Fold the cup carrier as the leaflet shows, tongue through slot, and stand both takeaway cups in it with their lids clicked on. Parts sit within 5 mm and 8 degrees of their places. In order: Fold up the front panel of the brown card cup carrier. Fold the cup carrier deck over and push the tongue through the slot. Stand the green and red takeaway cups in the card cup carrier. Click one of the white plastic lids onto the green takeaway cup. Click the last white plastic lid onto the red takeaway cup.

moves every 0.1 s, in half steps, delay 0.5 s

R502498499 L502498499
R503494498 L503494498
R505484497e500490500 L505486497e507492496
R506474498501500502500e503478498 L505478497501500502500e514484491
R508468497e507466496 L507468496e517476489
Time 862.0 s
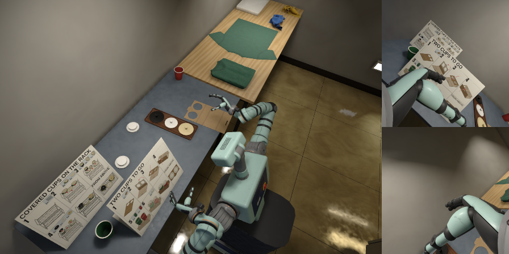C553 R546731473401510494492483598081t513490603i518589604m503590605e647758491 L506736340497522597592463512081t513510603i518411604m503411605e505777265

R507462496e510454494 L507462496e519468488
R505456497e511444491 L504458500e520462487
R503452498500500500500e511440491 L502452499e522456486
R502444499e511434488 L502444499e524448485
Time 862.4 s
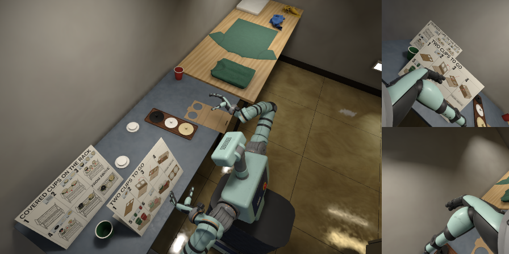C553 R546728473401510494492483598081t513490603i518589604m503590605e648756491 L506734340497522597592463512081t513510603i518411604m503411605e507775264

R503452501e511438488 L503452498501500502500e522454486
R503458501e511444491 L502456499e519460488
R502456499e510440489 L502456499e519458488
R502460499e511440488 L502460499e519460488
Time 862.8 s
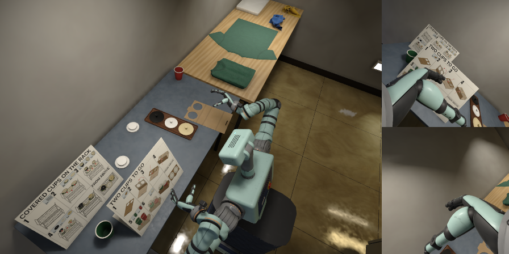C553 R547720472401509494492483598081t513490603i518589604m503590605e650748489 L507725340497522597592463511081t513510603i518411604m503411605e510768262

R503462498e510444489 L502462499e517460489
R502460499e510444489 L502460499e515460490
R503460501e510444489 L502462499e515460490
R504460500501500502500e510444489 L502462499e515460490
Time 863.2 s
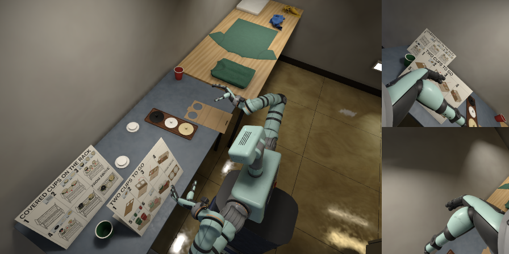C553 R547709472401509494492482598081t513490603i518589604m503590605e652735487 L507715340497522598593464511081t513510603i518411604m503411605e515757259

R510450494e511442488 L502458499e517456489
R515444490501500502500e514444489 L502458499e517456489
R520436490502500503500e516448488 L502458499e515454490
R521436489503500505500e515452490 L502460499e514454491
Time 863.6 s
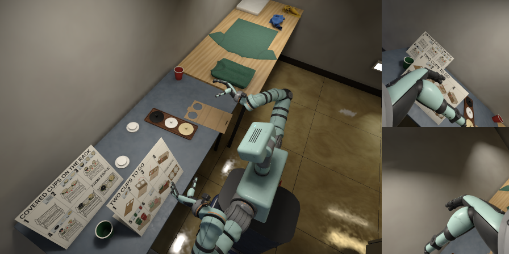C553 R547701472401509494492483598081t513490603i518589604m503590605e655722484 L507706340497522598593464511081t513510603i518411604m503411605e519748257

R521440489503500505500e515454490 L502460499e514456491
R521436489503500505500e515452490 L502458499e514454491
R521434489503500505500e515452490 L502458499e514452491
R521440489e515452490 L500460500e514452491
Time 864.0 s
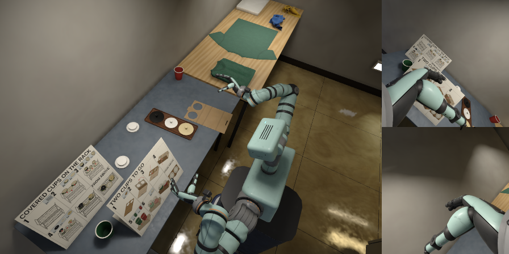C553 R549690471400507494492481598081t513490603i518589604m503590605e658710482 L507698340497522598592464511081t513510603i518411604m503411605e523739255

R521438489502500503500e515452490 L500456500e514450491
R521436489502500506500e514452491 L502456499499500498500e512448493
R520440490e514452491 L503456501e512450493
R518440491502500503500e514452491 L501456502e514450491
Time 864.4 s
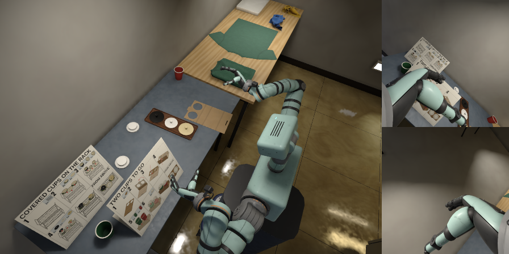C553 R554675468400504494493479597081t513490603i518589604m503590605e662699480 L507689340497522598592464511081t513510603i518411604m503411605e526729253

R518438491503500505500e514452491 L502456499e514450491
R519438488e512452493 L502454499e512448493
R517440489502500503500e510452494 L500454500e512448493
R514446491e510454494 L500458500e512452493
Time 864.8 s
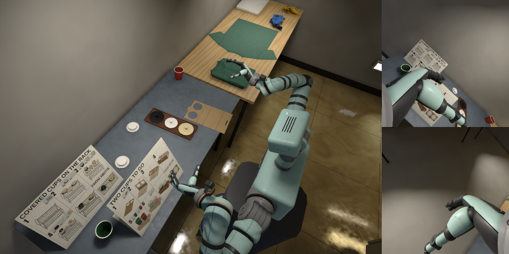C553 R558662466400500494494477597081t513490603i518589604m503590605e665689478 L507680340497522597592463511081t513510603i518411604m503411605e529718251

R513454494501500502500e510456494 L500464500e510458494
R510462496501500502500e510462496 L500472500e510464494
R507472496e505472497 L500478500e508472495
R505484497e502488499 L500486500e505482497
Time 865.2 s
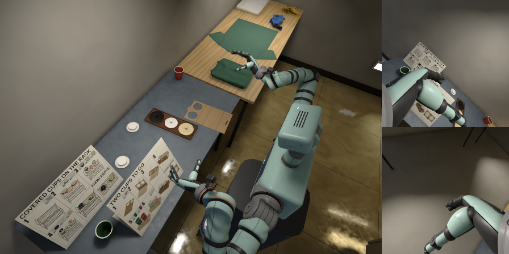C553 R562647464400497494495475597081t513490603i518589604m503590605e669675476 L506669340497522597592463511081t513510603i518411604m503411605e533704249

hold
hold
hold
hold
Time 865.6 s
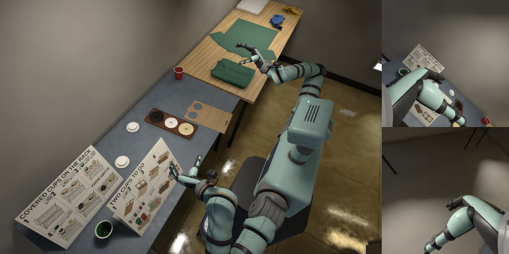C553 R564639463400496494495474597081t513490603i518589604m503590605e670668475 L506663340497522597592463511081t513510603i518411604m503411605e534697247

R502494499 L503496501500500500500
E501504
L503496498 E506524
E514555
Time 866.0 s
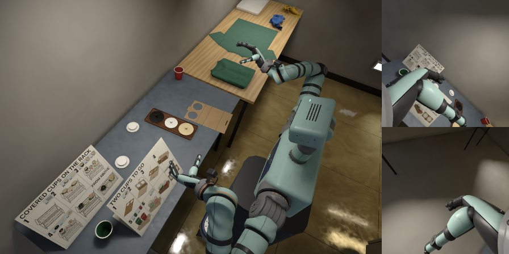C553 R564639463400496494495475597081t513490603i518589604m503590605e671667475 L506663340497522597592463512081t513510603i518411604m503411605e535695247

E521584
E524597
E522588
E515560
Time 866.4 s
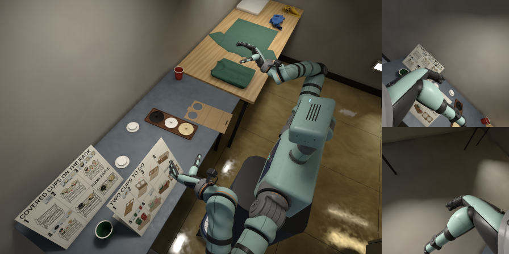C553 R564638463400496494495475597081t513490603i518589604m503590605e671667475 L506663340497522597592463512081t513510603i518411604m503411605e535695247

hold
hold
hold
hold
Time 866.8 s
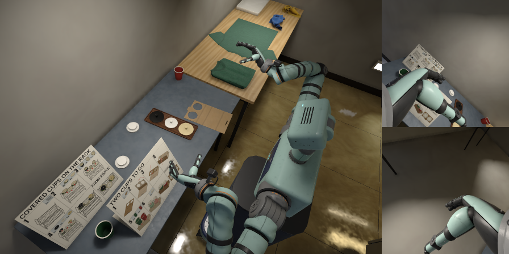C553 R564638463400496494495475597081t513490603i518589604m503590605e671667475 L506663340497522597592463512081t513510603i518411604m503411605e535695247

hold
hold
hold
B501495501
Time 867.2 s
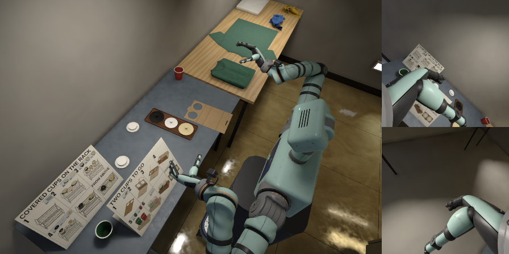C553 R564638463400496494495475597081t513490603i518589604m503590605e671667475 L506663340497522597592463512081t513510603i518411604m503411605e535695247

B505485504
L503494507 B508473507
B511462509
B515453512
B517447514
B518443515
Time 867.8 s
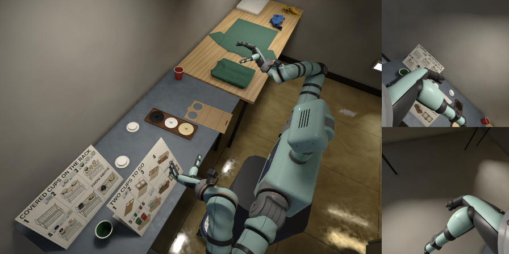C553 R563638463400496493494474596081t513490603i518589604m503590605e671667478 L506663340496522598592463512081t513510603i518411604m503411605e536695250

B518441515
B518443514
B517447513
B514453512
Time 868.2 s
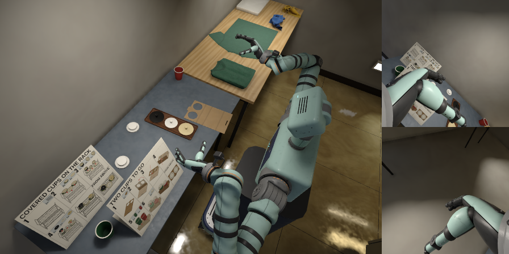C553 R565638481401496490492475596081t513490603i518589604m503590605e671668494 L512662356493522597592463515081t513510603i518411604m503411605e542694262

B511462510
B508473507
B505484504
hold
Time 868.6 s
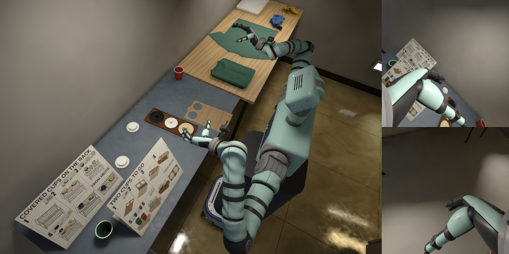C553 R564638506401496486487475596081t513490603i518589604m503590605e670667522 L516662379489522597591463519081t513510603i518411604m503411605e552695285

hold
hold
hold
hold
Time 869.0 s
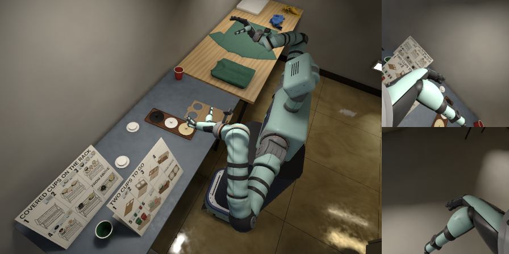C553 R564639521402496483485475596081t513490603i518589604m503590605e668666541 L519662393486523596590463522081t513510603i518411604m503411605e558695300

hold
hold
hold
hold
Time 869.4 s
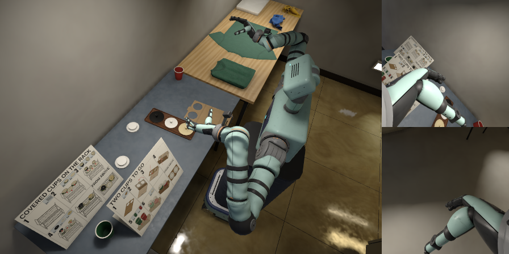C553 R563638518402496483484474595081t513490603i518589604m503590605e668666543 L519663390486522597590463521081t513510603i518411604m503411605e558695302

hold
R500502500497500499500
R494520508490496495500
R489546516477492489500
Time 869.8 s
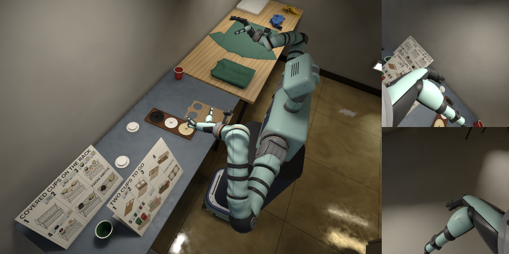C553 R563639520402496483485475596081t513490603i518589604m503590605e668667543 L519662392486523596590463522081t513510603i518411604m503411605e558695302

R484570522465488482500
R482594521450484477500
R482616517436480473500
R485630507421478474500
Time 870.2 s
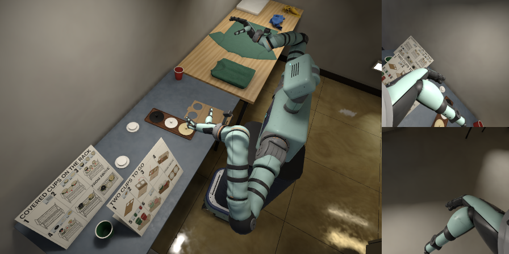C553 R562641520402497482483478596081t513490603i518589604m503590605e668667543 L519662391486522597590463522081t513510603i518411604m503411605e558695302

R494638494406480473500
R501640478392480473500
R507632466378484478500e516572503
R512618460366492480500e516576499
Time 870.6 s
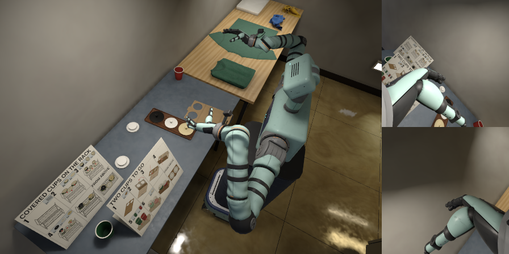C553 R559658523404504472472511595081t513490603i518589604m503590605e669672544 L519662391486522596590463522081t513510603i518411604m503411605e558695302

R514602459356500479500e519580494
R513588464348508482500e521580487
R511582475346518480500e521580480
R510582486346528476500e520584472
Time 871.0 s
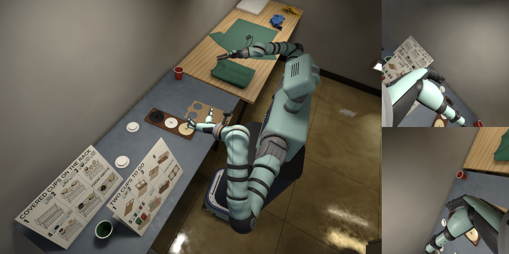C553 R558689520410493457468578554081t513490603i518589604m503590605e672686546 L519662391486522596590463522081t513510603i518411604m503411605e558695302

R509592497348536469500e520584466
R512606498353540465500e519576462
R516620492362542460500
R523632482373542454500
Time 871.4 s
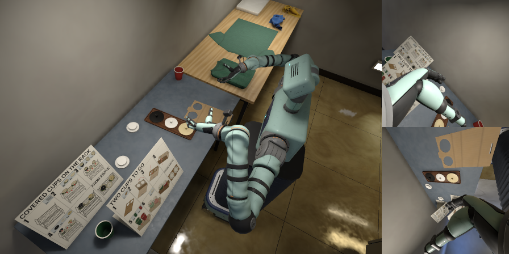C553 R560713513405469491481577439081t513490603i518589604m503590605e678708544 L519662391486522596590463522081t513510603i518411604m503411605e558695302

R530632464385538452500e516552459
R537626447397534450500e513548458
R542612435409528450500
R541594429424522456500
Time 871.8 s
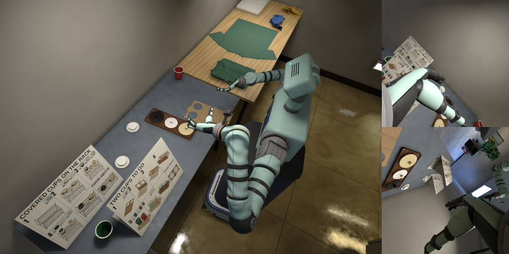C553 R562735514406506533467496406081t513490603i518589604m503590605e681722537 L519662391486522596590463522081t513510603i518411604m503411605e558695302

R538574432439518462500
R533554440453512467500e504518480
R525534456466506475500e501512485
R514518474480504486500e500504494
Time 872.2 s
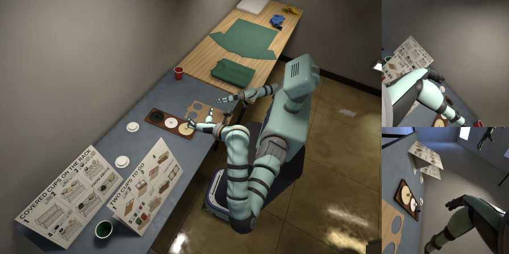C553 R571769502434572522428448454081t513490603i518589604m503590605e685737525 L519662391486522596590463522081t513510603i518411604m503411605e558695302

R507506489e498500501
R502498499e499498503
Re499500503
hold
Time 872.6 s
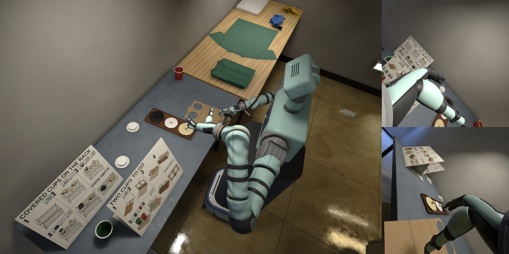C553 R579782489453588499413454480081t513490603i518589604m503590605e687741520 L519662391486522596590463522081t513510603i518411604m503411605e558695302

hold
Ri499500500m500496500
Ri498500500m500476497
Ri496500500m501454480
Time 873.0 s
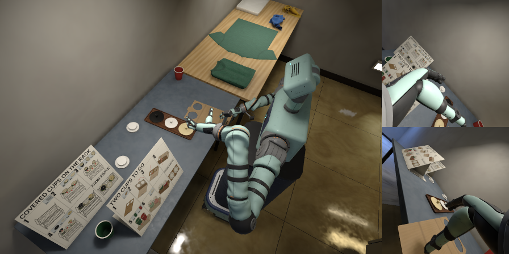C553 R580784487457590494411457484081t513490603i518589604m503590605e687742519 L519662391486522596590463522081t513510603i518411604m503411605e558695302

Ri496500500m501454466
Rm501470461
Rm500489477
Rm501497489
Rm501499495
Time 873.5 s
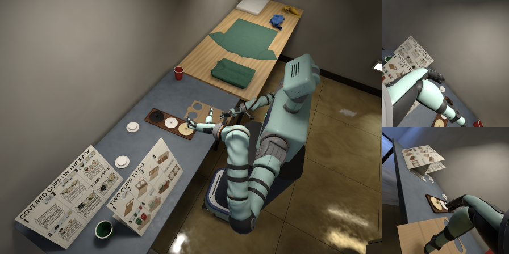C553 R580784487457590494411457484081t513490603i517589604m504576605e687742519 L519662391486522596590463522081t513510603i518411604m503411605e558695302

hold
Rm500500498 L501500504503502497500
L502504512511506490500
L501510523522512478500e495520504
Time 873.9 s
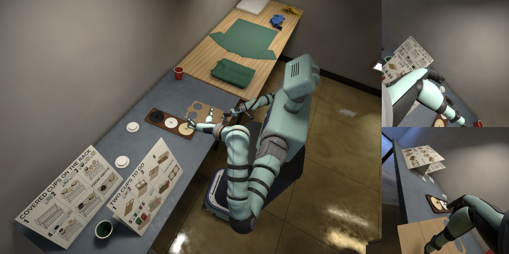C553 R580784487457590494411457484060t513489603i513588604m505537566e687742519 L519662391486522596590463522081t513510603i518411604m503411605e558695302

L500516532534516463500e494528506
L503518541548522448500e491544510
L505516547562526433500e490556514
L501508548573528416500e488566521
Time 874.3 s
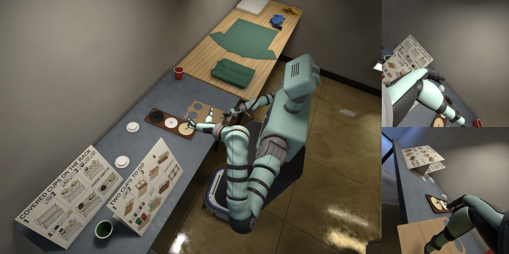C553 R580784487457590495411457484060t513489603i513588604m505537562e687742519 L519663392488520597590461519081t513510603i518411604m503411605e558695302

L492502545582530399500e486576528
L477500537588530380500e489584535
L456508532592530361500e492590545
L434528531592530347500e494590553
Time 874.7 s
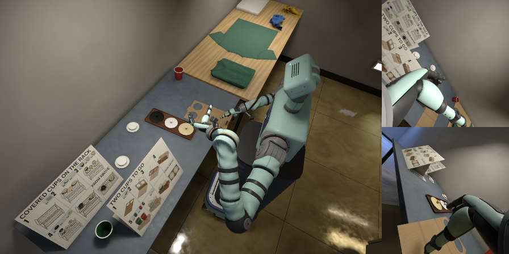C553 R580784487457590495411457484060t513489603i513588604m505537562e687742519 L520666400504490599572432490081t513510603i518411604m503410605e556702303

L415562535590530335500e499588559
L408604548583530326500
L419648567573530321500
L453684592563528323500
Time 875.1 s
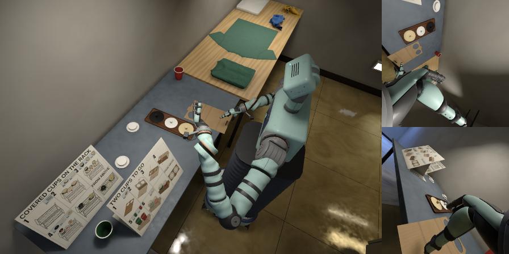C553 R580784487457590495411457484060t513489603i513588604m505537562e687742519 L516665408488432572498428431081t513510603i518411604m503410605e553718310

L497706611547524328500
L545712622533520335500e515550569
L592698621518518348500e514542567
L625672608506516367500e514534561
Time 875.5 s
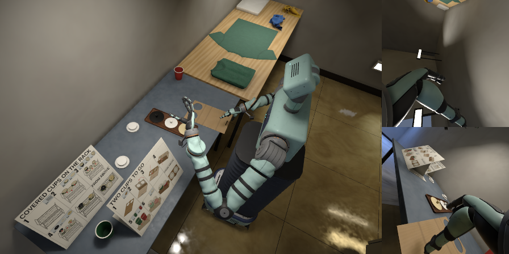C553 R580784487457590495411457484060t513489603i513588604m505537562e687742519 L495684417417460540447532421081t513510603i518411604m503410605e552737323

L639642588496516387500e514526554
L639608569488514407500e512518549
L624578549486512427500e508512542
L597552531487510448500e506508530
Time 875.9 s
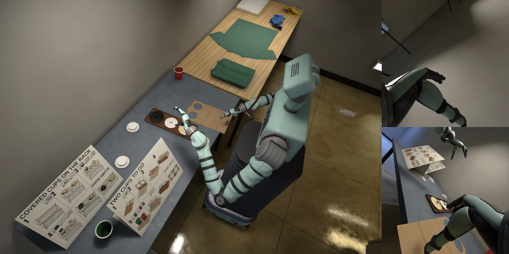C553 R580784487457590495411457484060t513489603i513588604m505537562e687742519 L498733442435552555522582448081t513510603i518411604m503410605e556752340

L562528515489508468500e502506518
L529510505495504485500e497500509
Le496500501
hold
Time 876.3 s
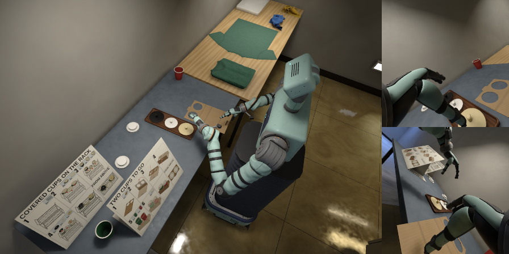C553 R580784487457590494411457484060t513489603i513588604m505537562e687742519 L529763461497583556570542442081t513510603i518411604m503410605e561760352

hold
L502496499
Lm500501500
Li498500500m500513500
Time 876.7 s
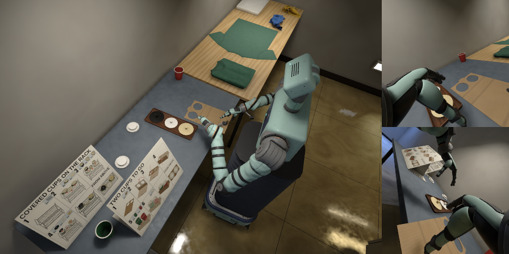C553 R580784487457590494411457484060t513489603i513588604m505537562e687742519 L542769464517584551574523437081t513510603i518411604m503410605e562761357

Li497500500m500540488
Li496500500m501547471
Li497500500m502538460
Li498500500m502518467
hold
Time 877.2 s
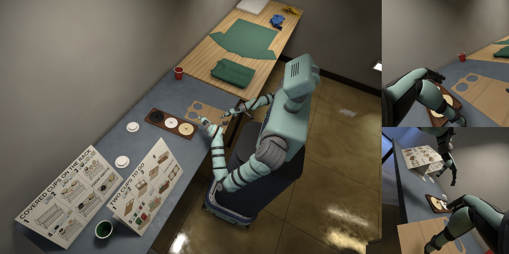C553 R580784487457590494411457484060t513489603i513588604m505537562e687742520 L542769464517584551574523437081t513510603i518411604m503410605e562761357

hold
hold
R501508497t500505501i500494501 L506500511502496493500t500495501i500505501
R501520497t500509500i500489495 L511506528504492486500t500489501i500511501
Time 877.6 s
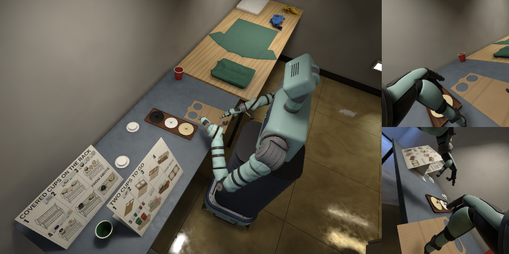C553 R580784487457590494411457484060t513489603i513588604m505537562e687742520 L542769464517584551574523437063t513510603i514411604m504458580e562761357

R502524499498500501500t500511496i500488492 L519518544506486481500t500488501i500511501
R502524499t500513490i500491489 L525530555507482477500t500487500i500512500
R502524499t500512487i500492488 L525552555507482477500t500488500i500513500e527510542
R499524498499498498500t500511490i500490493 L523574549508482478500t500488500i500513500e505500526
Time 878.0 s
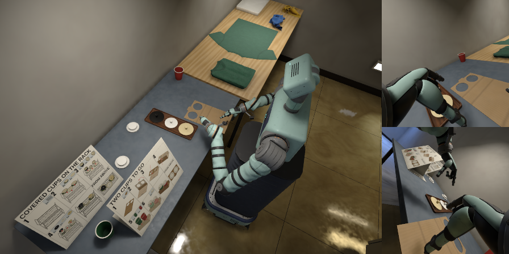C553 R580784487457590494411457484060t513489603i513588604m505537562e687742520 L542769464517584551574523437061t513510603i513411604m505464563e562761357

R499522496497498499500t501511494i501489496 L518586540506484481500t500494500i500505500e515504527
R499522498t501510497i501492499 L516586535505486484500t501482498i501516498m500500498e531510530
R499522498t500505498i501493498m500500499 L513570527504490486500t500498500i500502500m500500499e530508528
R501520497t499500500i500499500m501500500 L510550518503494491500t500499500i499501500m499500500
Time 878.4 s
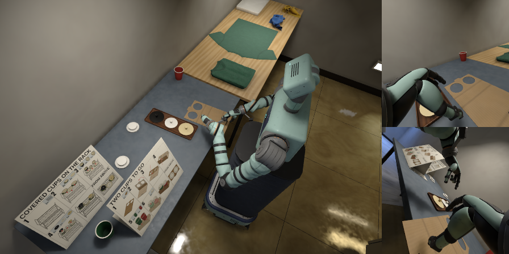C553 R580790487457590494412456484041t513502601i513573598m505537562e687744517 L546774474523579556583514445042t513498605i513423605m505464563e569765367

R501512497500500500500t500501500i500499500m500500501 L504526507m500500501
Rm500500501
Ri500497500
Rt501509498i502490497m500500498
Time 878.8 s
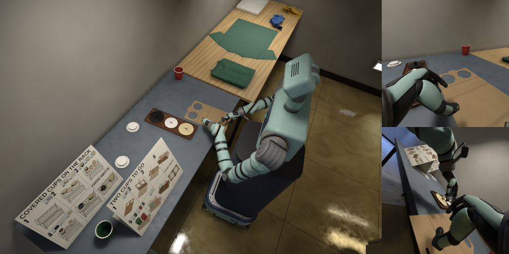C553 R580796487457590492411457484022t514515591i514562591m505537562e686745516 L550792484528573563590503456024t513487604i513436605m505464562e573766374

Rt500501500i500500501m500500499
hold
Ri499506502m500500501
R499494498 L499494498
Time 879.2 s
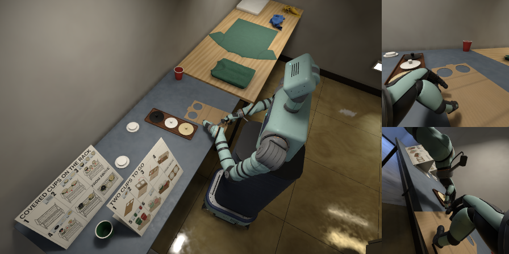C553 R580799487457590492411456484018t514518590i514560591m505537563e686747515 L552799487529571565591500459022t513485604i513437605m505464562e576767376

hold
hold
hold
R520522496498500513500 L505524496
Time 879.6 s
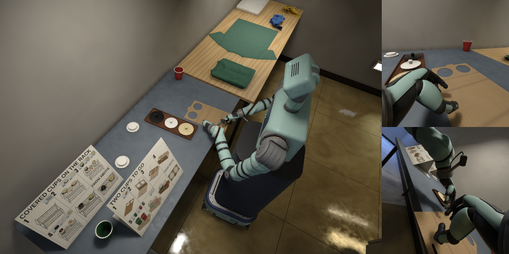C553 R580799487457590492411456484013t514521590i515557591m505537562e686747515 L551799487529571565591500459023t513485604i513437605m505464562e576767376

R536544494496500525500 L511548494
R528544495498500518500 L511540494
R508538497 L505524496
R494530500 L499510498
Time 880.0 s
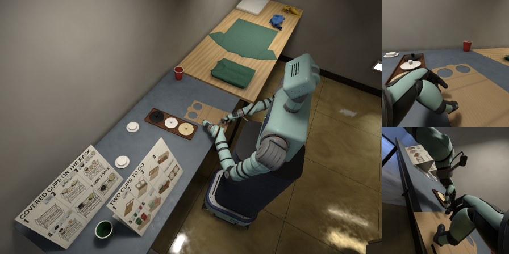C553 R580799487457590492411456484016t514519590i514560592m505537563e685747515 L551799487529571565591500459023t513485604i513437605m505464562e576767376

R486520503 Lt499500500
R481508506 L497502499
R480496509
R484476508502500493500 Lt498499500i500499500
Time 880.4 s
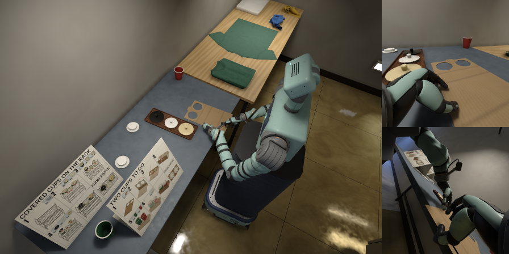C553 R585808486447584490417446485016t514519590i514560592m505537563e690750505 L553807486529571565591500459023t513485604i513437605m505464562e578767377

R487458504503500484500 Lt497499500
R483452506502502482500 Li499498501
R479454507502500480500t500501500
R473456509504500480500 Lt496499500
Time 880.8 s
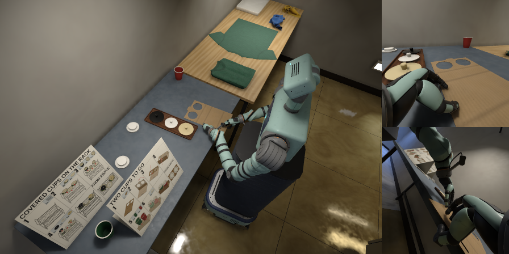C553 R582811487447584490417446485016t514519590i514560592m505537563e687752505 L553807486529570565591500459023t514486604i513437605m505464562e578767377

R466462512504500480500 Lt496500500i499499500
R460468513504500480500 Lt496500500
R459474516504500482500 Lt496500500
R455480517502500487500t499502499
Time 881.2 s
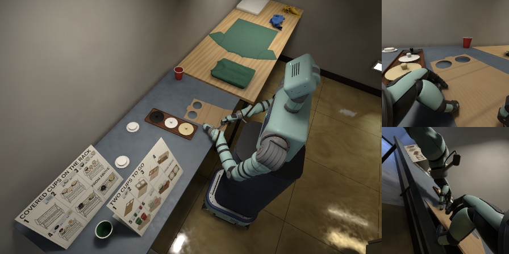C553 R578802489458590492411457484017t514518591i514560592m505537563e682747517 L553807486529570565591501459022t514485605i513436606m505464562e578767377

R457484517501500489500 Lt495500500
R473484509t499503499
R490484501 Lt495501499
R497478499
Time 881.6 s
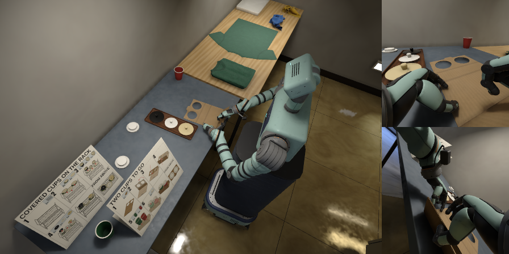C553 R572796492470595495406470483018t514518591i514560592m505537563e674745526 L553807486529570565591501459022t514485605i513436606m505464562e578767377

R494474506 Lt494501499
R475480538502498493500t500501500
R452490569502498489500t500499500
R434496573501500491500 Li499500499
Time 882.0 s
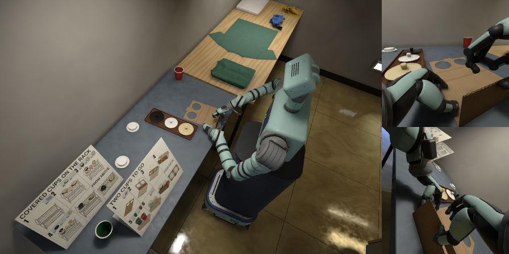C553 R565793495476597495404476483017t514519591i514560592m505537563e663743532 L553807487529570565591500459022t514485605i513436606m505464562e578767377

R422502564502502493500
R414508552501506496500
R410512539501512497500
R415516524501522496500 Lt497500500
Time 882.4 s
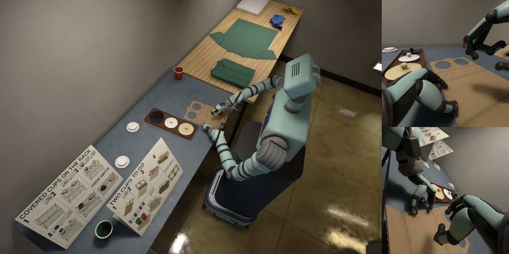C553 R562789501479598496404479482015t514521590i514560592m505537563e659739537 L553807486529570565591500459022t513484604i513436606m505464562e578767377

R426520512500532494500 Lt499494500i501505500m500500499
R435520503500536494500 Lt500488499i501511499m500500497
R446518497502536493500 Lt500485498i501514498
R452518495502536493500 Lt500489498i501510498m500500497
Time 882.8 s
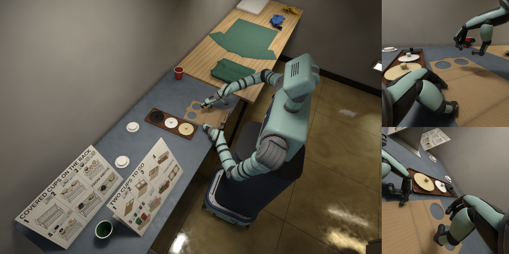C553 R543791515484599497402484486016t513520590i514560592m505537563e643733542 L553807487529570565591500459023t513485604i512436605m505464562e578767377

R454518494500536494500 Lt499498499i500502500m500500497
R454518494500536494500 Lt498504500i499496501
R458516493502534493500 Lt498507501i499493501m500500497
R475508494503522497500 Lt498507502i499492502
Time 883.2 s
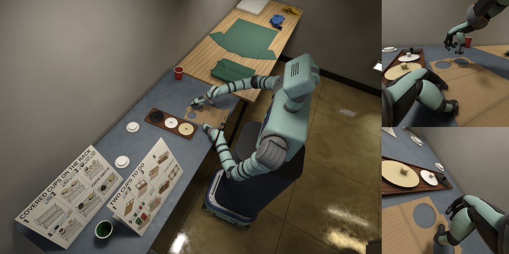C553 R527796518489599499401489508016t513520590i514560592m505537563e627741535 L553807486529570565591500459016t514481604i513441605m505463561e578767377

Lt498506501m500500499
Lt498506501i499494501m500500501
R504498499500500500500 Lm500500503
Li499495501
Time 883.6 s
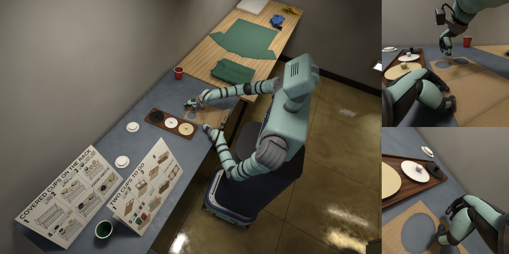C553 R517801517495600500406495534016t513520590i514560592m505537563e615747524 L553808486529571565591500459007t515475603i514448603m505463557e578767377

Lt499504501m500500503
R499500498 Li500496501
R496514495500496500500 L500506500m500500502
R495526491500494500500 L500510500
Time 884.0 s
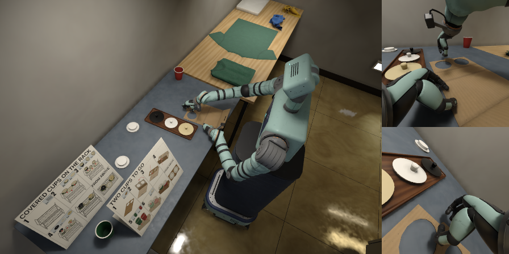C553 R515802517496600501409496540016t513520590i514560592m505537563e610748519 L553807486529570565591500459014t514479604i513443604m505464556e578767377

R495528491500494500500 Lt498503500
R498524494500494500500
R499518498
R500514500
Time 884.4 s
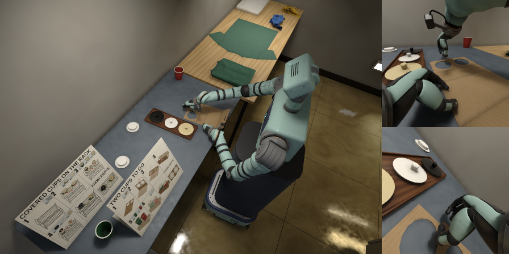C553 R515803516496600501408496540016t513520590i514560592m505537563e610748519 L553807486529570565591500459016t515481604i514442605m505464560e578767377

Li498495501
Lm500500501
hold
hold
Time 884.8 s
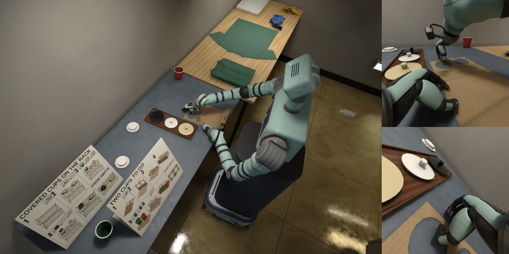C553 R514809515496600501407496536016t513520590i514560592m505537563e608748517 L553808486529570565591501459016t516482604i514443605m505464561e578767377

hold
hold
R500498500
R500500500
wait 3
Rt501502501i500497500
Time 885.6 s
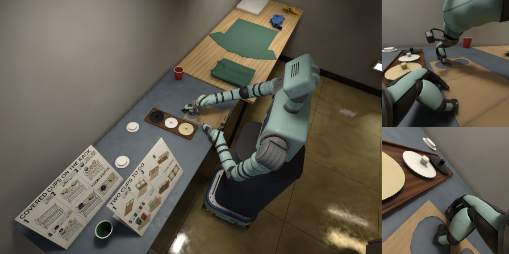C553 R514810515496600501407496536016t513520590i514560592m505537563e608749516 L553808486529570565591501459016t515482604i514443605m505464561e578767377

Rt501505501i500495500
hold
R502500499t501503500i501495500
Rt501502500i501495500
Ri501495500 L502510499
Rt500502500i500495500
Rt500503500i500500499
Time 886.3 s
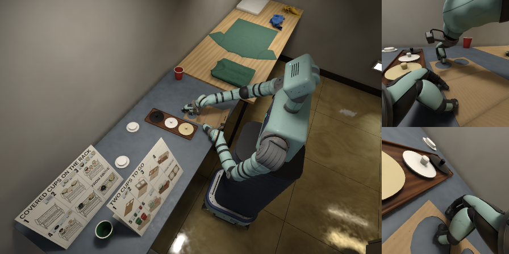C553 R514811515496600501407496536014t514521591i514558592m505537563e608749516 L553808486529570565591501459016t515482604i514443605m505464561e578767377

Rt500503500
Rt500503500
Rt500503500
R500498500t500503500
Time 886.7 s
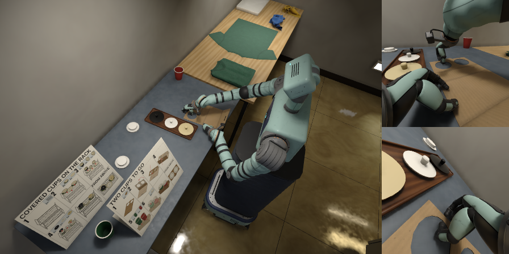C553 R514811515496600501407496536007t515525591i515553592m505537563e608749516 L553808486529570565591501459016t515482604i514443605m505464561e578767377

Rt500503500
hold
Rt500503500
hold
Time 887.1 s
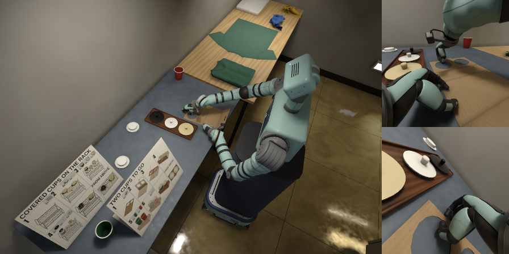C553 R514811515496600501407496536004t515528590i515553591m505537563e608749516 L553808486529570565591501459016t515482604i514442605m505464561e578767377

Rt500502500
Rt500500499i500499500
Rt501504497i501494498m500500498
R501500502t501508495i501490496m500500497
Rt501510494i502489495
Rm500500497
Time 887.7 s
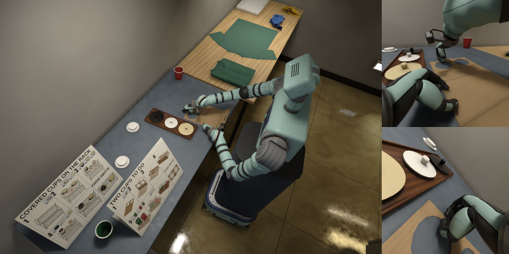C553 R514811515496600501407496536000t515532590i515552591m505537562e608749516 L553808486529570565591501459016t515482604i514443605m505464561e578767377

Rm500500497
hold
Rm500500497
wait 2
R504480499507500515500m500500498
R505460496512500530500
R509454495512500536500
R511456496514500535500m500501498
R515458493514500535500
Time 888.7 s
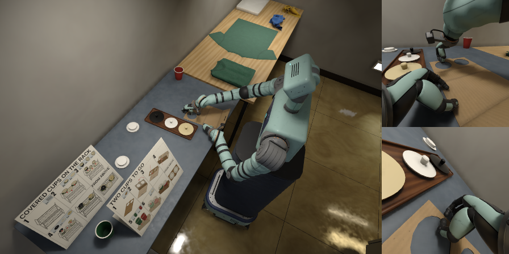C553 R514811515496600501407496536000t515532590i516552591m505537556e608749516 L553808486529570565591501459016t515482604i514443605m505464561e578767377

R516458492514500535500
R520458491514500535500
R522458490514498535500
R526458489512498536500t501510495i501490495
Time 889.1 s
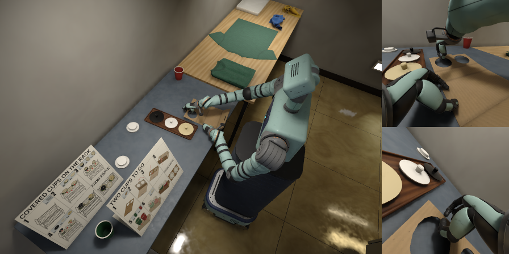C553 R514804515479597508409477535000t515532590i516552592m505537554e616752517 L553808486529570565591501459016t516482604i514443605m505464561e578767377

R526462489512500534500e550524466
R516478492510500522500t499496503i499501503m500499510
Rt500500503i500498503
hold
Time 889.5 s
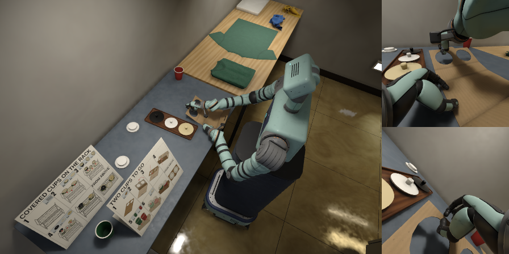C553 R517795514454587518419451531000t515533589i516550591m505538553e628759514 L553808486529570565591501459016t516482604i514443605m505464561e578767377

R500498500500500500500i501496500 L500498500500500500500
R500498500t501504498i501495497m499500500
Rt501509494i502491494m500500497
Rt502512492i502488492
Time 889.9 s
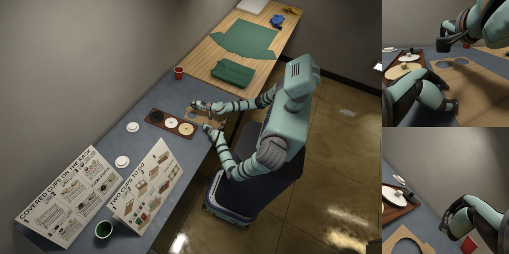C553 R521788512437573524431432526000t515537588i516546590m505537554e637763508 L553808486529570565591501459016t516482604i514442605m505464561e578767377

hold
Rm500500498
R496504501497500491500t501507494i501493494 L500504500
R489514506490500478500t500497499i500504498m500500501 L500508500
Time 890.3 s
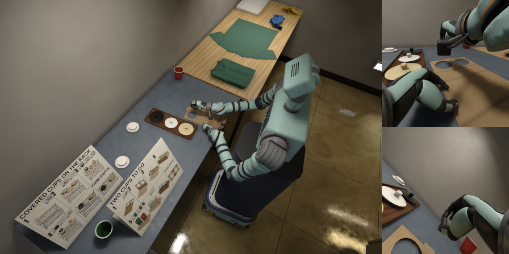C553 R521788512436573524432432525000t515536591i516545592m505537562e637763508 L553807487529570566591501459018t515483604i513441605m505464561e578767377

R485520507487500468500t499485500i498514500 L499510498
R485522507487502467500t499482501i498516500
R485524507487502467500t499485502i498513501m500500502
R484522508487500467500t500492500i499506500m500500502
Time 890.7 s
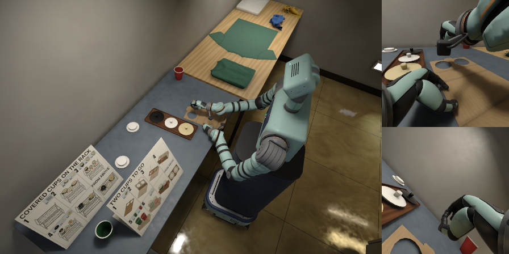C553 R521788512436573524432432525000t515536591i516544592m505537559e637763508 L553807486529570566591501459018t514483604i513441605m505464561e578767377

R484522508487500467500t500498500i500501500
R485522507487500468500
R484522510487500468500i500499500
R484524510487500467500e444468508
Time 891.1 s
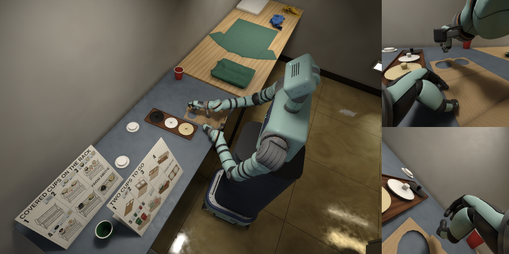C553 R519793513453586518420449531007t514526590i515555592m505537560e630759514 L553808486529569566591502459018t515483604i514441605m505464561e578767377

R489530506489500474500e452474501
R492538503494502483500
R496534501497502491500
R500522500
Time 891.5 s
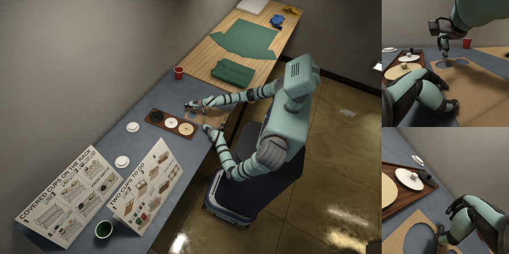C553 R516799514475596510410474535017t514519591i514560591m505537562e620754517 L553808486529569566591502459018t515483604i514441605m505464561e578767377

R502512499
hold
hold
hold
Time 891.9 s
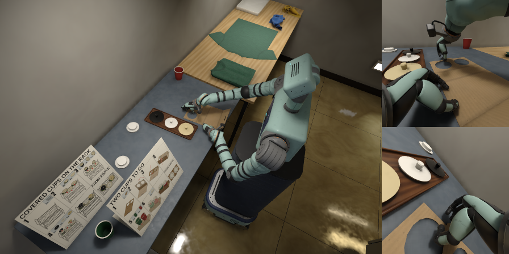C553 R514808516496600502407495537017t514519591i514560591m505537562e609749516 L552808486529569566591501459018t515483604i514441605m505464561e578767377

hold
hold
R500500500t501500500
hold
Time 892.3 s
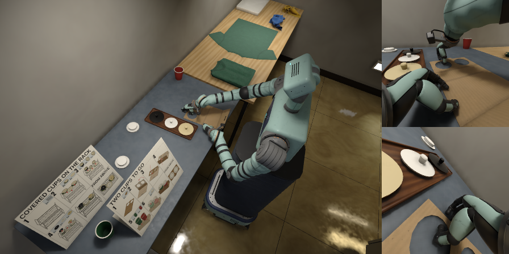C553 R514811516496600502407496537017t514519590i514560591m505537562e608749516 L553808486529569566591502459018t515483604i514441605m505464561e578767377

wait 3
Rt500504500i500496500
Rt501505500i501495500
hold
Ri500495500
Ri500495500
Rt500501500i500495500
Rt500502500i501495500
Rt500503500i500501500
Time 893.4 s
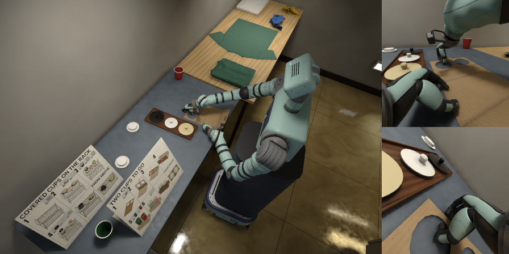C553 R514811516496600502407496537012t514522590i514556591m505537562e608749515 L553808486529569566591502459018t515483604i514441605m505464561e578767377

Rt500504501i500501500
R502500499
Rt500503500
Rt500503500
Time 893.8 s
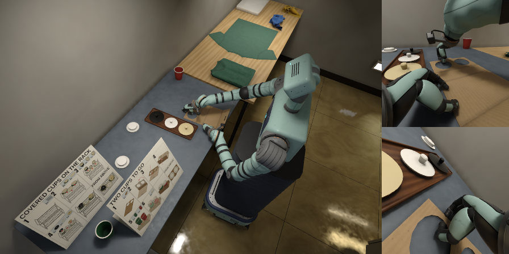C553 R514811516496600502407496537007t515524590i515552592m505537562e608749515 L553808486529569566591501459018t515483604i514441605m505464561e578767377

Rt500503500
hold
Rt500499500i500499500
Rt500503498i501494498m500500499
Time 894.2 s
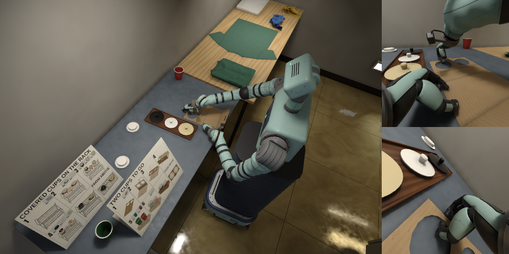C553 R514811516496600502407496537003t515529590i515553592m505537562e608749515 L553808486529569566591502459018t515483604i514441605m505464561e578767377

Rt501507495i502490495m500500497
Rt501510494i502489494
Rt501507496i501492496m500500497
Rt501505498i501494498m500500497
Rt500502499i500497499
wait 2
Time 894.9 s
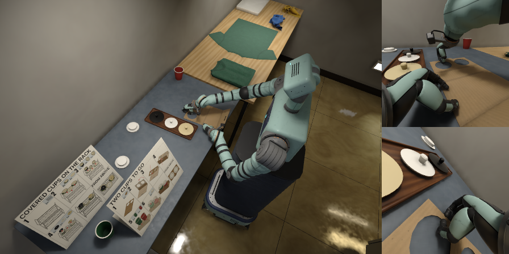C553 R514811516496600502407496537000t515531590i515551591m505537561e608749515 L553808486529569566591501458018t515483604i514441605m505464561e578767377

R504480499505500515500 L502510499
R506460498512500530500 L502512499
R509454497513498533500m500500501
R511456496512498536500
R515458493512500536500
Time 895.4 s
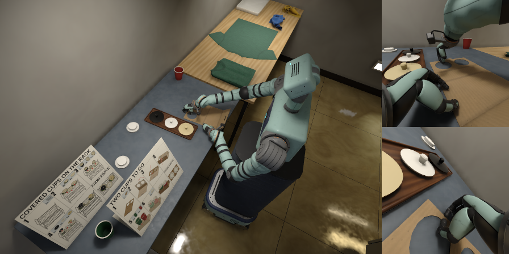C553 R514811516496600502407496537000t515531589i515551591m506537557e608749515 L553808486529569566591501458018t515483604i514441605m505464561e578767377

R516458492514500535500
R520458491514500535500
R524458490514500535500e552528474
R526460489514500535500e553528469
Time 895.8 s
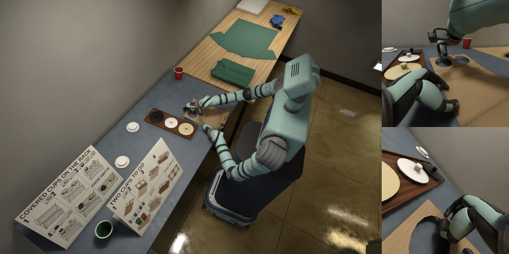C553 R514804516479597509409477535000t515531590i515551591m506537557e616753517 L553808486529569566591502458018t516483604i514441605m505464561e578767377

R525464487513500533500e549526463
R518476492509500520500
R507490496503500508500
hold
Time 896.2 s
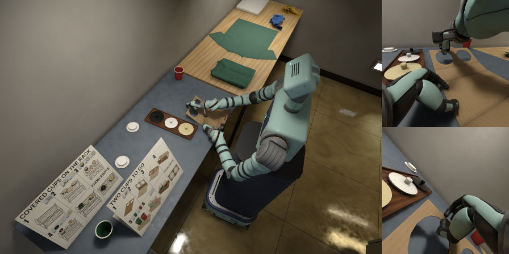C553 R517795515454587518419451532001t515530590i515551591m506537558e628759513 L553808486529569566591502458018t516483604i514441605m505464561e578767377

hold
hold
Rt500499503i499505504m500501504
Rt500480513i498523508m499506520
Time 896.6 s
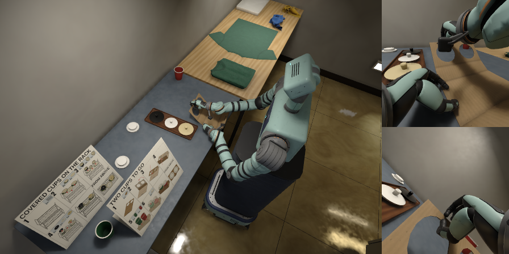C553 R521787513437573525432432526001t515530590i515551591m506537558e637764507 L553808486529569566591502458018t516483604i514441605m505464561e578767377

Rt499454510i498544506m497534538
Rt498444498i502551496m498565532
Rt498456489i504534494m497567515
Rt497476487i505518492m501547497
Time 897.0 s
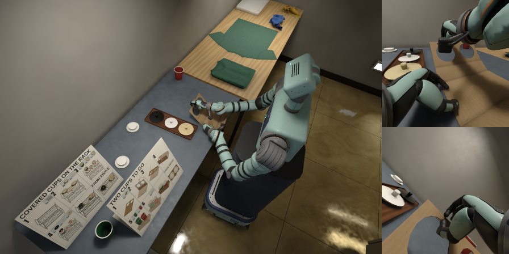C553 R521787513436573525432432527001t515530591i515551592m506537558e637764507 L553808486529569566591502459018t516483604i514441605m505464561e578767377

Rt500491493i503509495
Rt500497497m501508496
R499500503499500498500t501501501i500499502m501498503
R497502509498496488500t500508506i500491507m500491507
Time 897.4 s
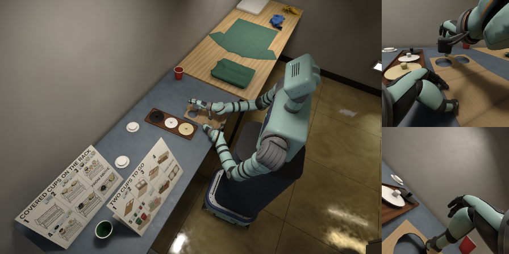C553 R521787513436573525432432527081t514485601i514597597m502577599e638764507 L553808486529569566591502459018t516483604i514441605m505464561e578767377

R495506516494492477500t500511508i500487509m500488509
R492508520492490471500t500511507i500487509m500488508
R492508520494488468500i500488507m500488507
R494508519494488468500t500504502i500488506m500488505
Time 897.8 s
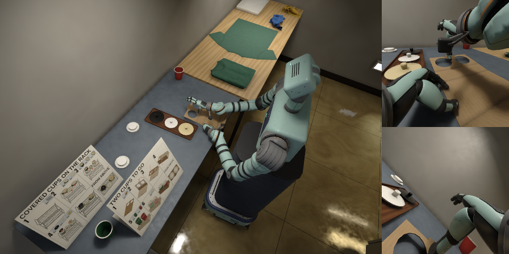C553 R521787513436573525432432527081t513470591i518610590m503610592e638764507 L553808486529569566591502459018t516483604i514441605m505464561e578767377

R494510521494488468500t500504502i500487504m500488503
R494508519494490468500t500505503i500489503m500489502
R494508519492490469500t500507503i500492501m500494500
R494508519492490469500t500507503m500495500
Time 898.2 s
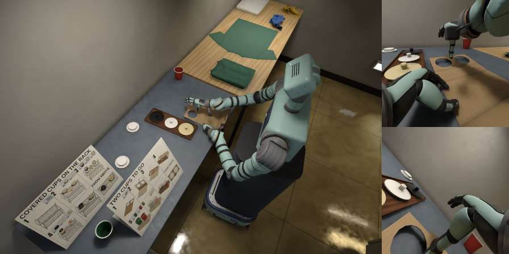C553 R520790516449584519420446524081t513480598i518597600m503597601e634758516 L553808486529569566591502459018t516483604i514441605m505464561e578767377

R494508519494490468500t500510503
R493510517492488469500t500503501i500498500
R494510519492490469500t500518504i500489501m500493500
R494508519494490468500t500505500i500501500m500499500
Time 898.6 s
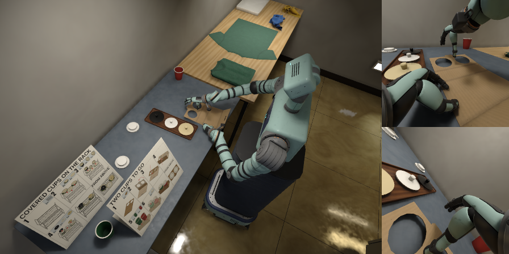C553 R520793520469594512408467519081t513486601i517582605m503583605e626747528 L553808486529569566591502459018t516483604i514441605m505464561e578767377

R494508519494490468500t500514501i500494500m500496500
R491508518492490469500t500494498i500506499m500503500
R494510515493490473500t500497499i500501500m500501500
R508522504496494482500i500505500m500503500
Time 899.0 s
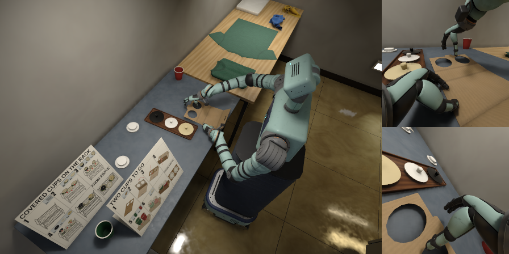C553 R519796524491599505401491512073t513494604i517579605m503580605e617736534 L553808486529569566591502459018t516483604i514441605m505464561e578767377

R519532494e501508496
R524526490
R525508492
R522474490
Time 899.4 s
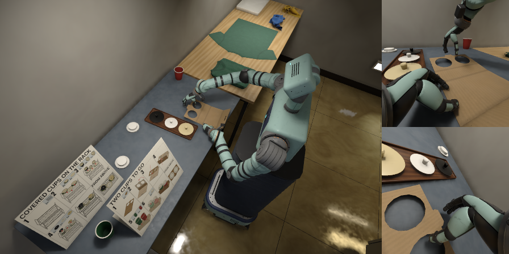C553 R518798528514599500401514504062t513502605i517576606m503577605e605729533 L553808486529569566591502459018t516483604i514441605m505464561e578767377

R522448490
R528438489499500504500
R535436486499498509500i502493501
R543440483499498511500i502492501
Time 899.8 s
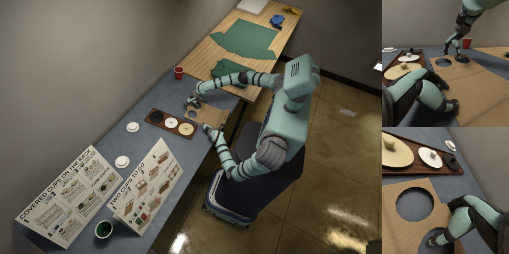C553 R522804527519598499402519502068t513500605i517580605m503579605e604729532 L553808486529569566591502458018t516483604i514441605m505464561e578767377

R549448481500500513500i502492501
R552454478500500513500i502493501
R557460476498498513500
R562468477498498513500
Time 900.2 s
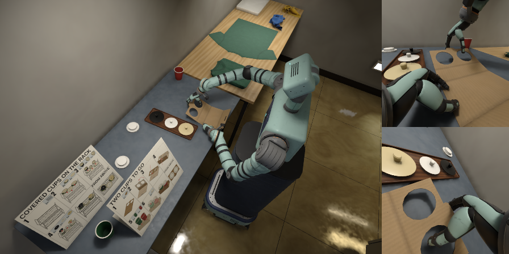C553 R527793525516599500401516503070t513500605i516585604m503579605e610725538 L553808487529569566591502458019t516484604i514442605m505464561e578767377

R564474476500500513500
R565478474500500513500i500498501
R567484473499498515500i499499501
R567492473499500515500i499500501
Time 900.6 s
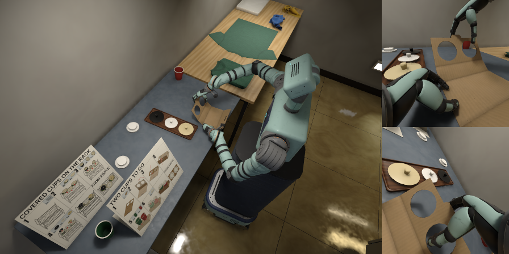C553 R537782521506600500400506503067t513500605i518579605m503579605e623720546 L553808486529569566591502458018t516483604i514441605m505464561e578767377

R567498473501500515500
R565506474501500515500i499501500
R563516474499500515500
R561526475499500515500i499501499e568514481
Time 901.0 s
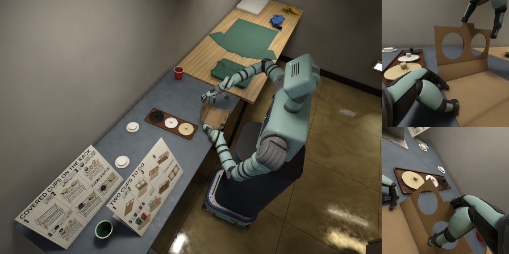C553 R551776516494600501400494502066t513500605i519576606m503579605e638717549 L553808486529569566591502458018t516483604i514441605m505464561e578767377

R557534474500502513500e565526474
R544546475501512510500
R534554476501522510500
R530556482501518510500
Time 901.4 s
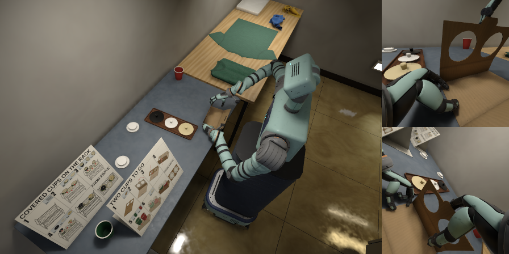C553 R565777511483598501402483502067t513500605i518578606m503579605e654718548 L553808486529569566591502458018t516483604i514441605m505464561e578767377

R525552487501508510500
R515540499502490512500
R505522509502476512500i501498500
R502510506500482506500
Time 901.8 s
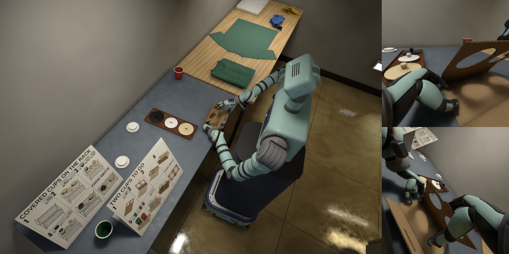C553 R576786505473596502404473508068t513500605i517580605m503579605e669725542 L553808486529569566591502459018t516483604i514441605m505464561e578767377

hold
R498500501i500498501
hold
R499500503500498500500
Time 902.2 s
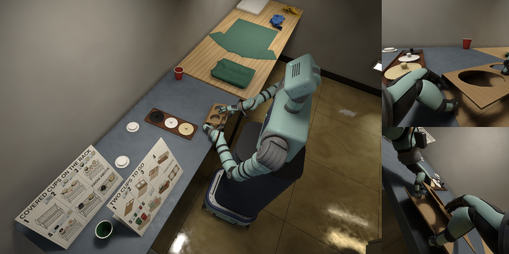C553 R581795504464593503407464507068t513500605i517580605m503580605e679735532 L553808486529569566591502459018t516482604i514441605m505464561e579767377

R500500506499484498500i500497501
R499500509501470496500
R498500511501466489500
R498500511502468482500
R495498510506470479500
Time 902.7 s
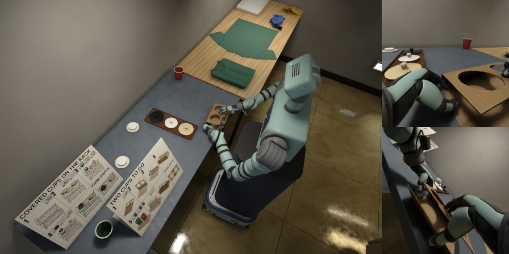C553 R581796504462593501407462502068t513500605i518580605m503580605e679734532 L553808486529569566591502459018t516483604i514441605m505464561e579767377

R493498511505470477500
R493496511507472477500t500503500i500498500m500498500
R494494513508472478500t500509500i500495500m500496500
R487492513507472483500t500515501i500492501m500494500
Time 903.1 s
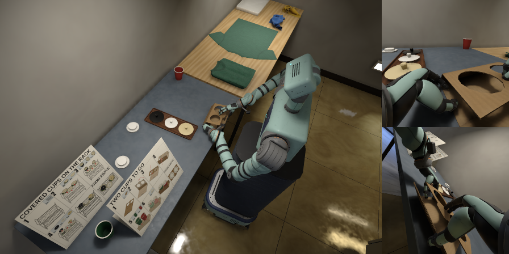C553 R581796506468595494407467482068t513500605i518580606m503580605e674726539 L553808486528569566591502459018t516483604i514441605m505464561e579767377

R484488514504476488500t499510500i500495500m500496500
R489492510504486492500t498507500i500495500m500496500
R494496502t498502499i500498499
Rt498500499
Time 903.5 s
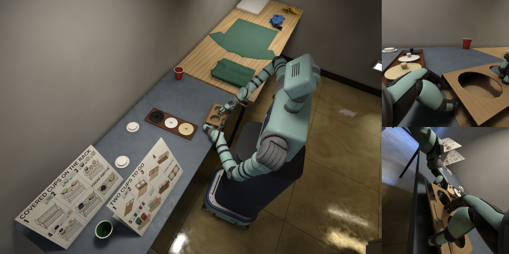C553 R581796508485599494410483461066t514501605i518579606m503579605e657711550 L553808486528569566591502459018t516483604i514441605m505464561e579767377

Rt498498500i501500500
Rt498498500i500501500
Rt498498500m501500500
R497500497t498498500i500501500
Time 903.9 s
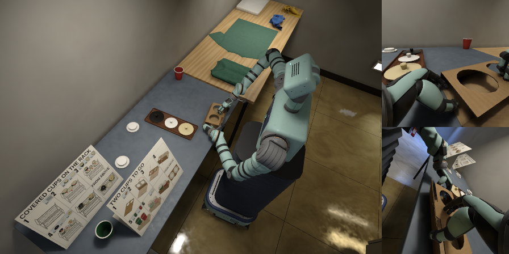C553 R579794511492600495415491448055t515508605i517576606m503575605e644700553 L553808487528569566591502459019t516483604i514440605m505464561e579767377

Ri500501500
R497500499
Rt498499500i500501500
hold
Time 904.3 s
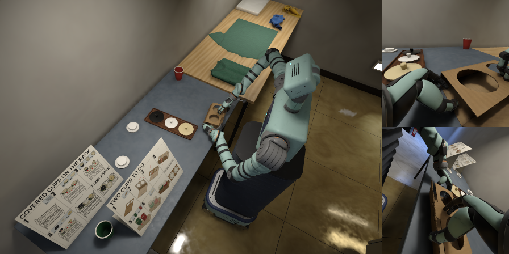C553 R579794511492600495415491448056t515506605i518575605m503575605e643700553 L553808487528569566591502459018t516483604i514440605m505464561e579767377

hold
R496498506498492501500i500501500 L499514498
R493498511497486503500 L499516498
R486496509500486500500
R482494510503486495500
R479494511504484492500
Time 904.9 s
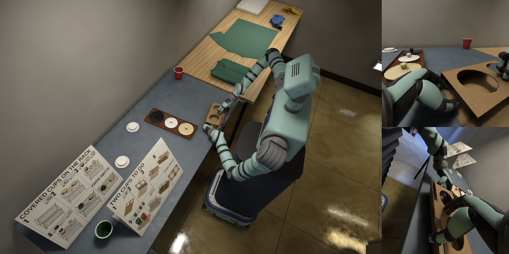C553 R579795510492600496415491448059t514503605i518576605m504574605e643700553 L553808487528569566591502459018t516483604i514440605m505464561e579767377

R478494510506484492500
R485496507504490494500
hold
hold
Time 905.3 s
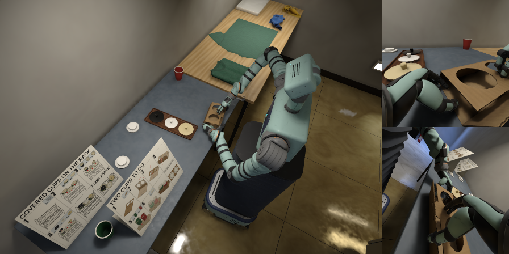C553 R577794512492600494420490441061t515503605i518577605m504575605e639698553 L553808487528569567591502459019t517483604i515440605m505464561e579767377

hold
L501516496497500503500
L501516496499500509500
L501516497500500513500
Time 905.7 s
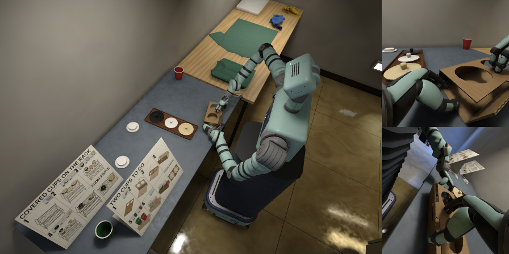C553 R574793514496600496425494434062t515502605i517578605m504575605e630692552 L553808487528569567591502459019t517483604i515440605m505464561e579767377

R497500499502498499500 L499518498500500513500
R497500505502492499500 L499516498
R499500509499488498500
R494500506499490498500
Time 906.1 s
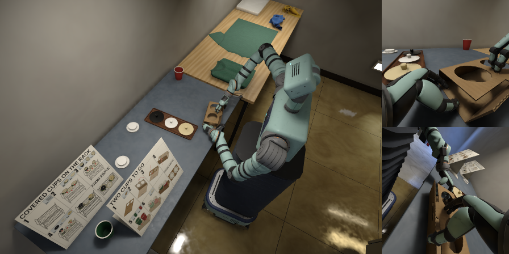C553 R574793514496600496425494434062t515502605i517578605m504575605e629692552 L553808487526569567591506459019t518483604i515439605m505464561e580768377

R488500502502492499500
R484500497502492499500
R484500495
R484502495502494499500
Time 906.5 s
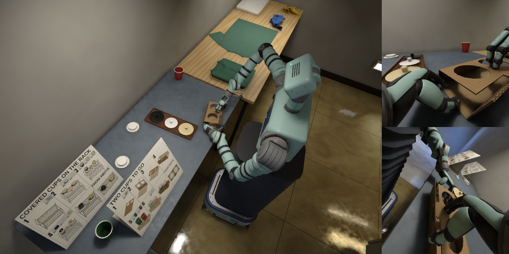C553 R574793515496600496428495431062t515503605i517578605m504576605e628691552 L553808487523570568590511458018t521481604i514438606m505464561e582768377

R484502495500492500500
R488502496t497500500i501502500m500505500
hold
hold
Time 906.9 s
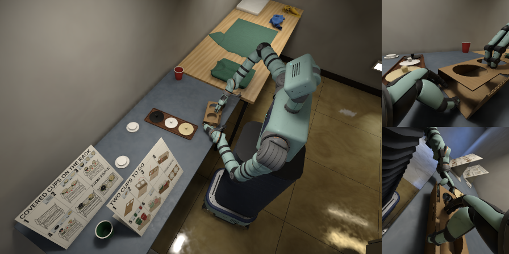C553 R572793515497600496431495427062t516501605i517577605m504575605e624690551 L553808487522570568590512459018t521481604i514437606m505464561e583768377

hold
R494502500500496500500
R491502503500492500500
R491502503500492500500
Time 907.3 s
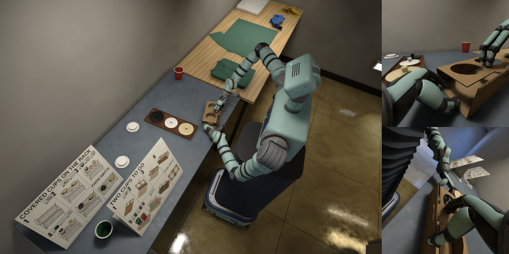C553 R570793514496600496434495425066t516499605i517577605m504577605e622690550 L553808487522570568590512459018t521481604i514437606m505464561e583768377

R491502503501494497500
R492504501505496496500
R496504499507496496500
R498504501506494494500
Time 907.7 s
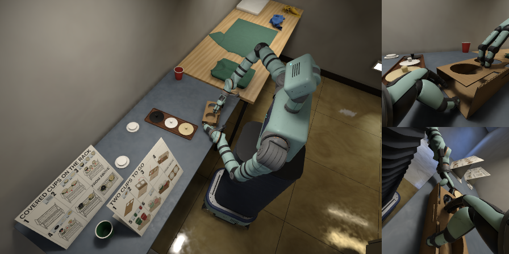C553 R570793514496600496435494424068t516498604i517579605m504579605e622690550 L553808487522570568590512459018t521481604i514437606m505464561e583768377

R500506500506490494500
R500504500505486496500
R503500501503486497500
R503500501501486497500
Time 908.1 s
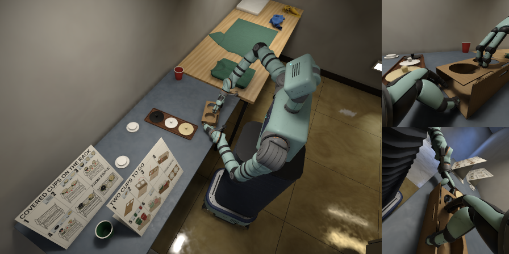C553 R569793514498600498437497422069t517499605i517580605m504580605e619690549 L553808487522570568590512459018t521481604i514437606m505464561e583768377

R503500501500486500500
R503500501500488500500
R503498501502488499500
R503498501502492499500
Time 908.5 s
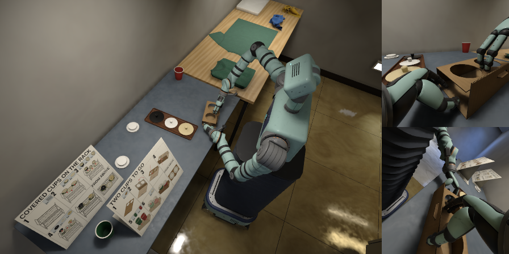C553 R569794515501600502443502418067t515500605i518579605m504580605e614688548 L553808487522570568590512459018t521481604i514438606m505464561e583768377

R500500500
Rt497498500
Rm500500501
Rt496498499 L499514498t493503501
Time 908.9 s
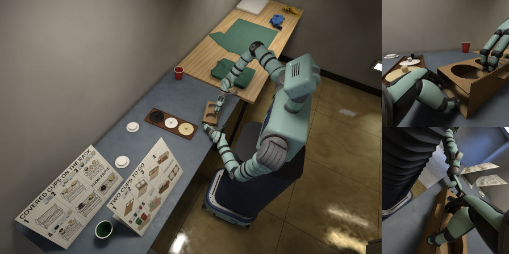C553 R570794515501600502452502413066t515501605i518579605m504580605e612687547 L553808487522570568590512459018t521481604i514438606m505464561e583768377

R497498499498510501500t496498499 L499506498498500501500t493504501i499499500
R499496498498520501500 L499498498t493505501i499498500
R500492500498514501500t497499499m499500500 L499494496t492506501i499497500m500500501
R499486498m499500500 L499492492500500500500t491506501
R501478496t501500500 L497490478t491506500
R501470496t502501501 L494484464t492505500
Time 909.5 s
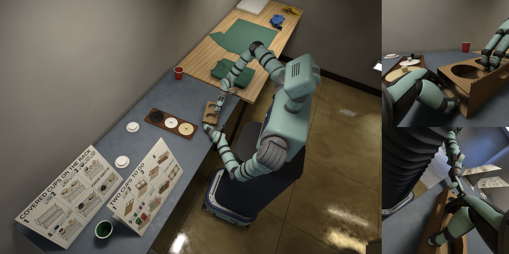C553 R570794515501600502453502412067t514500605i518579605m504579605e612687547 L553808487522570568590512459018t521481604i514437606m505464561e583768377

R503464495 L491474454t493504499
R501458497 L490460451t499501500
R501456497 L491444454t502499500e477494451
R501462497 L494434462e476492460
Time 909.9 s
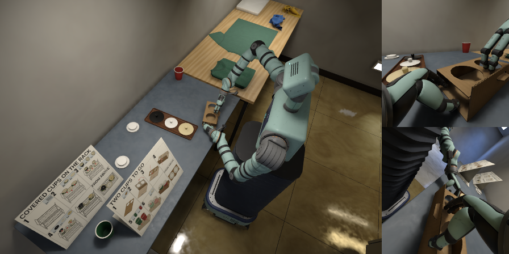C553 R570792515500600501446501416068t511498604i518579605m503579605e615685548 L552807485522570568590511459024t515486605i513435606m505464562e582769374

R501478497 L497454480
L500484494t501499500
R502496499
hold
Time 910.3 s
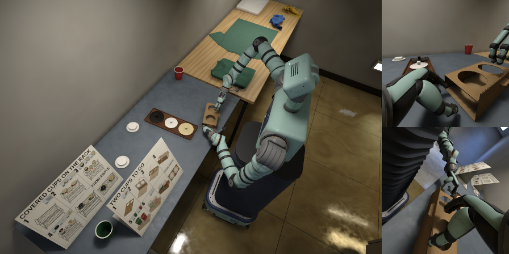C553 R570784515500600501445501416068t513499605i518579605m503580605e616679548 L550800476522570568590511459027t510489604i513435606m505464562e581769366

L498496494
L492488477498498501500
L485480456495496504500
L475472432491496505500
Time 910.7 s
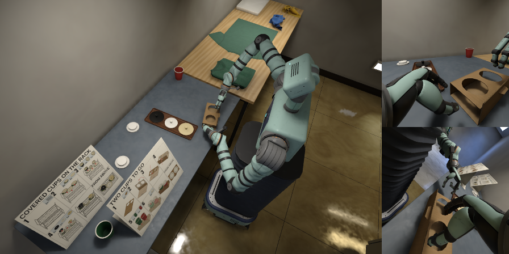C553 R570781515500600501446501416067t513499605i518579605m503580605e617675547 L550793473522570568590511459026t512488605i513435606m505464562e578768361

L467464414489494506500e478480434
L462460407489494506500
L464460407487494506500
L465462408487494506500
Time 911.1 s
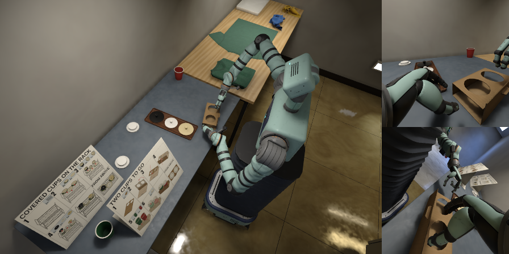C553 R570781515501600501446501416067t513499605i518579605m503580605e617675547 L548791469521571567591511460026t512488605i513435606m505464562e578767359

R501498497 L465462408487494506500
L464460407487494506500e479452427
L464460407487494506500e479442425
L462460407487492506500e484436427
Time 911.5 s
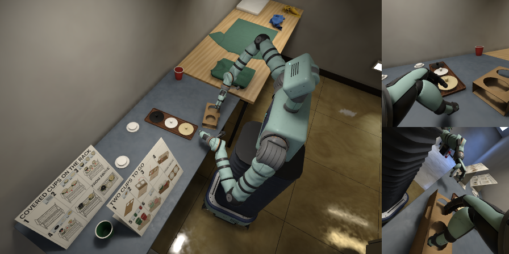C553 R570780515501600501446501416067t513499605i518579605m503580605e617675547 L541784451515577562592512462026t512487605i513435606m505464562e574764345

L462460407489492506500e488430428
L465462408489494506500
L465462408487494506500
L463460409487494506500
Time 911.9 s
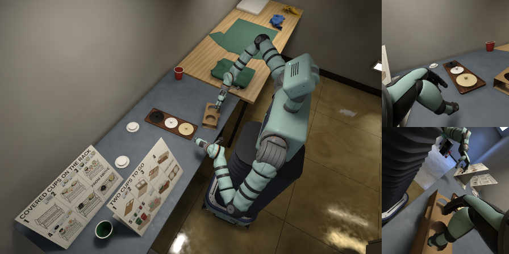C553 R570781515501600501446501416067t513499605i518579605m503580605e617675547 L531775427508584554593513466026t512487605i513435606m505464562e570751324

L463458409485492507500
L466456410485492507500
L467454410485492507500
L468450412484490508500
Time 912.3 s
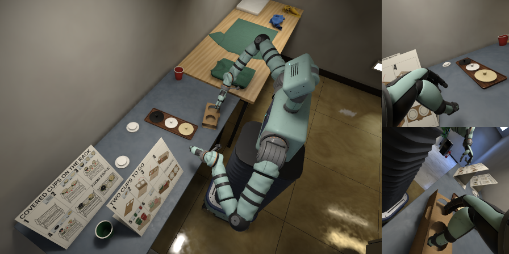C553 R570781515501600501446501416067t513499605i518579605m503580605e617675547 L524768409502588547594515469026t512487605i513435606m505464562e569739312

L469448413482490508500
L472444417480490509500
L474440418480490511500
L474438418480488511500
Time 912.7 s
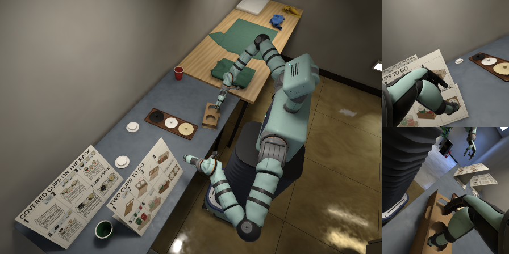C553 R570781515501600501446501416067t513499605i518579605m503580605e617675547 L516758388495592538595516473026t512487605i513435606m505464562e570717299

L474436416479488511500
L474434418477488512500
L474434418477486512500e530520494
L474434418479486511500e524522496
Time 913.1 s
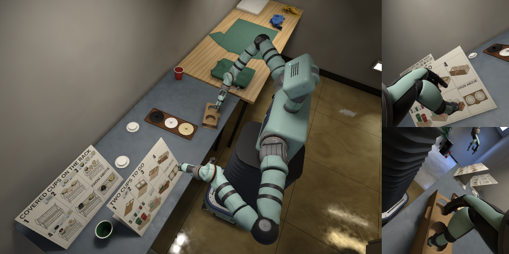C553 R570781515501600501446501416067t513499605i518579605m503580605e617675547 L509747369487596525595519477026t512487605i513435606m505464562e576693294

L475436420479488511500e520520495
L481446432482490508500e508522499
L488462451487492506500
L494480475493494504500
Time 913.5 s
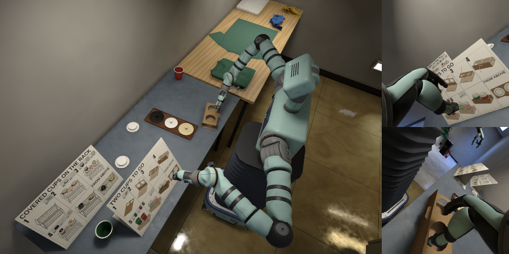C553 R570781515501600501446501416067t513499605i518579605m503580605e617675547 L502733351478597508595523481026t512487605i513435606m505464562e586690291

L499492492
hold
hold
hold
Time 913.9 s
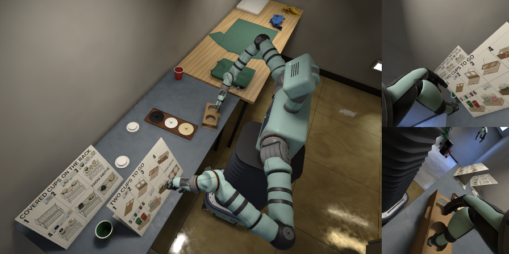C553 R570781514501600501446501416067t513499605i518579605m503580605e617675547 L497721335472596493595527485026t512487605i513435606m505464562e590695290

hold
L504496499
L506496500
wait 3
R498496501
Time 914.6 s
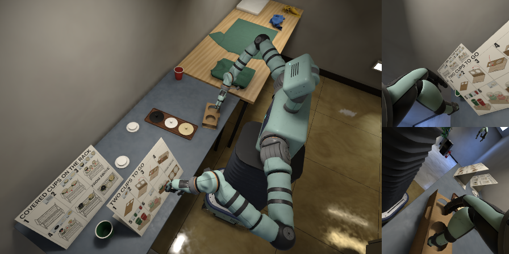C553 R570781514501600501446501416067t513499605i518579605m503580605e617675547 L497720333471595490595528486026t512487605i513435606m505464562e591695290

R487494500501504504500
R466490499502506512500
R443482500503510520500
R421472503505516526500
R403462507506522532500
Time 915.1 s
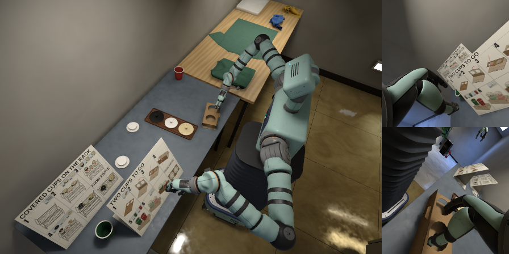C553 R570781514501600501446501416067t513499605i518579605m503580605e617675547 L497720333471595490595528486026t512487605i513435606m505464562e591696290

R393446515508528537500
R389430529509536539500
R390416543508542537500e516530509 Le498500501
R402406559509546533500e520536510 Le498500501
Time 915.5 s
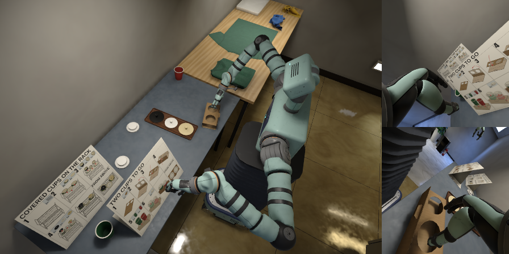C553 R560778514490599503440496420067t513499605i518579605m503580605e617677548 L497720333471595490595528486026t512487605i513435606m505464562e591696290

R422400575508550529500e527536510
R445394588506554523500e531536511
R470394599503556514500e526534508
R496404601498552507500e528534507
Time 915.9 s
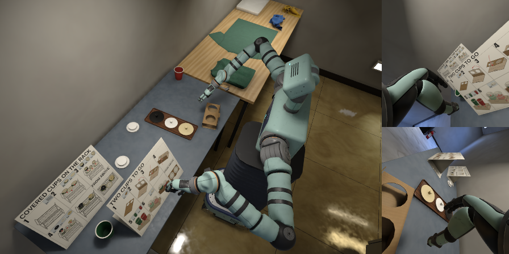C553 R538768518470595512428485432067t513499605i518579605m503580605e618681548 L497720333471595490595528486026t512487605i513435606m505464562e591696290

R518410597494548502500e534530507
R538418593492542494500e534526506
R553428581490536491500e531522504
R561436568488528489500e527514504
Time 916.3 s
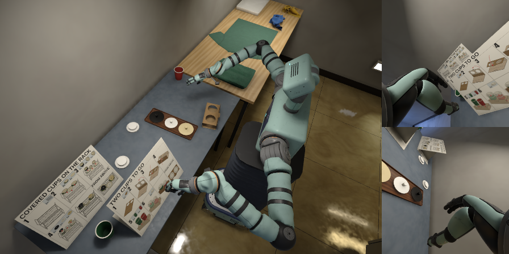C553 R519746534459586530412472462067t513499605i518579605m503580605e622687550 L497719333471595490595528486026t512487605i513435606m505464562e591695290

R563444557487520487500e528512503
R564450546488516489500e526512502
R558458535490510491500e522510501
R551468525492506490500e517508501
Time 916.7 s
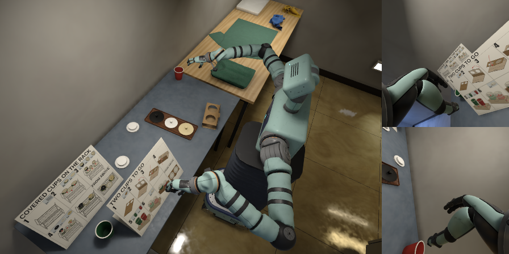C553 R522727556472588539404471497067t513500605i518579605m503580605e629693552 L497720333471595490595528486026t512487605i513435606m505464562e591695290

R540474518494504494500e513506500
R527480512496502495500e506502500
R514490504
hold
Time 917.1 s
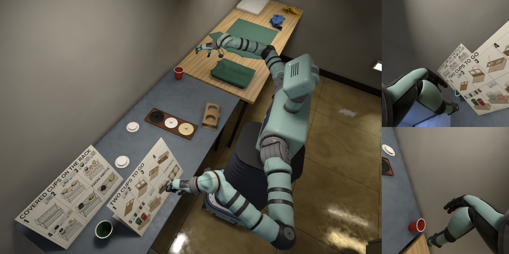C553 R535715568486593533403480515067t513500605i518579605m503580605e636696553 L497720333471595490595528486026t512487605i513435606m505464562e591695290

R502496499500500500500
hold
hold
hold
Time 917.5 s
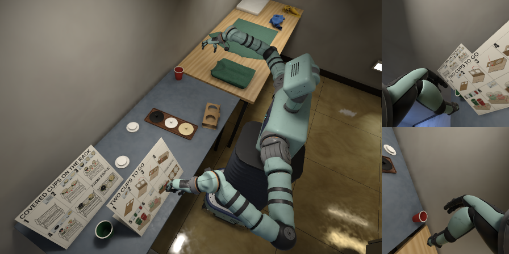C553 R544710573492595529403486519067t513500605i518579605m503580605e639697553 L497720333471595490595528486026t512487605i513435606m505464562e591695290

hold
R506496500
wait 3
B503495503
B510484509
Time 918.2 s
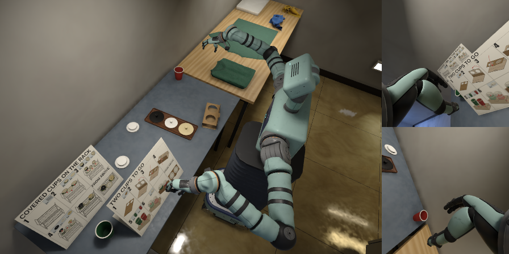C553 R545710573492595529403486519067t513500605i518579605m503580605e639697553 L497720333471595490595528486026t512487605i513435606m505464562e591695290

B519472516
B526463521
B528459524
B527460523
B523466519
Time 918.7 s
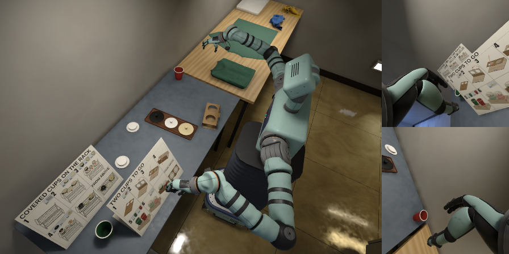C553 R544709573492595529403486518067t513500605i518579605m503580605e637697557 L498720333471595491595528487026t512487605i513435606m505464562e592695293

B516477514
B507490506
hold
hold
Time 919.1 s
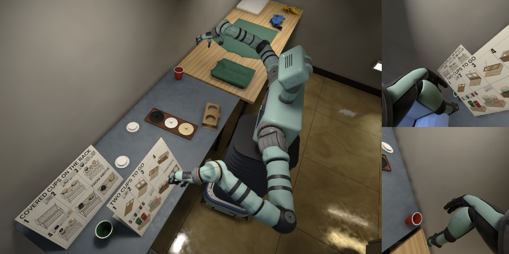C553 R532710586490595528402486513067t513500605i518579605m503580605e627697572 L499719344471595488596528492026t512487605i513435606m505464562e595695307

R504496499
hold
hold
hold
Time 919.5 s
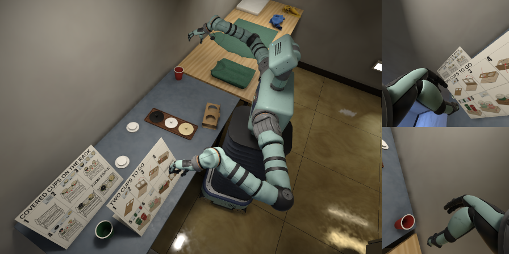C553 R521711596489596527401486508067t513500605i518579605m503580605e618696585 L499719353472595486596528496026t512487605i513435606m505464562e599696318

hold
hold
hold
hold
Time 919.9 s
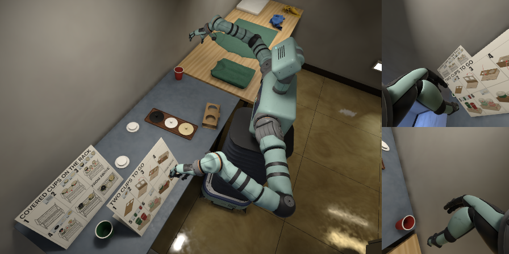C553 R522709594489595528401486508067t513500605i518579605m503580605e618697584 L500720350472595487596528496026t512487605i513435606m505464562e597695318

R500506502 L500504502e496510501
R499518504e502510502 L499514504e496528501
R500528502e503516503 L500524502e497542503
R502536500e503528503 L502534500e497552503
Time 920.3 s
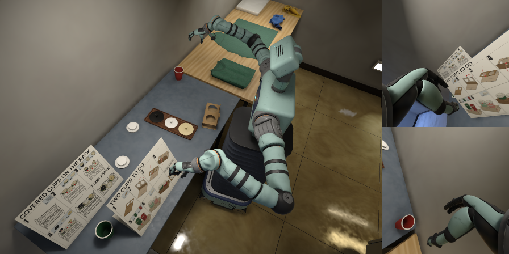C553 R522710595489595528401486508067t513500605i518579605m503580605e618697584 L500719351472595487596528496026t512487605i513435606m505464562e598695318

R502544498e503534503 L502544500e497556503
R502542500500500500500e503530503 L502546500500500500500e498552502
R502540500e501530504 L502540498e498548502
R502536500e501532504 L502534500e497548503
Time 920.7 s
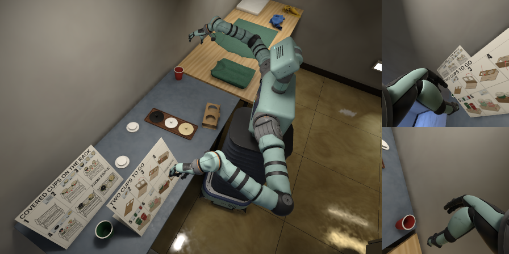C553 R522713595489595528401486509067t513500605i518579605m503580605e619699585 L499722351472595487596528496026t512487605i513435606m505464562e597700318

R502538502e501534504 L502540500e497552505
R502536500e501532504 L502538500500500500500e499548504
R502536500e501530504 L502536500e499546504
R502536500e501530504 L502534500e497544505
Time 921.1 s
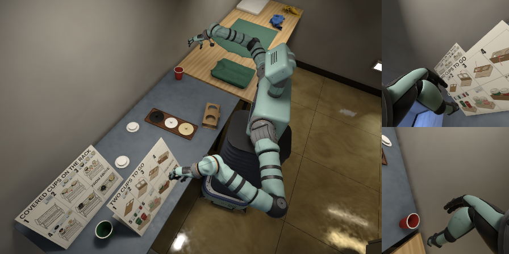C553 R522722595489595528401486509067t513500605i518579605m503580605e619705585 L499732351472595487596528496026t512487605i513435606m505464562e597710319

R502536500e501530504 L502536500e497544505
R502540500e501532504 L502540500e499550504
R502540500e501532504 L502540500e499550504
R504540499e501532504 L502540500e499548506
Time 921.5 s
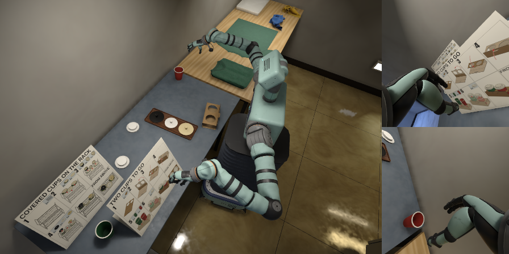C553 R521731595489595528401486509067t513500605i518579605m503580605e619712586 L499741351472595487596527496026t512487605i513435606m505464562e597721319

R504538499e501530504 L502540500e499548506
R502536500e500526502 L502536500e499546506
R504536501e502522502 L504536499e500546508
R504536499e504520499 L504538499e501544506
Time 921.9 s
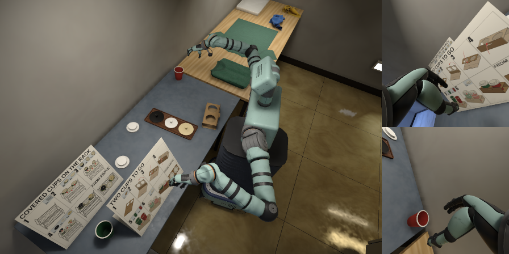C553 R521741595489595528401486508067t513500605i518579605m503580605e620719587 L499750351472595487596527496026t512487605i513435606m505464562e597732320

R504528499e502516500 L504530499e502540508
R504516499e503508497 L503520497e501532506
R506506499e503500497 Le501516504
R506498499 L504500499
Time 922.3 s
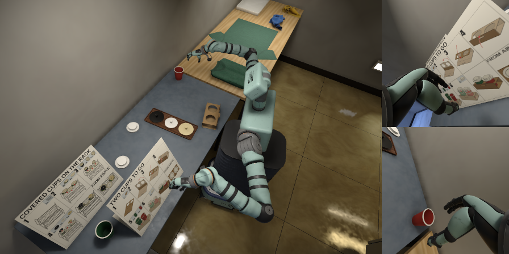C553 R521750595489595528401486509067t513500605i518579605m503580605e621725588 L499760351472595487596527496026t512487605i513435606m505464562e597742322

hold
hold
hold
hold
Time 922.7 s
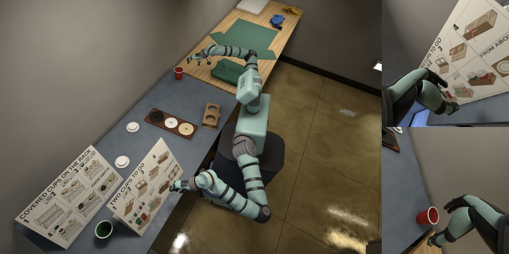C553 R522757594489595528401486508067t513500605i518579605m503580605e622728587 L499767351472595487596527496026t512487605i513435606m505464562e598751323

E493494
E471473
L502498500500500502500 E439444
E409417
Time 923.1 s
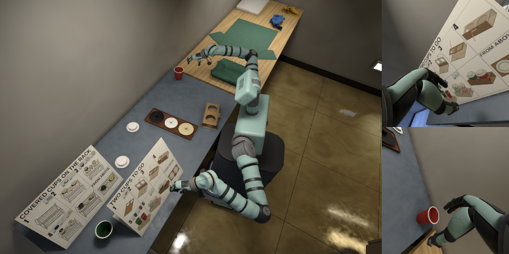C553 R522757594489595528401486508067t513500605i518579605m503580605e623728587 L500767351472595487596528496026t512487605i513435606m505464562e598752323

E392402
E395405
E417425
hold
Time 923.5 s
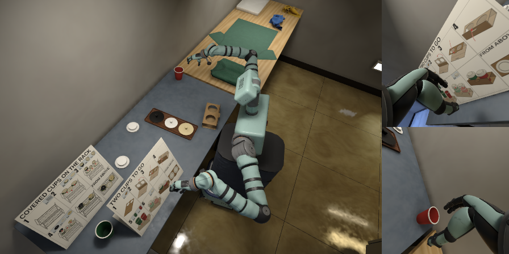C553 R522757594489595528401486508067t513500605i518579605m503580605e623728587 L500767351472595487596528496026t512487605i513435606m505464562e598752323

hold
hold
hold
hold
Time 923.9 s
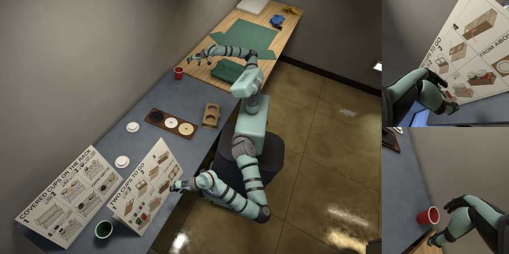C553 R522757594489595528401486508067t513500605i518579605m503580605e622728587 L499767351471595487596528496026t512487605i513435606m505464562e598752323

hold
hold
R486508509501500498500t500495500i500505500m500504500
R467518519503498497500t500490498i500509499m500510499
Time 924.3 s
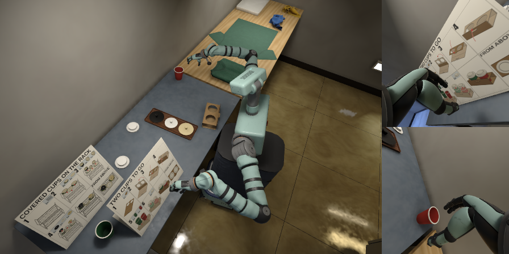C553 R522757594489595528401486508067t513500605i518579605m503580605e622728587 L499767351471595487596528496026t512487605i513435606m505464562e598752323

R448532529504496493500t500485496i500515496m500515497
R434542535505496491500t500486494i500514494m500515495
R427544537506494490500
R431542536508494491500
R445534526507496492500
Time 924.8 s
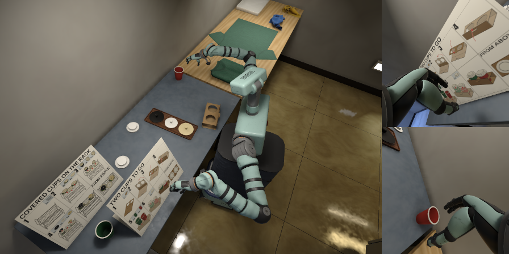C553 R518759596490595528401488508076t513495605i518584605m503583605e617734589 L500767351471595487596528496026t512487605i513435606m505464562e598752323

R463522518507498495500 L504498498
R482510511
hold
hold
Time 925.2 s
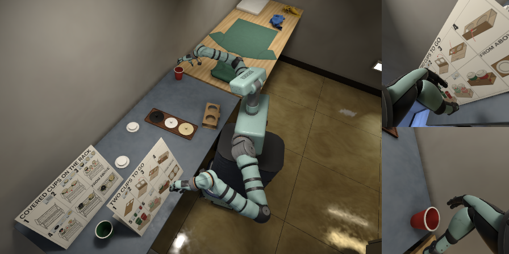C553 R505768604496595531400495504081t513482600i518597600m503597601e603745588 L499767351472595487596528496026t512487605i513435606m505464562e598752323

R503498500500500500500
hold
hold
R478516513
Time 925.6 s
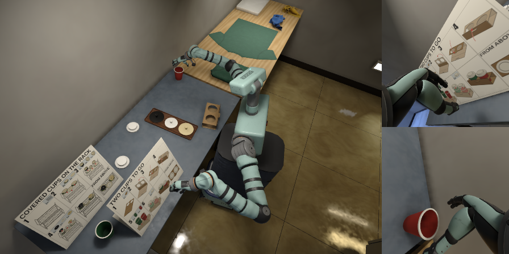C553 R497773607499594534400498502081t513482599i518598599m503598601e591750586 L500767351471595487596528496026t512487605i513435606m505464562e598752323

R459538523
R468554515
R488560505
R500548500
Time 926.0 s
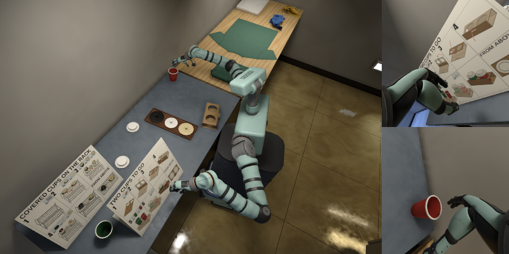C553 R497773607499594534400498502081t513481599i518598599m503598601e591750586 L500767351472595487596528496026t512487605i513435606m505464562e598752323

R503530500
R503516500m501499500
hold
hold
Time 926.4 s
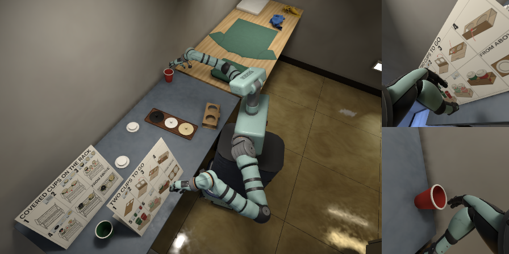C553 R491783610499594533400499502081t513481599i518598599m503598601e585754583 L499767351472595487596528496026t512487605i513435606m505464562e598752323

Rt500502501i500497502m500498502
Rt500508504i500491505m500492505
Rt500511505i500488506m500489505
Ri500487504m500487503
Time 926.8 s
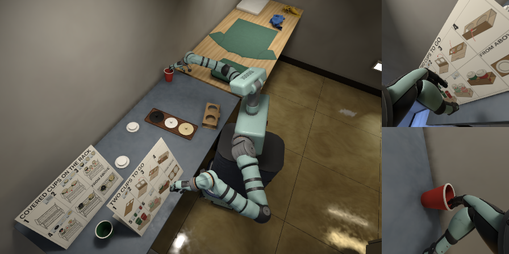C553 R491789610499594533400498502081t513481599i518598599m503598600e585758582 L500767351471595487596528496026t512487605i513435606m505464562e598752323

Rt500507503i500488502m500488501
Rt500507501i500490500m500488500
Rt500507501i500495500m500495500
Rt500507500i500495500m500495500
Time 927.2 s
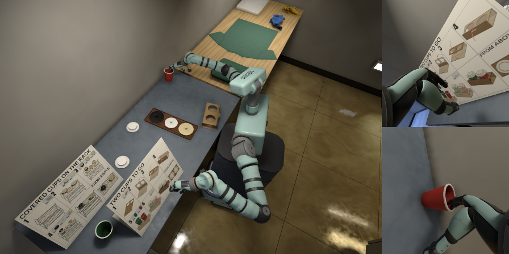C553 R491789610499594534400498502081t513485601i518593602m503594603e585758582 L500767351471595487596528496026t512487605i513435606m505464562e598752323

Rt500505500m500497500
Rt500504500
Rt500501500m500499500
Rt500506500i500496500m500498500
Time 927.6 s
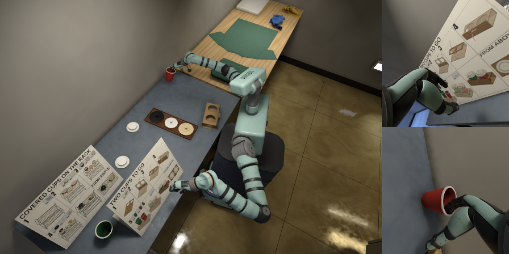C553 R491789610499594534400498502069t513496605i518578605m503578605e585758582 L499767351472595487596528496026t512487605i513435606m505464562e598752323

Rt500501500i500499500m500499500
Rt500505500i500497500m500498500
Rt500499500i500502500m500501500
Rt500500499m500501500
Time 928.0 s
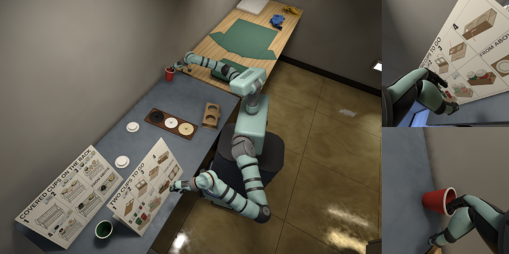C553 R491789610499594534400498502062t513501605i518575605m503576605e585758582 L500767351472595487596528496026t512487605i513435606m505464562e598752323

Rt500499500m500501500
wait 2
R500496494
R495496488
R493496486
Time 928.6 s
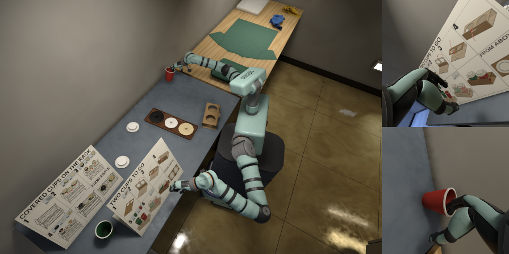C553 R491789610499594534400498502058t513504605i518574605m503575605e585758582 L500767351472595487596528496026t512487605i513435606m505464562e598752323

R492496488
R492494488
R493494486
R495492488
R495490490
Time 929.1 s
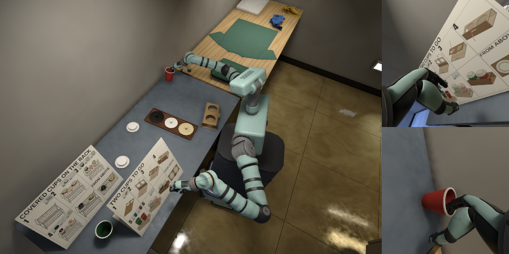C553 R490789609499594534400498502059t513504605i518574605m503575605e585758582 L500767351472595487596528496026t512487605i513435606m505464562e598752323

R495484490
R497474492
R498466493500498500500
R501460496500494500500t500498500i500503500m500502500
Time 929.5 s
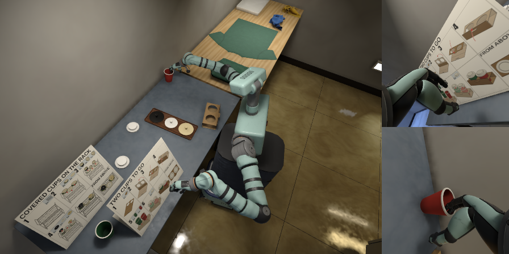C553 R488788606499594534400498502059t513504605i518574605m503575605e583758581 L499767351472595487596528496026t512487605i513435606m505464562e598752323

R501454496502484501500t500492500i500508500m500508500
R502452494502474501500t500487499i500512500m500513500
R504450493502470501500t500484496i500516496m500517497
R502454494502470501500t500484494i500515494m500516495
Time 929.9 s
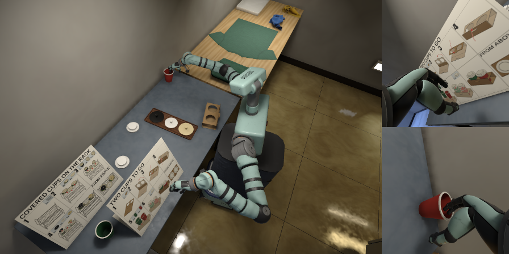C553 R487785604499594534400498502059t513504605i518574605m503575605e582757581 L499767351472595487596528496026t512487605i513435606m505464562e598752323

R503472497501480498500i500510495
R501488498500492500500i500508495
R503496500i500506496
Ri500505497
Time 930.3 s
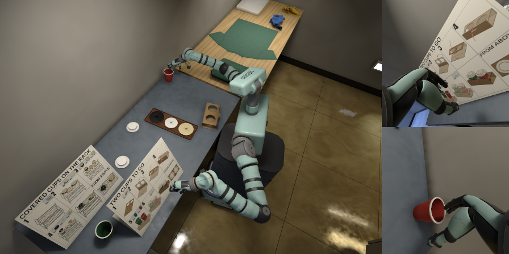C553 R486776603494594534401498490073t513497605i518582606m503582605e581753581 L500767351472595487596528496026t512487605i513435606m505464562e598752323

Ri500504497
Ri500504497
hold
R504498501500502500500 B500499501
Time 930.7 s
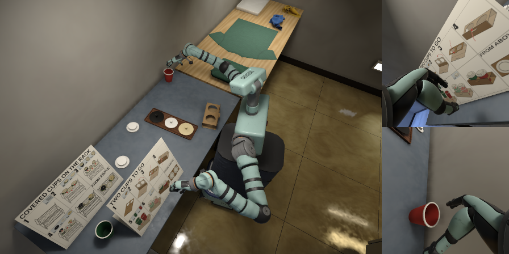C553 R486770602489594534403498475081t513482599i518594602m503597601e580751581 L500767351472595487596528496026t512487605i513435606m505464562e598752323

R507498504 B499499503
R509496508500502500500 B499499505
R512494508 B499498506
R513496509500504500500 B498497508
R516498512 B497497509
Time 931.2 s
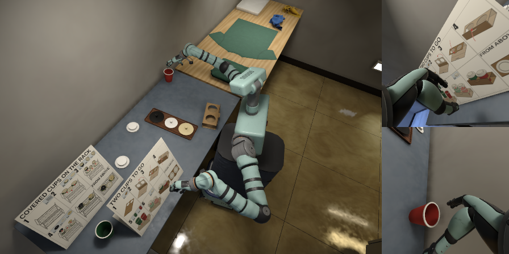C553 R486770602489594533403498475081t513481599i518596601m503598600e581751581 L500767351472595487596528496026t512487605i513435606m505464562e598752323

R519498515500504500500 B497496510
R520498516500506500500 B497496512
R522498518500506500500 B496496514
R523496519500506500500 B496495515
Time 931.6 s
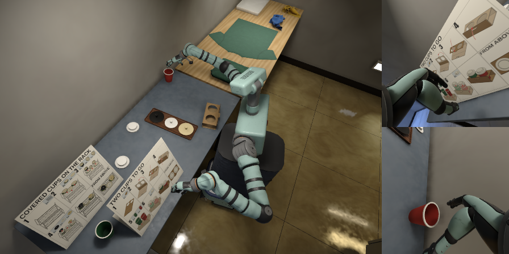C553 R486770602489594533403498475081t513481599i517596601m503598600e581751582 L502767350472595487596528498026t512487605i513435606m505464562e601752324

R527496521500506500500 B496494516
R528498523500506500500 B496494517
R529498525500508500500 B495494518
R529496525500508500500 B495494519
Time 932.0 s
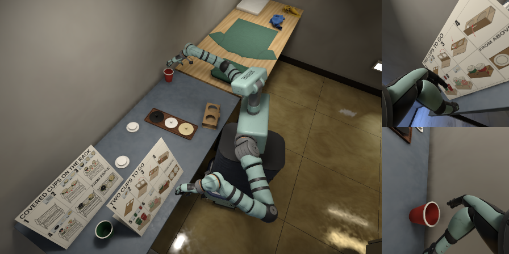C553 R486770602489594534403498475081t513481599i517596601m503598600e581750584 L508767346472595486596528502026t512487605i513435606m505464562e608752324

R531496525500508500500 B495493520
R531498526500508500500 B494493521
R533498529500508500500 B494493522
R534496529500510500500 B494492523
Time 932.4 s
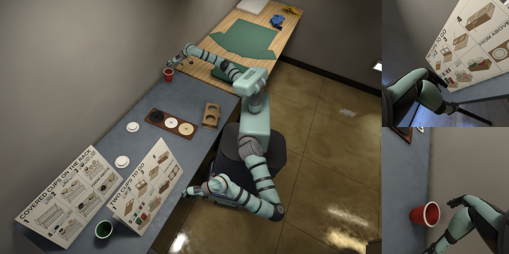C553 R487770603489594534403498475081t513481599i517596601m503598600e582750585 L515767343473595484596528506026t512487605i513435606m505464562e615752326

R535496528500510500500 B494492523
R536498530500510500500 B494493523
R535498531500510500500 B494492524
R537496530499508498500 B494492524
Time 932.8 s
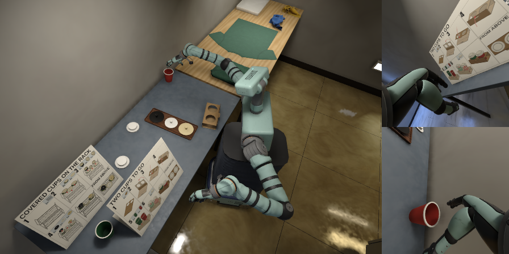C553 R486770602489594534403498475081t513481599i517596601m503598600e583749588 L526767339474595483595528512026t512487605i513435606m505464562e626752328

R536498531499508498500 B494492524
R537496531500510500500 B494492523
R536496531500510500500 B494492523
R535496530500510500500 B494492524
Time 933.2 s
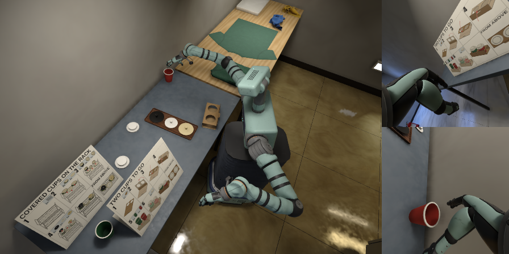C553 R486770602489593534403497476081t513481599i517596601m503598600e584746591 L539767335475595481594528520026t512487605i513435606m505464562e642752332

R535498528500510500500 B494492523
R534498529502508499500 B494492523
R534496529500508500500 B494493522
R534496527500510500500 B494493521
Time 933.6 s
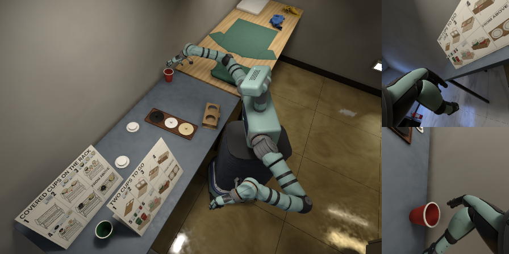C553 R486770602489594533403497475081t513481599i517596601m503598600e585742594 L551767332477595479592528527026t512487605i513435606m505464562e654752337

R533496526499510498500 B495493521
R532496527499508498500e524448495 B495493520
R529498524500506500500 B495494519
R528498520500506500500 B496494518
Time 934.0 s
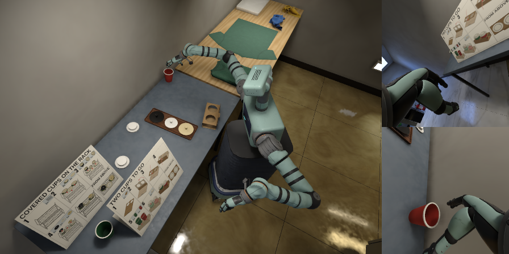C553 R486770602489594534403498475081t513481599i517596601m503598600e585738596 L562767330478595478590528533026t512487605i513435606m505464562e663752341

R527496517500506500500 B496494517
R525496518500506500500 B496495515
R522496519500506500500 B496496514
R521496518500506500500 B496496513
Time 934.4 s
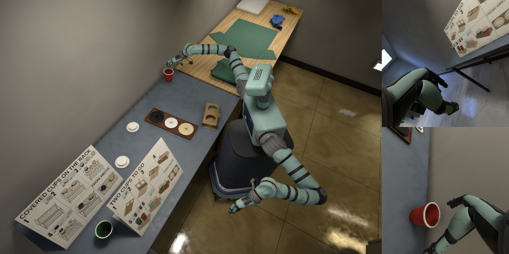C553 R486770602489594533403498475081t513481599i517596601m503598600e586728596 L573767329480595476588528538026t512487605i513435606m505464562e673752346

R521496516 B497496511
R517496513500504500500 B498496510
R514498510 B498497509
R511498509501504497500 B498498507
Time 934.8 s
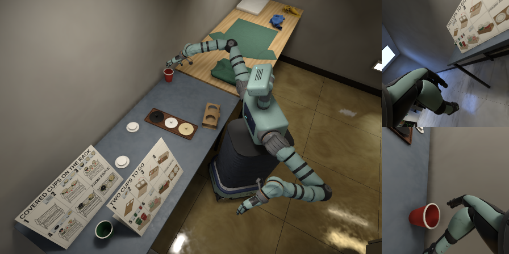C553 R486770601489594533403497475081t513481599i517596601m503598600e583712590 L582767328481595475586528543026t512487605i513435606m505464562e681752351

R511496507 B498498505
R508494504 B499499504
R505494503
hold
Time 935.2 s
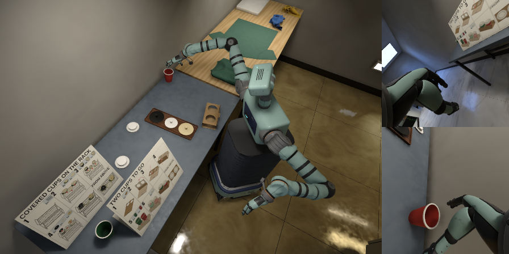C553 R486770601489594533403497475081t513481599i517596601m503598600e582708588 L588767328482595474584528546026t512487605i513435606m505464562e686752354

R503498501
hold
hold
R489502505500486500500
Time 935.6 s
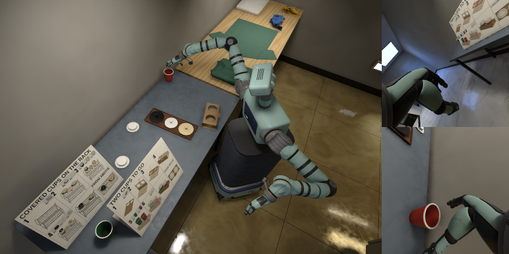C553 R486770601489594534403498475081t513481599i517596601m503598600e581706588 L590767328482595474584528547026t512487605i513435606m505464562e689752356

R475510508498472501500
R469514509498466501500
R469516509500466500500
R469522508500466500500
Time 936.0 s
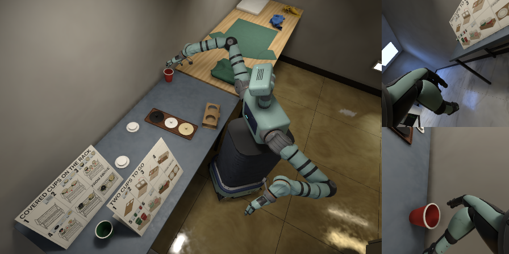C553 R486770601490594534403498475081t513481599i517596601m503598600e582706588 L590767328482595474584528547026t512487605i513435606m505464562e689752356

R473530506498470501500
R485546505498480501500
R494558502500490500500
R500550500
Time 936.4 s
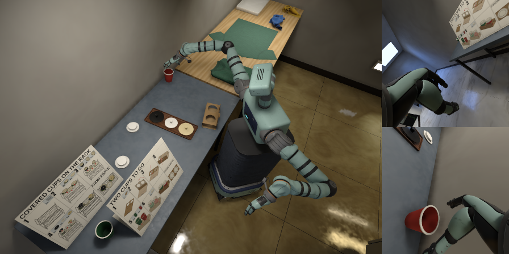C553 R479773603482594529412499452081t513481599i517596601m503598600e577721594 L590767328482595474584528547026t512487605i513435606m505464562e689752356

R502534499
R502516499
hold
hold
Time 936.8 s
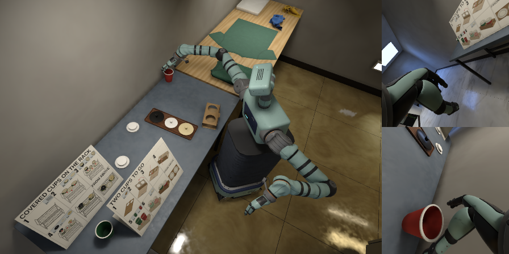C553 R474782604478594525421498439081t513481599i517596601m503598600e572734595 L590767328482595474584528547026t512487605i513435606m505464562e689752356

Rt500503502i500494503m500498502
Rt500509505i500485504m500492505
Rt500512506i500482504m500488505
Rt500512504m500487503
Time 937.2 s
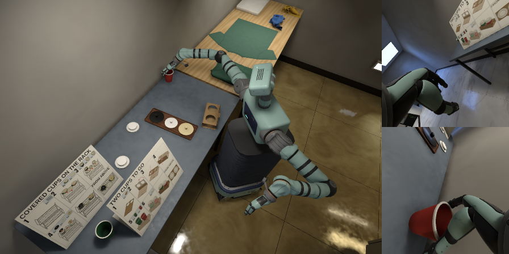C553 R474789604478594525421498438081t513481599i517596601m503598600e571738595 L590767328482595474584528547026t512487605i513435606m505464562e689752356

Rm500488501
Rt500499500i500508499m500488500
Rt500499500i500501500m500501500
Rt500503501i500495501m500503500
Rt500508502i500491501
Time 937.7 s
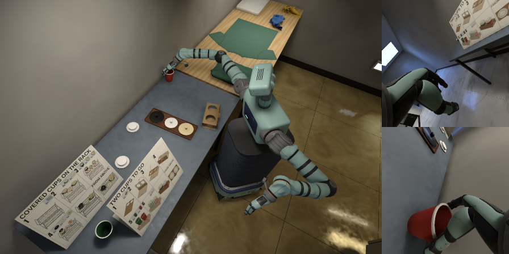C553 R474789604478594525421498438081t513487602i517583606m503592604e571738595 L590767328482595474584528547026t512487605i513435606m505464562e689752356

Rt501510503i500495500
Ri500498499
Ri500498499
Rt501510503i500498499
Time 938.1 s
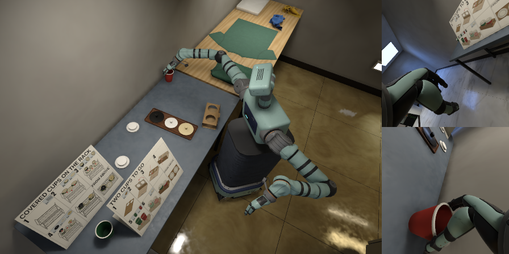C553 R474789604478594525421498438080t512490603i518585606m503579605e571738595 L590767328482595474584528547026t512487605i513435606m505464562e689752356

R504496499
R507484496
R512466492
R516446478501498502500
R521438458500494500500
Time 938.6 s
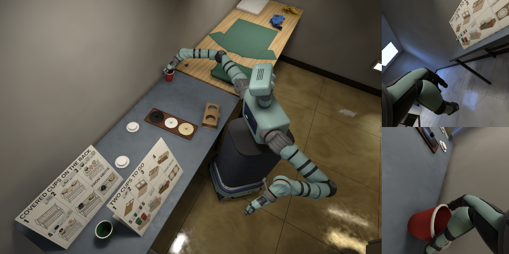C553 R474789604478594525421498438081t512488603i518580607m503583605e571738595 L590767328482595474584528547026t512487605i513435606m505464562e689752356

R519444431499488498500
R514454410498482501500
R512458402498480501500
R512460402500482500500
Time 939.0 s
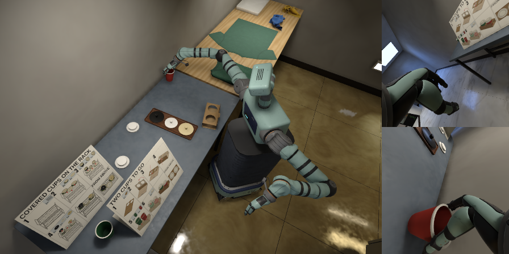C553 R475786603478594525421498438081t512489603i518581607m503583605e573735595 L590767328482595474584528547026t512487605i513435606m505464562e689752356

R512460402500482500500
R511460400497480499500
R509462401497480499500
R509464407498480501500
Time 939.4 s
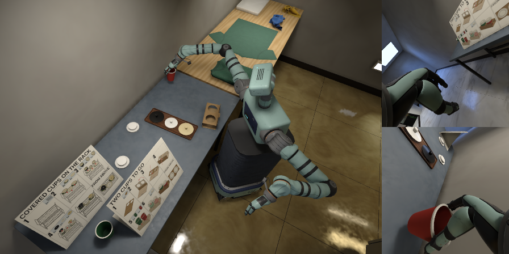C553 R479773586475594523428498430081t512489603i518581607m503583605e577721594 L590767328482595474584528547026t512487605i513435606m505464562e689752356

R508468424498484501500
R506476446498490501500
R506486471498494501500
hold
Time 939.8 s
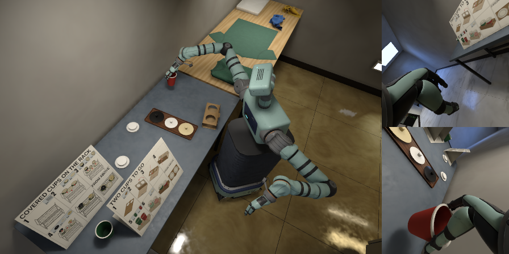C553 R481766567473594520437499422080t512489603i518581607m503583605e577722594 L590767328482595474584528547026t512487605i513435606m505464562e689752356

Rt501510502i500498499
hold
hold
B501504496
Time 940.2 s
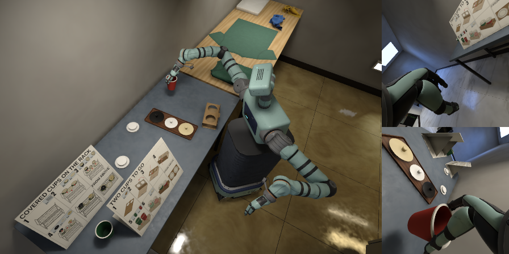C553 R483760550471594517447498416080t512489603i518581607m503583605e571729594 L590767328482595474584528547026t512487605i513435606m505464562e689752356

R502496499i500497499 B503511489
B506519482
Rt500510502i500494499m500497500 B509527475
Rt499509502i500493499m500496500 B511535468
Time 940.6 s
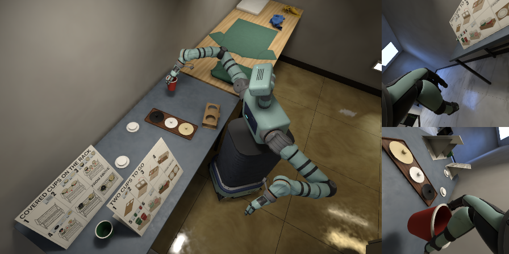C553 R483759549471594516448498415079t513491603i518581607m503583605e571729593 L590767328482595474584528547026t512487605i513435606m505464562e689752356

Ri500492500m500495500 B513541462
Ri499491501 B515547456
B517552450
B519556446
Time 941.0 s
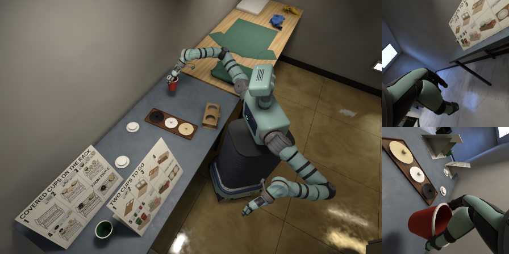C553 R485760550471594516445498417075t513494604i518580606m503583605e574729591 L586766326482595474585528544026t512487605i513435606m505464562e685752350

B521560443
B522563441
R501496497502500499500 B522565439
B522565438
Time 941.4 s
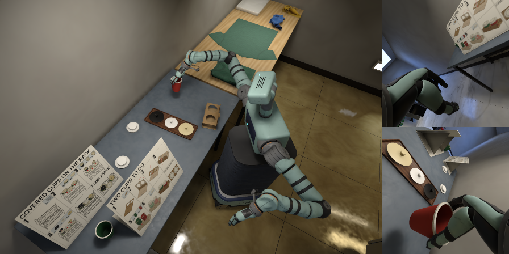C553 R493759548473594520436498424072t512496605i518580605m503580605e586730579 L567767314479595477590528534026t512487605i513435606m505464562e668752327

B522565438
B522563440
B521561442
B520558445
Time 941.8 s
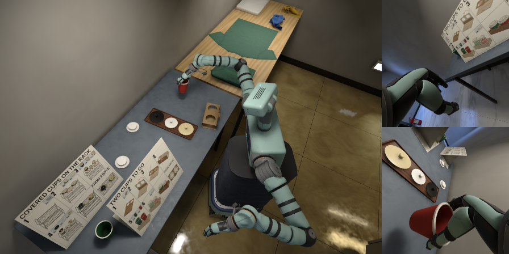C553 R505760545477594524423498436072t512495605i517579605m503580605e602730559 L537767302475595481594528518026t512487605i513435606m505464562e638752296

B518554449
B516549454
B514543459
B512537465
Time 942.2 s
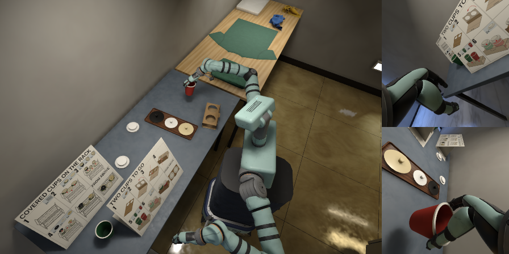C553 R517759538483594529412499452072t512495605i517579605m503580605e615730535 L502767294472595486596528500026t512487605i513435606m505464562e601752270

B510529472
B507522479
B504515487
B502507494
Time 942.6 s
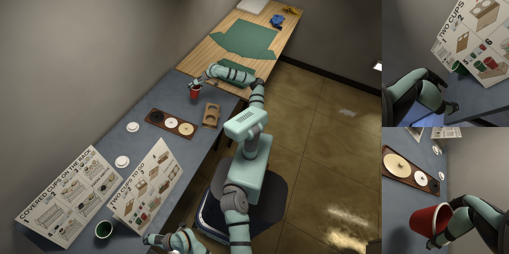C553 R526759532488594531406499466072t512495605i517579605m503580605e622729512 L472767293470595491595528484026t512487605i513435606m505464562e566752253

R506498501
hold
hold
hold
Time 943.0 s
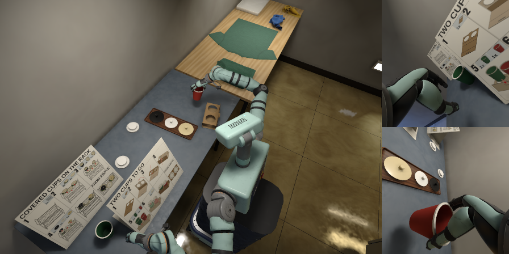C553 R530759528491594532403499476072t512495605i517579605m503580605e625729498 L454767295470595494593528475026t512487605i513435606m505464562e543752246

hold
hold
hold
hold
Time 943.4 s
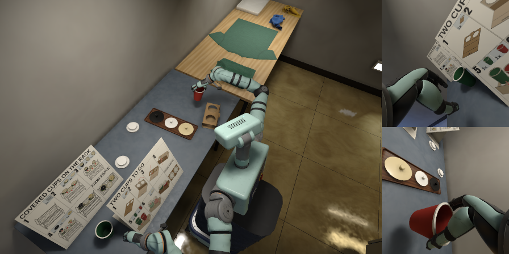C553 R531759528491594532403498476072t512495605i517579605m503580605e625729498 L453767295469595494593528475026t512487605i513435606m505464562e543752246

E504499
E521500
Rt500507501 E549501
E582502
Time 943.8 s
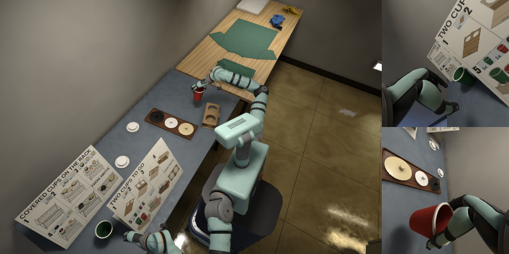C553 R531759527491594532403499476072t512495605i517579605m503580605e625730498 L453767295469595494593528475026t512487605i513435606m505464562e543752246

E611502
E633502
E646503
E647503
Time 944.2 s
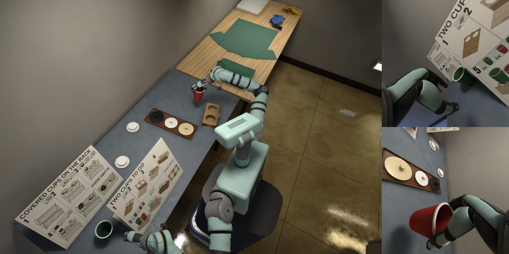C553 R531759528491594532403499476072t512495605i517579605m503580605e625730498 L453767295469595494593528475026t512487605i513435606m505464562e543752246

E638503
E618502
E590502
E555501
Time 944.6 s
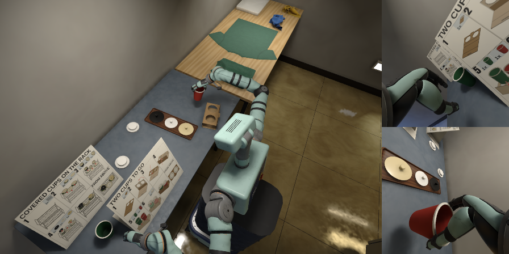C553 R531759528491594532403499476071t512496604i517579605m503580605e625730498 L453767295469595494593528475026t512487605i513435606m505464562e543752246

hold
hold
hold
hold
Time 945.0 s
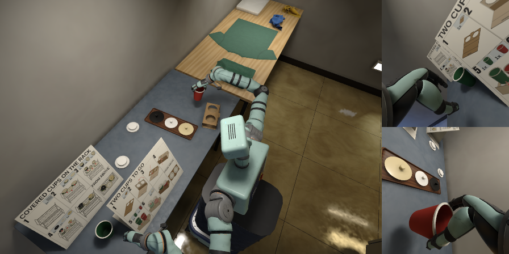C553 R531759528491594532403499476071t512496604i517579605m503580605e625730498 L453767295469595494593528475026t512487605i513435606m505464562e543752246

hold
hold
hold
Lt500503500i500495499m500499502
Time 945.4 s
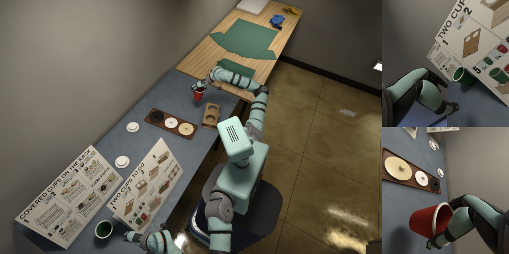C553 R531759528491594532403499476071t512496604i517579605m503580605e625730498 L453767295469595494593528475026t512487605i513435606m505464562e543752246

Lt500516500i501481497m499493516
Lt499531495i503468492m498468533
Lt499536488i505462486m497441530
Lt500530485i504472487m497438515
Li503484490m501452498
Lt501508493m501476493
Lt501503496m502489495
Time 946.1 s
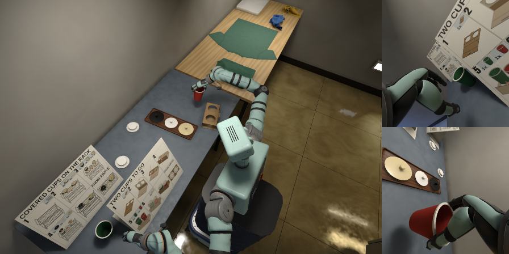C553 R531759528491594532403499476071t512496604i517579605m503580605e625730498 L453767295469595494593528475040t512495605i513424604m506461571e543752246

Lt501500500i500501501m501499501
L490498498498506498500t500493506i500507506m501507507
L473502495497512495500t500488509i500512509m500511509
L455504491493520495500t500490508i500508506m500506504
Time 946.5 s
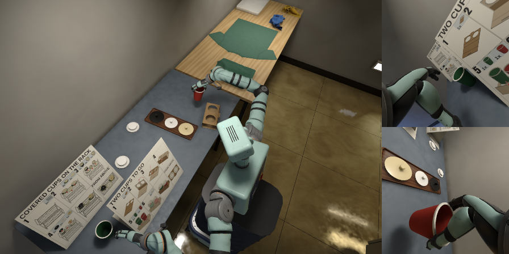C553 R531759528491594532403499476071t512496604i517579605m503580605e625730498 L453767295469595494593528475081t512529591i518391591m502397594e543752246

L441506491491528492500t500495502i500503501m500501499
L434508493490530490500t500504497i500502502m500503502
L433506499489530492500t500501499i500503502
Ri500491500 L433506509491530492500t500501500i500503502
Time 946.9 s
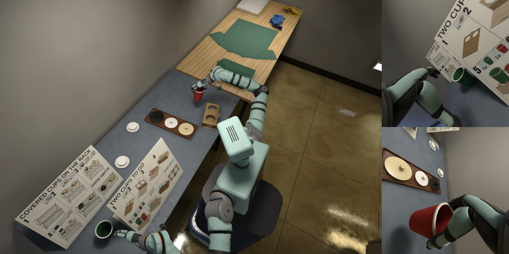C553 R531759528491594532403498476071t512496604i517579605m503580605e625730498 L451767295471595494592527472081t513528592i518393593m504394596e542752246

L435508522492530490500i500502502
L438508535490532490500t500499501i500501501
L441506544489532492500t500497502i500499500
L449502541491526494500t500491504i500507503m500504501
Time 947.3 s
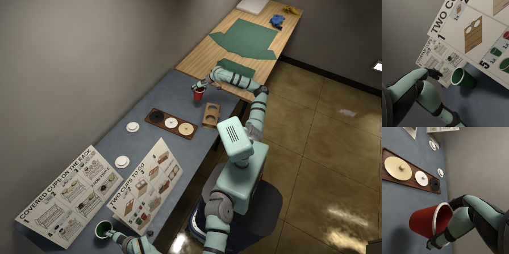C553 R531759528491594532403499476071t512496604i517579605m503580605e625730498 L438770294476597493585517451081t513522596i518400597m504400599e531748247

L464500530495518495500t500498501i500501500m500500499
L482498517496510497500
Li500497498m500498499
Li500498499
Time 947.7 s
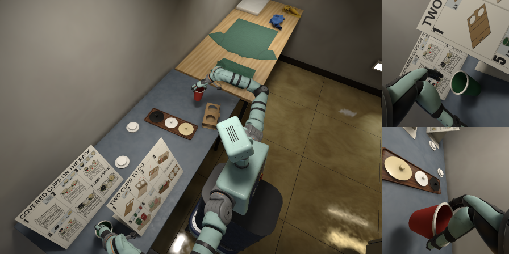C553 R531759527491594532403499476071t512495604i518578605m503579605e625729498 L423772300482598491572507431081t513521597i518402599m504402601e514739254

hold
L502500500
L500518512
L499540528
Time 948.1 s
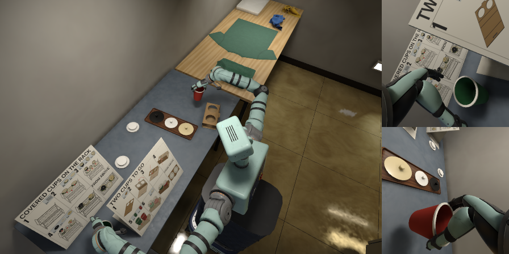C553 R531760528491594532403499476071t512495604i518578605m503579605e625729498 L416773305485598489563501423081t513518599i518404600m504403600e503728262

L501554525
L502556509
L504546501
L504530499
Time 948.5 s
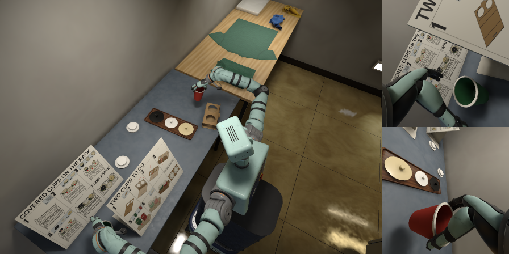C553 R531759527491594532403499476071t512495604i518578605m503579605e625729498 L416774306484598489563501423081t513519599i518403599m504402600e503728262

L504514499
hold
hold
Lt500499501i500501501m500501501
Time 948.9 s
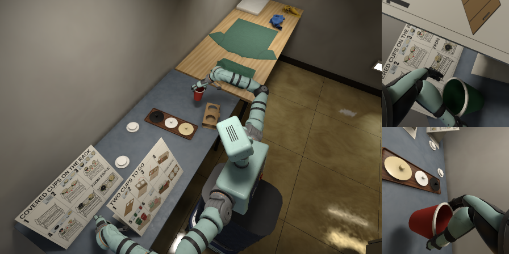C553 R531760528491594532403499476071t512495604i518578605m503579605e625729498 L415786310485598489564501423081t513519599i518403599m504402600e500723266

Lt500493504i500506504m500506504
Lt500488506i500511506m500511505
Li500513505m500512504
Lt500489503i500514503m500512502
Lt500490501i500510501m500511500
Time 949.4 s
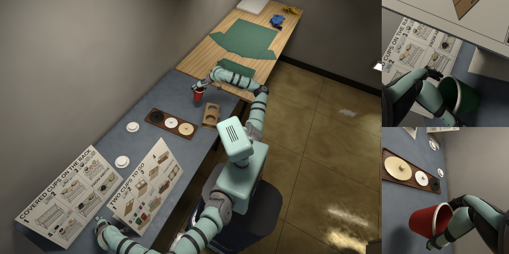C553 R531759528491594532403499476071t512495604i518578605m503579605e625729498 L415789309484598489563501423081t513519599i518403599m504402600e499721268

Lt500501499i500501500m499500500
Lt500499500i500501501m500498500
Lt500498501i500503501m500498500
Lt500490503i500510501m500506500
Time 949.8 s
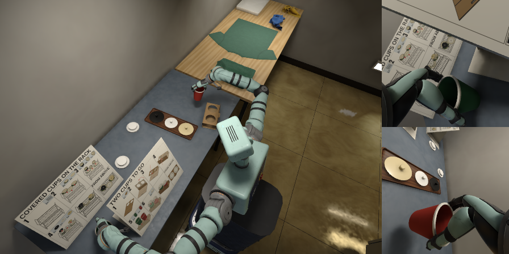C553 R531759528491594532403499476071t512495604i518578605m503579605e625729498 L415789309484598489563501423081t513509604i518414605m504413605e499721268

hold
hold
Lt501490502i499506500m500502500
hold
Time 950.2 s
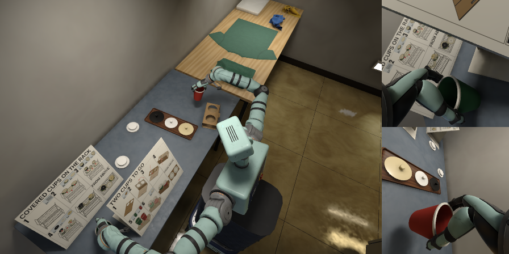C553 R531759528491594532403499476071t512495604i518578605m503579605e625729498 L415789309484598489563501423077t513506604i518418606m503416605e499721268

L502486492
L503468486
L510448480502502500500
L522434470502506500500
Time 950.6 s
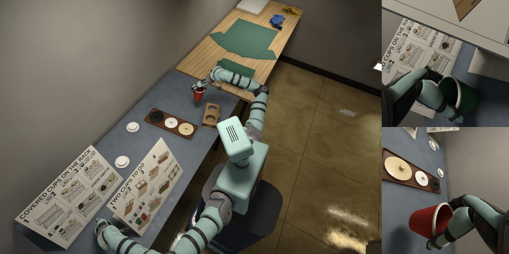C553 R531759528491594532403499476071t512495604i518578605m503579605e625729498 L415789310484598489563501423073t512506604i518420605m503421605e499721268

L544432462500510500500e541556457
L568436456500516500500e549554459
L579440452500520500500e554546464
L582442455498520500500
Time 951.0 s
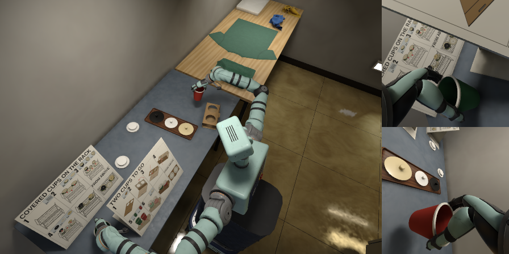C553 R531760528491594532403499476071t512495604i518578605m503579605e625729498 L415785308484598489563501422072t513505605i518420605m503420605e500724266

L584440467498522500500t500493501i500508501m500503500
L585440482498524498500
L586446508498524498500
L583450536498524498500
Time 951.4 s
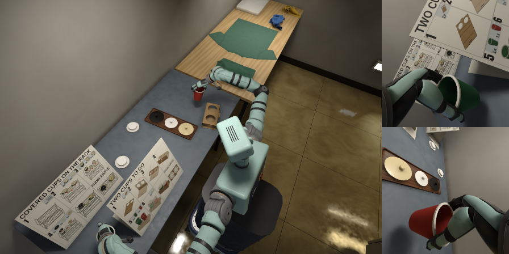C553 R531759527491594532403499476071t512495604i518578605m503579605e625729498 L426771299483598492555503417072t513504605i518420605m503420605e510737256

L573460563501524496500
L562470581501524496500
L552478590500522498500
L547482595500518498500
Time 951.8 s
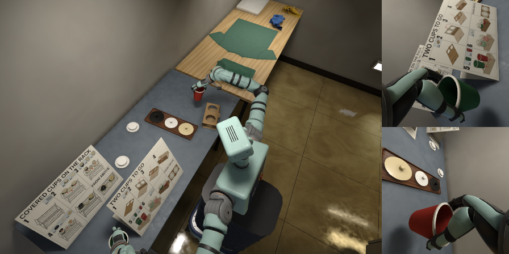C553 R531759527491594532403499476071t512495604i518578605m503579605e625730498 L447757294480598494539502408071t513505605i518421605m503421605e523745250

L545482596501518496500
L544482598502518498500
L544484598502518498500
L546484597502520498500
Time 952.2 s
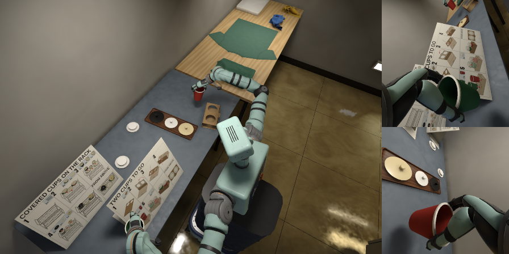C553 R531759528491594532403499476071t512495604i518578605m503579605e625730498 L459751308480598496525502403071t513505605i518421605m503421605e523743249

L546482597502520498500
L545482596502518498500
L545484596502518498500
L545484596502518500500
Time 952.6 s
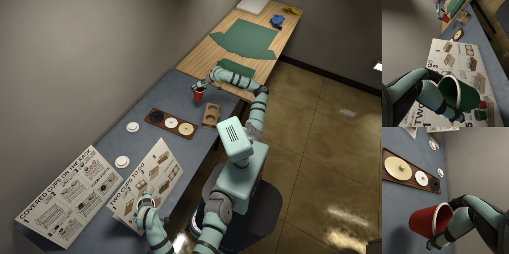C553 R531759528491594532403499476071t512495604i518578605m503579605e625730498 L468747329480598499512501401071t513505605i518421605m503421605e517737253

L545484596502518500500
L545484594502518498500
L540486579502516498500
L529490559502512498500
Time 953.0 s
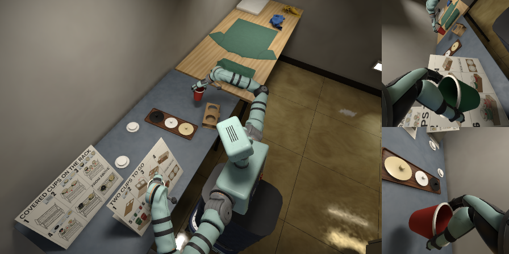C553 R531759528491594532403499476071t512495604i518578605m503579605e625729498 L478744351481598501499501400071t513505605i518421605m503421605e507726260

L516494532
hold
L504498499
hold
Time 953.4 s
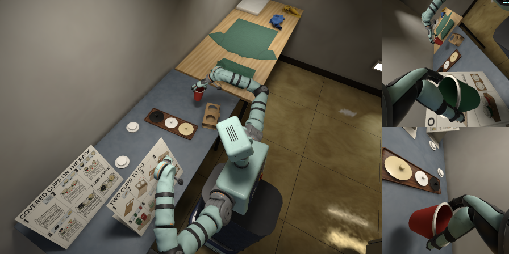C553 R531760528491594532403499476071t512495604i518578605m503579605e625729498 L487740371481598503486501401071t513505605i518421605m503421605e499711274

hold
B498495500
B494483500
B490470501
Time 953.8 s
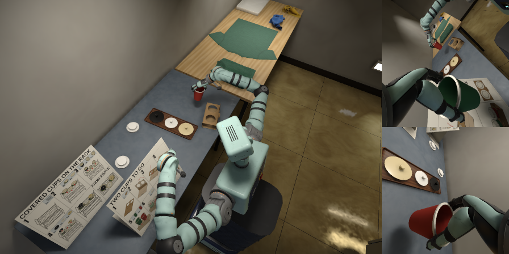C553 R531759528491594532403498476071t512495604i518578605m503579605e625729498 L490740378481598505482502402071t513505605i518421605m503421605e497706281

B486459501
B483450500
B481446500
B481446501
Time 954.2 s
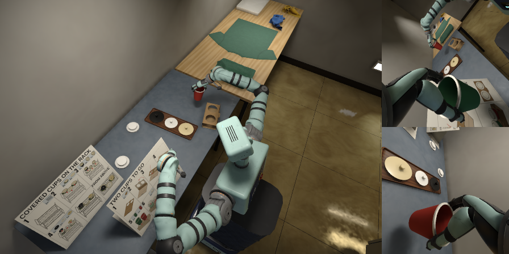C553 R531759528491594532403499476071t512495604i518578605m503579605e626729498 L490740378482598505482502402071t513505605i518421605m503421605e498706281

B482449501
B484455501
B488466500
B493479500
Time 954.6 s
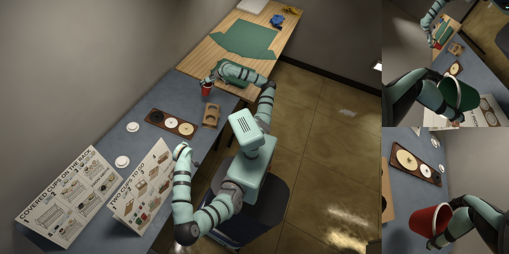C553 R548759542491594532403498476071t512495604i518578605m503579605e640729510 L507739392481598505482502402071t513505605i518421605m503421605e512706293

hold
hold
hold
hold
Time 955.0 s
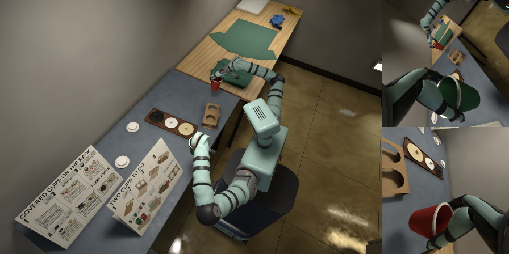C553 R565760557490594532403498476071t512495604i518578605m503579605e657729526 L524739407481598505482501402071t513505605i518421605m503421605e530706308

L509494504
hold
hold
hold
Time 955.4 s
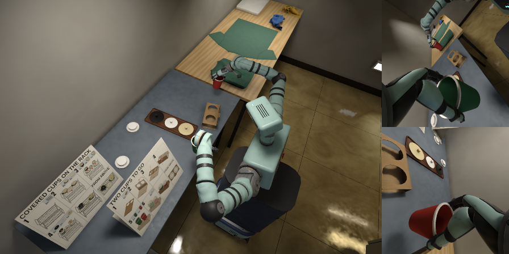C553 R566759558491594532403499476071t512495604i518578605m503579605e661730530 L525740408482598505482502402071t513505605i518421605m503421605e534706312

Rt501507502i499492501
hold
Lt499493501m501502500 E498501
E482504
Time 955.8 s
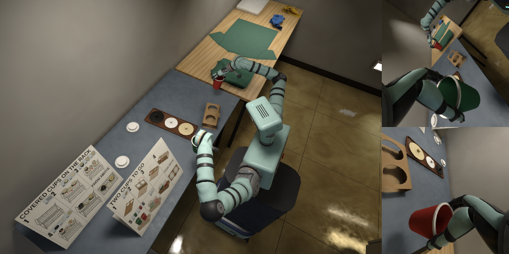C553 R567760559490594532403498476071t512495604i518578605m503579605e661729530 L527739409481598505482502402071t513505605i518421605m503421605e534706312

E455510
E421518
E391525
E369530
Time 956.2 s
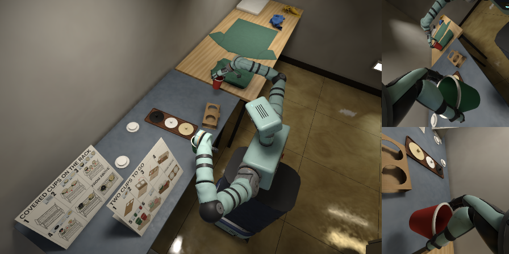C553 R567759559491594532403499476073t513494604i517578605m503579605e661729530 L526740409482598505482502402071t513505605i518421605m503421605e534706312

E357532
E358532
E371529
E395524
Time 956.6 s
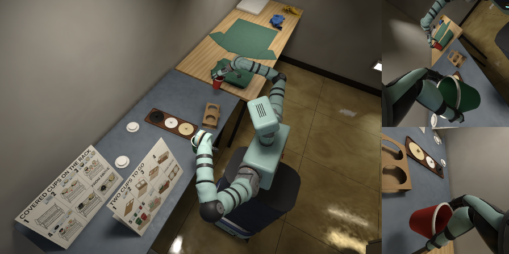C553 R567760559491594532403499476073t513494604i517579605m503579605e661729530 L526740409482598505482502402071t512504604i518421605m504421605e534706312

Lt501493502 E428517
hold
hold
hold
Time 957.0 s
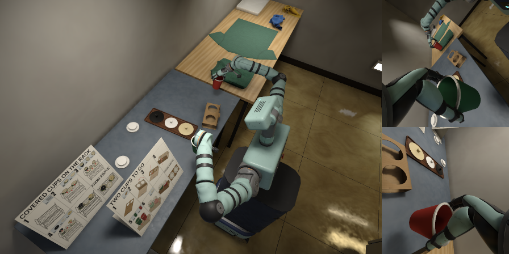C553 R567760559491594532403498476073t513494604i517579605m503579605e661729530 L526740409482598505482502402071t512504604i518421605m504421605e534706312

Rt499508501m501499500
hold
hold
hold
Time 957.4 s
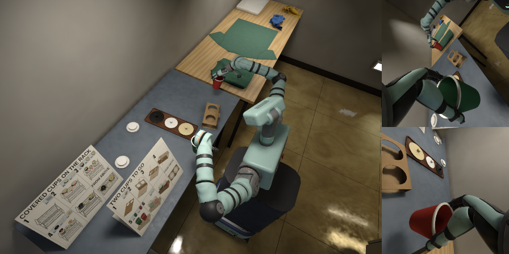C553 R567760559491594532403499476073t513494604i517579605m503579605e661729530 L526740409482598505482502402072t512506605i518421605m504421605e534706312

hold
L497496493500498500500
L489494488503494499500
L481490482504490498500e507506486
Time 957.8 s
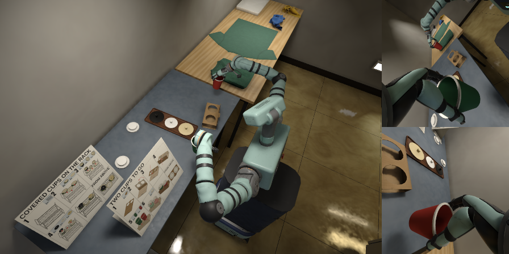C553 R567760559491594532403498476071t512495604i517578605m504579605e661729530 L526740409482598505482502402073t512506605i518421605m504421605e534706312

L474486475505488496500e511506481
L470486469505484496500e512510476
Rt501507502i500492500m499499500 L467486467508482496500e513516475
L465488466509482497500e511522474
L464490468509482497500e507524476
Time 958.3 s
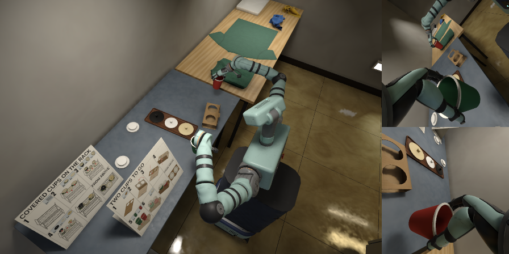C553 R567760559490594532403498476071t512495604i517578605m504579605e661729530 L525739408482598505484502401073t512506605i518421605m504421605e534707311

L467494474509486494500t501492502m499502501
L475500483511490495500
L482504495509492497500
L488506506509496497500
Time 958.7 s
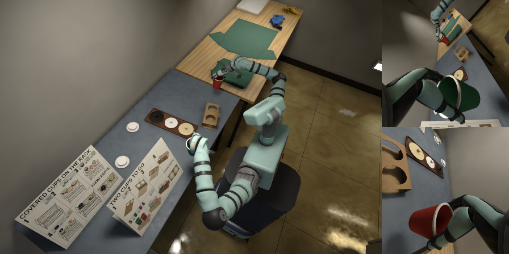C553 R567760559491594532403498476072t512494604i517578605m504579605e661729530 L517737401484598509498509400073t512506605i518421605m504421605e538711303

L495506514509502497500e498496503
L500502507507502497500e499498502
L502498501e498502499
L503500507503502499500e503488507
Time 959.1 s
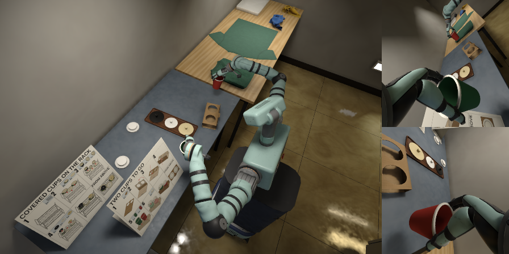C553 R567759559490594532403498476073t512494604i517578605m503579605e661729530 L511736397487598515507516402074t513507604i518421605m503421606e538716300

L505504518506504499500e513460514
L510506531508508498500
L521506551512514496500
L535510568512520494500
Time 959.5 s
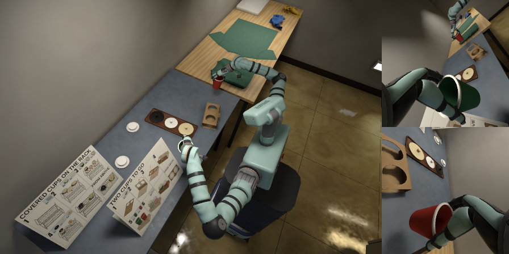C553 R567760559491594532403499476073t512494604i517578605m503579605e661729530 L509738399489597521509522403074t513507604i518421605m503421606e538717300

L545510572513524492500e477466557
L548508565512524494500e463498547
L542506548509518494500
L533504530506512495500
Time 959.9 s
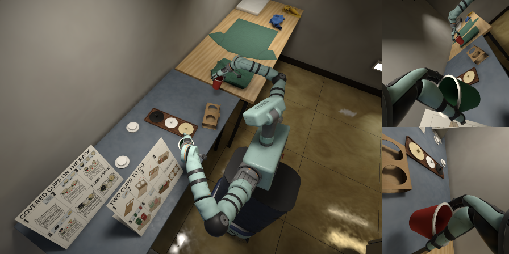C553 R567759559491594532403499476073t512494604i517578605m503579605e661729530 L510739405491596526504526404073t513507604i518421605m503421606e541706305

L520498514505508496500
hold
Lt499492502
L502498497
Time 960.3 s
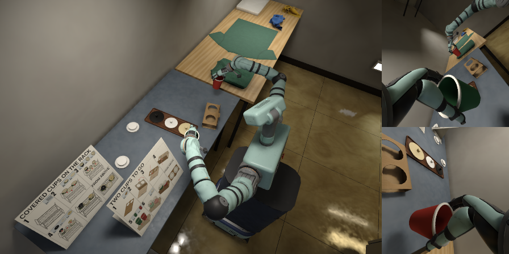C553 R567760559491594532403499476073t512494604i517578605m503579605e661729530 L518741420499594533491533406073t513507604i518421605m503421606e536701314

hold
hold
hold
hold
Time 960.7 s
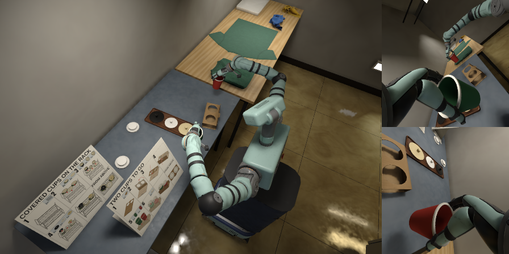C553 R567759559490594532403498476073t512494604i517578605m503579605e661729530 L523742424504593536486536408073t513507604i518421605m503421606e533703317

hold
hold
L502498497
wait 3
L499496494
L492492487502498501500
L483488476503492499500
L476484464501488498500
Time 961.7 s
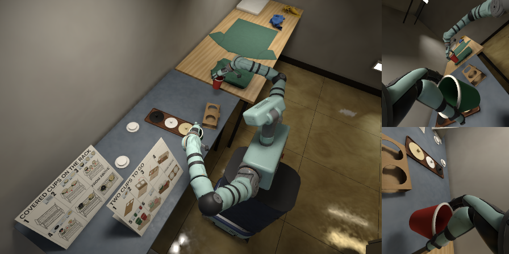C553 R567760559491594532403499476073t512494604i517578605m503579605e661729530 L523742424504593536486536408073t512507604i518421605m503421606e533703317

L470480455501488498500e516514467
L468480451504486498500e517516465
L470482452505486496500e513524463
L473484455502488497500e508530467
L477490460502488497500e505534472
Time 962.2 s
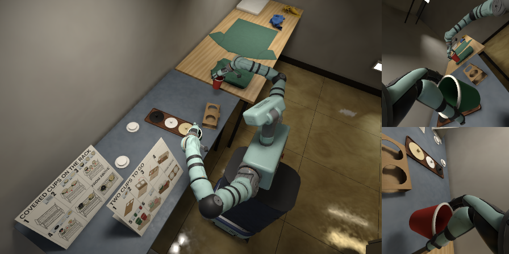C553 R567760559490594532403498476073t512494604i517578605m503579605e661729530 L521741422503593537489537408073t512507604i518421605m503421606e534705314

L483498471504492498500e502532480
L493502483504498498500e496524488
L498502492502500497500m501502500e496512495
L502500497501500498500e491510499
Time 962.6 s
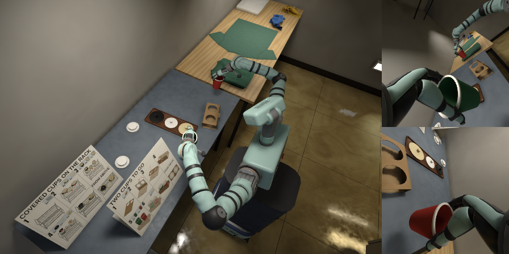C553 R567759559490594532403498476073t512494604i517578605m503579605e661729530 L513737411501592540500540408073t512507604i518421605m503421606e537712303

L506502502503502499500e474540502
L511506512504506498500e452572510
L519512525505512496500e438586525
L528514537505516496500e441570539
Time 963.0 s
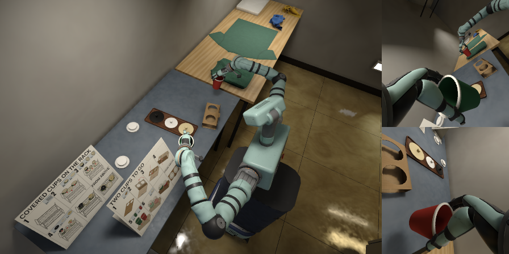C553 R567760559491594532403499476073t512494604i517578605m503579605e661729530 L510737406501591542505542410073t512507604i518421605m503421606e537718300

L532510542505516496500e453550540
L533504537504514498500
L526502525503510499500
L516500511501506498500
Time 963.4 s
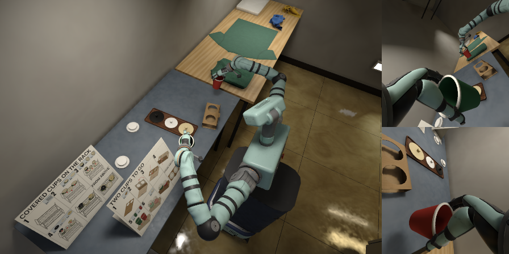C553 R567759559490594532403498476073t512494604i517578605m503579605e661729530 L510738408504590544504544410073t512507604i518421605m504421606e532726300

Lt501492502
hold
hold
hold
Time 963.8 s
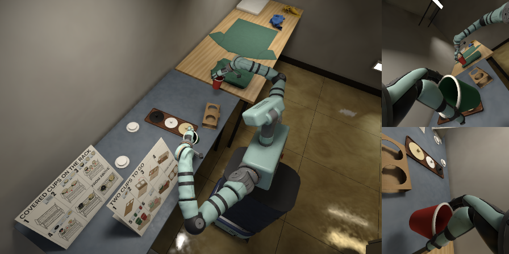C553 R567760559491594532403499476073t512494604i517578605m503579605e661729530 L517741417512588546495547412073t512507604i518421605m504421606e521738308

hold
L505498503499502502500
L512500511497506505500
L522502520493508507500
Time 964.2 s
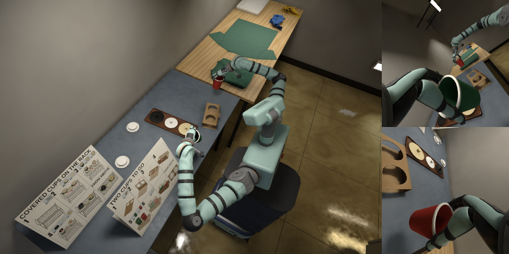C553 R567759559491594532403499476073t512494604i517578605m503579605e661729530 L519742418513588546493547412074t513507604i518421605m504421606e519739310

L533506533489512509500
L547508545485518514500e461488570
L563510553482522519500e460474586
L578514559480524522500e461466605
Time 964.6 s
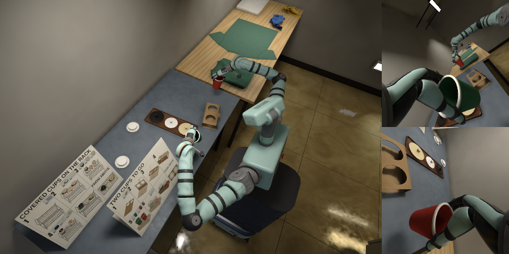C553 R567759559491594532403499476073t512494604i517578605m503579605e661729530 L519742419513588545491546412074t513507604i518421605m504421606e518739311

L587518560479526527500e468458616
L589522554481524528500e482448617
L581526544483522527500e496446607
L569524531486518524500e504452588
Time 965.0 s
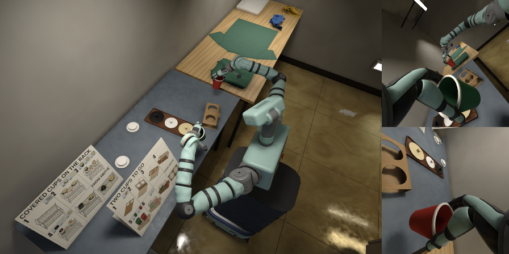C553 R567759559491594532403499476073t512494604i517578605m503579605e661729530 L529745429508594532474533409073t513507604i518421605m504421606e509736327

L549518517490512518500e508464562
L525510505496506509500e506482531
L508502498
hold
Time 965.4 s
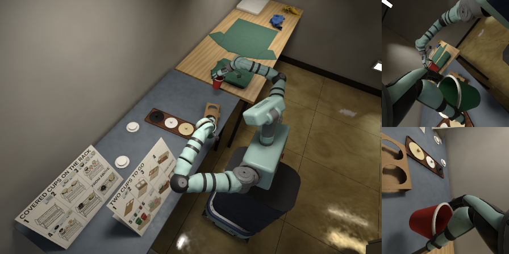C553 R567760559491594532403499476073t512494604i517578605m503579605e661729530 L545750441495598517455513412073t513507604i518421605m504421606e505728346

hold
hold
hold
L503502517500502500500
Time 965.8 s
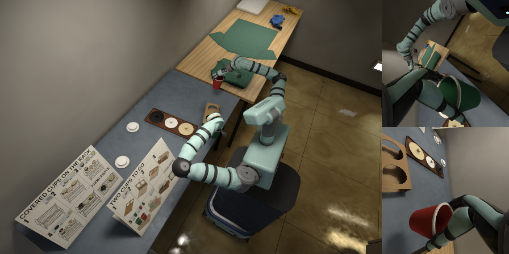C553 R567760559491594532403498476073t512494604i517578605m503579605e661729530 L553754445485598511448501415073t513507604i518421605m504421606e506719360

L501508540500504500500
L503512563502506501500
L505516581502506501500
L504518588502508501500
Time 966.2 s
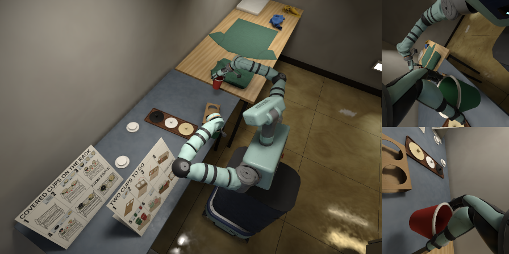C553 R567760559490594532403498476073t512494604i517578605m503579605e661729530 L553754445485598511448502415073t513507604i518421605m504421606e506719361

L504518588503508499500
L506518587503508499500
L506520587502508501500
L504520588502508501500
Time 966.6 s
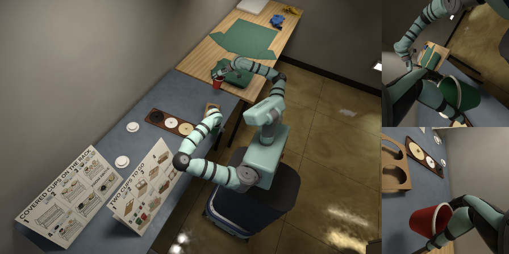C553 R567760559491594532403499476073t512494604i517578605m503579605e661729530 L553757459486598511444501417073t513507604i518421605m504421606e507723374

L505518584504506501500
L504514568504504501500
L503510548503504502500
L501502523
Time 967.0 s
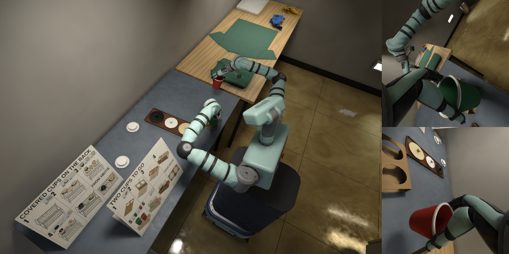C553 R567760559491594532403499476073t512494604i517578605m503579605e661729530 L554761477486598512439501420073t513507604i518421605m504421606e510727388

L501498503
hold
hold
hold
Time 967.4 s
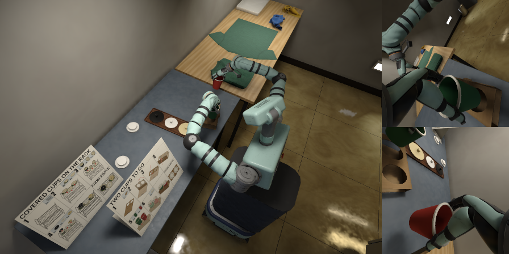C553 R567760559491594532403499476073t512494604i517578605m503579605e661729529 L554766494487598513436501423073t513507604i518421605m504421606e518732403

hold
L501496498
L501494498
hold
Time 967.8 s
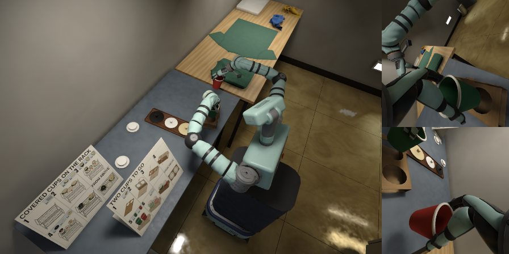C553 R567759559491594532403499476073t512494604i517578605m503579605e661729529 L554766496486598514435502424073t513507604i518421605m504421606e519733405

hold
hold
L505536493501500506500
L506574492502500511500
L505580493502500508500
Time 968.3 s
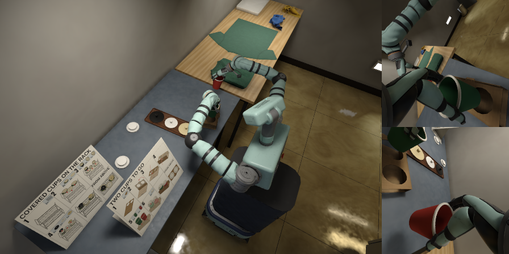C553 R567760559491594532403498476073t512494604i517578605m503579605e661729529 L554766496486598514435502424073t513507604i518421605m504421606e520733406

L502572497
L502556497
L502536497t499494501i500505501m500501499
L502516497t500498501i500502501m500501500
Lt500501500i500499500m500499500
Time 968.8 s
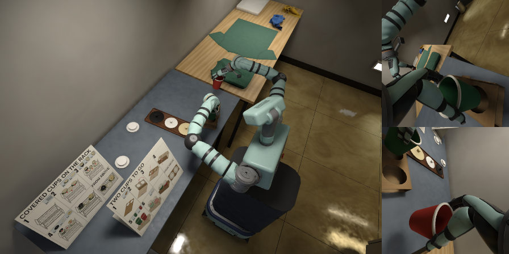C553 R567760559491594532403498476073t512494604i517578605m503579605e661729530 L555774496482597514435499424073t513507604i518421605m504421606e519737405

Lt500502500i500499500m500499501
Lt501501500i500498500m500498501
Lt500501500i500498500m500497500
Lt500504498i500494500m500492500
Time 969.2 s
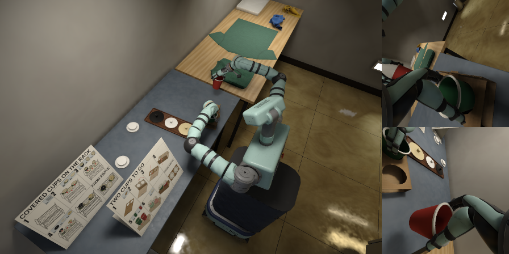C553 R567760559491594532403498476073t512494604i517578605m503579605e661729529 L555788496481597514435499424073t513507604i518421605m504421606e519745405

Lt500512494i499485495m500487496
Lt500510495i499487495m500488496
Lt500506497i499493496m500492496
Lt500499500
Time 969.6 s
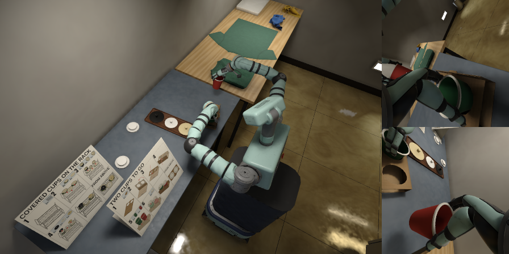C553 R567760559491594532403498476073t512494604i517578605m503579605e661729530 L555789495481597514435498424079t513509604i518418605m504419606e519746405

hold
hold
hold
hold
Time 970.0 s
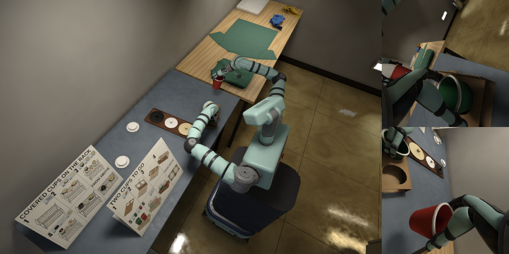C553 R567760559490594532403498476073t512494604i517578605m503579605e661729530 L555788495481597514435498424081t513518600i518406602m504408604e519746405

hold
hold
hold
R499500477 L502474494
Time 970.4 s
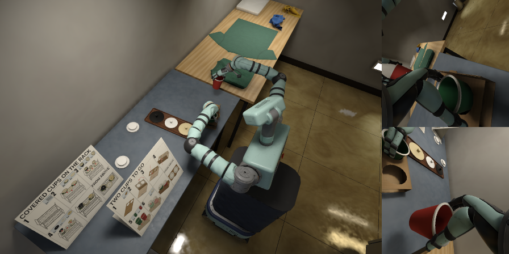C553 R567760559490594532403498476073t512494604i517578605m503579605e661729530 L555788495481597514435499424081t513516600i517405600m504404602e519746405

R493504454 L501448491
R487506430500498500500 L498426479500496500500
R484510414 L492412465503492499500
R483510408500496500500 L479416446505484496500
R482512407 L467430428506476495500e463446431
R480512406 L463440421506470495500e464450419
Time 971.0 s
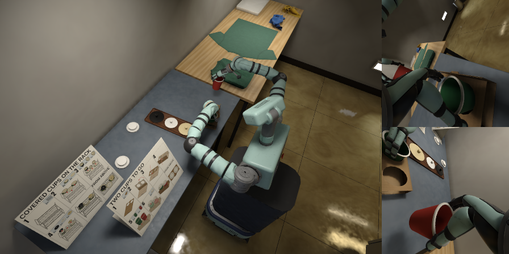C553 R566760555491594532403499476073t512494604i517578605m503579605e662728529 L555783495481597515435499424081t513517600i517405600m504404602e518742405

R482510410499498502500 L462442418506468495500
R487508428 L462444418506470495500
R492504448498498499500 L460444417506470495500
R495500472498498499500 L460444417506468495500
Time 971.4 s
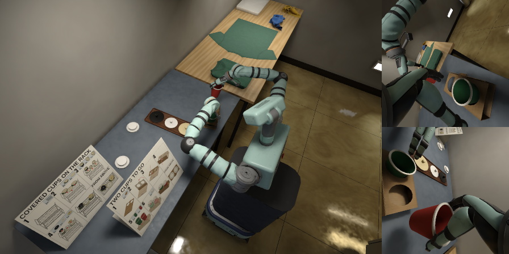C553 R562764535490594533403499474073t512494604i517578605m503579605e661728529 L551766484481597516445503416081t513517600i517405600m504404602e512730393

R500498490 L460444417506468495500
R502498497 L462444418506470495500
L463444416506470495500
L460444417506468495500
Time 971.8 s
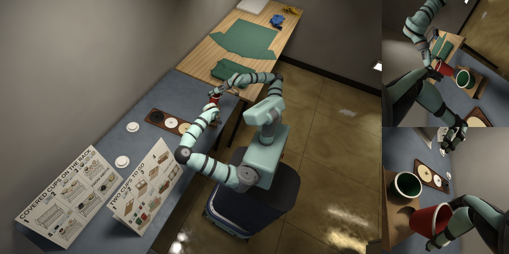C553 R559766521489594532404498473073t512494604i517578605m503579605e657732531 L543755468481597517464509407081t513517600i517405600m504404602e508723378

L460444417506468495500
L460444417506470495500
L460444417506468495500
L460444417506468495500
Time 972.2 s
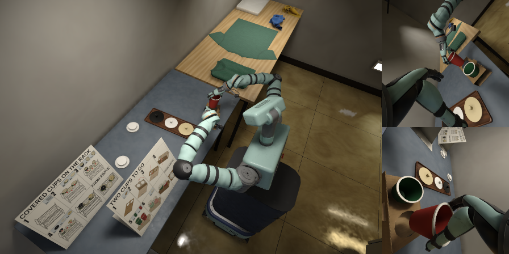C553 R559766518489594531404498473073t512494604i517578605m503579605e655733532 L534741448480596519490517402081t513517600i517405600m504404602e508713351

L463446421506470495500
L470454435505476496500
L478466455504482498500
L487482476501490498500
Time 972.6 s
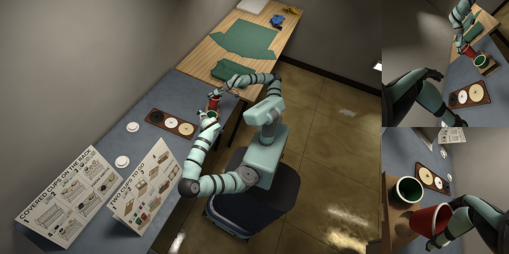C553 R559766518489594531404498473073t512494604i517578605m503579605e655733532 L526731432480596520511523403081t513517600i517405600m504404602e513710335

hold
L501496498
hold
R502500497503500499500
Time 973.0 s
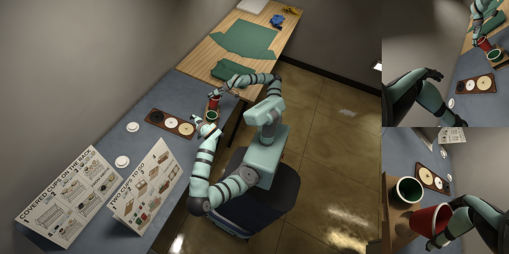C553 R559766518490594531404498473073t512494604i517578605m503579605e655734532 L519720415479595521533527409081t513517600i517405600m504404602e523709317

R505526496508500496500
R505552496513500492500
R504560498
R501558498
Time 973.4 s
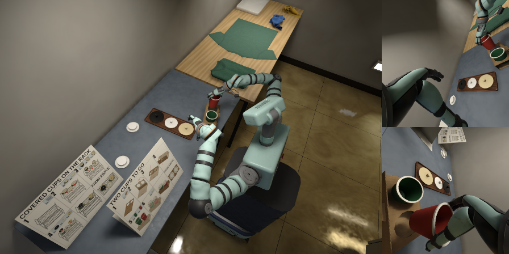C553 R559766518490594531404499473073t512494604i517578605m503579605e655734532 L518719415479596520534527410081t513517600i517405600m504404602e524709316

R504554498501500498500
R504548498
R501534498
R501522498t500506501i500494500m501499500
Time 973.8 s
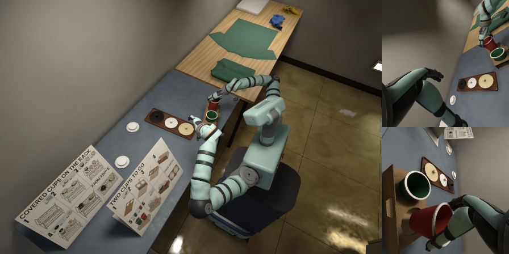C553 R559774518493593537404504473073t512494604i517578605m503579605e654736533 L518719415479596520534527410081t513517600i517405600m504404602e524709316

R501510498t500502500i500498500m500499500
R501500498t500499500i500501500m500501500
Rt500498500m500502500
Rt500498500i500502500m500503500
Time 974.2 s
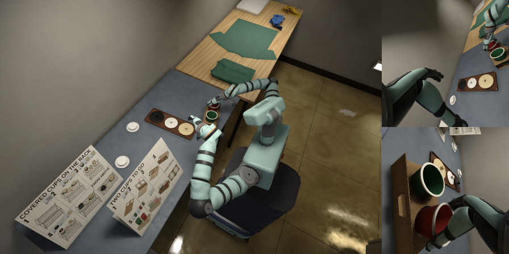C553 R560787518494592538404505473073t512494604i517578605m503579605e653744533 L518719415479596520534527410081t513517600i517405600m504404602e524709316

Rt500499500i500502500m500503500
Rt501496498i500507500m500507500
Rt501489494i500514496m500513497
Rt499487493i500513496m500513497
Rt500493496m500509497
Rt501500500
Rt502504502m500501499
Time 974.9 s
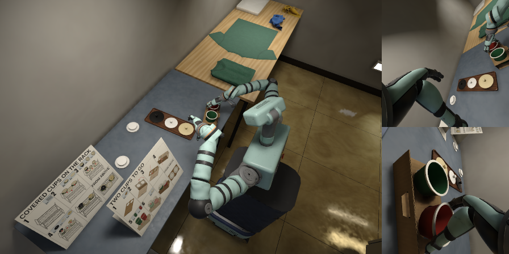C553 R560789518494592538404505473079t512490603i518581605m503582605e653745533 L518719415479596520534527410081t513517600i517405600m504404602e524709316

Rt502503502
Rt501502501
hold
R504494498t499500500
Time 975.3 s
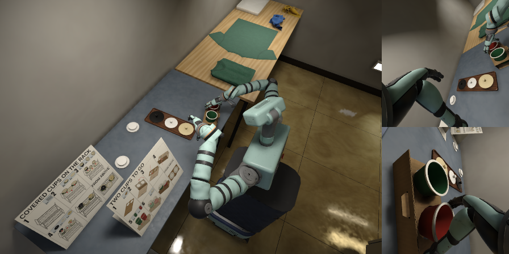C553 R559789518494592538404505473081t512479598i518595601m503595603e653745533 L518719415479596520534527410081t513517600i517405600m504404602e524709316

R505474496t499500500
R506450495
R508424491499500502500
R511402488498502503500
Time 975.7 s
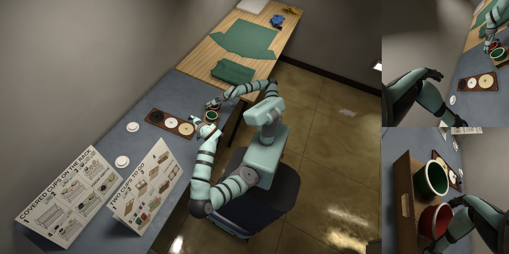C553 R559789518494592538404505473081t514483600i518596601m503596602e653745533 L518719415479596520534527410081t513517600i517405600m504404602e524709316

R511394484493508507500
R514392480490512510500
R513394477488512511500
R512396476486514513500
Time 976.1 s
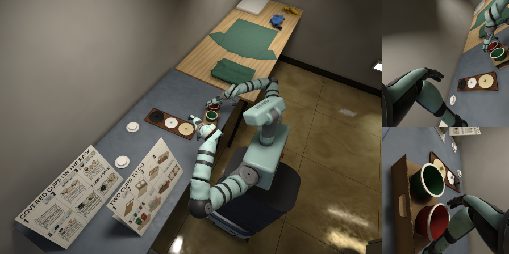C553 R560784518494592538404505473081t513483600i518596601m503596602e654741533 L518719415479596520534527410081t513517600i517405600m504404602e524709316

R514396473485516514500
R517400468484518516500
R520414465482520519500
R520432465479520520500
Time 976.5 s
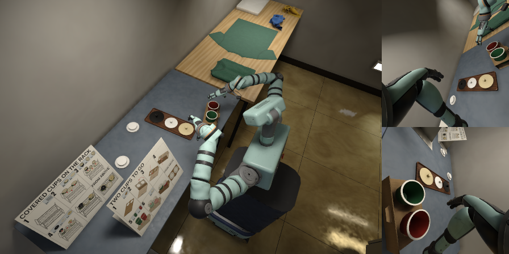C553 R563758514490594533402497479081t513483600i518596601m503596602e658726530 L518719415479596520534527410081t513517600i517405600m504404602e524709316

R516452470484516516500
R513468477489512512500
R508482488494506505500
R502494497497502501500
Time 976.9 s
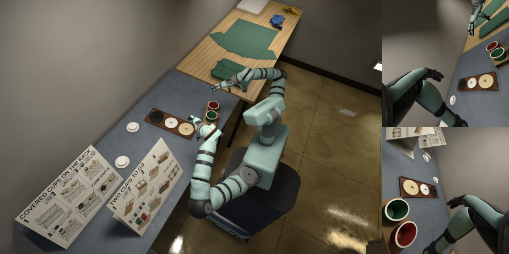C553 R565739508484596525401486491081t513483600i518596601m503596602e659722528 L518719415479596520534527410081t513517600i517405600m504404602e524709316

hold
hold
hold
B504505506
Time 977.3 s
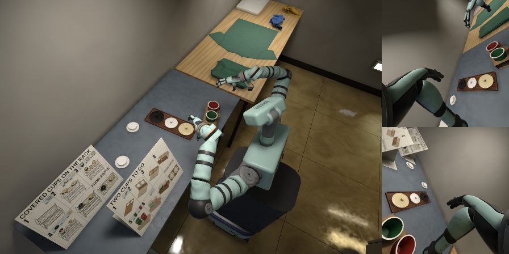C553 R569727501475596516404474506081t513483600i518596601m503596602e664717525 L518719415479596520534527410081t513517600i517405600m504404602e524709316

B511513516
B519522527
B525531537
B530539545
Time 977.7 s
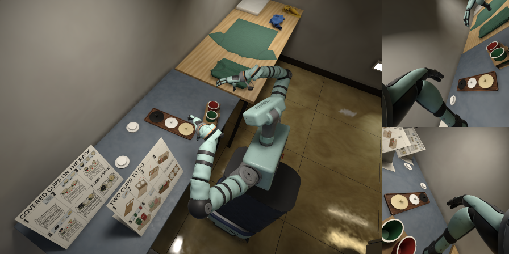C553 R568727501475596515404474507081t513483600i518596601m503596602e663717525 L518720415479596520534527410081t513517600i517405600m504404602e524709316

B534544551
B537548555
B538549557
B537549557
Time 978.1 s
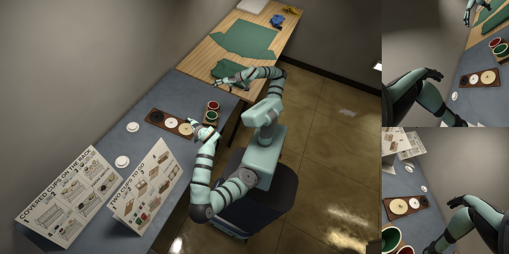C553 R559727497474596513404473503081t513483600i518596601m503596602e650718525 L512719408477596519538527411081t513517600i517405600m504404602e521710309

B536547554
B532542548
B528535541
B522527532
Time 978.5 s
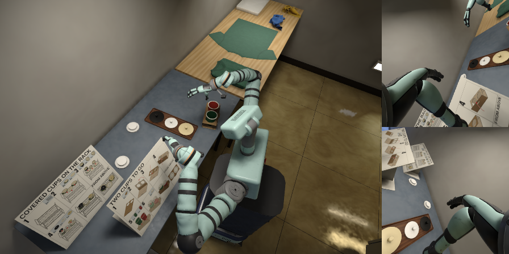C553 R520727474473596509404474488081t513483600i518596601m503596602e608718516 L488720379475596516551527418081t513517600i517405600m504404602e514710283

B515518522
B507509510
hold
hold
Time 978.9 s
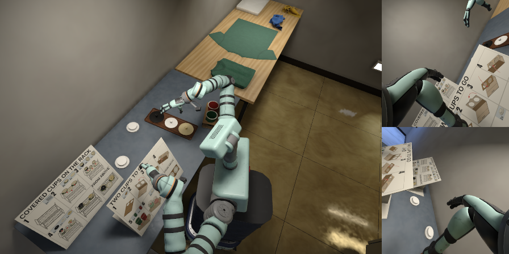C553 R481727440472596505408474470081t513483600i518596601m503596602e558717497 L467720341473596511565527429081t513517600i517405600m504404602e510709250

hold
hold
hold
hold
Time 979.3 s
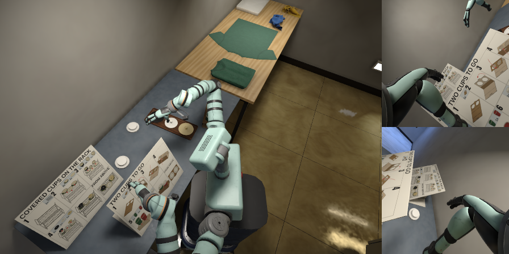C553 R471727428471596503410474465081t513483600i518596601m503596602e549717491 L463720329472596510569527433081t513517600i517405600m504404602e510709243

hold
hold
hold
R485508511502492499500t500502501i500497502m500499501
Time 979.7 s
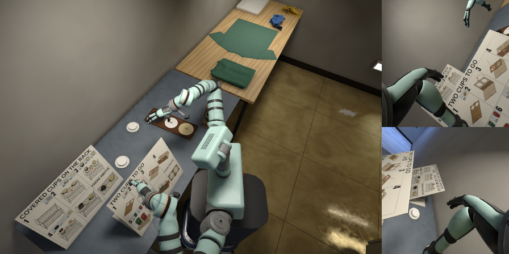C553 R472727429471596503410474466081t513483600i518596601m503596602e548717491 L464719330472596509569527433081t513517600i517405600m504404602e510709243

R468522521503484498500t500506503i500493503m500493503
R449534532507476496500i500492504m500489503
R435542540510468497500t500505503i500493503m500495503
R430552538510466497500t500505502m500497501
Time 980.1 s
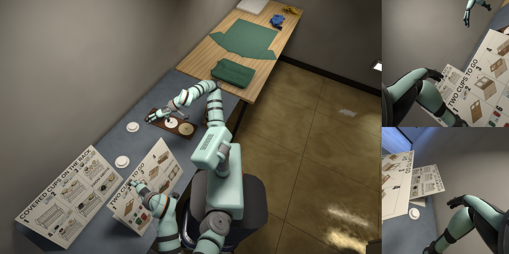C553 R472727429471596503410474466081t513483600i518596601m503596602e548717491 L464719330472596509569527433081t513517600i517405600m504404602e510709243

R430556531509466495500t500505502i500497501m500498501
R431564512510466494500t500502501m500499500
R433570493510468497500t500506501i500495501m500497500
R438572473510470497500t500501500i501500500m500500499
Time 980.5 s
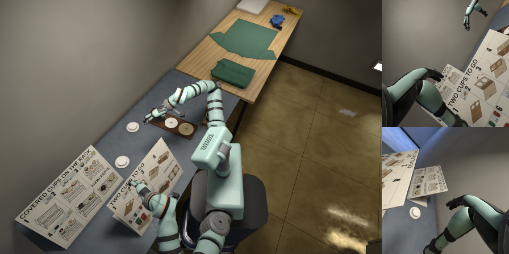C553 R465732434473596502414477454081t513487602i518590604m503591604e547719492 L464719330472596509569527433081t513517600i517405600m504404602e510709243

R444572459510472497500t500506501i500498500m500499500
R449572449509476499500t500499500i500502499
R455570443506478499500t500499500m500499500
R458570439506478499500i500502500
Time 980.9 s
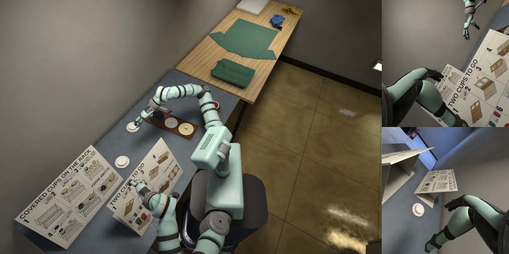C553 R449745440477597502429484432081t513492604i518586605m503587606e531733493 L463719330472596509569527433081t513517600i517405600m504404602e510709243

R457570437506478499500
R456568440506480499500
R457566442506480499500
R467552452504484500500
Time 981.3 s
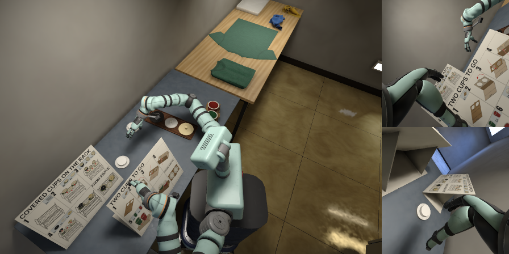C553 R436763432479598503445491417077t513495605i518583606m503586605e514747486 L463719330472596509569527433081t513517600i517405600m504404602e510709243

R478536466503488501500
R491518480503494501500
hold
hold
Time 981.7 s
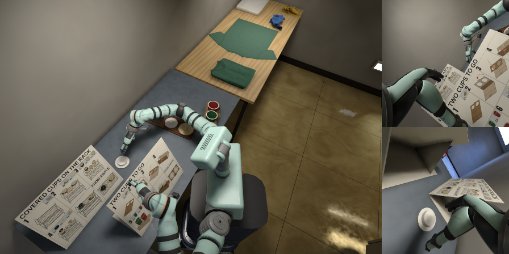C553 R425781417481598504461496408080t513493604i518586605m503585605e498759472 L463719330472596509569527433081t513517600i517405600m504404602e510709243

hold
R485524497
R470552496
R479556496
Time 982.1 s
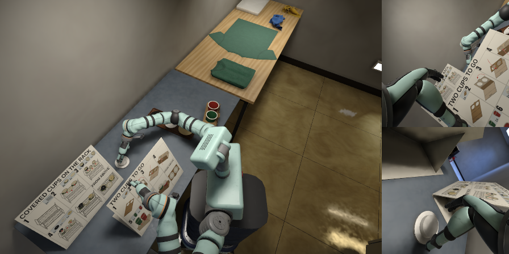C553 R420789411482598505468499405080t513493604i518585606m503585605e495762467 L463720330472596509569527433081t513517600i517405600m504404602e510709243

R492548498
R499536498
R503524501
R503510501
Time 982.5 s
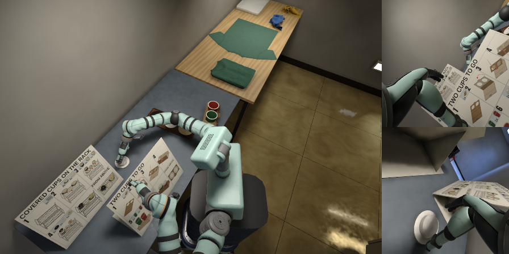C553 R419791411481598505468499405080t513493604i518585606m503585605e494763465 L464719330472596509569527433081t513517600i517405600m504404602e510709243

hold
hold
Rt500503500m500497500
Rt500509500i500494500m500491500
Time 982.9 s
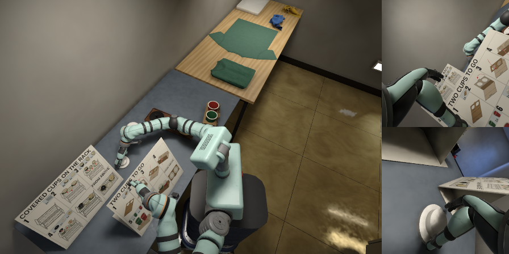C553 R415803410481598505468499405080t513493604i518585606m503585605e494769462 L463719330472596509569527433081t513517600i517405600m504404602e510709243

Rt500512500i500490500m500487500
Rt500511500i500491499m500488500
Rt500511500i500491499m500488500
Rt500505500i500490500m500495500
Rt500501500i500494500m500501500
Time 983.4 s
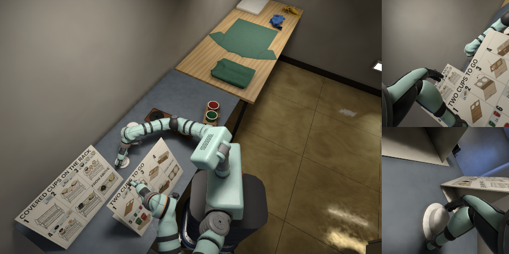C553 R415804410481598505468499405079t513494604i518585606m503585605e494770462 L463719330472596509569527433081t513517600i517405600m504404602e510709243

Rt500502500i500499500m500499500
Rt500508500i500499500m500498500
Ri500498500
Rt500507500
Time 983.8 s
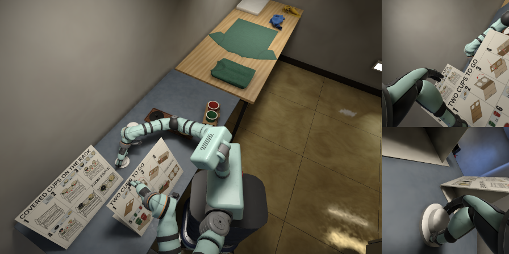C553 R415804410481598505468499405055t513506605i518574605m503571605e494770462 L463719330472596509569527433081t513517600i517405600m504404602e510709243

hold
Ri500497500
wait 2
R503484501
R505466501
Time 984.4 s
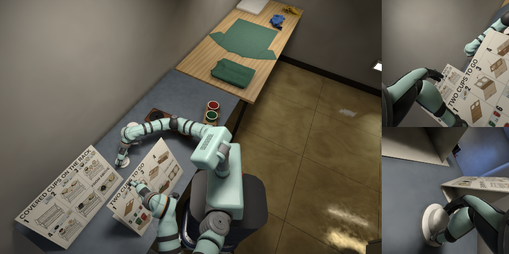C553 R415804410481598505468499405051t513507605i518572605m503571605e494770462 L463719330472596509569527433081t513517600i517405600m504404602e510709243

R509450508500502500500
R517444520500506500500
R533450541500512500500i500496500m500497500
R546458559500518500500
R553464567497520499500
R554466568497522499500
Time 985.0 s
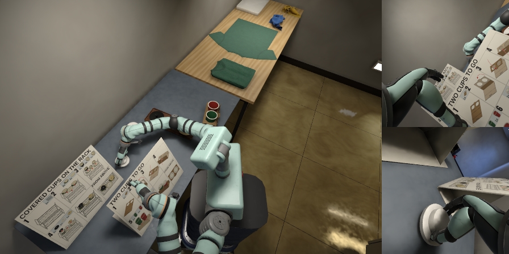C553 R416798411481598505467499405051t513508605i518571605m503571605e494767464 L463719330472596509569527433081t513517600i517405600m504404602e510709243

R554470568499522498500
R553470567501520497500
R553468567502520499500
R552468565500520500500
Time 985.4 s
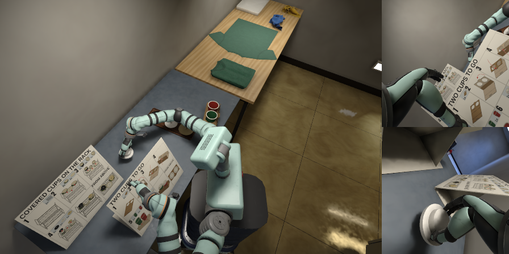C553 R423789421481598507458499409050t513508605i518571605m503570606e500763472 L463719330472596510569527433081t513517600i517405600m504404602e510709243

R543474554499516498500
R531482537499512498500
R516490519t501506500
R506496506
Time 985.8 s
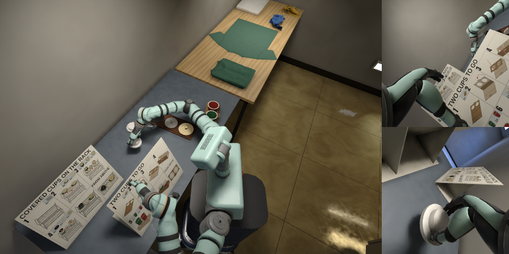C553 R436782438482598510442498419050t513508605i518570605m503570606e518754488 L463719330472596510569527433081t513517600i517405600m504404602e510709243

hold
R502496499
B500501499
B502505492
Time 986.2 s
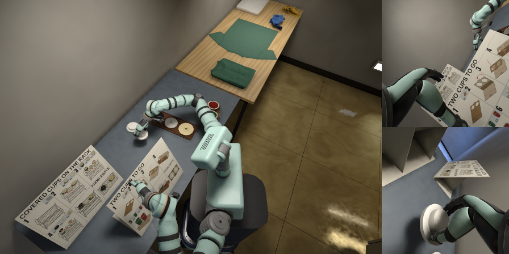C553 R442778447483598511435498424049t513508605i518570605m503569606e527749492 L464719330472596509569527433081t513517600i517405600m504404602e510709243

B506511478
B510519463
B513526451
B516531441
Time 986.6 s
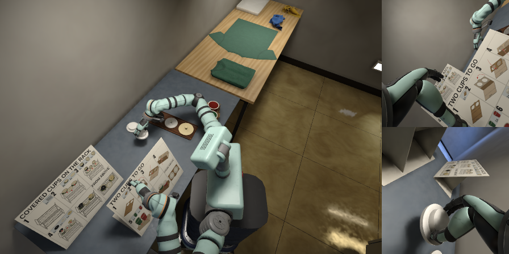C553 R442778447484598511435498424049t513508605i518570605m503569606e528748492 L463719330472596509569527432081t513517600i517405600m504404602e510709243

B519535434
B519536432
B518534433
B517531439
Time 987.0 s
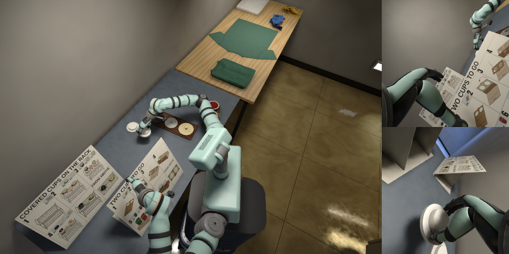C553 R447778452485598512429498430049t513508605i518570605m503569606e533748490 L458719334473596511563527427081t513517600i517405600m504404602e500709242

B515527448
B511521460
B507514474
Rt499505500m500497499
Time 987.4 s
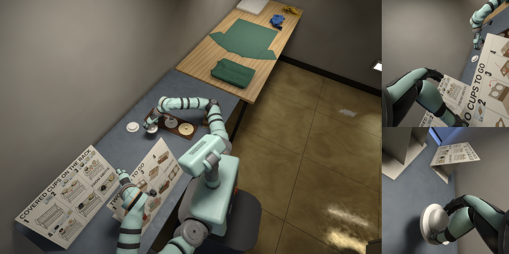C553 R457778460488598515416498446049t513508605i518570605m503569606e550748481 L444720342476596517547527416081t513517600i517405600m504404602e469709245

hold
hold
hold
hold
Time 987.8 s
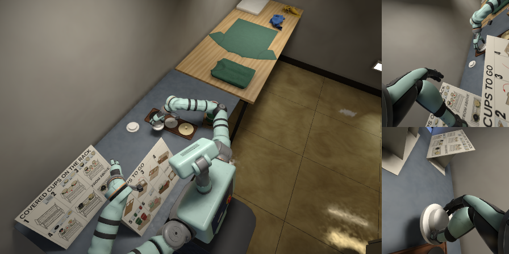C553 R466778466490598517409498459049t513509605i518570605m503569606e562748472 L436720351479596520534527410081t513517600i517405600m504404602e444709252

hold
hold
hold
hold
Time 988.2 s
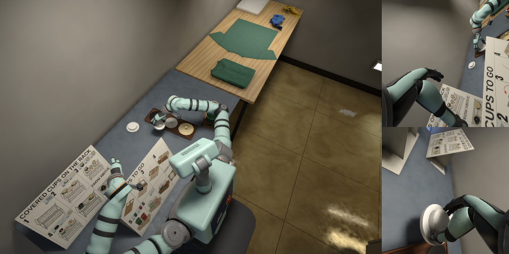C553 R467778467490598517409498460049t513508605i518570605m503569605e563748471 L436719352479596520533527409081t513517600i517405600m504404602e441709253

hold
hold
Re493516500
Re488530499
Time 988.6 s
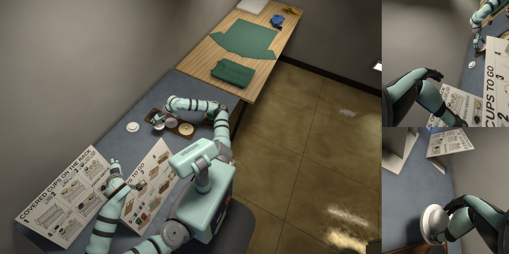C553 R467778466490598517409498459049t513508605i518570605m503569605e563748471 L436720351479596520533527410081t513517600i517405600m504404602e441709253

R504494501e494530498
R516482509499506504500e514508497
R532466517498514511500e542486495
R550450529496520517500
R563440539496524519500
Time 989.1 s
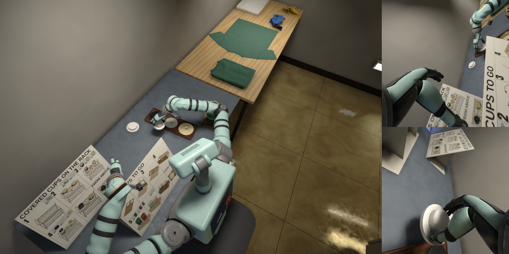C553 R467778466490598517409498459049t513508605i518570605m503569605e563751471 L436719352479596520533527410081t513517600i517405600m504404602e441709253

R573442538496526517500e586454474
R577452533497528512500e577488473
R583468530497530508500
R590480528496530502500t501506500m500498500
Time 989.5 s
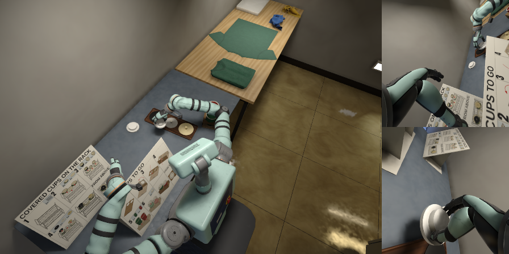C553 R470775469487598517407494464049t513508605i518570605m503569605e567751470 L436720352479596520533527410081t513517600i517405600m504404602e441709253

R594490528498532496500
R597498525497532493500
R596504522497530491500
R596508520498530489500
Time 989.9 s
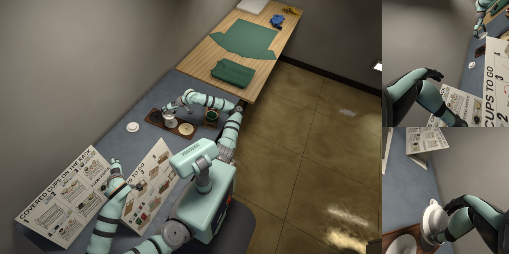C553 R485763477478596517403480484048t513508605i518570605m503569605e586743465 L436719351479596521533527410081t513517600i517405600m504404602e441709253

R594510518498530489500
R594512518496530488500
R596512520496530488500
R596512520496530488500
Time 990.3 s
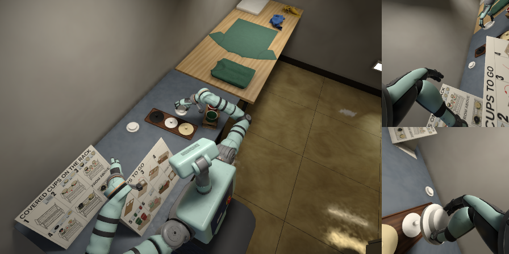C553 R508761485483597520402481510048t513509605i518570605m503569605e602755456 L436719352479596520533527410081t513517600i517405600m504404602e441709253

R596512520496530488500
R592512517495530489500
R573510514497524491500
R552506509500516493500e512508482
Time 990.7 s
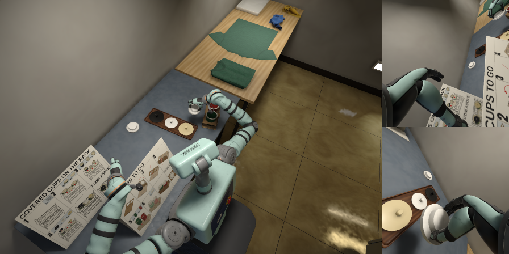C553 R529764490495598520406488532048t513509605i518570605m503569605e612759447 L436719352479596520533527410081t513517600i517405600m504404602e441709253

R528504505499510497500e503510492
hold
R501498498499500497500
hold
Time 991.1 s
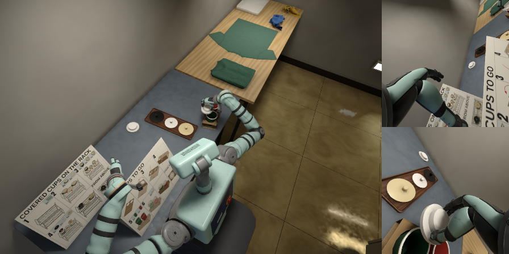C553 R550766495506598518415496552048t513509605i518570605m503569605e619760439 L436719352479596520533527410081t513517600i517405600m504404602e441709253

hold
hold
hold
R499496497
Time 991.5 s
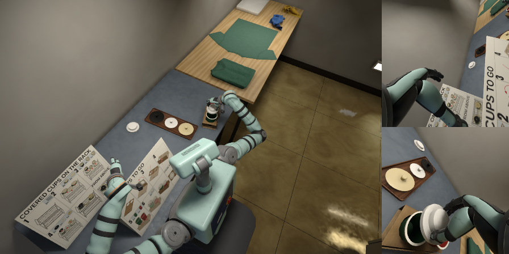C553 R555767496509598517418498557048t513509605i518570605m503569605e620762438 L436719352479596520533527410081t513517600i517405600m504404602e441709253

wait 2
R502500494502500501500
R508516488505500503500
R515534486509500504500
R512542489510500507500
R507540493508500510500t499505500i499497500
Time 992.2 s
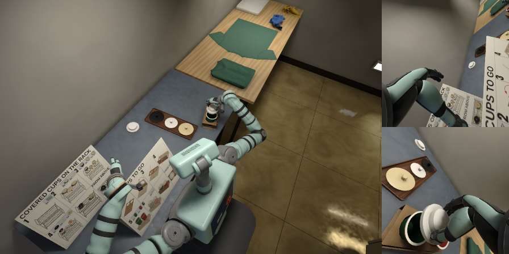C553 R554767496510598517418499557048t513509605i518570605m503569605e620761439 L436719352479596520533527410081t513517600i517405600m504404602e441709253

R503532495506500509500
R502522497504500508500
R501512498
R499506497
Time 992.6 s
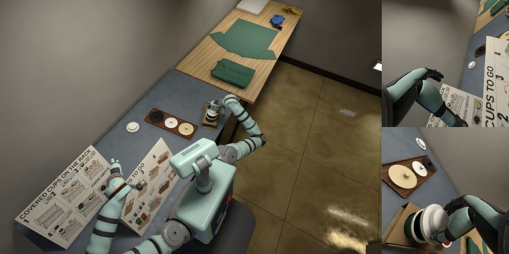C553 R556774494506597522418492556048t513509605i518570605m503569605e621771432 L436719352479596520533527410081t513517600i517405600m504404602e441709253

R497502501
R495498504e490506510
R495498504496500495500
R496502502493500488500
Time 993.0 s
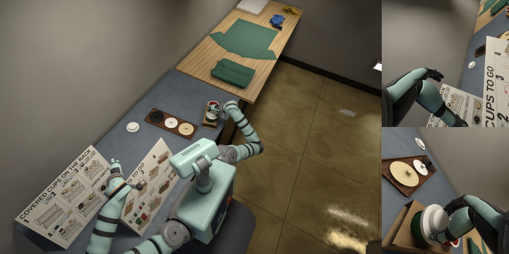C553 R557780494501597525418486556048t513509605i517570605m503569605e620779428 L436719352479596520533527410081t513517600i517405600m504404602e441709253

R497502501492500487500
R500502500492500487500
hold
hold
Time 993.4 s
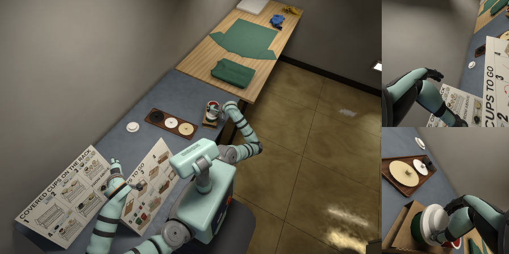C553 R556781494501597525418487556050t512508605i517570605m503570605e619780428 L436719352479596520533527410081t513517600i517405600m504404602e441709253

R503504499498500499500
hold
hold
R503506499
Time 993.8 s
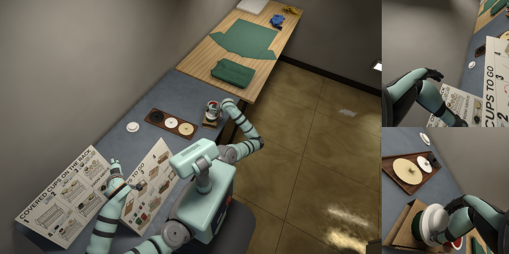C553 R555781495510597520417497556051t512507605i517572605m503571605e619774433 L436719351479596521533527410081t513517600i517405600m504404602e441709253

R503510499
hold
R503512499
hold
R504514501
hold
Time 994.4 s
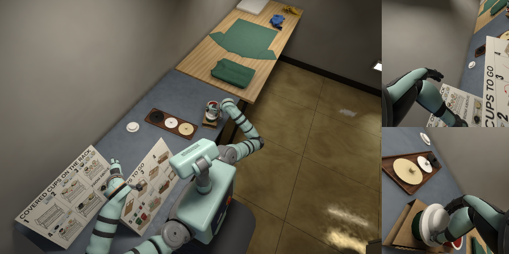C553 R555781495510597520417497556052t512507605i517572605m503571605e619773433 L436719351479596521533527410081t513517600i517405600m504404602e441709253

hold
hold
R504516501
R504518501
hold
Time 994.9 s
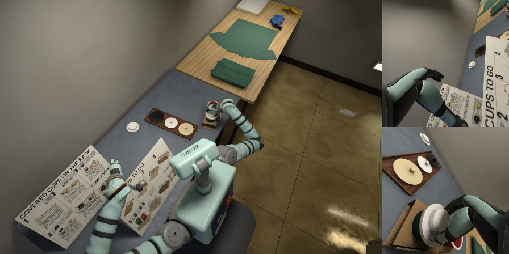C553 R555781494510597521418496556052t512507605i516572605m503571605e619774433 L436719351479596521533527410081t513517600i517405600m504404602e441709253

R503520502
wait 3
R505520503
hold
hold
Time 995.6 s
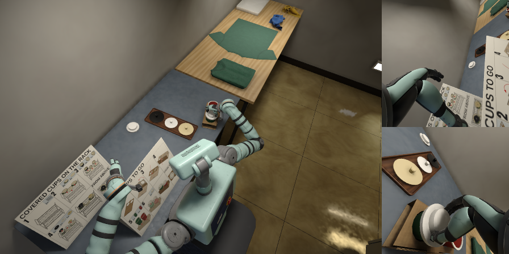C553 R555782494509597521418496556052t512507605i516572605m502571605e619774432 L436720351479596521533527410081t513517600i517405600m504404602e441709253

R505488503
R505458503493500495500
R505432506492500497500
R507426505491500499500
R504452498494500498500
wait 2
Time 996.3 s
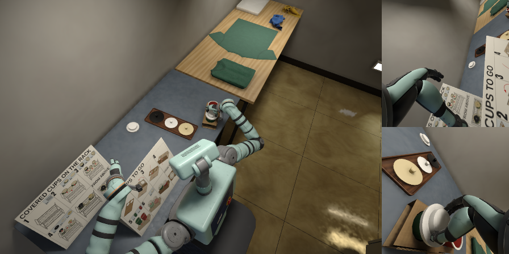C553 R555781494510597520418497556052t512507605i516572605m503571605e619773433 L436720351479596521533527410081t513517600i517405600m504404602e441710253

Rt501507500
hold
hold
R500512493507500505500e496532492
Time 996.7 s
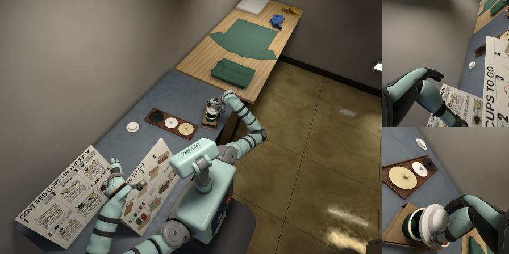C553 R556768496511598515418501557052t512506605i517572605m503571605e620760438 L436719352479596520533527410081t513517600i517405600m504404602e441709253

R501528488512500508500
R502538489512500511500
R505540493509500511500
R503532495506500509500
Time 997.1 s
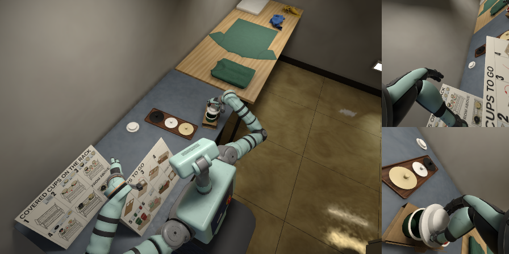C553 R556768496512598514418501557052t513506605i517572605m503571605e620760438 L436719352479596520533527410081t513517600i517405600m504404602e441709253

R502522497504500508500
R499514497
R498508499
R497502501
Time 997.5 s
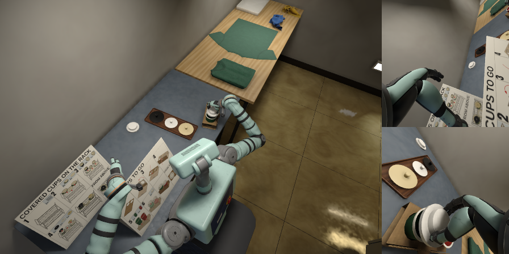C553 R556774494506598521418493557052t513506605i517572605m503571605e620770434 L436719352479596520533527410081t513517600i517405600m504404602e441709253

R495498504
R495498504497500493500
R496500502493500488500
R498502499492500487500
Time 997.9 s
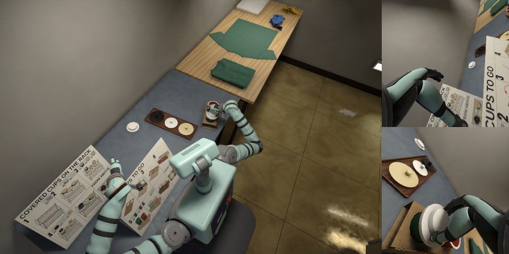C553 R556780494501597524418487556052t513506605i517572605m503571605e619779429 L436719352479596520533527410081t513517600i517405600m504404602e441709253

R498502499491500489500e499478519
hold
R501498498
hold
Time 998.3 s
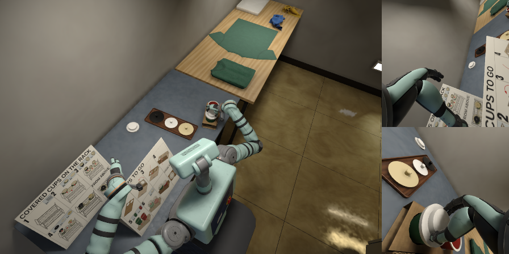C553 R555781495503597523418489556052t513506605i517572605m503571605e619778431 L436719352479596520533527410081t513517600i517405600m504404602e441709253

hold
hold
R501502498
R501506498t501508500
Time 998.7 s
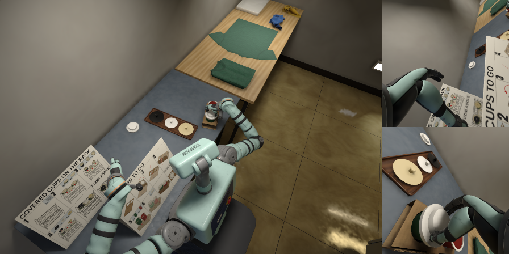C553 R554782495510598518418499557052t513506605i517571605m503571605e619773434 L436719352479596520533527410081t513517600i517405600m504404602e441709253

R501508498
hold
R503508499
R503510499
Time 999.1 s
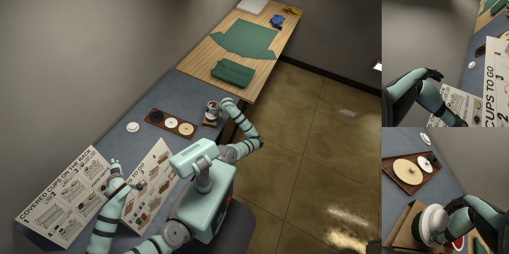C553 R554782495510598518418498557052t513506605i517572605m503571605e619773434 L436719352479596520533527410081t513517600i517405600m504404602e441709253

R502510501t503508500
R502510501
hold
hold
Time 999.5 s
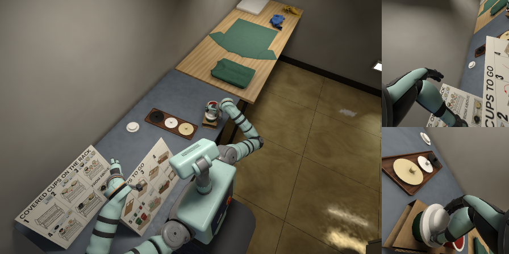C553 R554782495510598518418498557052t512506605i517572605m503571605e619773434 L436719351479596521533527410081t513517600i517405600m504404602e441709253

R502502501
R501496498t503506500i500497500m501497500
R501494498500500500500t501502500i500499500m500499500
Rt499500500i500501500m500501500
Rt499499500i500502500m500502500
Rt499498500i500502500m500503500
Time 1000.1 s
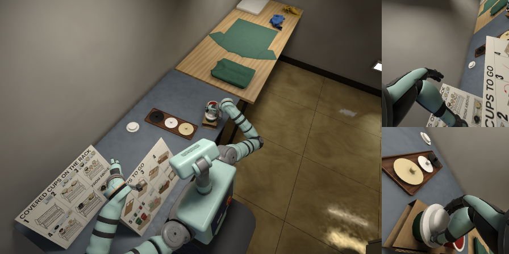C553 R554782495511598518418498557053t511506605i517571605m503571605e619774434 L436719351479596521533527410081t513517600i517405600m504404602e441709253

Rt499497500i500503500m500503500
Rt500494500i500507500m500507500
Rt500491500i500510500m500511500
Rt501493500
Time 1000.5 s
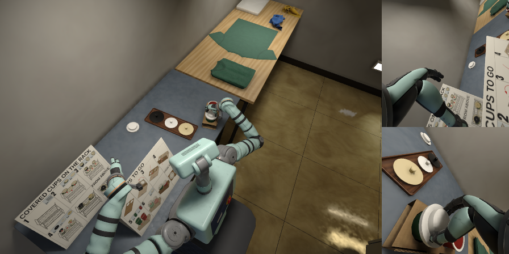C553 R554782495511598518417499556054t513505605i517572605m503571606e619773434 L436719352479596520533527410081t513517600i517405600m504404602e441709253

hold
Ri501501500
hold
hold
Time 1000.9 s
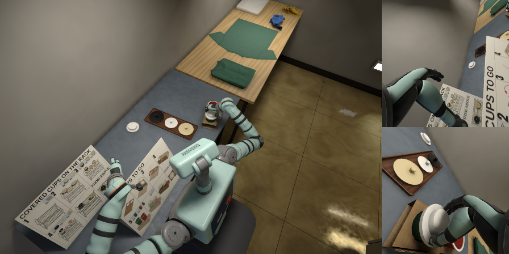C553 R554782495511598518417499556064t511501605i517577605m503576606e619773434 L436719352479596520533527410081t513517600i517405600m504404602e441709253

R502476494
R497452491500498500500t500499500i500501500m501501500
R471444497501492506500
R443444509500484510500t500499500
R421458523500478514500e459486557
R411472531502476518500e446498558
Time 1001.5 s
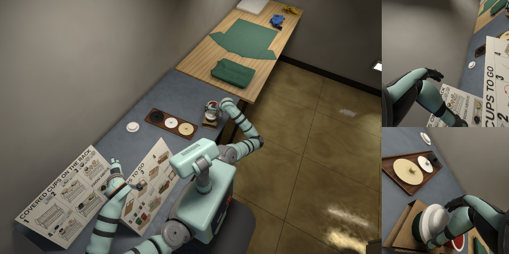C553 R554782495511598518418499557077t512495605i518584605m503584606e619773434 L436719352479596520533527410081t513517600i517405600m504404602e441709253

R408478532502476518500e444498554
R406480530503476517500e439494553
R405484525503476517500
R403488518504476515500
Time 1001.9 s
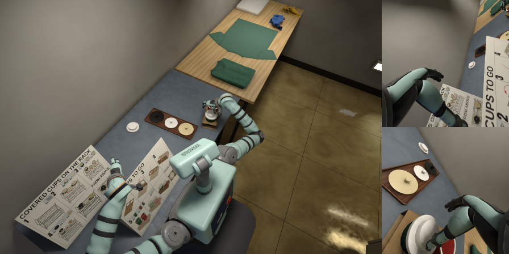C553 R547771495506598518414496551078t512494605i518585605m504585606e617765441 L436719351479596520533527410081t513517600i517405600m504404602e441709253

R400494511504478512500
R398500503503480509500
R398504493504482505500
R399510484503484502500e434494530
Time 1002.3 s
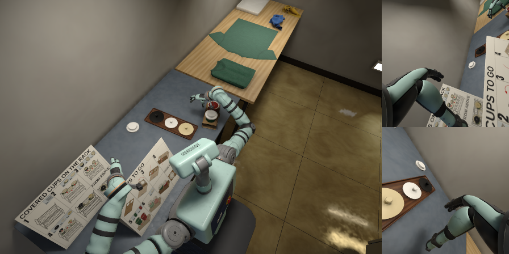C553 R526766502490598518407485534079t512494605i518585605m504585606e604763453 L436719352479596520533527410081t513517600i517405600m504404602e441709253

R402516474503486499500e429504526
R403520465502488497500e426508522
R405524462503490495500e422514519
R406526457505490493500e415520514
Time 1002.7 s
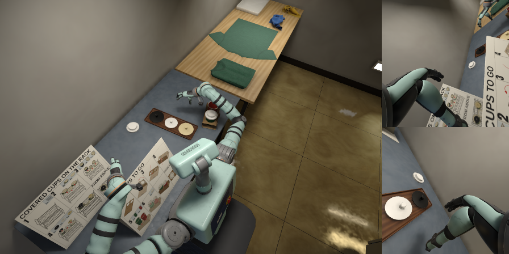C553 R503766505480597516404477518079t512494605i518585605m504585606e591759462 L436719352479596520533527410081t513517600i517405600m504404602e441709253

R406528453503492492500
R406528453503492492500
R406528453503490492500
R408528454503492492500
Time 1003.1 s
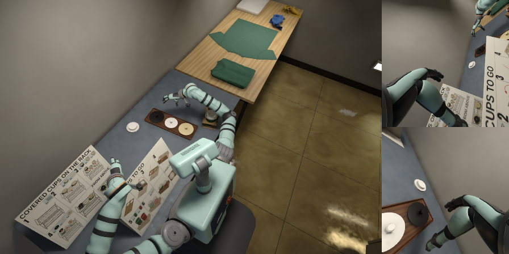C553 R479770499481597516402479507079t512494605i518585605m504585606e572758469 L436719352479596520533527410081t513517600i517405600m504404602e441709253

R408528454503492492500
R406528453505490493500
R406528453506490492500
R411526453504492491500
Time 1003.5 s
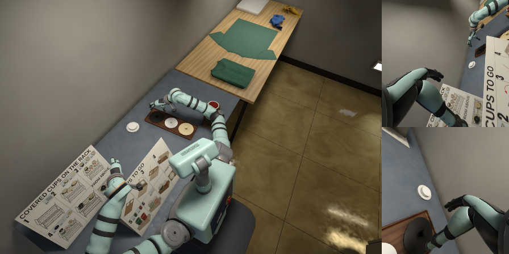C553 R461776491486598517401486501079t512494605i518585605m504585606e557761470 L436719352479596520533527410081t513517600i517405600m504404602e441709253

R428520460502494494500
R448514469502494497500
R474506482
hold
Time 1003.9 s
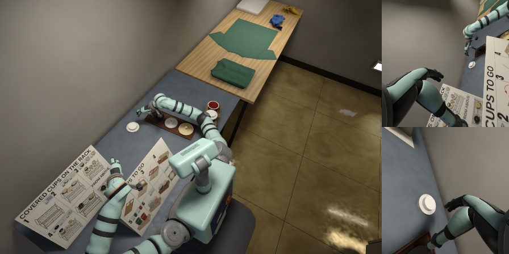C553 R438784481492598518400493493079t512494605i518585605m504585606e531764464 L436719352479596520533527410081t513517600i517405600m504404602e441709253

R501498498502500501500
hold
R500502500
R492524509
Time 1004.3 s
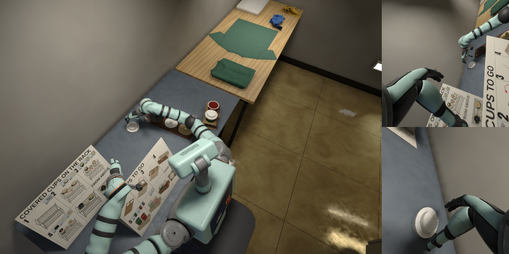C553 R425789474496598519401498489079t512494605i518585605m504585606e519764459 L436720351479596520533527410081t513517600i517405600m504404602e441709253

R483548518
R487554513
R495550504
R502538501
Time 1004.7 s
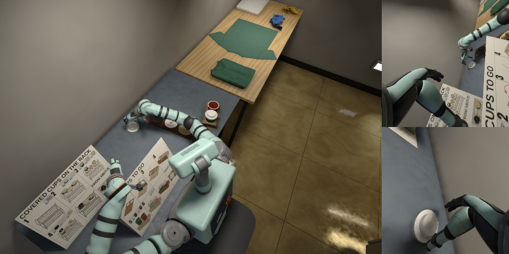C553 R424789473496598520401498489079t512494605i518585605m504585606e518764459 L436719351479596520533527410081t513517600i517405600m504404602e441709253

R504524498
R502510497
hold
hold
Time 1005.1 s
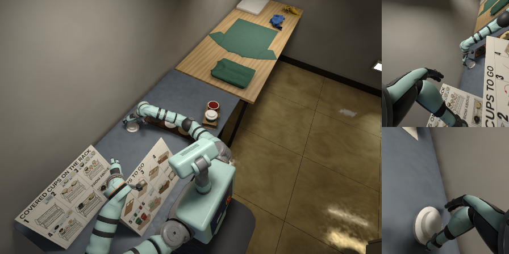C553 R421798476496598519401499489079t512494605i518585605m504585606e515767456 L436720351479596520533527410081t513517600i517405600m504404602e441709253

R503496499t500502500i500497500m500498500
Rt500508500i500491500m500493500
Rt500511500i500488500m500489500
Rt500510500i500489500m500489500
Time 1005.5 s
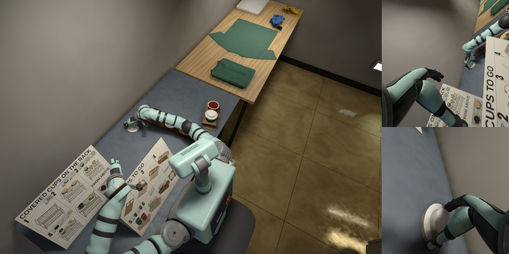C553 R421805476496598520401498489079t512494605i518585605m504585606e516770455 L436719351479596520533527410081t513517600i517405600m504404602e441709253

Rt500510500i500489500m500489500
Rt500498500i499500500m500495500
Ri500502500m500495500
Rt500504500i500499500m500500499
Rt501507500i500496500m500499499
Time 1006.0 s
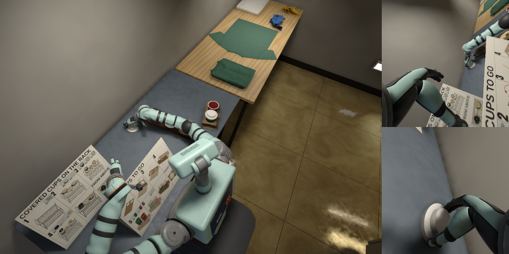C553 R421805476496598520401498489065t512500605i518577606m504579606e516770455 L436719351479596520533527410081t513517600i517405600m504404602e441709253

hold
hold
Rt500505500m500498500
hold
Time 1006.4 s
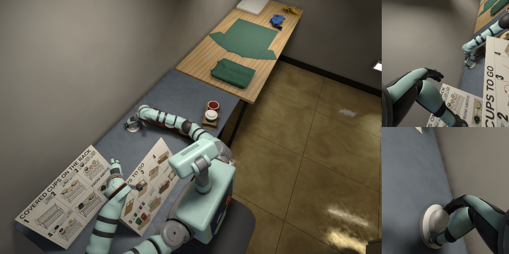C553 R420805476496598520401498489056t512503605i517572606m504571606e516770455 L436719351479596520533527410081t513517600i517405600m504404602e441709253

R503494499
R503480499
R504462498
R516440499501500503500
R532424503498502506500
R555422504498502511500
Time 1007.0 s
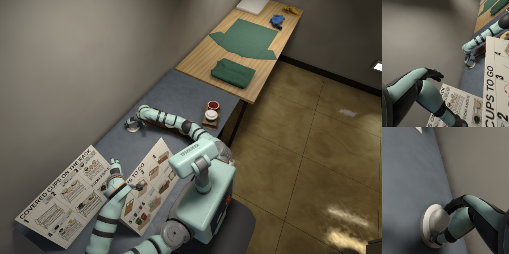C553 R421805476496598520401498489053t512505605i517571606m504571605e516770455 L436719351479596520533527410081t513517600i517405600m504404602e441709253

R573422504495502514500
R580424507494502515500
R582424508494502515500
R582424508494502515500
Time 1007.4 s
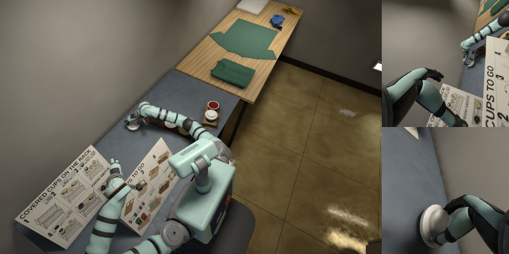C553 R423795476495598520401497489053t512506605i517571606m504571605e517767457 L436720351479596521533527410081t513517600i517405600m504404602e441709253

R580424507494502515500
R581424505494502515500
R583426506495502514500t500505500i500497500m500497500e576480506
R587434511497504512500e579478501
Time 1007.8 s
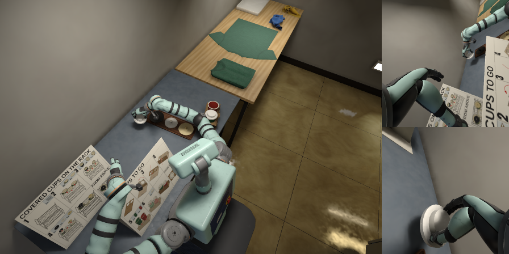C553 R438778478484597518401486491052t512506605i517571606m504571605e533764465 L436719351479596521533527410081t513517600i517405600m504404602e441709253

R591442516495508511500e585472496
R596450520495510507500e587472489
R599460522496512502500e582482483
R601474526496514499500e572496479
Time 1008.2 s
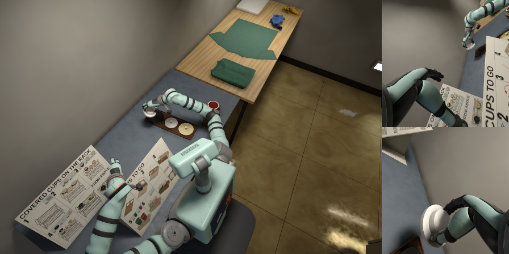C553 R455762480473595515404473494052t512506605i517570606m504571605e552759470 L436719352479596521533527410081t513517600i517405600m504404602e441709253

R601488530498516496500e567508476
R598502533498520492500e555516477
R599512536498522489500e547520477
R596518537497522486500e546520476
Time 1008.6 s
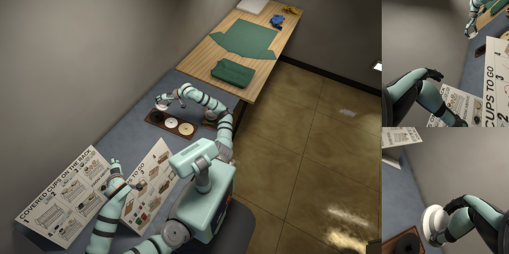C553 R475750484467593515406466501051t512506605i517570606m504570605e572754469 L436719352479596521533527410081t513517600i517405600m504404602e441710253

R595524538497522483500e540516477
R595524538497524483500e535514478
R595524538499524484500
R594526540499524484500
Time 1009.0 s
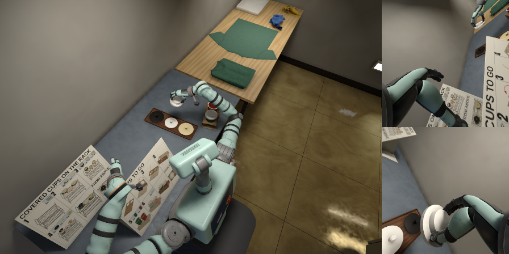C553 R497749492471594517406469514051t512506605i517570606m504570605e587756464 L436719352479596521533527410081t513517600i517405600m504404602e441709253

R594526540499524484500t499505500i500497500
R594526540499522484500
R597526540499522484500
R597526540499524484500
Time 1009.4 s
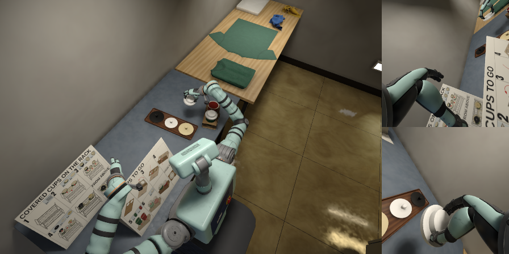C553 R518755501484597519407479530051t512506605i517570606m504570605e596761459 L436719352479596520533527410081t513517600i517405600m504404602e441709253

R592526539497524486500e513508487
R575520529498518489500
R554512520500514490500
R529504510
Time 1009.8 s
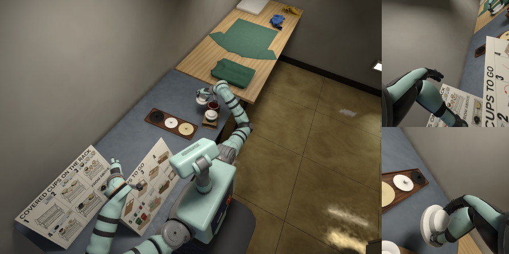C553 R539762510497598519412489546051t512506605i517569606m504570605e603764454 L436719352479596520533527410081t513517600i517405600m504404602e441709253

R511500502
hold
hold
R503512488503502502500
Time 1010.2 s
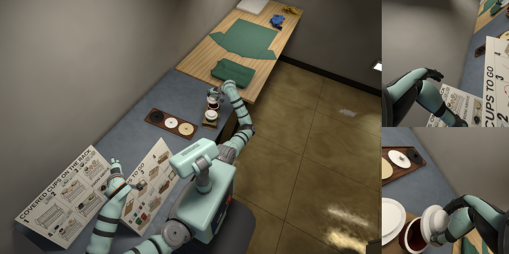C553 R557767518509598517419497558050t512507605i517569606m504570605e607766450 L436719352479596520533527410081t513517600i517405600m504404602e441710253

R507530478507500507500t501505500
R508540481508500510500
R504540491508500513500
R503532495508500510500e488552479
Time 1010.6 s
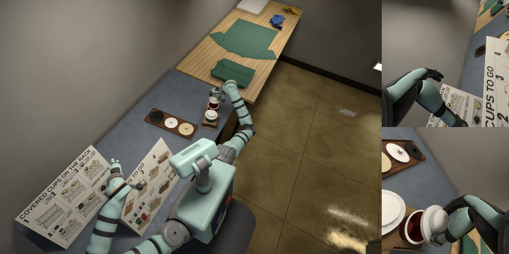C553 R559768519511598517420498560050t512507605i517569606m504570605e607766450 L436719352479596520533527410081t513517600i517405600m504404602e441710253

R502522497504500505500e487536487
R499512497501500503500
R501506498
R499502502
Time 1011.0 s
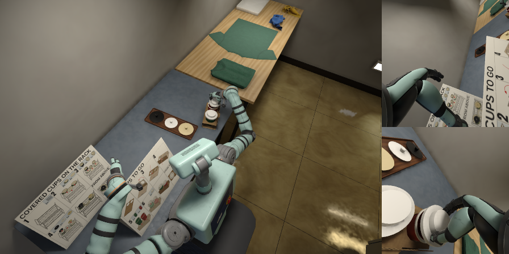C553 R560775517505597522421491560050t512507605i517569606m504570605e609774445 L436719352479596520533527410081t513517600i517405600m504404602e441710253

R493498503
R493498503496500495500
R496500502492500490500
R498500499491500489500
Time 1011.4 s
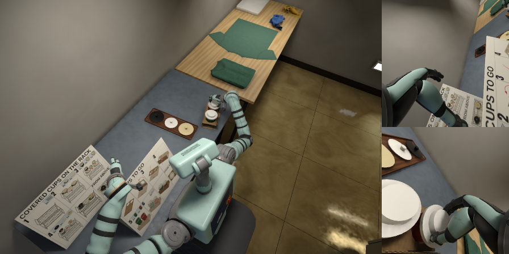C553 R560780517501597524421486560052t512506605i518570606m504570605e606782442 L436719352479596520533527410081t513517600i517405600m504404602e441709253

R499500497492500490500
R501498498496500492500
hold
hold
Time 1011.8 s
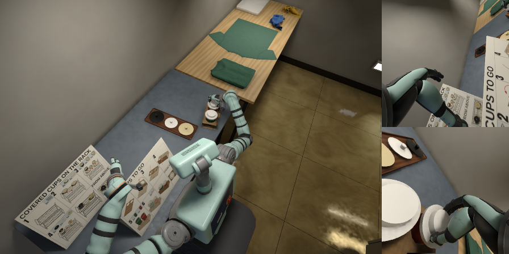C553 R559781518504597522421490560052t512505605i518570606m504571605e606782443 L436719352479596520533527410081t513517600i517405600m504404602e441709253

hold
R499502497
R499506497
R501508498
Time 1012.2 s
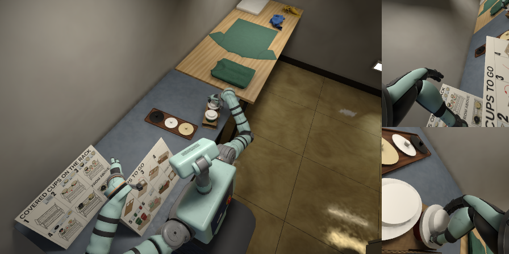C553 R559782518511598517420498561053t512505605i518570606m504571606e607777445 L436719352479596520533527410081t513517600i517405600m504404602e441709253

hold
R503510499
R503512499
R503512499
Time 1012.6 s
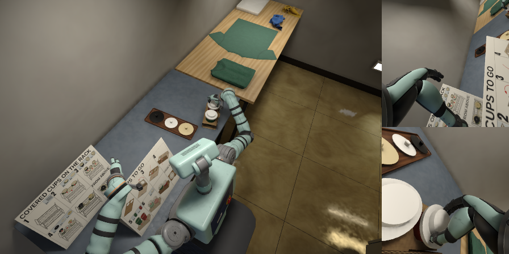C553 R559782518510598517420498561053t512505605i517570606m504571606e607777445 L436719352479596520533527410081t513517600i517405600m504404602e441709253

Rt503507500m500496499
hold
hold
R504504501
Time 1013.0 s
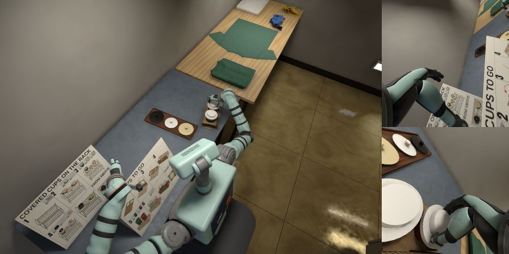C553 R559783517510598518420497561053t511505604i517570606m504571606e607777445 L436719351479596521533527410081t513517600i517405600m504404602e441709253

R504496501t503506501i501497500m500497500
R503496499t501502500i500499500m500499500
R501496498t498500500i499501500m500501500
Rt498499500i499502500m500502500
Rt498498500i499502500m500502500
Rt499497500i500503500m500503500
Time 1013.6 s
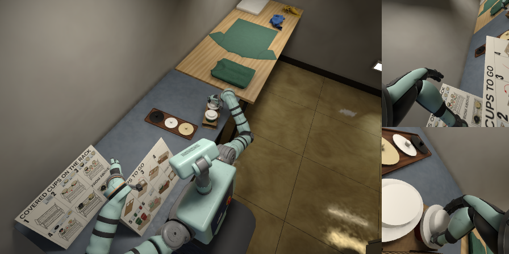C553 R559782517510598517420498560053t511505604i517570606m503571605e607777445 L436720351479596520533527410081t513517600i517405600m504404602e441709253

Rt500495500i500507500m500507500
Rt501491500i501511500m500511500
Rt502493500
Rt502496500
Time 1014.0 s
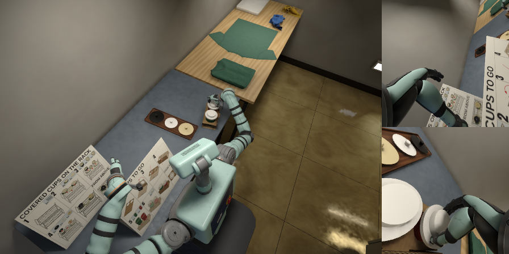C553 R559782518510598517420498561056t511504604i517572606m503572605e607777445 L436719352479596520533527410081t513517600i517405600m504404602e441709253

hold
hold
R502478494
R501458491
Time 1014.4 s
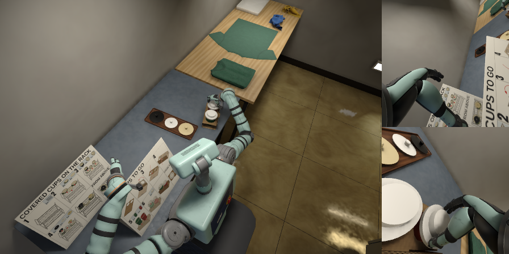C553 R559782518510598517420498561072t511497605i517581606m503580605e607777445 L436719352479596520533527410081t513517600i517405600m504404602e441709253

R507438497
R514424507
R524426526
R529434542e480454532
R529436549
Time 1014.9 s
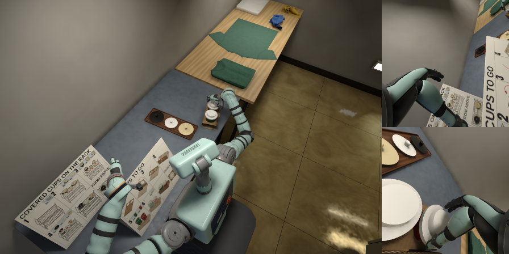C553 R559780517510598517420498561077t512494605i518584606m503584605e608774446 L436719352479596520533527410081t513517600i517405600m504404602e441709253

R530438548
R526450537
R519462525
R511478512
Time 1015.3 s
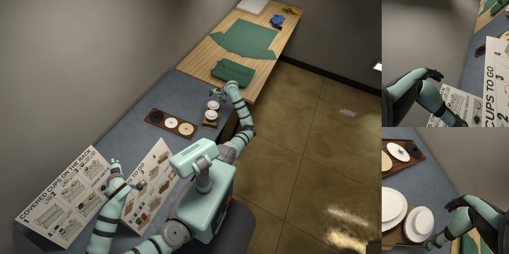C553 R562766520510598517420498560077t512494605i518584606m503584605e608765449 L436719352479596520533527410081t513517600i517405600m504404602e441709253

hold
hold
hold
hold
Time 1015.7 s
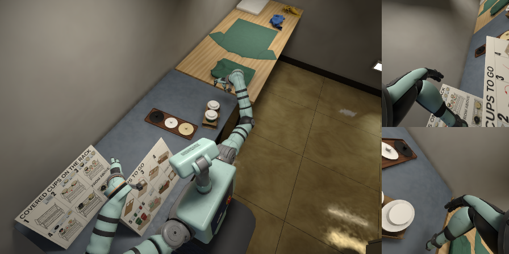C553 R568754531510598516420498560077t512494605i518584606m503584605e603754456 L436719352479596520533527410081t513517600i517405600m504404602e441709253

hold
hold
hold
hold
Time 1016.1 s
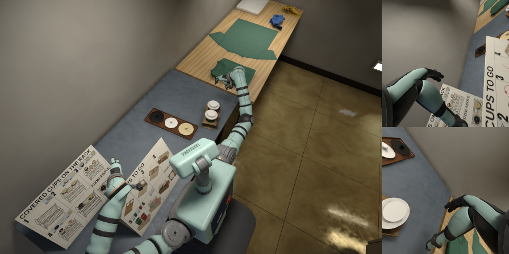C553 R569752533510598517420498560077t512494605i518584606m503584605e601751457 L436719352479596520533527410081t513517600i517405600m504404602e441709253

hold
hold
hold
hold
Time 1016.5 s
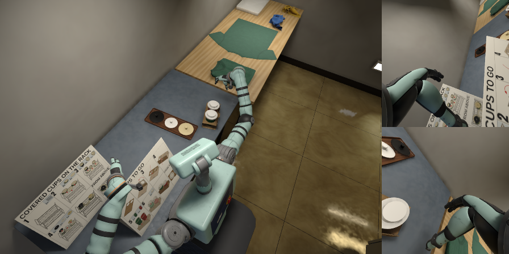C553 R569752533510598517420498560077t512494605i518584606m503584605e602751457 L436719352479596520533527410081t513517600i517405600m504404602e441709253

hold
hold
hold
hold
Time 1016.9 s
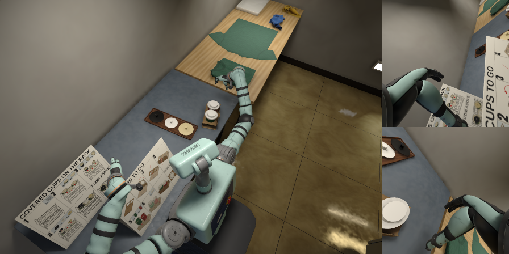C553 R569752533510598517420498560077t512494605i518584606m503584605e602752457 L436719352479596520533527410081t513517600i517405600m504404602e441709253

done
